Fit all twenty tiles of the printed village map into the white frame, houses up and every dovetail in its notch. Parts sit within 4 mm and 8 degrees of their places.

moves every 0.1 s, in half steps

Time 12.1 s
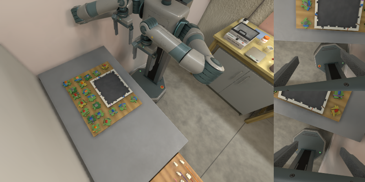C562 R489665448500600500425500566128e417636468 L523665390500600500425500566128e587607335

R501498502 L501498502
B501502503
B505506512
B510511524
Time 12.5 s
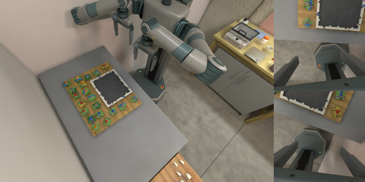C562 R490665445500600499423500564128e418636464 L525664387500600500424500564128e589607334

B515517535
B519523545
B522527555
B524531563
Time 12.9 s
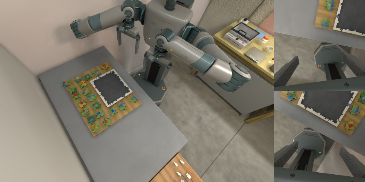C562 R500665419500600500415500552128e425636432 L543665367500600500415500552128e612607326

B526534569
B528537573
B529538576
B529538577
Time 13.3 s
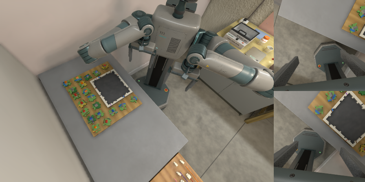C562 R522665386500600500405500532128e445636382 L576665345500600500405500532128e651606320

B529537575
B528536572
B526533567
B523530561
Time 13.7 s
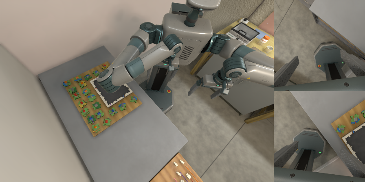C562 R551665359500600500401500511128e477636338 L612665331500600500401500511128e691606323

B520526552
B517521542
B513515532
B508509521
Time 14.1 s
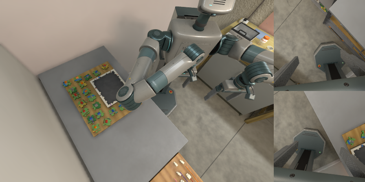C562 R569665347499600500400499499128e500636315 L633665327499600500400499499128e715606329

B504503509
hold
hold
hold
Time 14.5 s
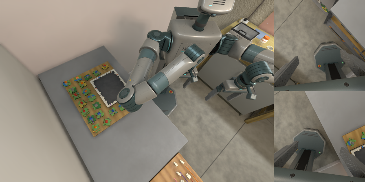C562 R568665347500600500400500498128e503636313 L633665327500600500400500498128e717606330

hold
hold
R499494502 L499494502
R497484503e498490501 L497484503e501488498
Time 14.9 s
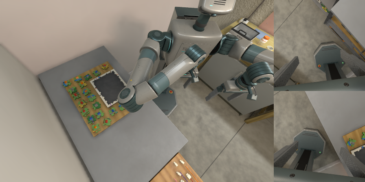C562 R569665347500600500400500498128e503636312 L634665326500600500400500498128e718606330

R497470503e498478501 L497470503e501474498
R499458504e498464501 L499456504e501460498
R501448504e498454499 L501448504e501452498
R501436502e500444500 L501436502e500444500
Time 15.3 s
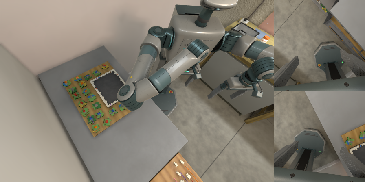C562 R569657347500600500400500498128e503630313 L634657327500600500400500498128e718600330

R501430502e500438500 L499430502e499440502
R499438502e500446500 L499438502e500446500
R499442502e498450501 L499440502e498448499
R499448502e498456501 L499446502e501452498
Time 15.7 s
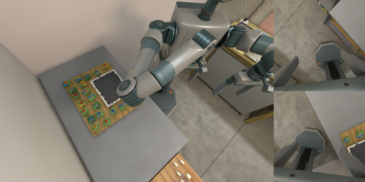C562 R569646347500600500400500498128e503619312 L634646327500600500400500498128e717590330

R499446502e498454501 L499446502e501452498
R499446504e498454501 L499448504e501452498
R499446504e498452499 L499446504e500450500
R499452504e498458501 L499450504e501454498
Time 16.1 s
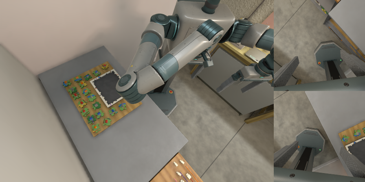C562 R569637347500600500400500498128e503610313 L634637327500600500400500498128e717581330

R499448502e498456499 L499448502e501452498
R499444502e498452499 L499444502e501450498
R499444502e498452499 L499444502e501450498
R501446504e498452499 L499446502e501450498
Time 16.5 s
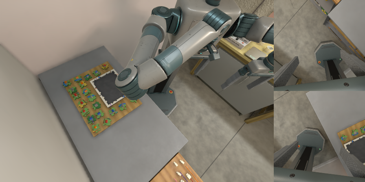C562 R569628347500600500400500498128e503600313 L634628326500600500400500498128e717571330

R501444504e498450499 L499444504e501448498
R499444502e498450499 L499442504e500446500
R499446502e498454501 L499446504e500450500
R499454502e498462501 L499454502e501458498
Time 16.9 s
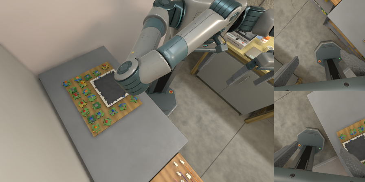C562 R569619347500600500400500498128e503591313 L634618327500600500400500498128e717562330

R499464504e498470501 L499464502e501464496
R499476504e498482501 L499476502e501476496
hold
hold
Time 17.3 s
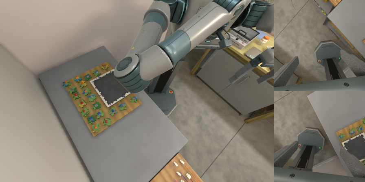C562 R569615347500600500400500498128e503586313 L634615327500600500400500498128e718557330

hold
R498500499500502500460e488498505
R493504496500504500460e470496510
R477516485500512500460e440490526
R460530472500522500460e404486545
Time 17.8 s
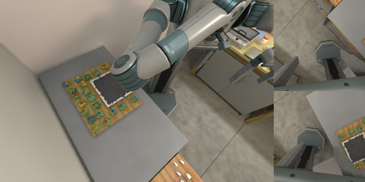C562 R568616345500600500400500500088e499585314 L634615326500600500400500498128e718556330

R438550457500532500460e370490568
R420564447498540499473e351488590
R404574443498544499500e348492606
R398580443498546499500e360516609
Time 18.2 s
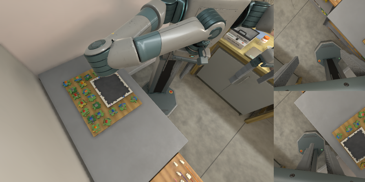C562 R555627337499600500402499522032e475582328 L633615326500600500400500498128e718557330

R395582446498548499500
R394586450498548499500
R391586453498548499500
R390586457498548501500
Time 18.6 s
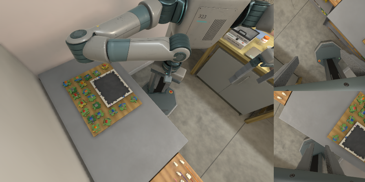C562 R537642327500600501413500549032e456590347 L633615326500600500400500498128e718556330

R388586461498546501500
R392588464498546501500
R392588469499546502500
R394588471499546502500
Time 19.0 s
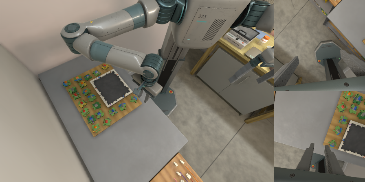C562 R518657321500600501430500571032e445596364 L633615327500600500400500498128e718556330

R394588471498546501500
R393590473498548501500
R395594475498548501500
R396596478498548501500
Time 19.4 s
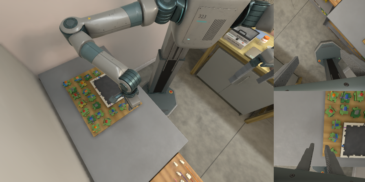C562 R499673316500600501452500588032e440599377 L633615326500600500400500498128e718556330

R398598479498546501500
R399600481499546502500
R403606482499544502500
R407608483498542501500
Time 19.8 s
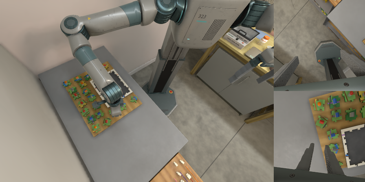C562 R481691312500600501478499598032e439602382 L633615327500600500400500498128e718556330

R415610484498532501500
R425610484498522499500
R441598487498512499500
R457582490e513528477
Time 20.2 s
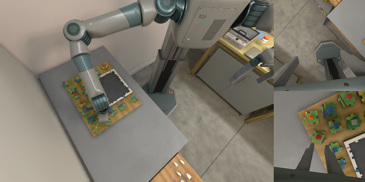C562 R467711309501600501494499600032e440607382 L633615326500600500400500498128e718556330

R475554493498502501500
R488530497
R498512499
hold
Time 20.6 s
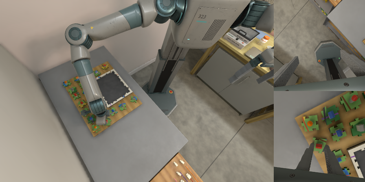C562 R463718308500600500495500600032e441609380 L633615326500600500400500498128e718557330

hold
hold
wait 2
R503494503
hold
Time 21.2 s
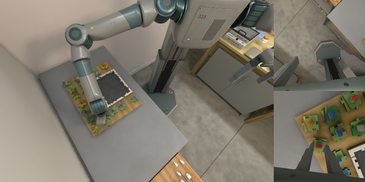C562 R463719308500600500495500600032e441609380 L633615326500600500400500498128e718556330

R503494503
hold
hold
R506506500
R508516500
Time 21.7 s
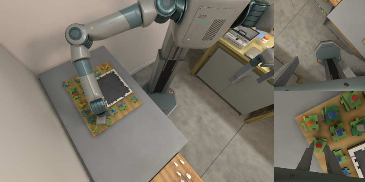C562 R463718308500600500495500600032e441609380 L633615327500600500400500498128e718556330

R508530500
R506536502
R504532501
R503524503
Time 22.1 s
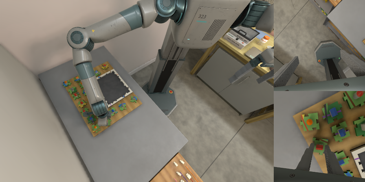C562 R464724308500600500495500600032e442612378 L633615326500600500400500498128e718557330

hold
hold
hold
hold
R504498501500500500468
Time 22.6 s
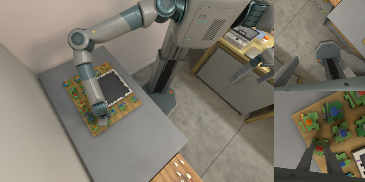C562 R464726308500600500495500600032e443613377 L633615327500600500400500498128e718556330

hold
hold
hold
R501494502
R501488502
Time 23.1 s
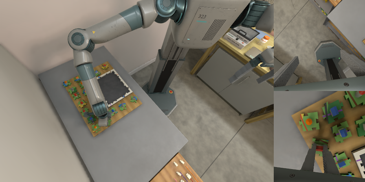C562 R465726308500600500495500600019e443613377 L633615326500600500400500498128e718556330

R501474502
R501456502
R504442507500498500500
R510440517500496500500
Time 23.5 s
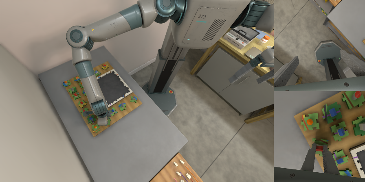C562 R465720308500600500495500600019e441610379 L633615326500600500400500498128e718556330

R521452542502490501500
R535470573502482501500
R549486602500474500500
R560494624500468500500
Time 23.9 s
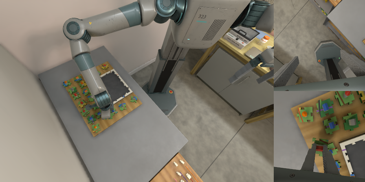C562 R470714318499600500485500599019e438605386 L633615326500600500400500498128e718556330

R566498636501464498500
R570498639501464498500
R569498641502464499500
R570498639502462501500
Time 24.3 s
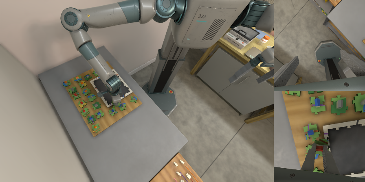C562 R481714342500600499465500593019e435600397 L633615327500600500400500498128e718557330

R568500637502464501500
R566506632502466499500
R557514612501472498500
R542526585501478498500
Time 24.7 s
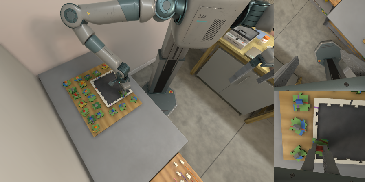C562 R492715364500600500446500584019e434599402 L633615327500600500400500498128e718557330

R528528554501486498500
R515522527
R507512512
hold
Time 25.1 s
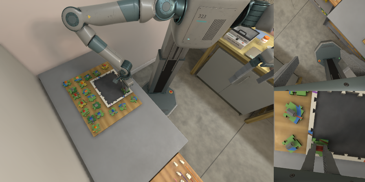C562 R495720371501600500441500581019e434601402 L633615326500600500400500498128e717557330

R501500502
R502498501499500502500
hold
R502498501
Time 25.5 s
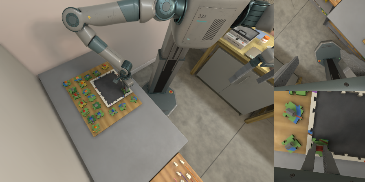C562 R495720371500600500441500581019e435602401 L633615327500600500400500498128e718557330

R502500501
R506504502
R508510502
R508510502
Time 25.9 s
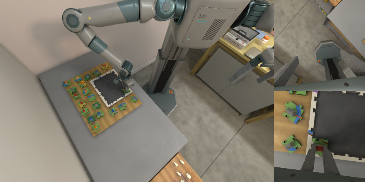C562 R496721371500600500441500581019e435603401 L633615326500600500400500498128e718557330

R506510502
R504508501
R503510503
R503510503
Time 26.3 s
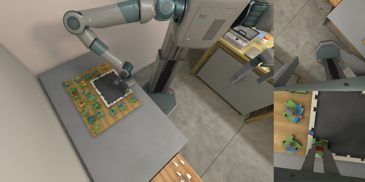C562 R496723370500600500441500581019e435604400 L633615326500600500400500498128e718557330

R503508503
R502504501
hold
hold
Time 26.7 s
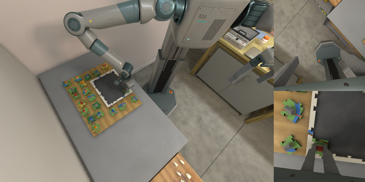C562 R496724371500600500441500581019e435605400 L633615327500600500400500498128e718557330

hold
hold
R501500502
hold
hold
R501502502500500500513
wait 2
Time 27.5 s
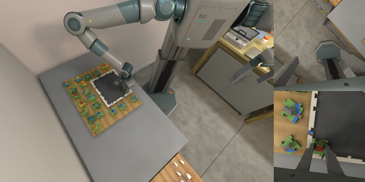C562 R496724371500600500441500581032e435605400 L633615326500600500400500498128e718557330

hold
R502494501
R502488501
R502474501
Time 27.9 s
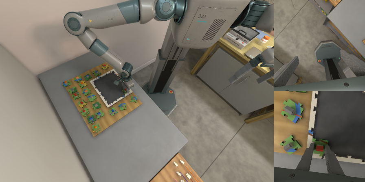C562 R496724370500600500441500581032e435605400 L633615326500600500400500498128e718557330

R501460502
R498456506
R494464513500502500500
R478478531500510500500
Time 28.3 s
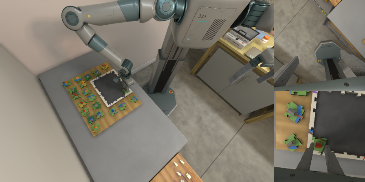C562 R495717371500600500441500581032e434600402 L633615326500600500400500498128e718557330

R458488559500520500500
R435494585500532500500
R419496607500538500500
R409498619500544500500e500410571
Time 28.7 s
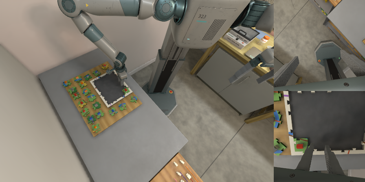C562 R484717386500600500458500591032e433589411 L633615327500600500400500498128e718557330

R405498624500544500500e505412570
R405496624500546500500e509420567
R405496626500546500500e512426566
R402496628501546502500e516440580
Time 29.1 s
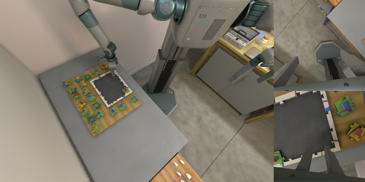C562 R467716407500600500484500599032e434574423 L633615327500600500400500498128e718557330

R404496628502546501500e524456603
R411500620500544500500e528470612
R420508608500540500500e527486602
R439510586500530500500e522500575
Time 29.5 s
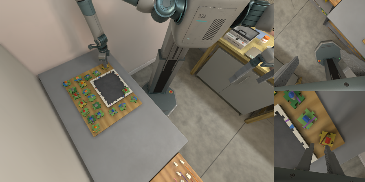C562 R452717427500600500510500600032e439567442 L633615327500600500400500498128e718557330

R460510557500520500500e512504539
R479506529
R492502512
hold
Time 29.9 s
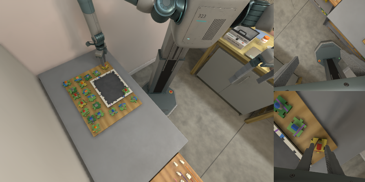C562 R447719432501600500516500599032e440568447 L633615326500600500400500498128e718557330

hold
hold
hold
hold
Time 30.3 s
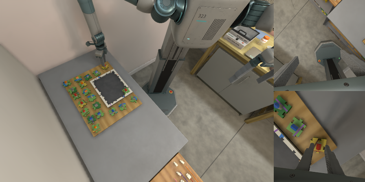C562 R448719432500600500516500599032e440568447 L633615327500600500400500498128e718557330

R504508499
R509518498
R509530498499502502500
R506534500
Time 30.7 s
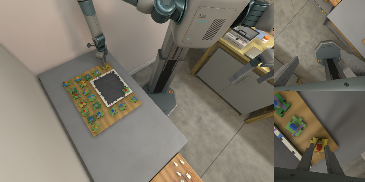C562 R448722432500600500516500599032e440571447 L633615326500600500400500498128e718557330

R504530501
R501522502
R501512502
Re499508498
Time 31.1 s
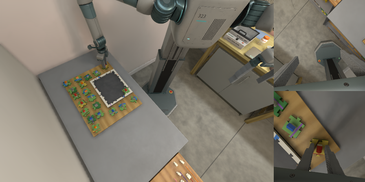C562 R448726432500600500517500599032e439576448 L633615327500600500400500498128e718557330

hold
hold
R501498502500500500468
hold
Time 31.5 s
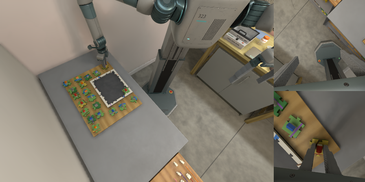C562 R448726432500600500517500599015e439576448 L633615327500600500400500498128e718557330

hold
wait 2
R504492501
R504484501
R504470499500502500500
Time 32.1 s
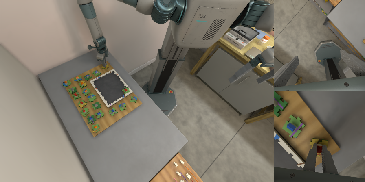C562 R449725432500600500517500599015e439575448 L633615326500600500400500498128e718557330

R508462494500508500500
R521466477500526500500
R540476455500548500500
R560488430500572500500
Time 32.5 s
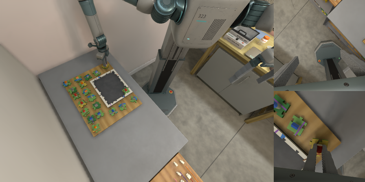C562 R452720428500600500530500595015e440571449 L633615326500600500400500498128e718557330

R573494413500588500500e510560545
R572498417498588499500e511574541
R564498429498576499500e508568531
R545500455498550499500e504552514
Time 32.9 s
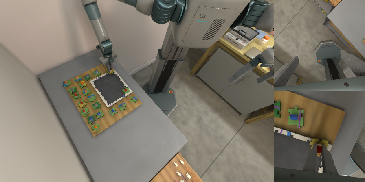C562 R463720414500600500572500569015e442582456 L633615327500600500400500498128e718557330

R524502476500528500500
R509504490
hold
R502502501
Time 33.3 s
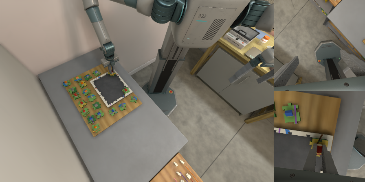C562 R466720410500600501580500560015e442586457 L633615326500600500400500498128e718557330

hold
hold
hold
R502502501
R502506499
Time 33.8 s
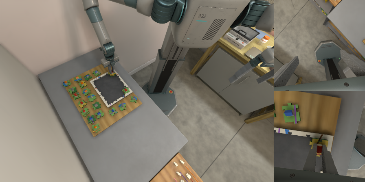C562 R466721410500600500580500560015e442586456 L633615327500600500400500498128e718557330

R502508499e492500477
R502508501e486496463
R503510503e482492453
R503510503e481488451
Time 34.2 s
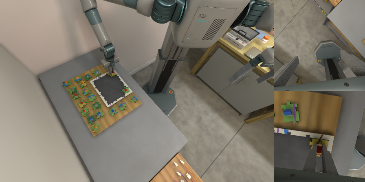C562 R466723410500600500580500560015e440586452 L633615327500600500400500498128e718557330

R503510503e484492456
R503508503e487494461
Re492500471
R501502502
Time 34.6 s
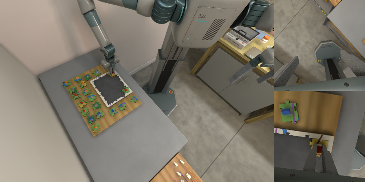C562 R466724410500600500580500560015e438585445 L633615326500600500400500498128e718557330

hold
hold
hold
R501500502500500500517
hold
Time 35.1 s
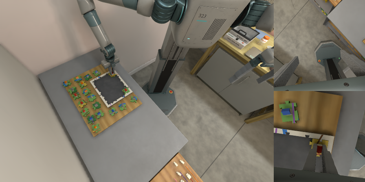C562 R466724410500600500580500560026e438584444 L633615327500600500400500498128e718557330

hold
hold
hold
R502492501
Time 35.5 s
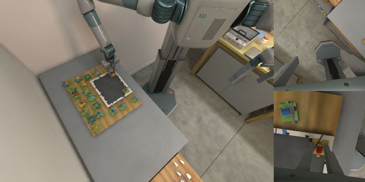C562 R466724410500600501580500560032e437585444 L633615327500600500400500498128e718557330

R502484501
R501470502
R501458504
R495460503
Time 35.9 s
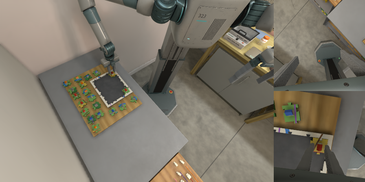C562 R466719410500600501580500560032e438581447 L633615326500600500400500498128e718557330

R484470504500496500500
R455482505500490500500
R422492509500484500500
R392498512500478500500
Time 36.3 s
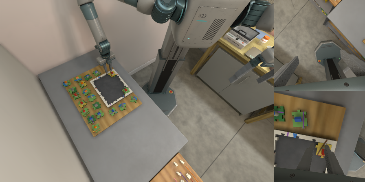C562 R457717411500600501576499565032e439575447 L633615327500600500400500498128e718557330

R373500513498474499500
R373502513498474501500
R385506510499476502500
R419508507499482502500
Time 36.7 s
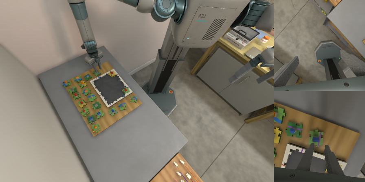C562 R436718413501600500566499575032e437568435 L633615327500600500400500498128e718557330

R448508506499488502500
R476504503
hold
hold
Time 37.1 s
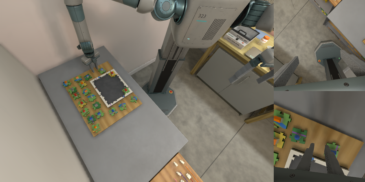C562 R431719414500600500563500578032e436568429 L633615327500600500400500498128e718557330

hold
hold
hold
R508498507500502500500
R519498512500504500500
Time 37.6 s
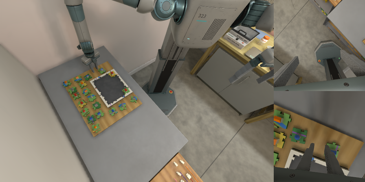C562 R432719414500600500563500578032e436568430 L633615326500600500400500498128e718557330

R538496526500506500500
R554496535500510500500
R558498536500510500500
R548504527500508500500
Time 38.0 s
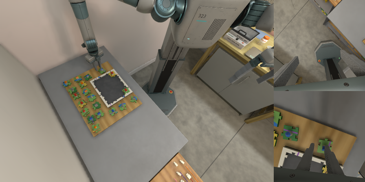C562 R439719418500600500567500574032e438569439 L633615327500600500400500498128e718557330

R530514517
R514524508500502500500
R505532504
R501534502
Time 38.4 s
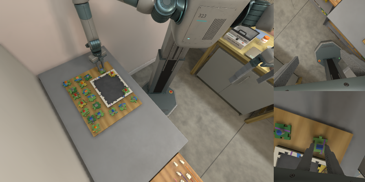C562 R443722420500600500568500573032e438573442 L633615326500600500400500498128e718557330

R501528502
R503516503
R503506503
hold
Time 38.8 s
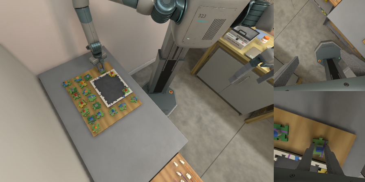C562 R443726420500600500568500573032e437576441 L633615327500600500400500498128e718557330

hold
hold
R501500502500500500468
hold
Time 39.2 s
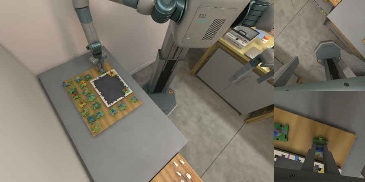C562 R443726420500600500568500573020e437577441 L633615326500600500400500498128e718557330

R501498502
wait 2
R502492501
R502484501
R501472502
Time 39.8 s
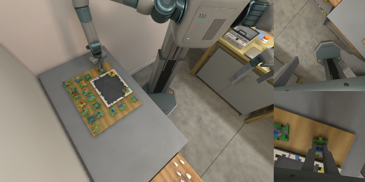C562 R443725420500600500568500573019e437576441 L633615326500600500400500498128e718557330

R502462501
R502464494
R499474481500504500500
R491486452500508500500
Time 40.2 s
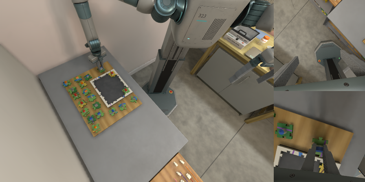C562 R442720418500600500569500572019e438571442 L633615327500600500400500498128e718557330

R486494421500514500500
R480498390499518502500
R476498374499520502500
R478498381498520501500e489534459
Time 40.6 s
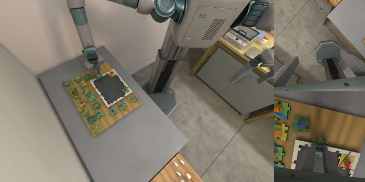C562 R438720399500600501576500565019e436573433 L633615326500600500400500498128e718557330

R482498403498516499500
R489500436498512499500
R494500465
R498502487
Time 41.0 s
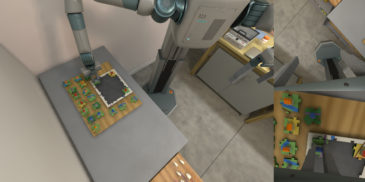C562 R436720388500600500580500559019e434577428 L633615327500600500400500498128e718557330

R501502498
R502502501
hold
hold
hold
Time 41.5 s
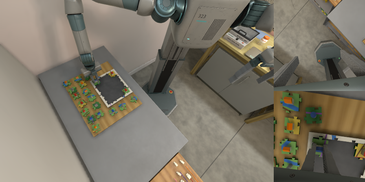C562 R436721388500600500580500559019e434578428 L633615327500600500400500498128e718557330

hold
hold
hold
R503496505
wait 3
R502502501
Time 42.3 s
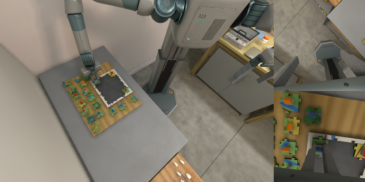C562 R436720388500600500580500559019e434577428 L633615327500600500400500498128e718557330

R502508501
R502510501
R501510502
R501508502
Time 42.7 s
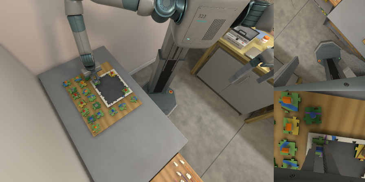C562 R436722388500600500581500559019e434579426 L633615326500600500400500498128e718557330

R501508502
R502508501
R502508501
hold
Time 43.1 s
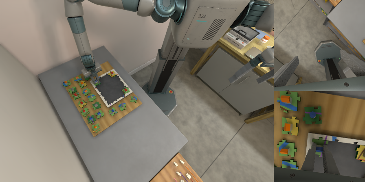C562 R436724388500600500580500559019e434580425 L633615327500600500400500498128e718557330

R501502502
hold
hold
R501500502500500500513
hold
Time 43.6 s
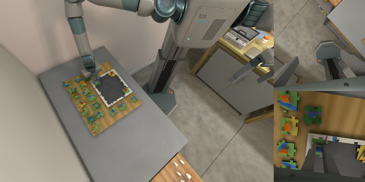C562 R436724388500600500580500559030e434580425 L633615327500600500400500498128e718557330

hold
hold
R501492502
R501486502
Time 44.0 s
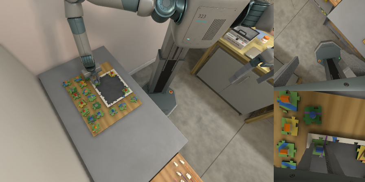C562 R436724388500600500580500559032e434580425 L633615326500600500400500498128e718557330

R501474502
R502460501
R499456504500498500500
R493464510
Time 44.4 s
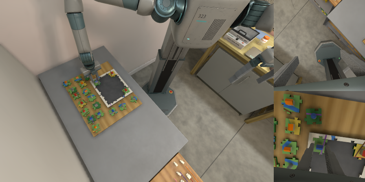C562 R435718389500600500580500560032e435576428 L633615327500600500400500498128e718557330

R472478523500492500500
R441490543500486500500
R419498557499480502500e504492516
R407506569499478502500e503498518
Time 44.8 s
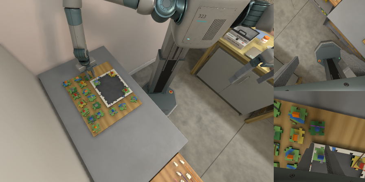C562 R425717396500600501575500566032e435573431 L633615326500600500400500498128e718557330

R418508559499480502500
R441508543500486500500
R468504524
R486502511
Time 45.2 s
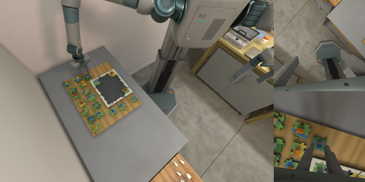C562 R416719402500600500570499572032e436574433 L633615327500600500400500498128e718557330

R496500505499498502500
hold
hold
hold
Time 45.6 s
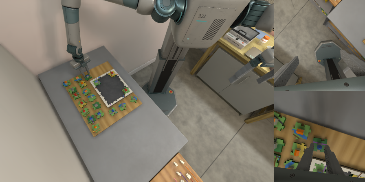C562 R415719403500600500569500572032e436574433 L633615326500600500400500498128e718557330

R504506501
R504516499
R505526497
R505532497
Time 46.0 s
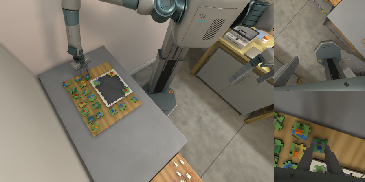C562 R416722402500600500569500572032e435576431 L633615327500600500400500498128e718557330

R504530499
R503522503
R501512502
hold
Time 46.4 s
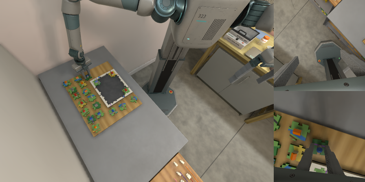C562 R416726402500600500569500572032e434579428 L633615326500600500400500498128e718557330

hold
hold
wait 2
R502498501500500500468
hold
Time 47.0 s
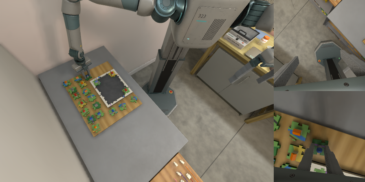C562 R416726402500600500569500572016e434579428 L633615326500600500400500498128e718557330

hold
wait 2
R501492502
R503482503
R503462503
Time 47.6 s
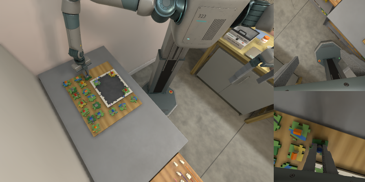C562 R416725402500600500569500572015e434579428 L633615326500600500400500498128e718557330

R506442500500498500500
R514432489500492500500
R528436475500480500500e511466534
R553454447500460500500
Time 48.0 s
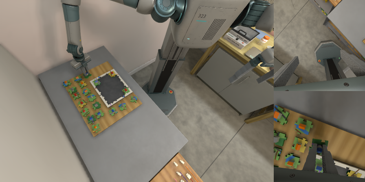C562 R419714399500600500564500577015e436572434 L633615327500600500400500498128e718557330

R575474420501440498500
R594490400501424498500
R603496389501416498500
R611498384500414500500
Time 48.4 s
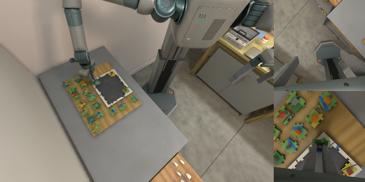C562 R434712382500600501524499597015e435573430 L633615326500600500400500498128e718557330

R611498384498412499500
R613498385498412499500
R610500386498414499500
R605510389498418499500
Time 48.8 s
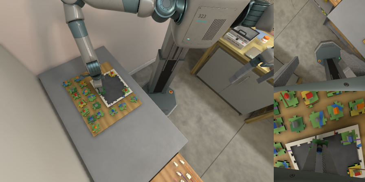C562 R453713362500600500471500596015e433582418 L633615327500600500400500498128e718557330

R596520401500426500500
R572532425500442500500
R549536452500462500500
R526532476498480499500
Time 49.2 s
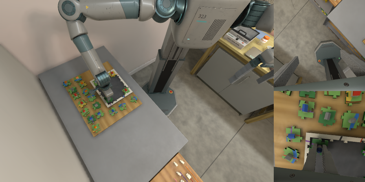C562 R465718349500600501442499581015e433593405 L633615326500600500400500498128e718557330

R513520491
R504510501
hold
hold
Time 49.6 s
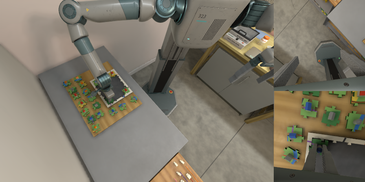C562 R465721348500600500440500580015e434595403 L633615327500600500400500498128e718556330

R502498501
hold
hold
hold
R501502502
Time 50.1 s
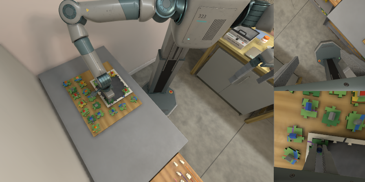C562 R465721348500600500440500580015e434595403 L633615326500600500400500498128e718557330

R503506503
R503508503
R502508501
R502508501
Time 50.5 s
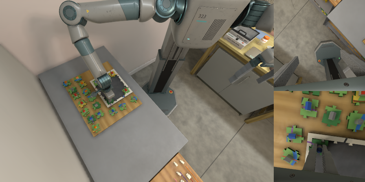C562 R465722348500600500440500580015e434596402 L633615326500600500400500498128e718557330

R502508501
R502508501
R502508501
hold
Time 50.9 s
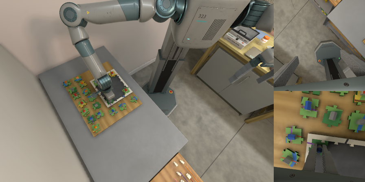C562 R466724348500600500440500580015e434597401 L633615327500600500400500498128e718557330

R501502502
hold
hold
R501500502502500501517
hold
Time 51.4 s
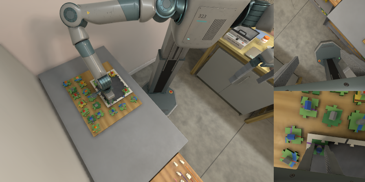C562 R465724348500600500440500580032e434598401 L633615327500600500400500498128e718557330

hold
hold
R502494501
R502490501
R501478502
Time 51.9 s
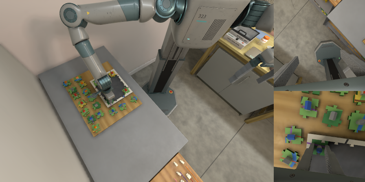C562 R465724348500600501440499580032e434598401 L633615327500600500400500498128e718557330

R501464502
R500458500
R497462495
R485474481
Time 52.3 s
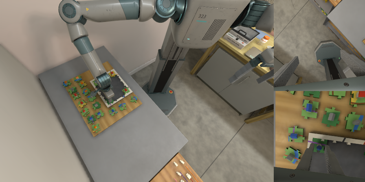C562 R465718347500600501440500580032e434595403 L633615327500600500400500498128e718556330

R468486459
R446494434
R428496412
R415498398
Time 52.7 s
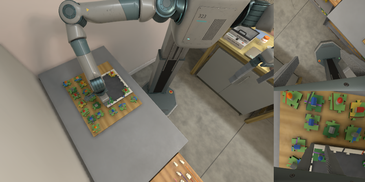C562 R457717338500600501440499580032e434596400 L633615327500600500400500498128e718557330

R409498390498502501500e514532439
R414500396e516528430
R424504409e519530428
R441508431e518530439
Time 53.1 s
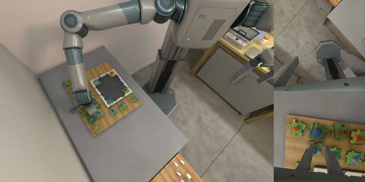C562 R442718319501600501441500581032e437601389 L633615326500600500400500498128e718557330

R463508456
R481506478
hold
hold
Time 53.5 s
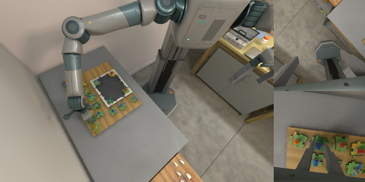C562 R436719313500600500441500581032e438604384 L633615326500600500400500498128e718557330

hold
hold
hold
R504506499
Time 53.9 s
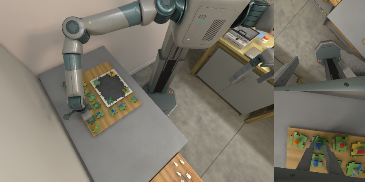C562 R436719313500600500441500581032e438604384 L633615326500600500400500498128e718557330

R505516497
R505526497
R504532499
R504528501
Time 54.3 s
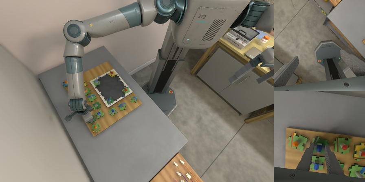C562 R437724312500600500441500581032e439606382 L633615326500600500400500498128e718557330

R504522501
hold
hold
R501498502
hold
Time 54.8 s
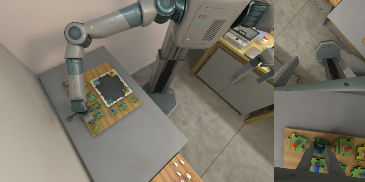C562 R437726312500600500441500581032e440608381 L633615327500600500400500498128e718557330

hold
R502498501500500500468
hold
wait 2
R501494502
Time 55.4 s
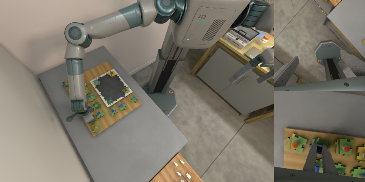C562 R437727312500600500441500581015e440608381 L633615326500600500400500498128e718557330

R501488502
R501474502500502500500
R503454503
R506438508500510500500
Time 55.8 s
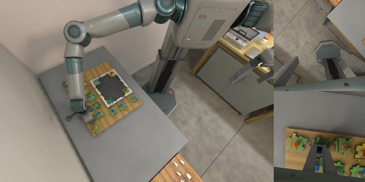C562 R437723312500600500442500581015e439606382 L633615326500600500400500498128e718557330

R508432515500526500500
R513442527500550500500
R519460541500576500500
R525478551500596500500
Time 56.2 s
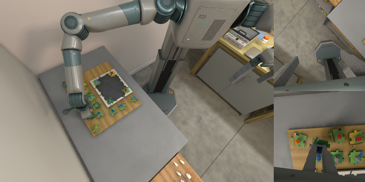C562 R439713316500600500464500593015e437601389 L633615327500600500400500498128e718557330

R527490558500608500500
R530496561501614498500
R530496561501618498500
R530496561500618500500
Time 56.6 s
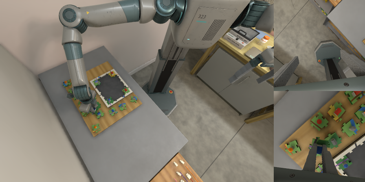C562 R443713326500600500529500596015e435597396 L633615327500600500400500498128e718557330

R530498561500618500500
R530498561500618500500
R530498561500618500500
R528496560500618500500
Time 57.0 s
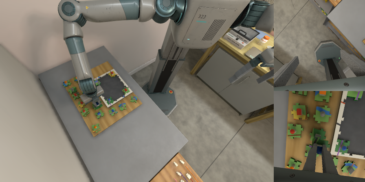C562 R448713336500600500585500553015e434594403 L633615327500600500400500498128e718557330

R530496561500618500500
R530496563500618500500
R530498561500616500500
R528498560500616500500
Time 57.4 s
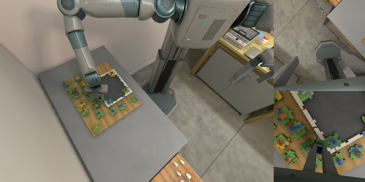C562 R453712346500600500599500486015e433590408 L633615327500600500400500498128e718557330

R529498558500614500500
R525498555500604500500
R524498547500586500500
R516498532500562500500
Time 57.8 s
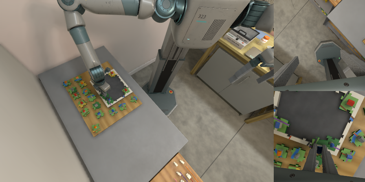C562 R457712356500600500572500431015e433586412 L633615327500600500400500498128e718557330

R509498519500536500500
R505506510
R503516505500506500500
R503528503
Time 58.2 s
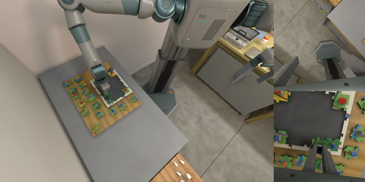C562 R458714358500600500560500420015e433586413 L633615327500600500400500498128e718557330

R502536501
R501534502
R501526502
hold
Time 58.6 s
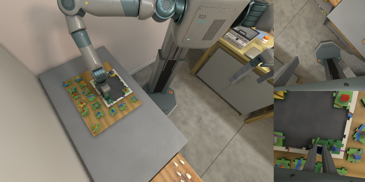C562 R458720358500600501560500420015e433590410 L633615326500600500400500498128e718557330

R502504501
hold
hold
R501498502
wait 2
R503502503
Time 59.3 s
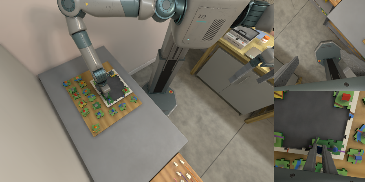C562 R458721358500600500560500420015e433590409 L633615326500600500400500498128e718557330

R503506505
R503508505
R501508502
R502508501
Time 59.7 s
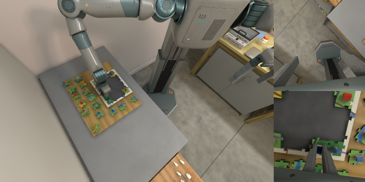C562 R458722358500600500560500420015e433591409 L633615326500600500400500498128e718557330

R502510501
R502510501
R500512500
hold
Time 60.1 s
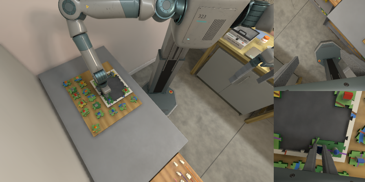C562 R459724358500600501560500420015e433592407 L633615327500600500400500498128e718557330

hold
hold
R499500502499502502517
hold
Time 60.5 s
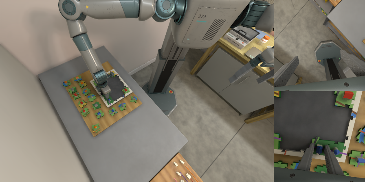C562 R458725358500600500559500420032e433593407 L633615327500600500400500498128e718557330

R501498502500500500500
hold
hold
R503492503
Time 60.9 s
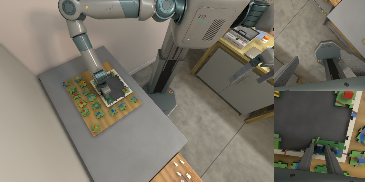C562 R458725358500600500560500420032e433593407 L633615327500600500400500498128e718557330

R501484502
R501470502
R500458500
R498458499
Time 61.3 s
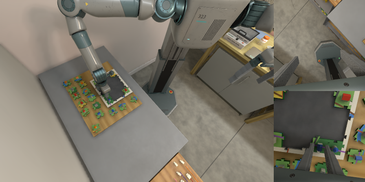C562 R458720358500600500560500420032e433590409 L633615326500600500400500498128e718557330

R488466497
R464478487500496500500
R436490477500494500500
R402496465500490500500
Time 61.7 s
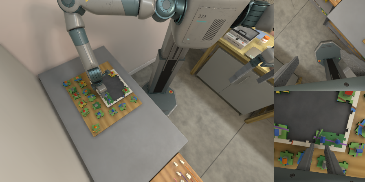C562 R451717355500600501561500421032e433587411 L633615327500600500400500498128e718557330

R379498456500488500500
R368498453500486500500
R366498452498486501500
R379502458498488501500
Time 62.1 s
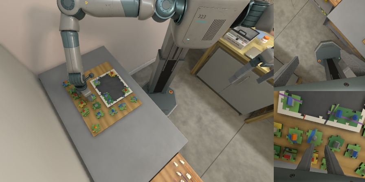C562 R428717347501600501567500426032e433590408 L633615326500600500400500498128e718557330

R396506465499490502500
R430508475499492502500
R458508488
R483504495
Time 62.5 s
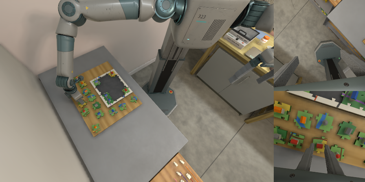C562 R416719343501600501570500429032e434594404 L633615326500600500400500498128e718557330

hold
hold
hold
hold
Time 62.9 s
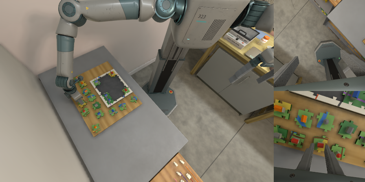C562 R415719342500600500571500429032e434595404 L633615327500600500400500498128e718557330

R504506501
R506516500
R506528500
R504532501
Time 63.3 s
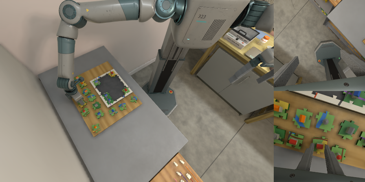C562 R416722342500600500571500429032e434596402 L633615327500600500400500498128e718557330

R504530501
R501522502
hold
hold
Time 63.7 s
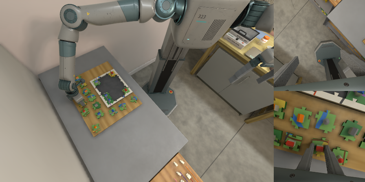C562 R416726342500600500571500429032e434599400 L633615326500600500400500498128e718557330

hold
hold
R504498501500500500468
hold
hold
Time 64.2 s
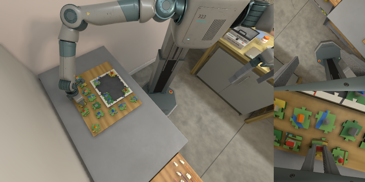C562 R416726342500600500570500429019e434599400 L633615327500600500400500498128e718557330

hold
R501494502
R501490502
R501474502
R503454503500498500500
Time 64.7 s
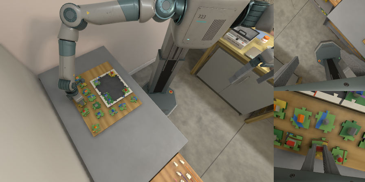C562 R416724342500600500571500429019e434598401 L633615326500600500400500498128e718557330

R511438512500486500500
R524432524500468500500
R540442541500444500500
R556460558500418500500
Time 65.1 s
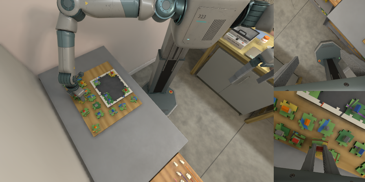C562 R420714346499600500585501447019e433590407 L633615327500600500400500498128e718557330

R569478570500400500500
R577490579501390498500e499462546
R581496580501386498500e502464544
R580498582501384498500e503470540
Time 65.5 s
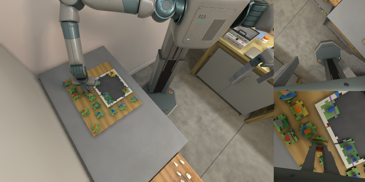C562 R433712359499600500600501510019e433582416 L633615327500600500400500498128e718557330

R582498582502382499500
R582498582502382499500
R582498582502384499500
R580498582501384498500
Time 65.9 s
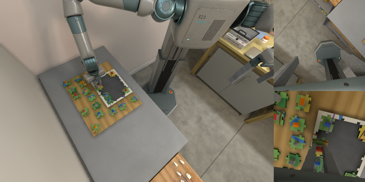C562 R447713373499600500569500572019e434577421 L633615327500600500400500498128e718557330

R580498582501384498500
R580498582501384498500
R580496582501384498500
R582498582502384499500
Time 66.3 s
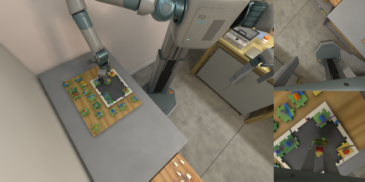C562 R460712387500600500505500600019e434572423 L633615327500600500400500498128e718557330

R579498579502388501500
R572500573500396500500e499508498
R558506559501416498500
R540516541501442498500
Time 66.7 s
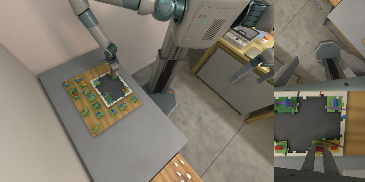C562 R472713399500600500449500586019e434573422 L633615327500600500400500498128e718557330

R524528526500468500500
R511536512500486500500
R505536504
R501526502
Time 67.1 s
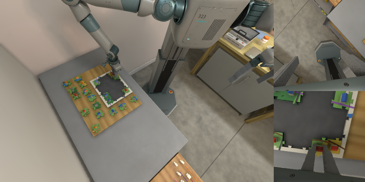C562 R474719401500600500441500580019e433578419 L633615326500600500400500498128e718557330

R503514503
hold
hold
hold
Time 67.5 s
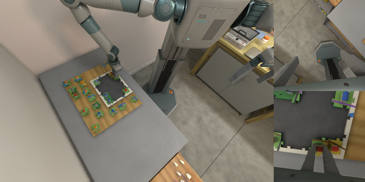C562 R474720401500600500441500581019e433580418 L633615327500600500400500498128e718557330

hold
R500504500
R501508498
R502510499
R502510501
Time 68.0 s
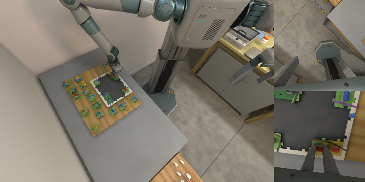C562 R474722400500600500441500581019e433582417 L633615326500600500400500498128e718557330

R501510502
R501510504
R503510505
R503508505
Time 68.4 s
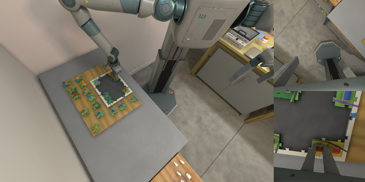C562 R474724400500600500441500581019e433583416 L633615327500600500400500498128e718557330

hold
R501502502
hold
hold
R501502502500498500513
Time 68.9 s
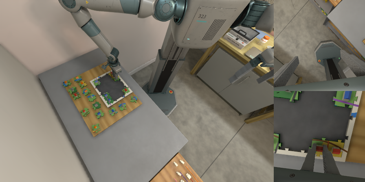C562 R474724400500600500441500581019e433584416 L633615327500600500400500498128e718557330

hold
hold
hold
R503496503
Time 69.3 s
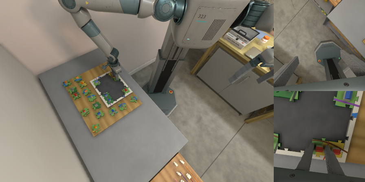C562 R474725401500600500440500580032e433584416 L633615326500600500400500498128e718557330

R503490503
R501482502
R502466501
R500456500
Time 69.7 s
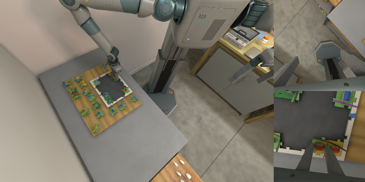C562 R474721400500600500440500580032e433582417 L633615326500600500400500498128e718557330

R496458491500502500500
R490470476
R474484447500504500500
R457494412500506500500
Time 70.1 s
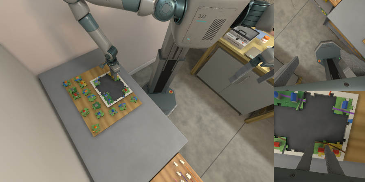C562 R471717395500600500441500581032e434577419 L633615327500600500400500498128e718557330

R441498383500508500500
R433498366500508500500
R429496358500508500500
R429496356498508501500
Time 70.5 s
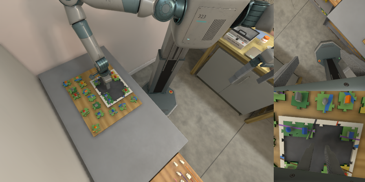C562 R458717372500600501445499584032e433580415 L633615326500600500400500498128e718557330

R429496356498508501500
R431498359498508501500
R436502371500508500500
R444508386500508500500
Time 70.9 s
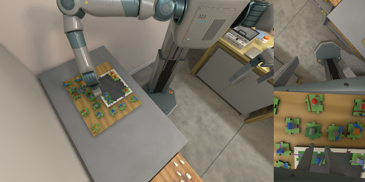C562 R446717348500600501449499586032e433589408 L633615326500600500400500498128e718557330

R459510419
R477508452
R489502480
hold
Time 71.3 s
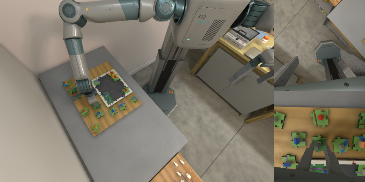C562 R442719339500600501451499587032e434596403 L633615326500600500400500498128e718557330

R500498500
hold
hold
hold
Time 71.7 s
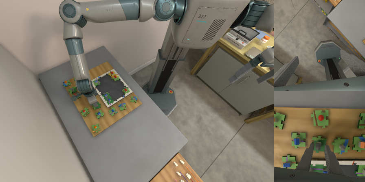C562 R442719338500600501451499587032e434596403 L633615326500600500400500498128e718557330

R504506501
R506516500
R506528500
R504534499
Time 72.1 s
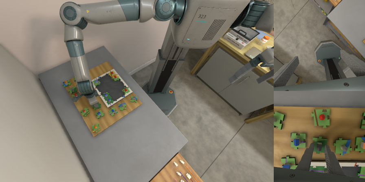C562 R442722338500600501451499587032e434598402 L633615327500600500400500498128e718557330

R502530499
R502522501
R501510502
hold
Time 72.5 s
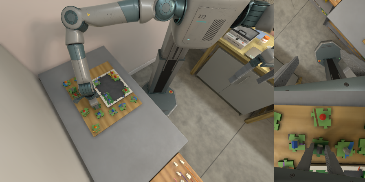C562 R442726338500600501451499587032e435601400 L633615326500600500400500498128e718557330

hold
hold
hold
R502498501498500499468
hold
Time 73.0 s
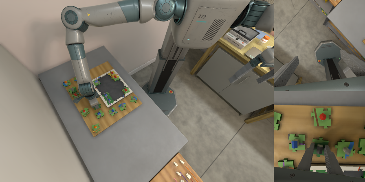C562 R442727338500600500451500587016e435601400 L633615326500600500400500498128e718557330

hold
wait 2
R501492502
R503482503
R506462502499506502500
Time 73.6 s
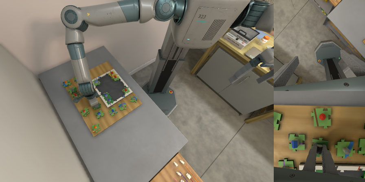C562 R442726338500600500451500587015e435600401 L633615326500600500400500498128e718557330

R507444504499514502500
R516434509500538500500
R527436516501562498500
R538452521501588498500
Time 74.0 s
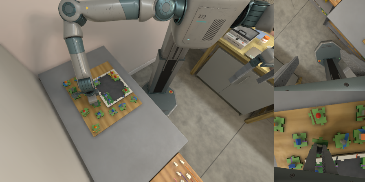C562 R444716339500600500468500595015e434594404 L633615327500600500400500498128e718557330

R543472523500606500500
R547488524500616500500
R548494527500618500500
R548496527500620500500
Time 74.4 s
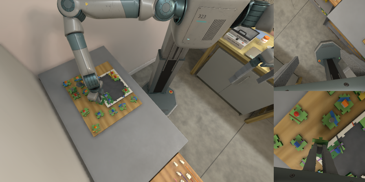C562 R452713343500600500533500594015e433591406 L633615326500600500400500498128e718557330

R548498527501620498500
R548498527501620498500
R548498527500620500500
R548498527500620500500
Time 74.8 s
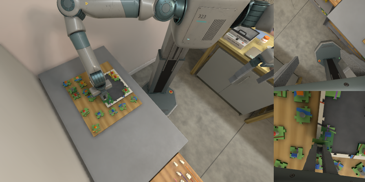C562 R460713347500600500587500549015e433590406 L633615327500600500400500498128e718557330

R548498527500620500500
R547498526500620500500
R548498527500620500500
R548498527500620500500
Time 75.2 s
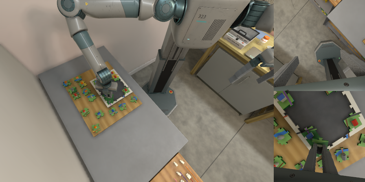C562 R468713351500600500598500480015e433591407 L633615326500600500400500498128e718557330

R547498524500616500500
R540498520500600500500
R530500517500578500500
R519510512500550500500
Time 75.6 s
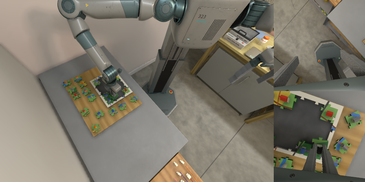C562 R475713355500600500569500427015e433592406 L633615327500600500400500498128e718557330

R510520507500526500500
R505532504
R503538503500504500500
R502532501
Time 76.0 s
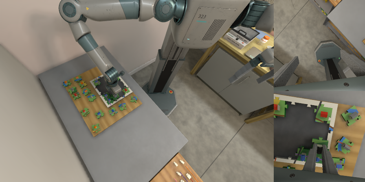C562 R476718355501600500560500420015e434595405 L633615326500600500400500498128e718557330

R501520502
R503510503499500502500
hold
R501498502
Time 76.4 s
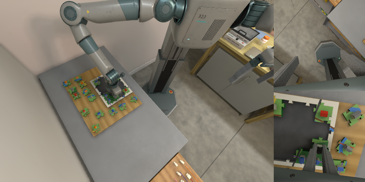C562 R476721355500600500559500419015e434598404 L633615326500600500400500498128e718557330

hold
hold
hold
R501502502
R501508504
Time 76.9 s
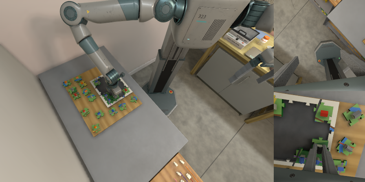C562 R476721355500600500559500419015e434598404 L633615326500600500400500498128e718557330

R503510505
R501508502
R502508501
R502510501
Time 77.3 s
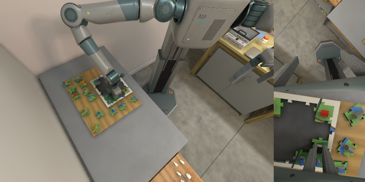C562 R476723355500600500559500419015e434599403 L633615327500600500400500498128e718557330

R502510501
R502508501
R502504501
hold
hold
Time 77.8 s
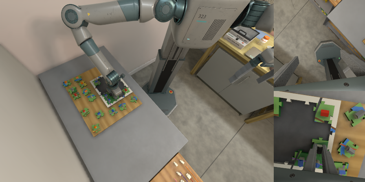C562 R476724355500600500559500420015e434600403 L633615327500600500400500498128e718557330

R502500501500500500517
hold
hold
hold
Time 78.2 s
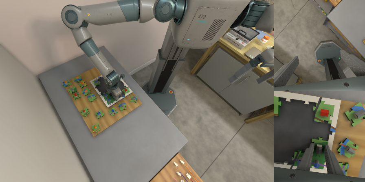C562 R476725355500600500559500420032e434601403 L633615326500600500400500498128e718557330

R501494502
R501486502
R501474502
R501458502
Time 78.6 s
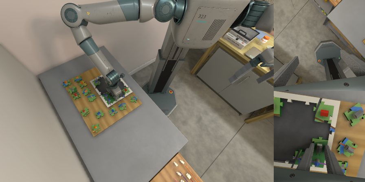C562 R476722355500600500559500420032e434599403 L633615327500600500400500498128e718557330

R501454496
R500464485500498500500
R498478458
R494492421500496500500
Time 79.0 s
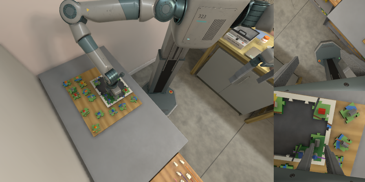C562 R475717351500600500560500420032e434596404 L633615327500600500400500498128e718557330

R492500391500494500500
R490506376500494500500
R493508394500494500500
R497508426
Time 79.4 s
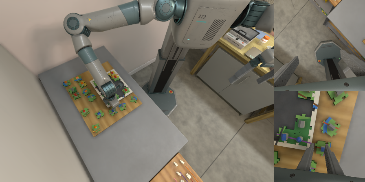C562 R474718331500600501563500422032e436607396 L633615326500600500400500498128e718557330

R499506462
hold
R501498498
hold
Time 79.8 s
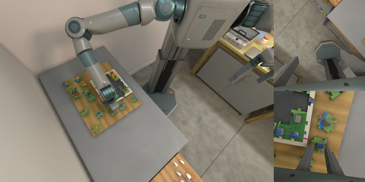C562 R473719328500600501563500423032e437610393 L633615327500600500400500498128e718557330

hold
hold
R502508501
R504516499
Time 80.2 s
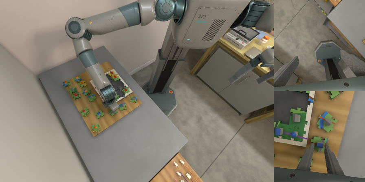C562 R473720328500600500563500423032e437610393 L633615326500600500400500498128e718557330

R504528501500498500500
R504534501
R504530501
R502522501
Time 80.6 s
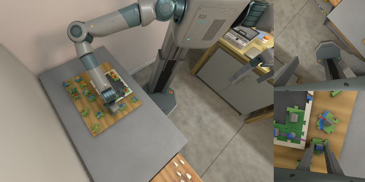C562 R474725327500600501564500423032e439614391 L633615326500600500400500498128e718557330

R501510502
hold
hold
hold
R501498502499500502468
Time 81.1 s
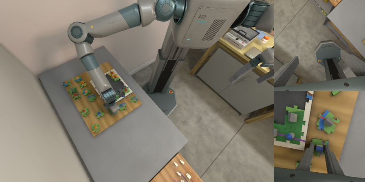C562 R474726327500600500564500423032e439614391 L633615327500600500400500498128e718557330

hold
hold
hold
R504496501
R504490501
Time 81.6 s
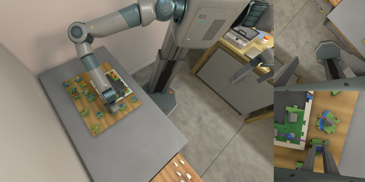C562 R474726327499600500564501423019e439615391 L633615326500600500400500498128e718557330

R502474501
R501452502
R500438506498496499500
R494432513500490500500
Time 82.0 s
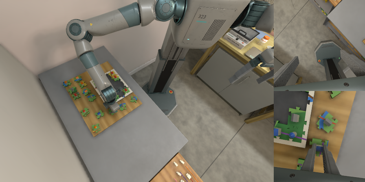C562 R474720328499600500564500423019e438611393 L633615326500600500400500498128e718557330

R482442534501472498500
R464462565501446498500
R447480595500420500500
R434492618500402500500
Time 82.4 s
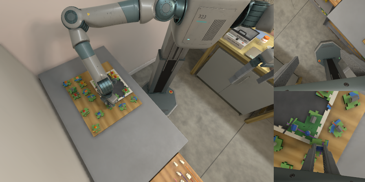C562 R468713337500600500583500444019e434599400 L633615326500600500400500498128e718557330

R426494633500390500500
R422496638500384500500
R423496636502384501500e500406556
R424498632502386501500e505418547
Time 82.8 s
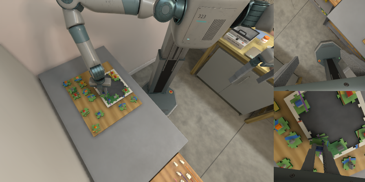C562 R455713359500600499600500508019e433581411 L633615327500600500400500498128e718557330

R433504616502400501500e506436531
R448514593500420500500
R467526563500448500500
R484536535502472501500
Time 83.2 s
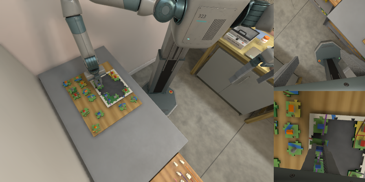C562 R445715376500600500583500555019e434572415 L633615327500600500400500498128e718557330

R494536513
R501528504
R501514502499498502500
hold
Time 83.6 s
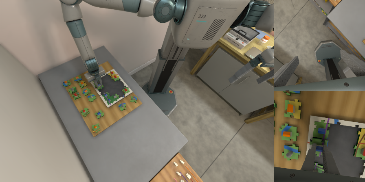C562 R444721378500600501580500560019e433577414 L633615326500600500400500498128e718557330

hold
R502498501
hold
hold
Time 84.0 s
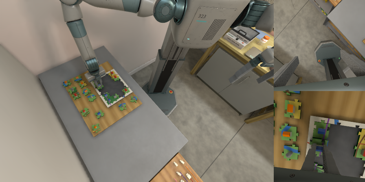C562 R444721378500600500580500560019e433577414 L633615327500600500400500498128e718557330

hold
R502502501
R504506501
R503508503
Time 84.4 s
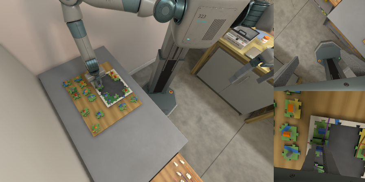C562 R444721378500600500580500560019e433577414 L633615326500600500400500498128e718557330

R501508502
R501508502
R501510502
R501510502
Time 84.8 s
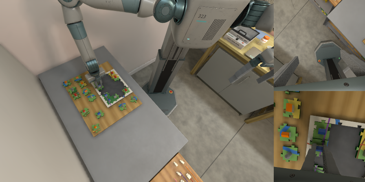C562 R444723378500600500580500560019e433579413 L633615327500600500400500498128e718557330

R501510502
hold
hold
hold
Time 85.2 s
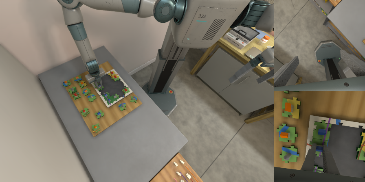C562 R444725378500600500580500560019e433580413 L633615327500600500400500498128e718557330

R501500502500500500513
hold
hold
hold
R501494502
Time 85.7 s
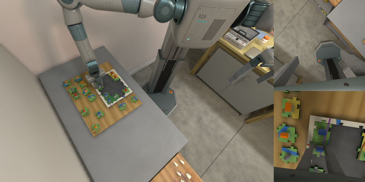C562 R444725378500600500580500560032e433580413 L633615326500600500400500498128e718557330

R502488501
R502474501
R502460501
R498454501
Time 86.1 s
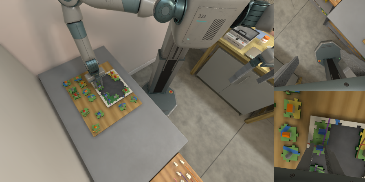C562 R444721378500600500580500560032e433577414 L633615326500600500400500498128e718557330

R489462501
R463476498
R429488492
R394494486
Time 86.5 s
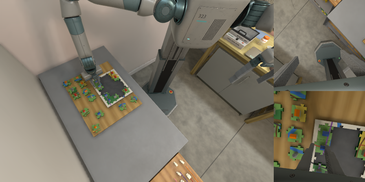C562 R438717377500600500580500560032e434573415 L633615327500600500400500498128e718557330

R368498482
R352498480
R346496478
R354498480
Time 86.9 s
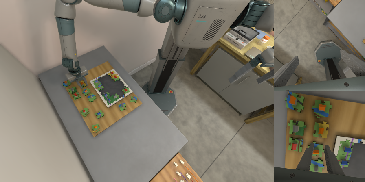C562 R413717374500600501580499560032e433577414 L633615326500600500400500498128e718557330

R370504483498498501500
R400510487
R433510493
R465506498
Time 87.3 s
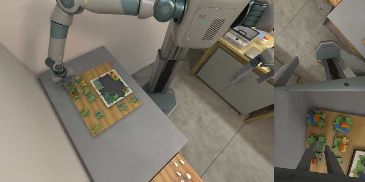C562 R394718371501600500580500560032e433586410 L633615326500600500400500498128e718557330

hold
hold
hold
hold
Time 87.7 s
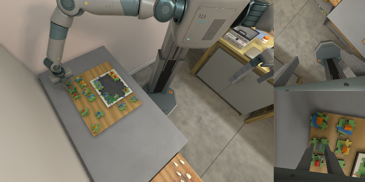C562 R392719371500600500580500560032e433587410 L633615327500600500400500498128e718557330

hold
R502506499
R505516497
R504528499
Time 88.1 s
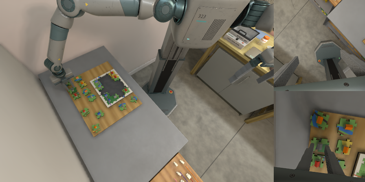C562 R392721370500600500580500560032e433588409 L633615327500600500400500498128e718557330

R504534501
R504530501
R504522501
R501510502
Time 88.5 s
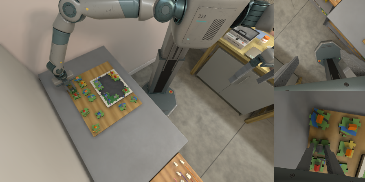C562 R392726370500600500580500560032e433593408 L633615326500600500400500498128e718557330

hold
hold
hold
R504498501500500500468
hold
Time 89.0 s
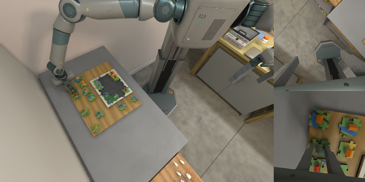C562 R392726370500600500580500560027e433594408 L633615327500600500400500498128e718557330

hold
R501498502
R501494502
R501490502
R501474502
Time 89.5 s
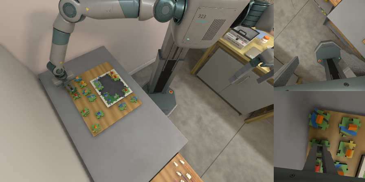C562 R392726370500600500580500560015e433593408 L633615326500600500400500498128e718557330

R501452502
R508436502500502500500
R519432499500508500500
R544442498500524500500
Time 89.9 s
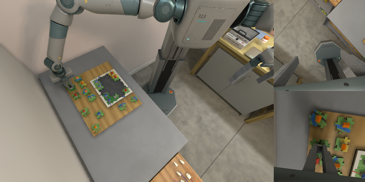C562 R394716370499600500581501558015e433585411 L633615327500600500400500498128e718557330

R576462497501544498500e502452521
R604480495501560498500e503456511
R616490494500568500500e504460501
R618494495500570500500e505456483
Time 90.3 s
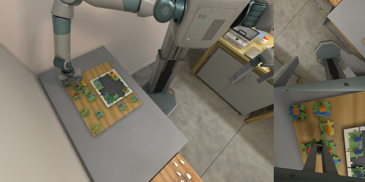C562 R411713369499600501596501527015e433576413 L633615327500600500400500498128e718557330

R616496494498570499500e505464468
R614498494499568498500
R612500495499566498500
R610498495499564498500
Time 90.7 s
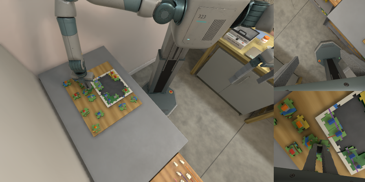C562 R430713368499600500599501487015e434570409 L633615326500600500400500498128e718557330

R609498497499566498500
R609498497500566500500
R614498496500568500500
R619498493500572500500
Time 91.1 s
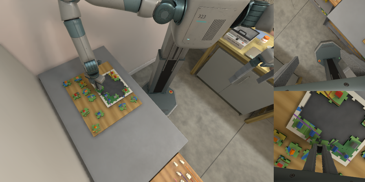C562 R449713367500600500587501450015e434572408 L633615327500600500400500498128e718557330

R618498495498572499500
R607498496500566500500
R588498497500552500500
R555498497500534500500
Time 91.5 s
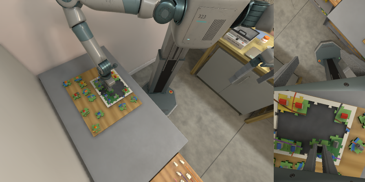C562 R466712365499600500563501423015e433579409 L633615326500600500400500498128e718557330

R529504502
R512514503
R505526504
R501536502
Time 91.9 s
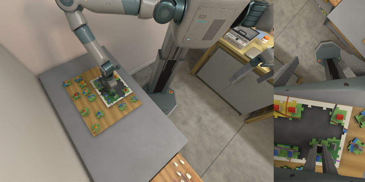C562 R468716365500600500560500420015e433583408 L633615327500600500400500498128e718557330

R501536502
R503528503
R501516502
hold
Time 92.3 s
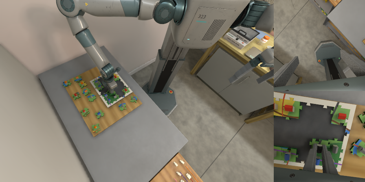C562 R468721365500600500560500420015e433588407 L633615326500600500400500498128e718557330

hold
hold
R501502502
R501508502
R501510502
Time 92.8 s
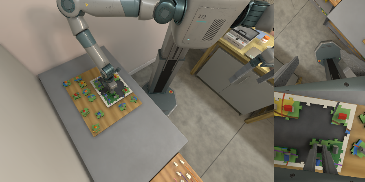C562 R468721365500600500560500420015e433589407 L633615327500600500400500498128e718557330

R501508502
R502508501
R502508501
R502510501
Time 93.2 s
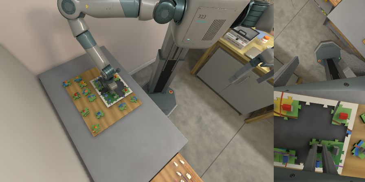C562 R468723365500600500560500420015e433591407 L633615326500600500400500498128e718557330

R502508501
hold
hold
R501502502500500500517
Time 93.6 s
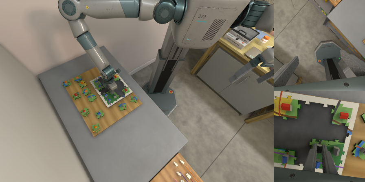C562 R468724365500600500560501420015e433592407 L633615327500600500400500498128e718557330

hold
hold
hold
hold
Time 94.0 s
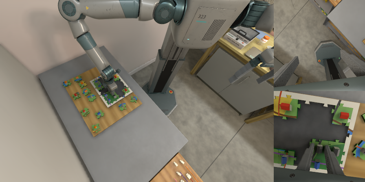C562 R468725365500600501560500420032e433592407 L633615326500600500400500498128e718557330

R504490501
R504482501
R502468501
R502458501
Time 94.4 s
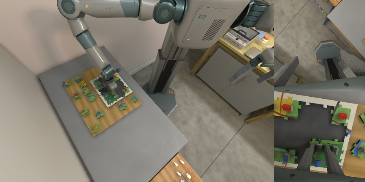C562 R468722365500600500560500420032e433590407 L633615326500600500400500498128e718557330

R499460498
R496468491
R485482464500502500500
R471490435
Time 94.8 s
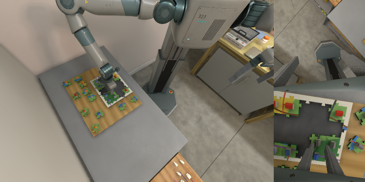C562 R467717361500600500559501420032e433586408 L633615327500600500400500498128e718557330

R457496404
R449498381498502499500
R443498369
R443498367498502499500
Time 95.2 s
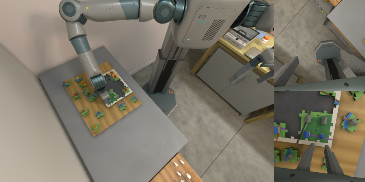C562 R457717341500600500559500419032e434595405 L633615326500600500400500498128e718557330

R448502379500502500500
R455508397
R469510428499502502500
R481508459
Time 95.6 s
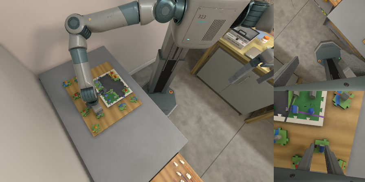C562 R450719324501600501558500418032e436609398 L633615326500600500400500498128e718557330

R491502481
R497500495
hold
hold
hold
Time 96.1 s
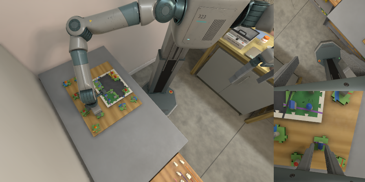C562 R449719322500600500558500418032e437611397 L633615327500600500400500498128e718557330

R504506501
R506516500
R506528500
R504532499
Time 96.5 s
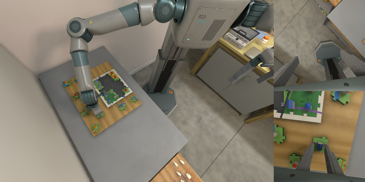C562 R450722322500600500558500418032e438613396 L633615326500600500400500498128e718557330

R502530501
R501522502
hold
hold
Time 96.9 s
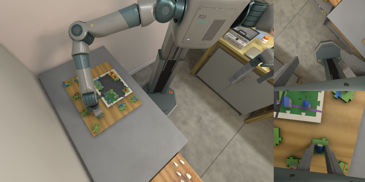C562 R450726322500600500558500418032e439616395 L633615326500600500400500498128e718557330

hold
hold
R502498501500500500468
hold
hold
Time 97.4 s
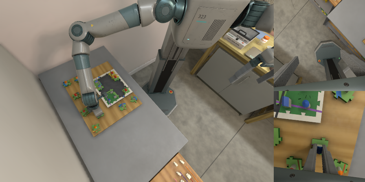C562 R450726322500600500558500418015e439617395 L633615327500600500400500498128e718557330

hold
R501494502
R503488503
R503472505
R504452509
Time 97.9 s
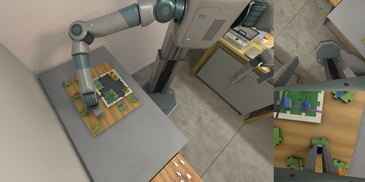C562 R450725322500600500558500418015e438615395 L633615326500600500400500498128e718557330

R502438530
R503432561
R502444599500498500500
R504462628
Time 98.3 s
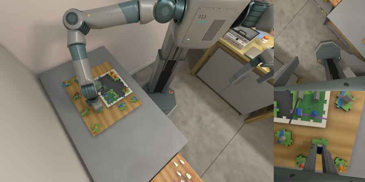C562 R450715330499600500558500418015e435602401 L633615326500600500400500498128e718557330

R507480648501498498500
R506490656501498498500
R507494646
R507496625501496498500
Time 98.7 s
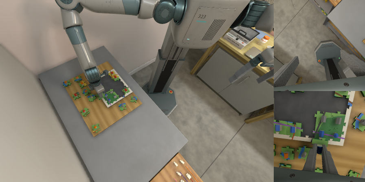C562 R450713356500600499559500419015e433580408 L633615327500600500400500498128e718557330

R505498591
R503498555
R502504528502500501500
R503516511
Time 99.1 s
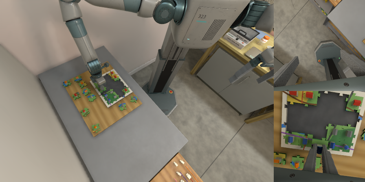C562 R451713368500600500560500420015e434573409 L633615327500600500400500498128e718557330

R503528505
R501536502
R501536502
R502526501
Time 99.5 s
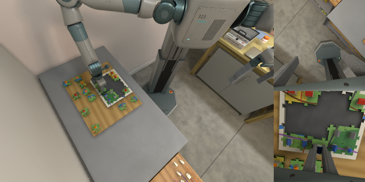C562 R451719368500600500560500420015e433578408 L633615326500600500400500498128e718557330

R502514501
hold
hold
hold
R503504503
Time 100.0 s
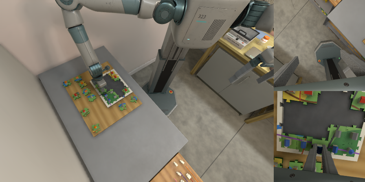C562 R451721368500600500560500420015e433580408 L633615326500600500400500498128e718557330

R503508503
R503510503
R503508503
R503508503
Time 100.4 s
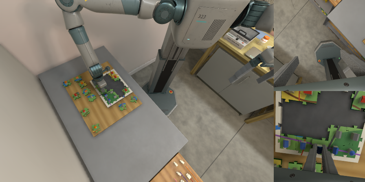C562 R451722368500600500560500420015e433582408 L633615326500600500400500498128e718557330

R501508502
R501508502
R502508501
R501506502
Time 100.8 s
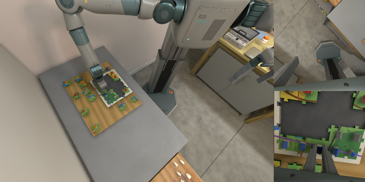C562 R451724368500600500560500420015e433584408 L633615327500600500400500498128e718557330

hold
R501500502
hold
hold
R501500502500500500517
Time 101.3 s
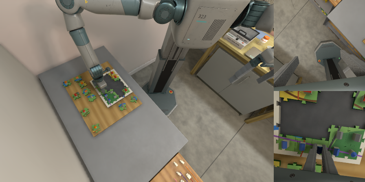C562 R451725368500600500560500420015e433584408 L633615327500600500400500498128e718557330

hold
hold
hold
R504494501
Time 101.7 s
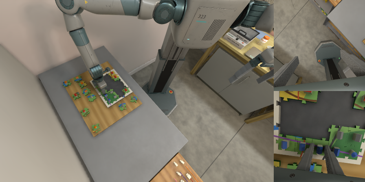C562 R451725368500600500560500420032e433584408 L633615326500600500400500498128e718557330

R504488501
R502474501
R501458502
R498454499
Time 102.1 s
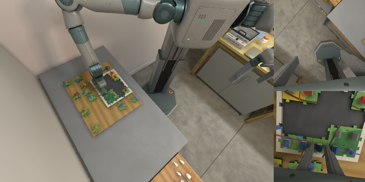C562 R451720368500600500560500420032e433581408 L633615326500600500400500498128e718557330

R493462496
R472476483
R443488467500498500500
R420498454498496499500
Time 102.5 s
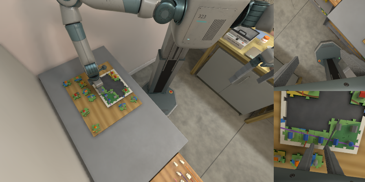C562 R445717364500600501560500420032e434577408 L633615327500600500400500498128e718557330

R409508446498494499500
R418510451
R443508467
R470504483
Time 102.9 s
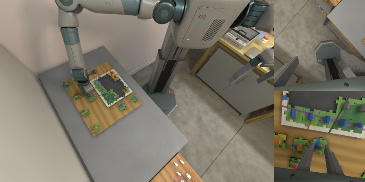C562 R432719356501600500562499421032e433582408 L633615326500600500400500498128e718557330

R487500494
hold
hold
hold
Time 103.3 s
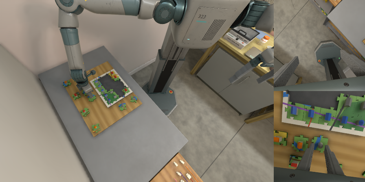C562 R431719356500600500562500422032e433583407 L633615327500600500400500498128e718557330

hold
R504508501
R506516500500498500500
R508528500
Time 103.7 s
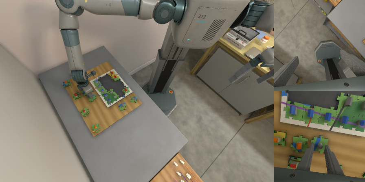C562 R431721355501600500562500422032e433585407 L633615327500600500400500498128e718557330

R506532502
R501530502
R501522502
R501512502
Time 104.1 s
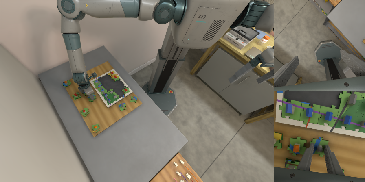C562 R431726355501600500563500422032e433590407 L633615326500600500400500498128e718557330

hold
hold
hold
R502498501499500502468
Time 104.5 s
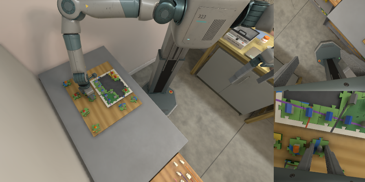C562 R431727355500600500563500422031e433591407 L633615327500600500400500498128e718557330

hold
hold
R501498502500500500500
R501496502
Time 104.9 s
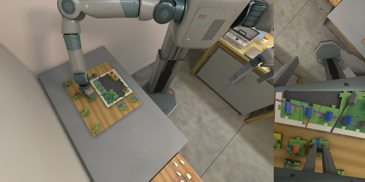C562 R431727355500600500563500422015e433591407 L633615327500600500400500498128e718557330

R501492502
R501484502
R504464501
R503446503500498500500
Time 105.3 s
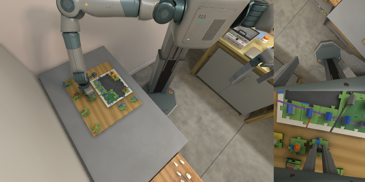C562 R431723355500600500563500422015e433589407 L633615326500600500400500498128e718557330

R507434512500488500500
R511434526500474500500
R520450552500448500500e504432514
R528468575502424501500e506438516
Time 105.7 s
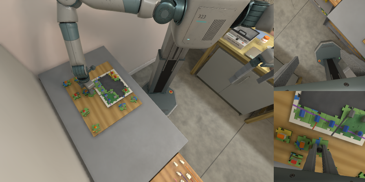C562 R433714361499600500577500436015e434577408 L633615326500600500400500498128e718557330

R536486592502402499500
R539494601501392498500
R539498607501386498500
R541498610500386500500
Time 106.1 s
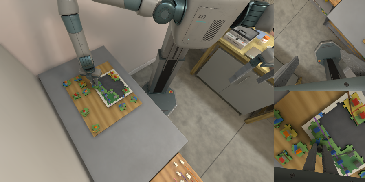C562 R439713378500600500600500496015e435567410 L633615327500600500400500498128e718557330

R542496606502388501500
R540496597502398501500
R534498577502418499500
R524502555501442498500
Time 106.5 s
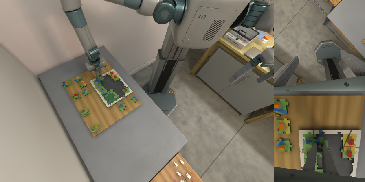C562 R445712393500600500586500551015e436563412 L633615327500600500400500498128e718557330

R513512533501468498500
R508524517500486500500
R504534507
R503538503
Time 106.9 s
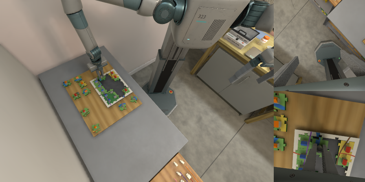C562 R446717396500600500580500560015e435566413 L633615326500600500400500498128e718557330

R501532502
R499520502
R501508502
hold
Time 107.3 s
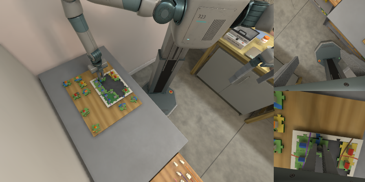C562 R446721396500600500580500559015e434571413 L633615327500600500400500498128e718557330

hold
R503504503
R504508501
R502510501
R501508502
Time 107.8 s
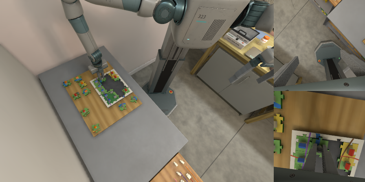C562 R446722396500600500580500559015e434572413 L633615327500600500400500498128e718557330

R501508502
R501508502
R501510502
R501508502
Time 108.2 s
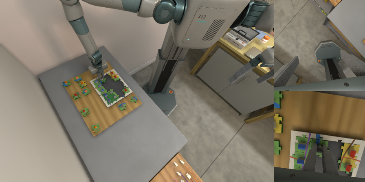C562 R446724396500600500580500559015e434574413 L633615327500600500400500498128e718557330

R501506502
hold
hold
R501500502500500500517
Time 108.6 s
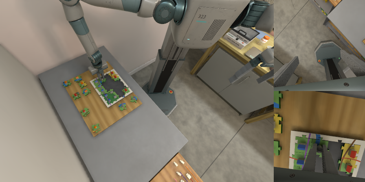C562 R446725396500600500580500559015e434575412 L633615327500600500400500498128e718557330

hold
hold
hold
hold
R503490503
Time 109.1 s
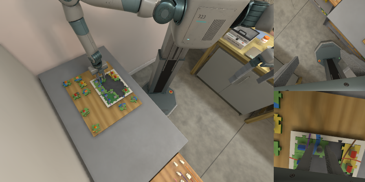C562 R446725396500600500580500559032e434575412 L633615326500600500400500498128e718557330

R501482502
R501466502
R501454502
R496458501
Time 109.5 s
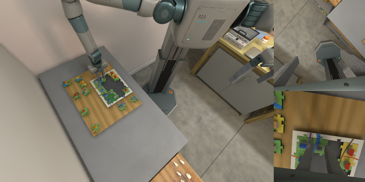C562 R446720396500600500580500559032e434570413 L633615326500600500400500498128e718557330

R482470497
R462484489
R437492481e503488461
R425496478e503492461
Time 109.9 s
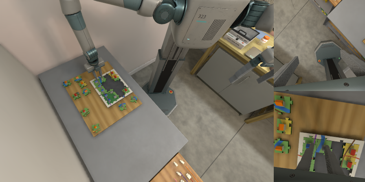C562 R440717394500600500580499559032e435566409 L633615327500600500400500498128e718557330

R429498479e502498463
R437498480499502502500e502502473
R442496483e499506496
R446496484
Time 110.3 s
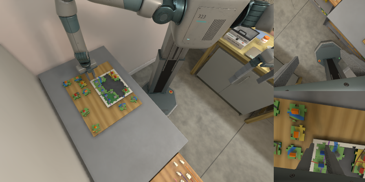C562 R428717390500600501581500559032e435566405 L633615326500600500400500498128e718557330

R448498485
R432502482
R414506475
R419510476498502499500
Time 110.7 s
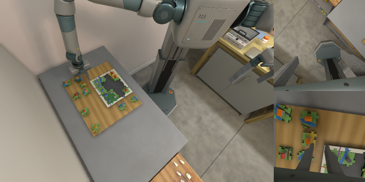C562 R416717387500600501581500559032e434570410 L633615327500600500400500498128e718557330

R443508481
R471506494
R488500499
hold
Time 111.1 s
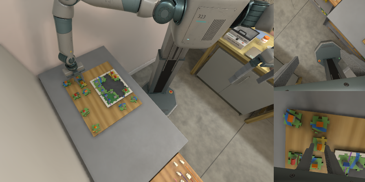C562 R408719384501600500582500558032e434575412 L633615326500600500400500498128e718557330

hold
hold
hold
R504506501
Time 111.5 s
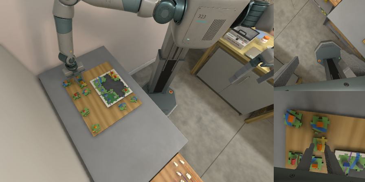C562 R408719384500600500582500558032e434575412 L633615327500600500400500498128e718557330

R506516500500498500500
R506528500
R504534501
R502530501
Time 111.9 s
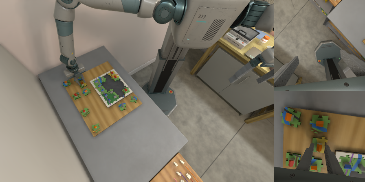C562 R409723384500600500581500559032e433578411 L633615326500600500400500498128e718557330

R501522502
R501512502
hold
hold
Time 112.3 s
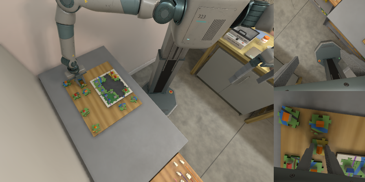C562 R409727384500600500581500559032e433582410 L633615326500600500400500498128e718557330

hold
R502496501499500502468
hold
hold
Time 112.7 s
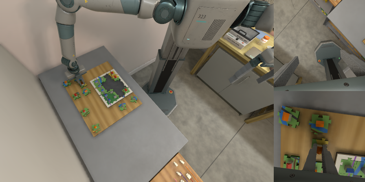C562 R409726384500600500581500559015e433581410 L633615327500600500400500498128e718557330

R502498501500500500500
R501496502
R501492502
R501482502
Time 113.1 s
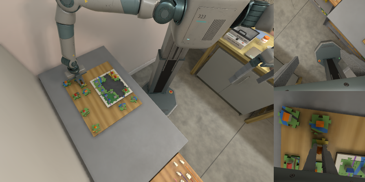C562 R409726384500600500581500559015e433581410 L633615326500600500400500498128e718557330

R504462501
R506442502
R520432510
R541436518
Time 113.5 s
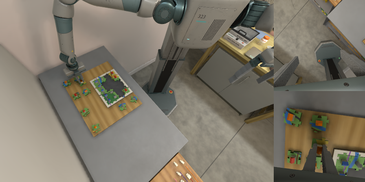C562 R411717384500600500581500559015e434573411 L633615326500600500400500498128e718557330

R567454528
R587474538e510450480
R593488540e509464478
R586494535501498498500e506480481
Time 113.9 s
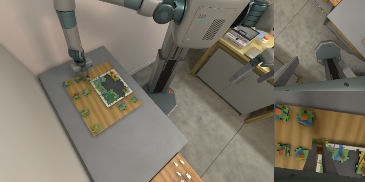C562 R424713390499600500581501559015e436563408 L633615326500600500400500498128e718557330

R576498531e502490499
R571498529e500498523
R567500526
R571498529
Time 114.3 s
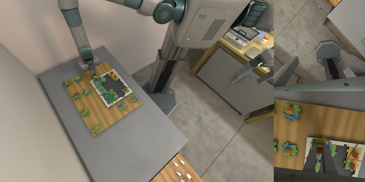C562 R436712395500600500581500559015e436561411 L633615326500600500400500498128e718557330

R583500537
R596500543
R595500540
R582500532
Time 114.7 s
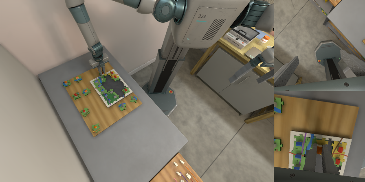C562 R451713401500600500581500559015e436564421 L633615327500600500400500498128e718557330

R556506523
R532518513
R513530506
R505540504
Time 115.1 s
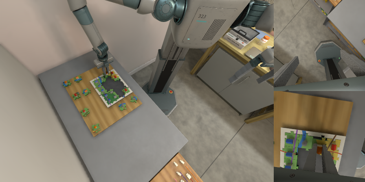C562 R456716403500600500581500559015e435568423 L633615326500600500400500498128e718557330

R501536502
R501526502
hold
hold
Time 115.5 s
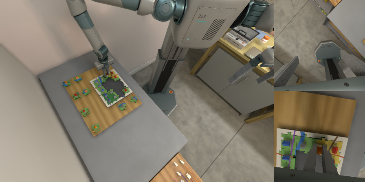C562 R456721403500600500581500559015e434573422 L633615326500600500400500498128e718557330

hold
hold
hold
R501504502
R501508502
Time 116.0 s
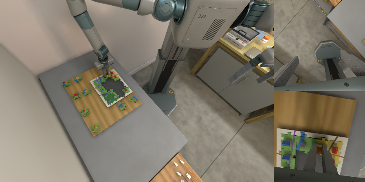C562 R456721403500600500581500559015e434574422 L633615326500600500400500498128e718557330

R504510501
R504508501
R503508503
R501510502
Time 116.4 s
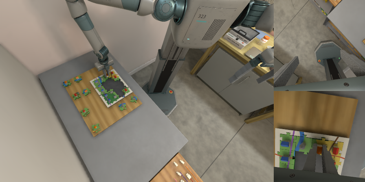C562 R456723403500600500580500559015e434575421 L633615326500600500400500498128e718557330

R501510502
R501510502
hold
hold
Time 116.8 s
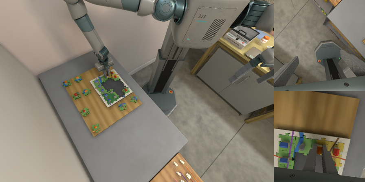C562 R456724403500600500580500559015e434577420 L633615327500600500400500498128e718557330

hold
hold
R501502502500498500517
hold
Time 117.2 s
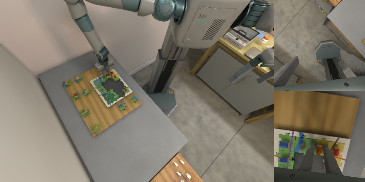C562 R456725403500600500580500560032e434577420 L633615327500600500400500498128e718557330

hold
hold
hold
R503492503
R503484503
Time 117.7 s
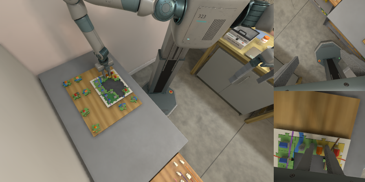C562 R456725403500600500580500560032e434577420 L633615326500600500400500498128e718557330

R501468502
R499456502500502500500
R496458501500504500500
R489468501500512500500
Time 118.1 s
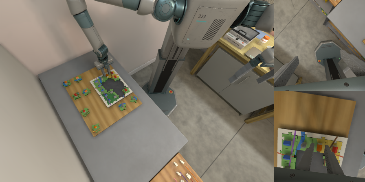C562 R456719403500600500581500559032e434571422 L633615327500600500400500498128e718557330

R461482497500530500500
R433490495499550502500
R408496494499566502500
R400498492500574500500
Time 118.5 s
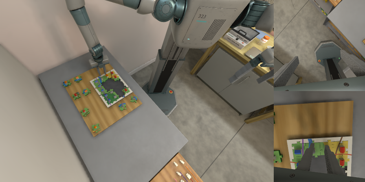C562 R446717402500600501593500537032e435567423 L633615326500600500400500498128e718557330

R398498491500576500500
R409496490499568502500
R421496492499560502500
R427496493498554501500
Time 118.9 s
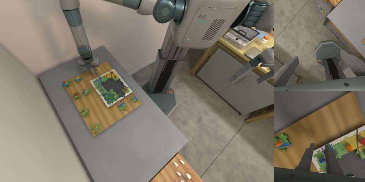C562 R430717401500600501600500496032e435566417 L633615326500600500400500498128e718557330

R429496494498552501500
R414498494499564502500
R395498490499580502500
R384500489499588502500
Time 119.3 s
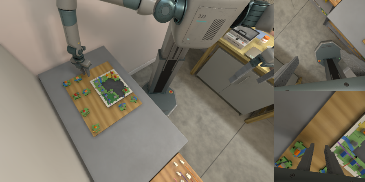C562 R415717400500600501592500460032e435569419 L633615327500600500400500498128e718557330

R386504490498586501500
R409508492498570501500
R438508497499548502500
R469506499499526502500
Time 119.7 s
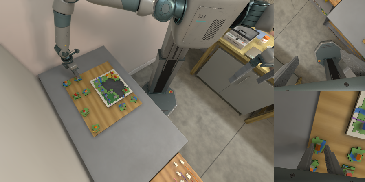C562 R398718398500600500566500425032e434576419 L633615326500600500400500498128e718557330

hold
R498498501
hold
hold
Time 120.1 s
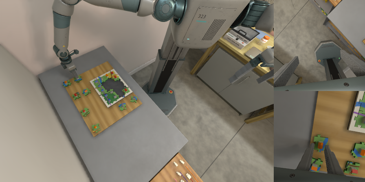C562 R396719397500600500562500422032e434577418 L633615327500600500400500498128e718557330

hold
R504508501
R506516500500498500500
R506528500
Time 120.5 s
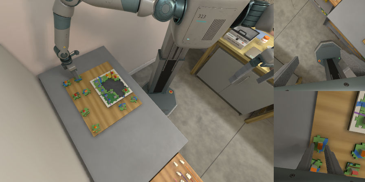C562 R397721397500600500563500422032e433578418 L633615327500600500400500498128e718557330

R504534499
R504530501
R501522502
R501510502
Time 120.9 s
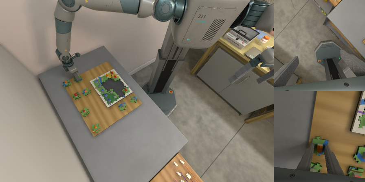C562 R397726397500600500563500422032e433583416 L633615326500600500400500498128e718557330

hold
hold
R501498502
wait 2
R501498502500500500468
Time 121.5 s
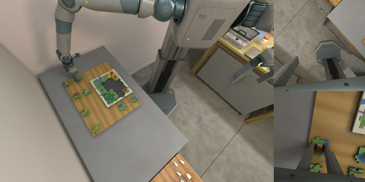C562 R397726397500600500563500422032e433584415 L633615326500600500400500498128e718557330

hold
hold
hold
R502494501
R502490501
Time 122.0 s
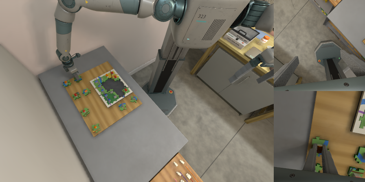C562 R397726397500600500563500422015e433584415 L633615327500600500400500498128e718557330

R504474501
R508454500500498500500
R527438493500488500500
R555432483500474500500
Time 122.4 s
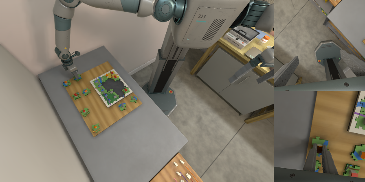C562 R398720397499600500564501424015e433578417 L633615326500600500400500498128e718557330

R588442469501458498500
R617460457501444498500e508446494
R634480449501436498500e506464481
R642492448499432498500
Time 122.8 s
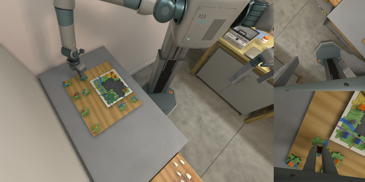C562 R415713390499600501584501446015e435567417 L633615327500600500400500498128e718557330

R644496448499430498500
R647498447499430498500
R649498446498428499500
R649500446498428499500
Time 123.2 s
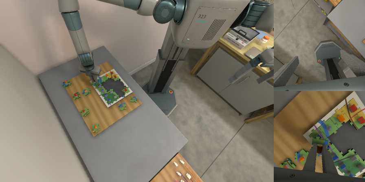C562 R440713381500600501599500485015e435567413 L633615326500600500400500498128e718557330

R647498447498428499500
R647500447500428500500
R645498446500430500500
R642498448500432500500
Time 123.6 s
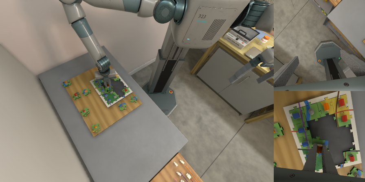C562 R466713371500600501596500528015e433577411 L633615327500600500400500498128e718557330

R626498454501438498500
R602500465501450498500
R569504477500466500500
R539514488498482499500
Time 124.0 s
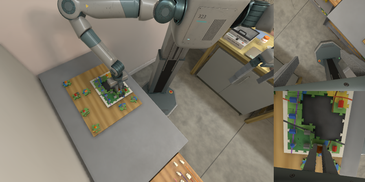C562 R484713364500600501582500557015e433593406 L633615326500600500400500498128e718557330

R518526497498492499500
R506536502
R503536503
R503528503
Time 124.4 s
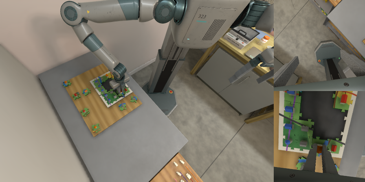C562 R486719363500600500580500560015e434599405 L633615327500600500400500498128e718557330

R501516502
hold
hold
hold
R501502502
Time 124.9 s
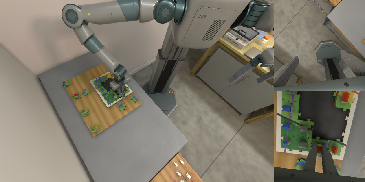C562 R486721363500600500580500560015e434600405 L633615327500600500400500498128e718557330

R500506500
R500508500
R500508500
R501508502
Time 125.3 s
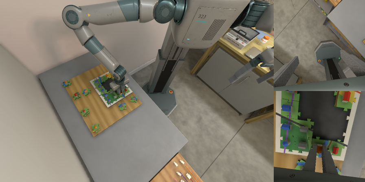C562 R486722363500600500580500560015e434602405 L633615326500600500400500498128e718557330

R501510502
R501510502
R502508501
hold
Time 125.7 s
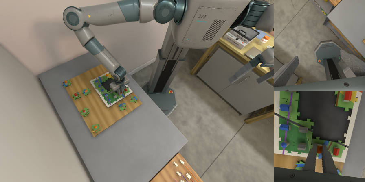C562 R486724363500600500580500560015e435603404 L633615327500600500400500498128e718557330

R504502501
hold
hold
R502502501502500501517
hold
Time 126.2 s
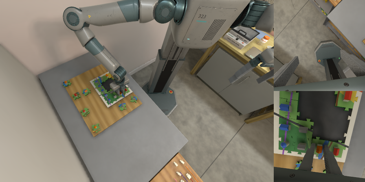C562 R486725363500600500580500560032e435603404 L633615327500600500400500498128e717557330

hold
hold
R503494503
R503488503
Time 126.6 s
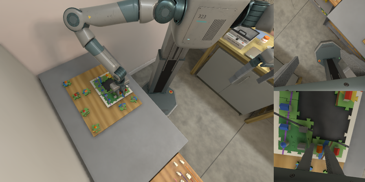C562 R486724363500600501580500560032e435604404 L633615326500600500400500498128e718557330

R501474502
R501460502
R502456499500502500500
R503464488500506500500
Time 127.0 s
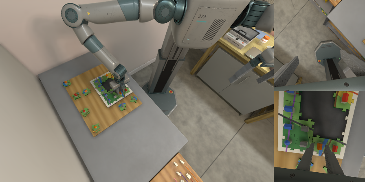C562 R486719363500600501581500559032e434600405 L633615326500600500400500498128e718557330

R510478465500520500500
R514490431498538499500
R520500404500552500500
R522506390500560500500
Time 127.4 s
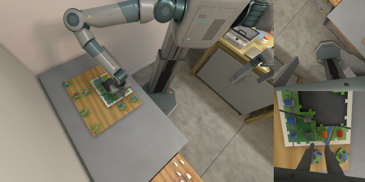C562 R488717350500600501592500539032e435605402 L633615327500600500400500498128e718557330

R522510402500552500500
R516508432499538502500e519556462
R511506464499522502500e512530474
hold
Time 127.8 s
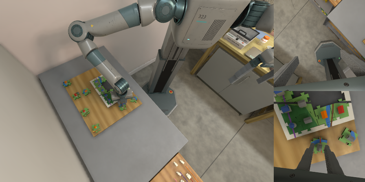C562 R491719339500600501598500518032e438615395 L633615326500600500400500498128e718557330

hold
R502498501498500499500
hold
hold
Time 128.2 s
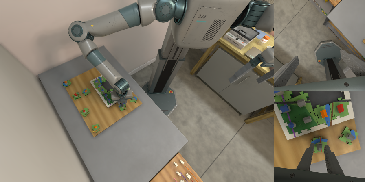C562 R491719338500600500598500518032e438616395 L633615327500600500400500498128e718556330

R502506499
R502516499
R504528499
R502532501
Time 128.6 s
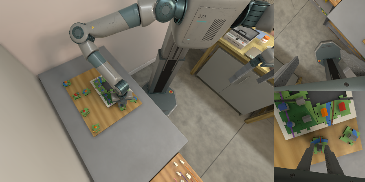C562 R491723338500600500598500518032e439617394 L633615327500600500400500498128e718557330

R502530501
R501522502
R501512502
hold
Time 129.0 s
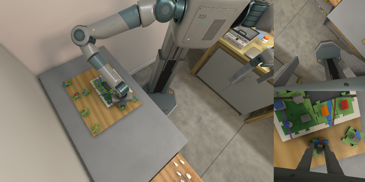C562 R491726338500600500598500518032e440620394 L633615326500600500400500498128e718557330

hold
hold
R502498501500498500468
hold
hold
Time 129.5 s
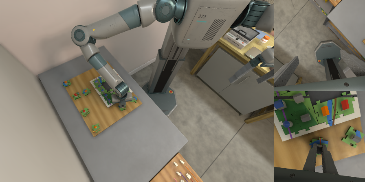C562 R491727338500600500598500519015e440620394 L633615326500600500400500498128e718557330

hold
R501494502
R501490502
R501474502
R501456502
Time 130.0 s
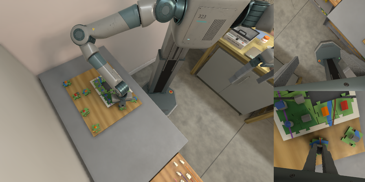C562 R491724338500600500598500519015e440619394 L633615326500600500400500498128e718557330

R498440508499492502500
R488434519500480500500
R474442538500456500500
R455460560500430500500
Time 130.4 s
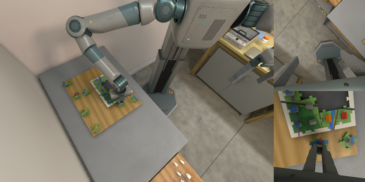C562 R488714341500600500594500535015e437611397 L633615326500600500400500498128e717557330

R443478579500408500500
R434490591500394500500
R428494596502388501500
R428496598502386501500
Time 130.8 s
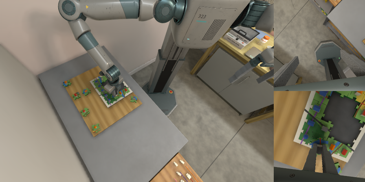C562 R476713357500600500556500583015e433593405 L633615327500600500400500498128e718557330

R428496598502384501500
R428496598501384498500
R428498598500384500500
R428498596500386500500
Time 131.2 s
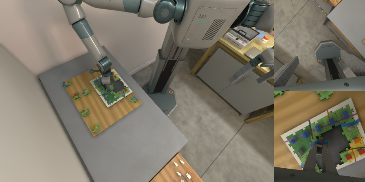C562 R463713373500600500489500599015e434576410 L633615327500600500400500498128e718557330

R435498587502396501500
R445498574502414501500
R464504552502438501500
R480516532501464502500
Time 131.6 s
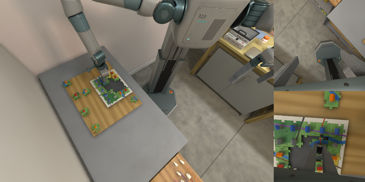C562 R454713385500600500444500583015e435567410 L633615327500600500400500498128e718557330

R494528515
R498538506500494500500
R501536504
R501526504
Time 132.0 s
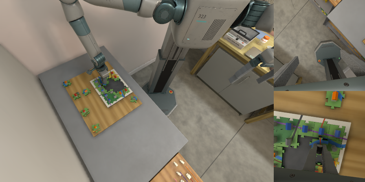C562 R454720386500600501440500580015e434572410 L633615326500600500400500498128e718557330

R503514503
hold
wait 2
R501498502
hold
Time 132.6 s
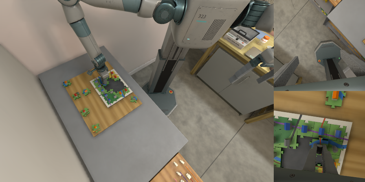C562 R454721386500600500440500580015e434574410 L633615326500600500400500498128e718557330

hold
R501502502
R504506501
R504508501
R504508501
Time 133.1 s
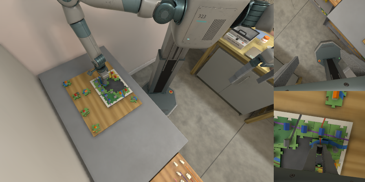C562 R454722386500600501440500580015e434575409 L633615327500600500400500498128e718557330

R501508502
R501510502
R499510502
R499508502
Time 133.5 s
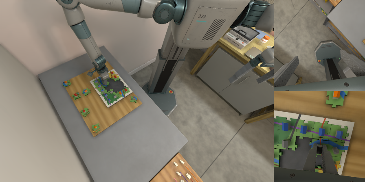C562 R454724386500600501440500580015e433577409 L633615326500600500400500498128e718557330

R501504502
hold
R503500503
hold
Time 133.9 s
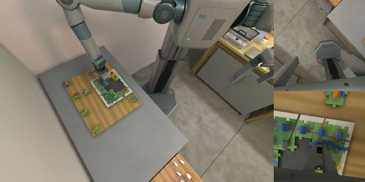C562 R453725386500600500440500580015e433578409 L633615327500600500400500498128e718557330

hold
R503500503500500500517
hold
hold
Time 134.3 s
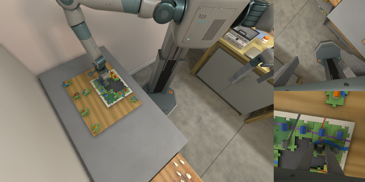C562 R453725386500600500440500580032e433578409 L633615326500600500400500498128e718557330

hold
R501494502
R501488502
R501476502
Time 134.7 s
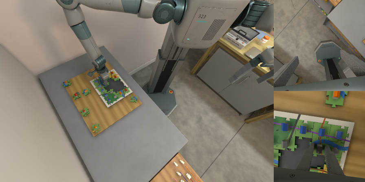C562 R453724386500600500440500580032e433578409 L633615327500600500400500498128e718557330

R501462502
R500456500
R495460496
R478474489
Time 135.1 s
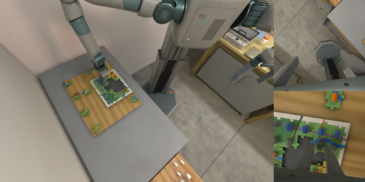C562 R453717385500600500440500580032e434571410 L633615327500600500400500498128e718557330

R452486478
R424494461e502492486
R399496447500502500500
R383496437
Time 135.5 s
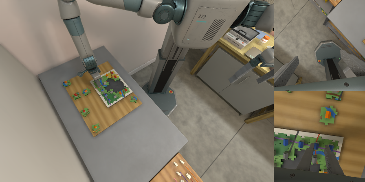C562 R439717378500600501441499581032e435569407 L633615326500600500400500498128e718557330

R375496434498504501500
R374496432
R372498431
R379500436500502500500
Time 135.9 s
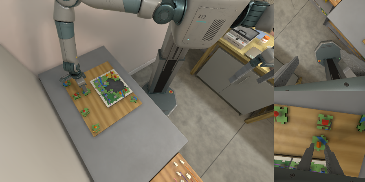C562 R416717366500600500442500582032e434575407 L633615327500600500400500498128e718557330

R393506444500502500500
R417508457
R445508474
R470506487
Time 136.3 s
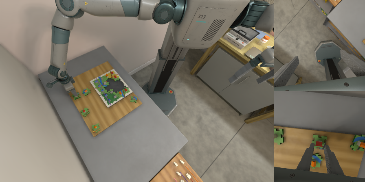C562 R402719359501600501443500582032e433587407 L633615326500600500400500498128e718557330

hold
hold
hold
hold
hold
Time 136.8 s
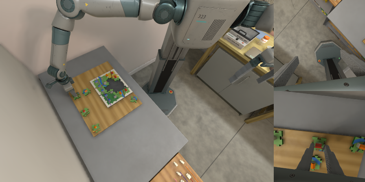C562 R401719358500600500443500582032e433589407 L633615327500600500400500498128e718557330

R504506499
R507514498
R507526498
R504532499
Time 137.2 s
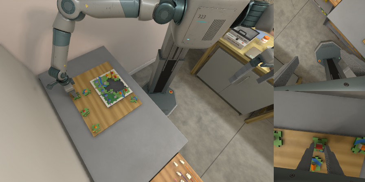C562 R402721358500600500443500582032e433591406 L633615326500600500400500498128e718557330

R504532501
R502522501
R502512501
hold
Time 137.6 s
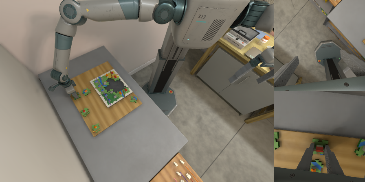C562 R402726357500600500443500582032e434596406 L633615326500600500400500498128e718557330

hold
hold
R501496502500500500468
hold
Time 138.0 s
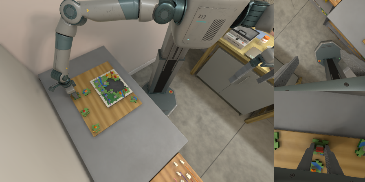C562 R402726357500600500443500582020e434596406 L633615327500600500400500498128e718557330

hold
hold
hold
R503492503
R503484503
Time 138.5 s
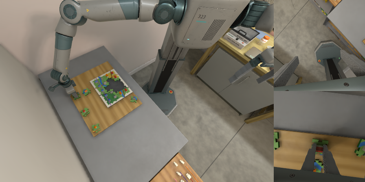C562 R402726357500600501443500582019e434596406 L633615326500600500400500498128e718557330

R503464503
R508446502498506499500
R523434507498522499500
R542434512500540500500
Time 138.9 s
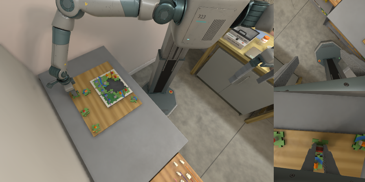C562 R404718358500600500449500586019e433588407 L633615326500600500400500498128e718557330

R563450519500562500500
R579470523500578500500
R586486525499586498500
R588494526499588498500
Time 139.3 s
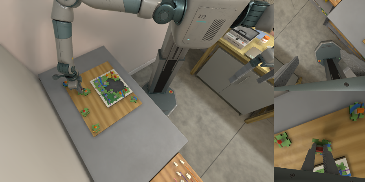C562 R417713361499600500492500600019e434575406 L633615327500600500400500498128e718557330

R586496525501588498500
R585498523501586498500e504476495
R583498522500584500500
R581498522498582499500
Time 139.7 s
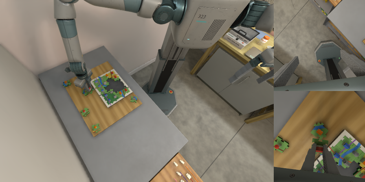C562 R431713365499600500541500591019e435570405 L633615326500600500400500498128e718557330

R581498522498582499500e501494504
R581496524499582498500e499500510
R581498524501582498500
R581498524501584498500
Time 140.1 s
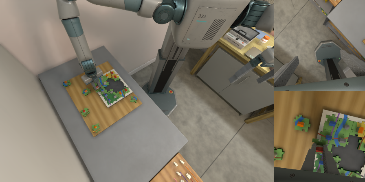C562 R444712369500600500579500561019e435569406 L633615327500600500400500498128e718557330

R585500523500586500500
R587498523500588500500
R589498524500590500500
R590498526500592500500
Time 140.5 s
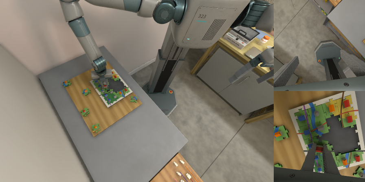C562 R459713372500600500599500513019e434572408 L633615326500600500400500498128e718557330

R594498527500594500500
R594498527500596500500
R598498529500600500500
R598498529500602500500
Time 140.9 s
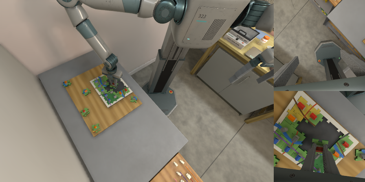C562 R475712377500600500590500457019e433578410 L633615327500600500400500498128e718557330

R593498525500596500500
R577498521500578500500
R556500516500556500500
R532500511500532500500
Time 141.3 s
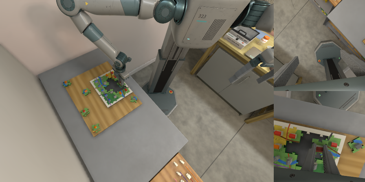C562 R488713380500600500563500422019e433587409 L633615326500600500400500498128e718557330

R515506506
R505516504
R503528503500502500500
R501536502
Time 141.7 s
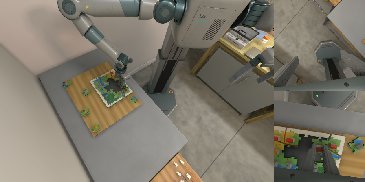C562 R489716380500600500560500420019e433590408 L633615327500600500400500498128e718557330

R501536502
R501526502
R501514502
hold
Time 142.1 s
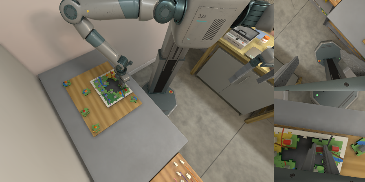C562 R488721380500600500560500420019e433595408 L633615326500600500400500498128e718557330

hold
hold
R502504501
R503508503
R503510503
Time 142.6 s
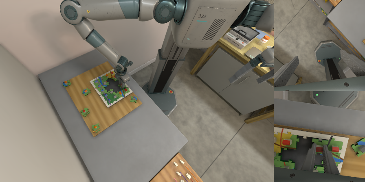C562 R489722380500600500560500420019e433596407 L633615327500600500400500498128e718557330

R501508502
R502508501
R502508501
R503510503
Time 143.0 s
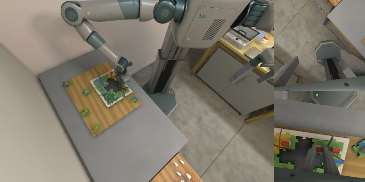C562 R489723380500600500560500420019e434597407 L633615327500600500400500498128e718557330

R504510501
hold
hold
hold
R502502501500500500513
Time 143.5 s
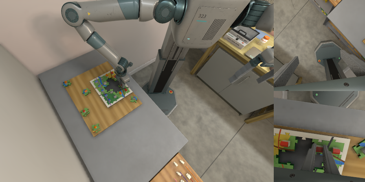C562 R489724380500600500560500420019e434598407 L633615327500600500400500498128e718557330

hold
hold
hold
R503494505
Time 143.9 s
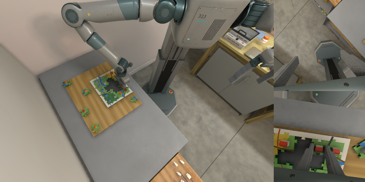C562 R489725380500600500560500420032e434599407 L633615326500600500400500498128e718557330

R503488505
R501476502
R502462501
R504456499500498500500
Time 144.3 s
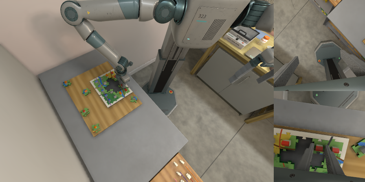C562 R489722380500600500560500420032e433596407 L633615327500600500400500498128e718557330

R507462496500494500500
R520476481500482500500
R540488457500464500500
R564496429500442500500
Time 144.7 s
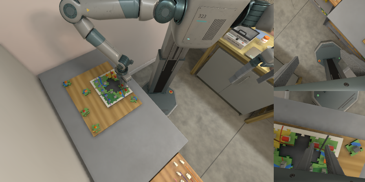C562 R492717377500600500567500426032e433595407 L633615327500600500400500498128e718557330

R583500408500424500500
R590502399500418500500
R587506402500420500500
R570508425500436500500
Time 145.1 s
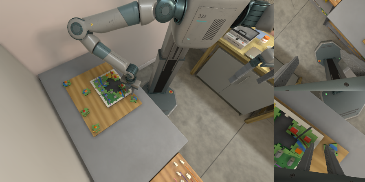C562 R504717363500600501591500458032e438615398 L633615326500600500400500498128e717557330

R548508451498458499500
R526506476498478499500
hold
hold
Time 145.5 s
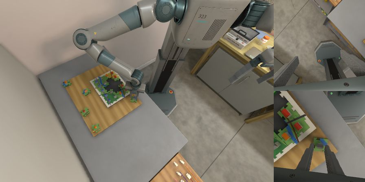C562 R512719354500600500598500482032e442623392 L633615326500600500400500498128e717556330

hold
hold
R504508499
R504516499
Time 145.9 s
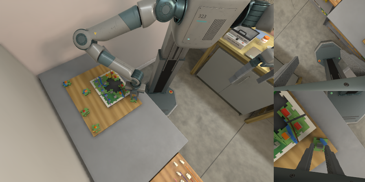C562 R512719354500600500598500483032e442624392 L633615326500600500400500498128e717556330

R504528499e507516490
R502534501
R502530501
R501522502
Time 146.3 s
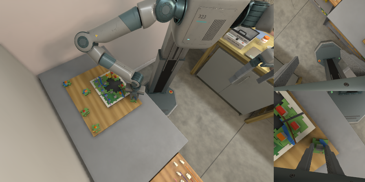C562 R512725353500600500598500482032e443626391 L633615326500600500400500498128e718557330

R503512503
hold
R501500502
hold
hold
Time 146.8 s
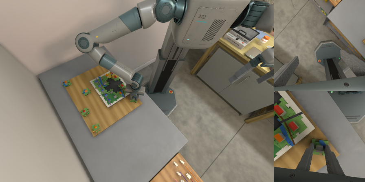C562 R512726353500600500598500482032e443627391 L633615327500600500400500498128e717557330

R501498502499500502468
hold
hold
hold
R502496501
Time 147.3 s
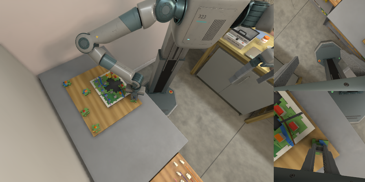C562 R512726353499600500598501482019e443628391 L633615326500600500400500498128e717557330

R502490501
R502476501
R501456502
R497440503500498500500
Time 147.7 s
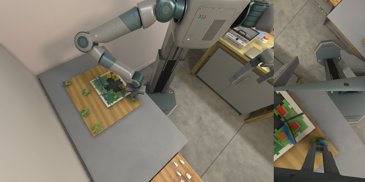C562 R512722353499600500598501483019e443626391 L633615326500600500400500498128e717557330

R492434506500494500500
R473442515500486500500
R444460527500474500500
R411478541500460500500
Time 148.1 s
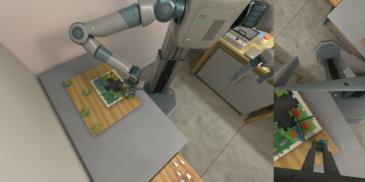C562 R506713356499600500600501493019e439616394 L633615326500600500400500498128e717557330

R385490552501448498500
R370496560500440500500
R361496562500438500500
R363496562500438500500
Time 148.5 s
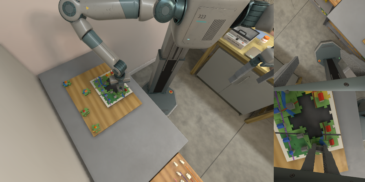C562 R483713366500600500596500528019e433594406 L633615327500600500400500498128e718557330

R364496558500438500500
R382496553499446502500
R407496541499456502500
R440496528499470502500
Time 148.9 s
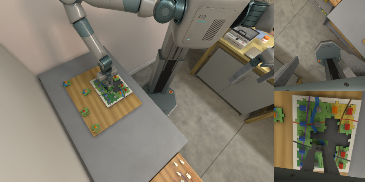C562 R464713374500600500583500556019e434576412 L633615327500600500400500498128e718557330

R466498515
R488506507
R497518503
R501530502
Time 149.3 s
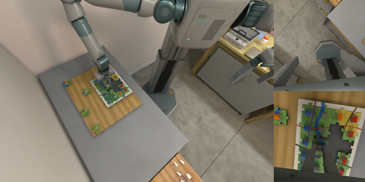C562 R461714375500600500581500559019e434575412 L633615326500600500400500498128e718557330

R503538503
R503534503
R501524502
R501512502
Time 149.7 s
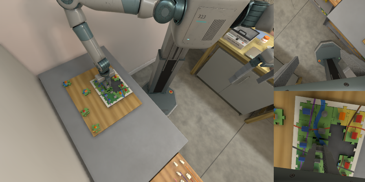C562 R461720375500600500581500559019e433580411 L633615326500600500400500498128e718557330

R501504502
hold
hold
hold
R502504501
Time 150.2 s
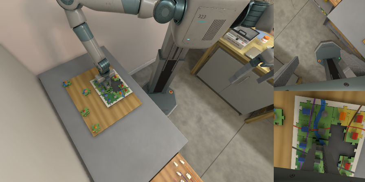C562 R461721375500600500581500559019e433581411 L633615327500600500400500498128e718557330

R502508501500498500500
R504510501
R504508501
R503508503
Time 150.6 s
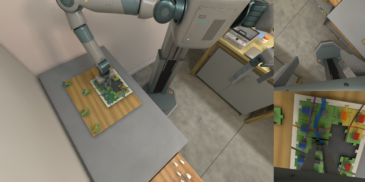C562 R461723375500600500580500560019e433583410 L633615326500600500400500498128e718557330

R501508502
R501508502
R501508502
hold
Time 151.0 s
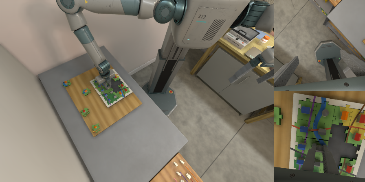C562 R461725375500600500580500560019e433584410 L633615327500600500400500498128e718557330

R501502502
hold
hold
R501500502500500500513
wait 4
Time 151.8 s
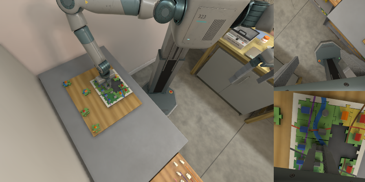C562 R461725375500600500580500560024e433585410 L633615327500600500400500498128e718557330

hold
hold
hold
R502494501
R502488501
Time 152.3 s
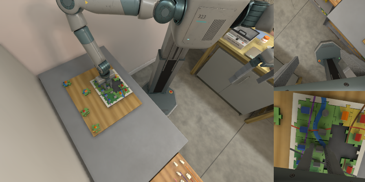C562 R461725375500600500580500560032e433585410 L633615326500600500400500498128e718557330

R502476501
R501460502
R500454500
R497460495
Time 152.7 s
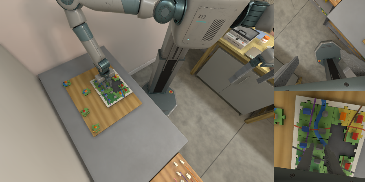C562 R461720375500600500580500560032e433580411 L633615326500600500400500498128e718557330

R485474479
R465488454
R442496427500498500500
R424498403
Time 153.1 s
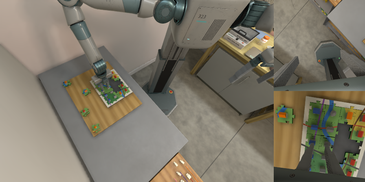C562 R455717368500600500580500560032e433579411 L633615327500600500400500498128e718557330

R414498387500496500500
R410496382
R408496379500496500500
R408496379498496501500
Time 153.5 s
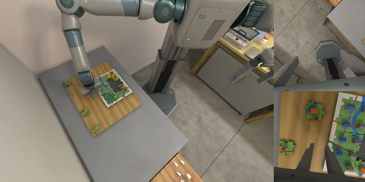C562 R440717348500600501579499562032e433588407 L633615326500600500400500498128e718557330

R414500387498496501500
R423506400
R439510424499498502500e514570452
R460508451
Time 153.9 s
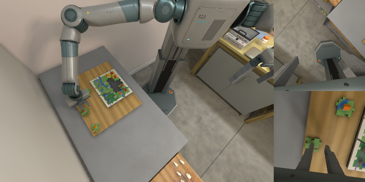C562 R426718330501600500578499563032e435602400 L633615326500600500400500498128e718557330

R478504475
R492502491
hold
hold
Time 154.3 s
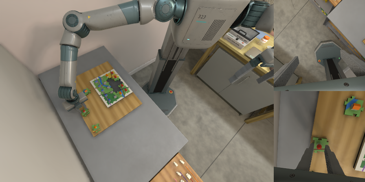C562 R423719326500600500577500563032e436605397 L633615327500600500400500498128e718557330

hold
hold
R502506501
R502514499500498500500
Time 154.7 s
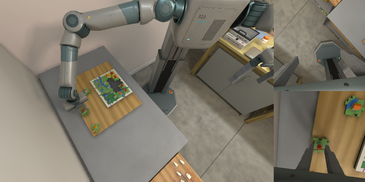C562 R423720326500600500577500564032e436605397 L633615326500600500400500498128e718557330

R504526499
R504532499
R504530501
R501522502
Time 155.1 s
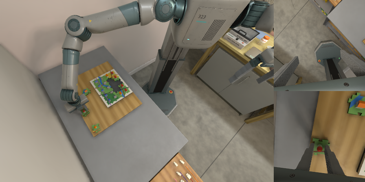C562 R423725326500600500577500564032e437609395 L633615326500600500400500498128e718557330

R501512502
hold
hold
hold
R501496502500500500468
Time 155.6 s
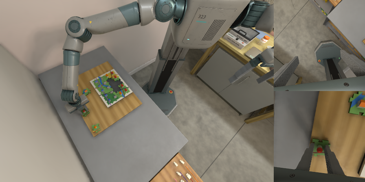C562 R423726326500600500577500564032e437610395 L633615327500600500400500498128e718557330

hold
hold
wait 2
R502492501
R503482503
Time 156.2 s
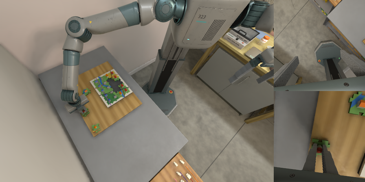C562 R423726326500600500577500564015e437610395 L633615326500600500400500498128e718557330

R505462506499502502500
R511442512500508500500
R528432531500522500500
R549434554500538500500
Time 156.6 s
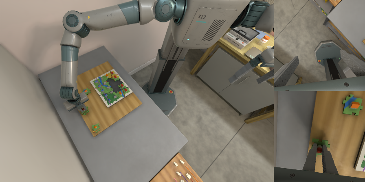C562 R425718327500600500580500560015e435604398 L633615326500600500400500498128e718557330

R574452582500558500500
R593472602501572498500
R602488613499578498500
R602496613499580498500
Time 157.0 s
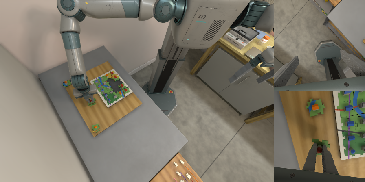C562 R438712343499600500597501526015e433588407 L633615327500600500400500498128e718557330

R600498613501580498500
R599498610501578498500
R597498610501578498500e502470523
R599498610501578498500e500482527
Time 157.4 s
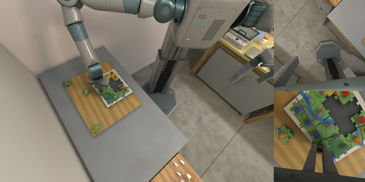C562 R455712362499600500598501479015e433579411 L633615326500600500400500498128e718557330

R599498610501578498500e499496537
R600498613501580498500e501510540
R598500608501578498500e499516537
R585498594500568500500e498516527
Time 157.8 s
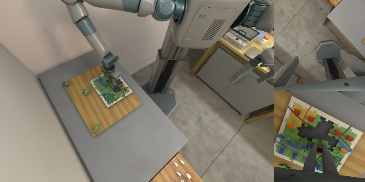C562 R472712380500600500578500437015e433579418 L633615327500600500400500498128e718557330

R566498573500552500500
R543500546500534500500
R522504525
R509514511
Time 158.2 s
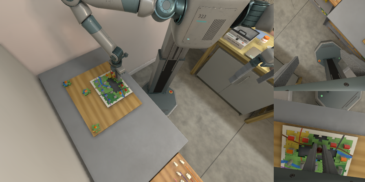C562 R481713390500600499561500421015e433581420 L633615327500600500400500498128e718557330

R503524505
R501534502
R501538502
R501530502
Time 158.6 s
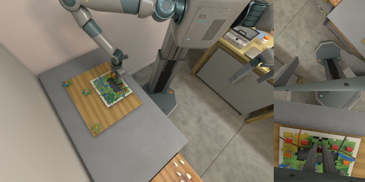C562 R481718390500600500560500420015e433585416 L633615326500600500400500498128e718557330

R501520502
hold
hold
hold
R503502503500502500500
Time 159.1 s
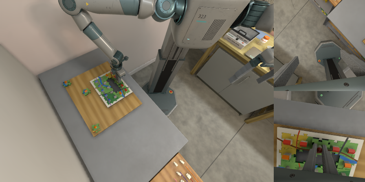C562 R481721390500600500560500420015e433588415 L633615327500600500400500498128e718557330

R504508501
R504510501
R502508501
R501508502
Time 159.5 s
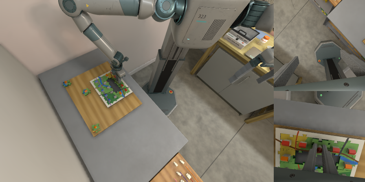C562 R481722390500600500560500420015e433589413 L633615326500600500400500498128e718557330

R503510503
R503512503
R503514505
R501510502
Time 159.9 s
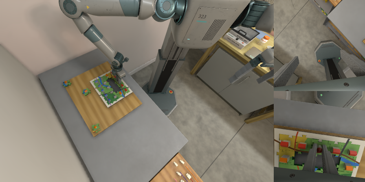C562 R481724390500600500559500420015e433591412 L633615327500600500400500498128e717557330

hold
hold
hold
hold
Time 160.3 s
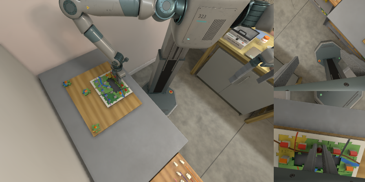C562 R481724390500600500559500420015e433591412 L633615327500600500400500498128e717557330

hold
R501502502502500501517
hold
hold
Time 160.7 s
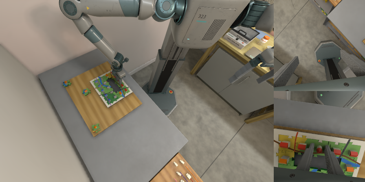C562 R481725391500600500559500420032e433591412 L633615326500600500400500498128e717557330

R502498501
R502492501
R502486501
R501476502
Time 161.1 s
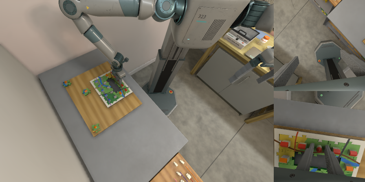C562 R481724390500600500560501420032e433591412 L633615327500600500400500498128e718557330

R501462502
R498456501
R489462501
R468476501
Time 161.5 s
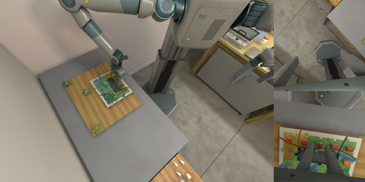C562 R480717390500600500560501420032e433585416 L633615327500600500400500498128e718557330

R434488499498504499500
R399496497500506500500
R370496495500508500500
R356496493500508500500
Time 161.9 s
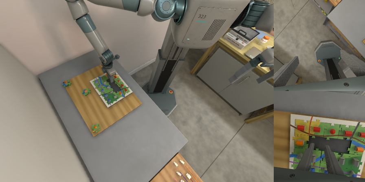C562 R462717390500600501557501418032e434577422 L633615327500600500400500498128e717557330

R348496493498508499500
R346496492498508501500
R344496492498508501500e502484494
R345496490499508502500e499502496
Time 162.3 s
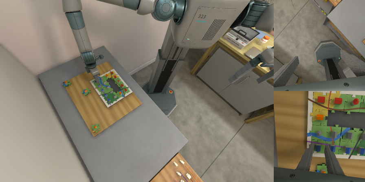C562 R435717389501600501553500415032e434571422 L633615326500600500400500498128e718557330

R344496492499508502500
R346496492499508502500
R348496493499508502500
R348496493499508502500
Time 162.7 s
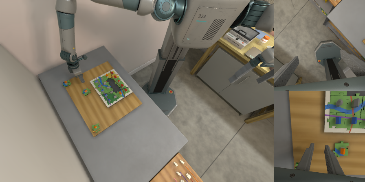C562 R408717387500600501548501412032e434575422 L633615327500600500400500498128e718557330

R348496493498508501500
R357500496498508501500
R372506496499508502500
R401510498
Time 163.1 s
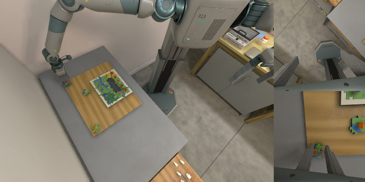C562 R383718386501600500544500410032e433585416 L633615327500600500400500498128e718557330

R434508497
R467506499499502502500
R487502502
hold
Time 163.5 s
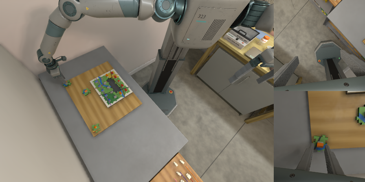C562 R377719385500600500543500410032e433592411 L633615326500600500400500498128e718557330

hold
hold
hold
R506506500
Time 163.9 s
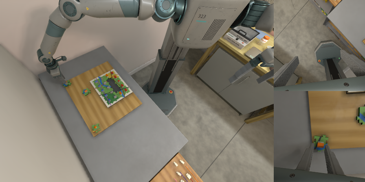C562 R377719385500600500543500410032e433592410 L633615326500600500400500498128e718557330

R509516498
R509526498500498500500
R506532500
R504530501
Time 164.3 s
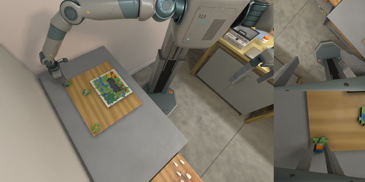C562 R378724385500600500543500410032e433595408 L633615327500600500400500498128e718557330

R504524501
hold
hold
hold
hold
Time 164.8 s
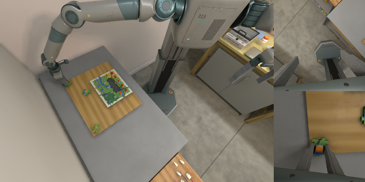C562 R378726385500600500543500410032e434598406 L633615327500600500400500498128e718557330

R501498502500500500468
hold
hold
hold
R501494502
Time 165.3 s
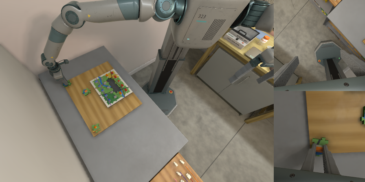C562 R378726385500600500543500410019e434598406 L633615326500600500400500498128e718557330

R501488502
R504472501500498500500
R510452501500494500500
R527436500500478500500
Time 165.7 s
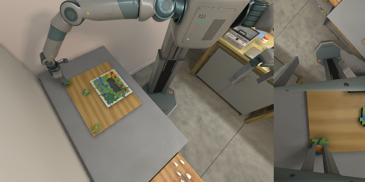C562 R378723385500600500545500410019e433594409 L633615326500600500400500498128e718557330

R551432498500456500500
R579442492500428500500e500430565
R603462489500406500500e503444561
R619480485501390498500
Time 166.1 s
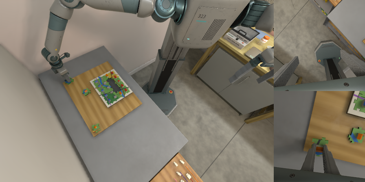C562 R389713384499600501574501433019e433582420 L633615327500600500400500498128e718557330

R627492487501382498500
R627496487501380498500
R629498488501380498500
R629498488501380498500
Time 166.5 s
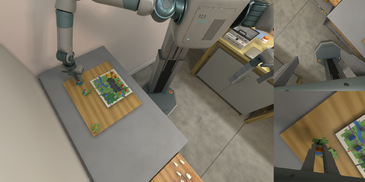C562 R411713381499600501600501498019e434575425 L633615326500600500400500498128e718557330

R629498488501380498500e501490502
R629498488501380498500e501498504
R629498488501380498500
R629498488501382498500
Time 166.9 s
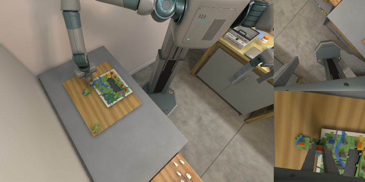C562 R433713379499600500576501565019e434574425 L633615327500600500400500498128e718557330

R629498488501382498500
R629498488501382498500
R629498488501380498500
R627498487501382498500
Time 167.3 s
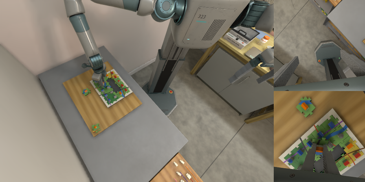C562 R455712376500600500514500599019e434576421 L633615326500600500400500498128e718557330

R624500488501384498500
R611500491500396500500
R592500491500416500500
R564504496500442500500
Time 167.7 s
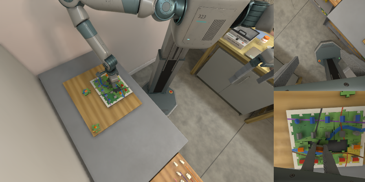C562 R474713374500600500452500588019e433583415 L633615326500600500400500498128e718557330

R536514498500468500500
R515526500
R506538502
R501536502
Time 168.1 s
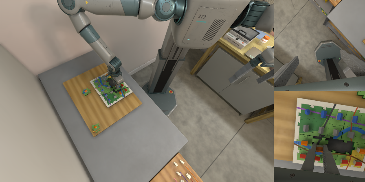C562 R478717373500600500440500580019e433588411 L633615327500600500400500498128e718557330

R501528502500500500500
R501514502
hold
hold
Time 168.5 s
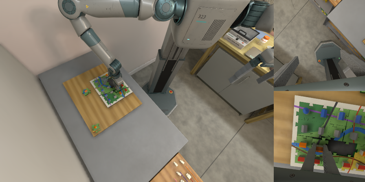C562 R478721373500600500440500580019e433591409 L633615326500600500400500498128e718557330

hold
R502504501
R502508499
R502510499
R502508501
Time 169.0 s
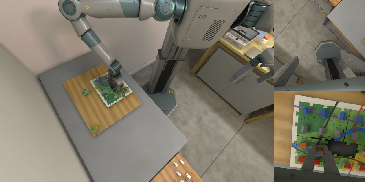C562 R478722373500600500440500580019e433592409 L633615326500600500400500498128e718557330

R501508502
R501510502
R501510502
R501508502
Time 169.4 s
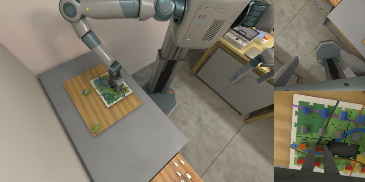C562 R478724373500600500440500580019e433594408 L633615327500600500400500498128e718557330

R501504502
R501504502
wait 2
R501504502500500500513
hold
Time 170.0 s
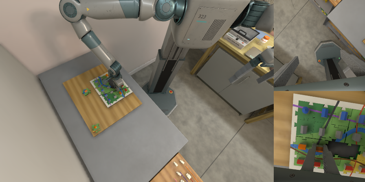C562 R478724373500600500440500580030e433594408 L633615327500600500400500498128e717557330

hold
L503498503
R503494503
R503486503
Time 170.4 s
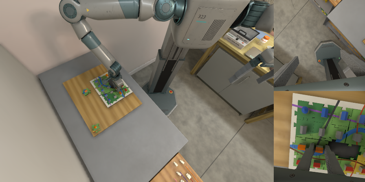C562 R478725373500600500440500580032e433594408 L633615326500600500400500498128e718557330

R502474501
R502460501
R499456496
R495464488
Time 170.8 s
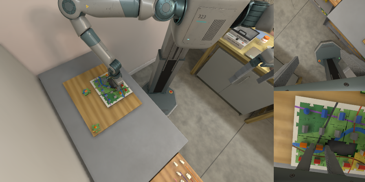C562 R478719373500600500440500580032e433590410 L633615326500600500400500498128e718557330

R487476465500504500500
R472488431500508500500
R459496398500514500500
R447498374500516500500
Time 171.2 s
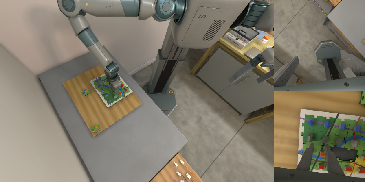C562 R474717363500600500443500582032e433591408 L633615327500600500400500498128e718557330

R443498360500518500500
R440496355499518502500
R440496355499518502500e513550433
R441496353498518501500e517548426
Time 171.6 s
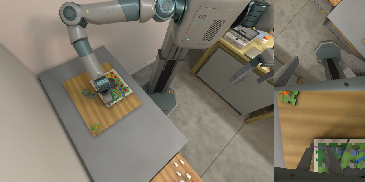C562 R463717338500600501453499588032e434599399 L633615326500600500400500498128e718557330

R441496353498518501500e522548417
R440498355498518501500e528552412
R442502362499518502500e533550408
R447506376499516502500
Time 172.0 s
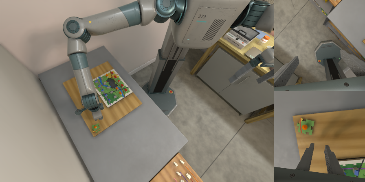C562 R453717312501600501463499593032e439607385 L633615326500600500400500498128e718557330

R460508403499512502500
R472508438497508503500
R486506469
R493502490
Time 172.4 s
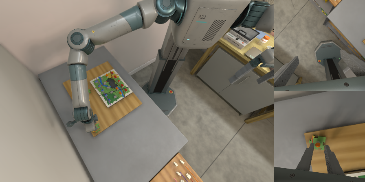C562 R447719299500600501468499595032e443612375 L633615326500600500400500498128e718557330

hold
hold
hold
R502506499
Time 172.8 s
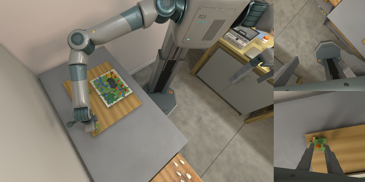C562 R446719298500600500468500595032e443612374 L633615327500600500400500498128e718557330

R503516497500502500500
R503528497
R504532499
R504528501
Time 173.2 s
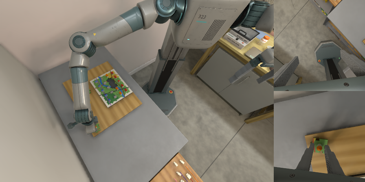C562 R447723297500600500469500595032e445615373 L633615326500600500400500498128e718557330

R503522503
hold
hold
hold
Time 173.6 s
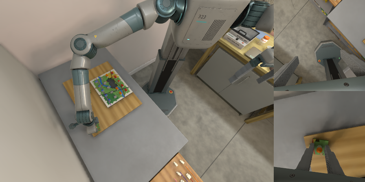C562 R447727298500600500469500595032e446617372 L633615327500600500400500498128e718557330

hold
R502498501500500500468
hold
hold
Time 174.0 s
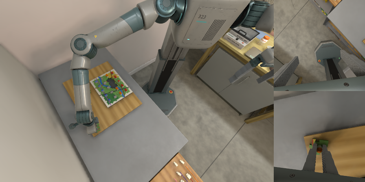C562 R447727297500600500469500595015e446617372 L633615327500600500400500498128e718557330

hold
R501494502
R501488502
R503474505
R504452507500504500500
R505438524500520500500
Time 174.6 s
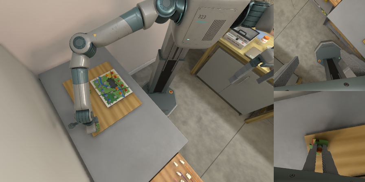C562 R447723298500600500469500595015e445615373 L633615326500600500400500498128e718557330

R510432551500542500500
R516442582500568500500
R519460608500588500500
R522478625501602498500
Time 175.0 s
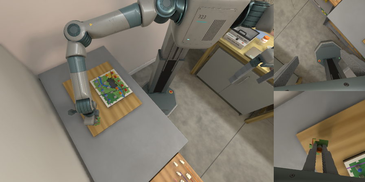C562 R449713309499600500504500600015e439606385 L633615327500600500400500498128e718557330

R525490634501612498500
R526496639501616498500
R528498639501618498500
R526498639501618498500
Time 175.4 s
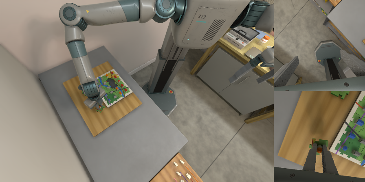C562 R453713332499600500566500576015e434596400 L633615327500600500400500498128e718557330

R525496636501616498500
R525496636501614498500
R525496634500614500500
R525498634502614501500e500452556
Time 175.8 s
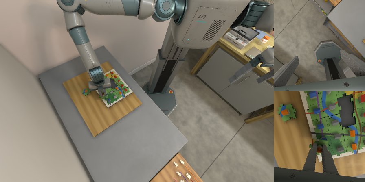C562 R457713356500600500599500517015e433585412 L633615327500600500400500498128e718557330

R526498633500614500500
R526498633500612500500
R524498630501610498500
R523496621501604498500
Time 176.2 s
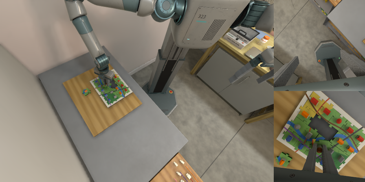C562 R461713378500600500588500452015e434577422 L633615327500600500400500498128e718557330

R519498597500584500500
R515502571500560500500
R511514541502534501500
R505524520
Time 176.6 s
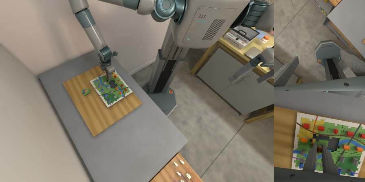C562 R463713392500600500561500421015e435574427 L633615327500600500400500498128e718557330

R502534507
R501538502
R501530502
R501518502
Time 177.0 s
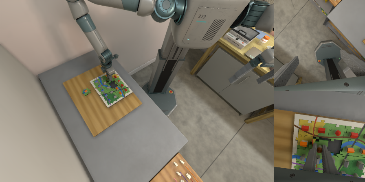C562 R463720393500600501559501419015e434579423 L633615326500600500400500498128e718557330

R501508502
hold
hold
hold
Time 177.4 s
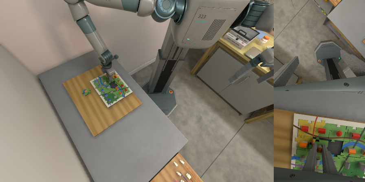C562 R463721393500600501559501419015e434580423 L633615327500600500400500498128e718557330

R503504503
R503508503
R503510503
R501508502
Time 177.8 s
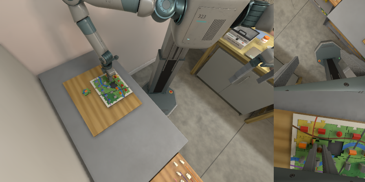C562 R464722393500600501559501420015e433581422 L633615327500600500400500498128e718557330

R501508502
R501508502
R501510502
R501508502
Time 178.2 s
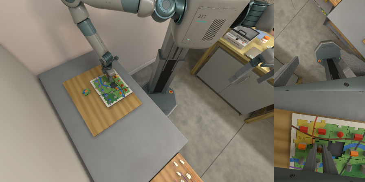C562 R463724393500600501559501419015e433582421 L633615327500600500400500498128e718557330

R501506502
R502502501498500499500
hold
hold
hold
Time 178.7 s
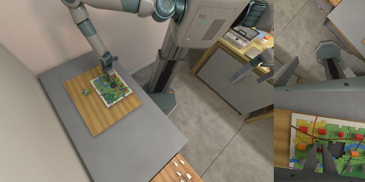C562 R463725393500600500559500419015e433583420 L633615327500600500400500498128e718557330

R502500501500500500517
hold
hold
R503498503
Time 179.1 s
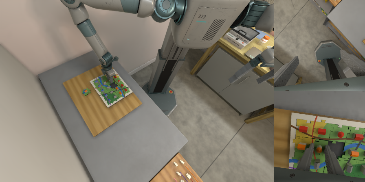C562 R463725393500600501559500419032e433583420 L633615326500600500400500498128e718557330

R503494503
R503488503
R501474502
R501460502
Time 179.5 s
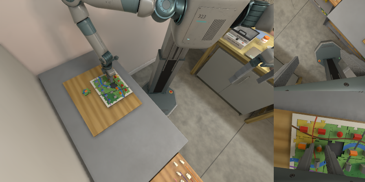C562 R464722393500600500559500420032e433582421 L633615326500600500400500498128e718557330

R498454499
R491462495
R470476483
R439488466500498500500
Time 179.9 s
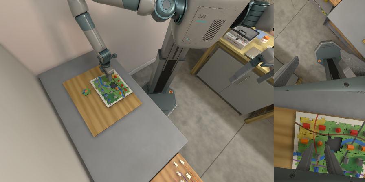C562 R460717391500600501559500420032e434576425 L633615327500600500400500498128e718557330

R406494450
R383496437
R371498427498498501500
R366498423e496522478
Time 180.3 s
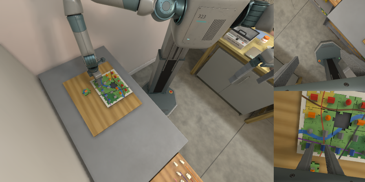C562 R440717380500600501560500420032e434575422 L633615326500600500400500498128e718557330

R373500428498496501500e495532474
R386504433e495538474
R410508451
R441508466
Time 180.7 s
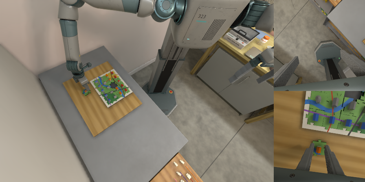C562 R421718369501600500562500421032e433581418 L633615326500600500400500498128e718557330

R469506485
hold
hold
R501496502
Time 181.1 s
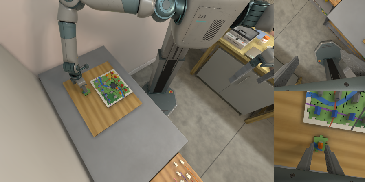C562 R418719368500600500562500421032e433583416 L633615327500600500400500498128e718557330

hold
hold
R504506499
R506516500
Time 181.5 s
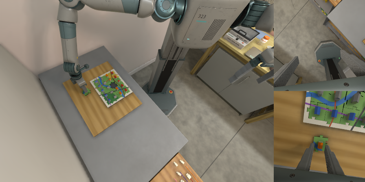C562 R418720367500600500562500421032e433583416 L633615327500600500400500498128e718557330

R506528500500498500500
R504534501
R504532501
R501522502
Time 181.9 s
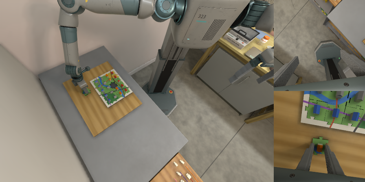C562 R419725367500600500562500422032e433587413 L633615326500600500400500498128e718557330

R504512501
hold
hold
hold
hold
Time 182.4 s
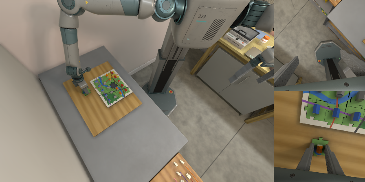C562 R419727367500600500562500422032e433588412 L633615327500600500400500498128e718557330

R501496502500500500468
hold
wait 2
R502496501
R502492501
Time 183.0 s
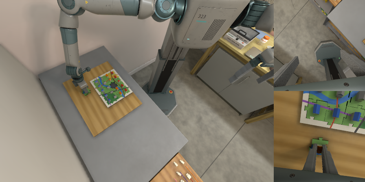C562 R419726367500600500562500422015e433588412 L633615327500600500400500498128e718557330

R502484501
R501466502
R505448504500498500500
R517436507500488500500
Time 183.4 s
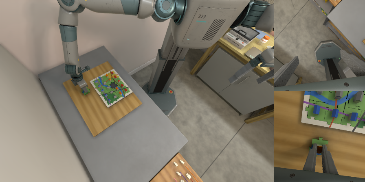C562 R419722367500600500562500422015e433585415 L633615326500600500400500498128e718557330

R536436513500472500500
R567450520500446500500
R595468530501422498500
R617484536501404498500
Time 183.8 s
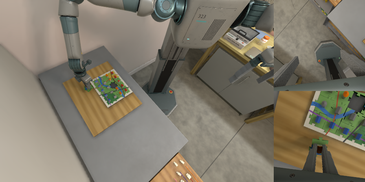C562 R428713370499600500581500442015e434577421 L633615327500600500400500498128e718557330

R627494541501394498500e502488513
R635498544501388498500
R636498542501388498500
R631498543501390498500
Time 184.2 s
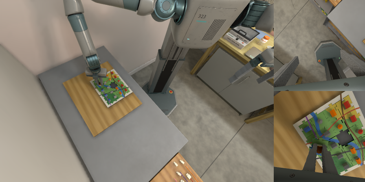C562 R451712377500600500600500504015e434575422 L633615327500600500400500498128e718557330

R624498538501398498500
R601498532501418498500
R575498522500440500500
R542500514500466500500
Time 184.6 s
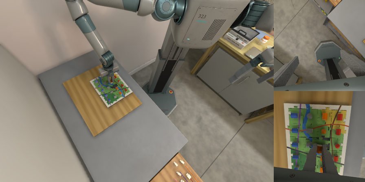C562 R469712382500600500584500554015e434577420 L633615326500600500400500498128e718557330

R521504508500484500500
R509514505
R503524503
R501534502
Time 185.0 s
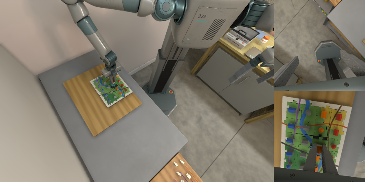C562 R471715383500600500580500560015e433580418 L633615327500600500400500498128e718557330

R501536502500500500500
R501530502
R501518502
R501508502
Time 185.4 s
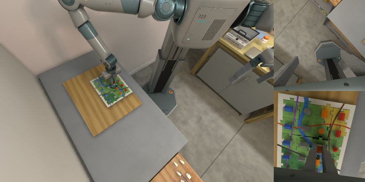C562 R471720383500600500580500560015e433584415 L633615326500600500400500498128e718557330

hold
hold
hold
R501504502
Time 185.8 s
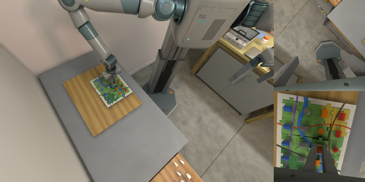C562 R471721383500600500580500560015e433584415 L633615327500600500400500498128e718557330

R501508502
R501510502
R502508501
R502508501
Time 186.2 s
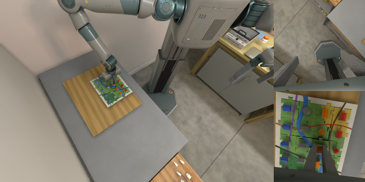C562 R471723383500600500580500560015e433586414 L633615326500600500400500498128e718557330

R502508501
R501510502
R501508502
R501506502
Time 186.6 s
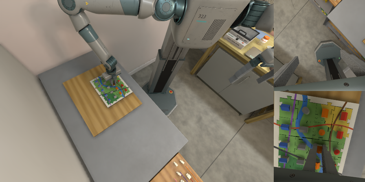C562 R471724383500600500580500560015e433587413 L633615327500600500400500498128e718557330

hold
hold
hold
R501502502500500500517
hold
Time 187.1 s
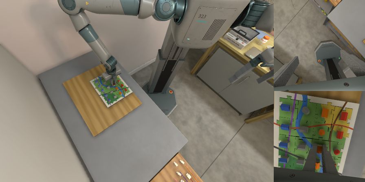C562 R471724383500600500580500560026e433587413 L633615327500600500400500498128e718557330

hold
hold
R504496501
R504490501
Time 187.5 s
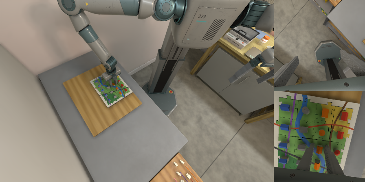C562 R471725383500600500580500560032e433587413 L633615326500600500400500498128e718557330

R504480501
R501454502
R501428502
R499400502
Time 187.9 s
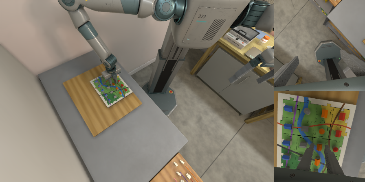C562 R471718383500600500580500560032e433582416 L633615326500600500400500498128e718557330

R501382498e511414562
R496372493e518414566
R490372485
R485382481
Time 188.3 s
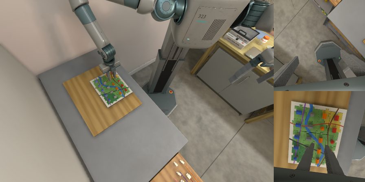C562 R470698381500600500580500560032e436567427 L633615327500600500400500498128e718557330

R481398478
R487426482
R491454487
R497478495
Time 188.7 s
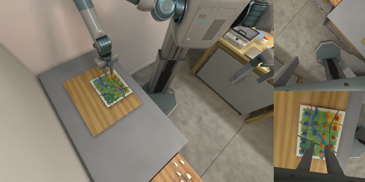C562 R467683378500600500580500560032e439557433 L633615327500600500400500498128e718557330

hold
hold
hold
hold
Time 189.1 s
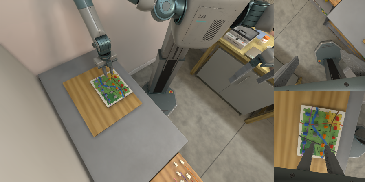C562 R467683378500600500580500560032e439557433 L633615327500600500400500498128e718557330

hold
hold
hold
hold
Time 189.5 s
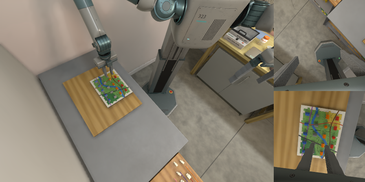C562 R467683378500600500580500560032e439557433 L633615327500600500400500498128e718557330

hold
hold
hold
hold
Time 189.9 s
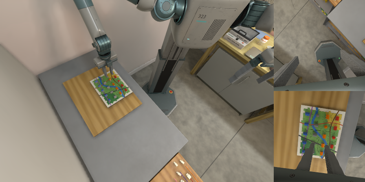C562 R467683378500600500580500560032e439557433 L633615327500600500400500498128e718557330

done
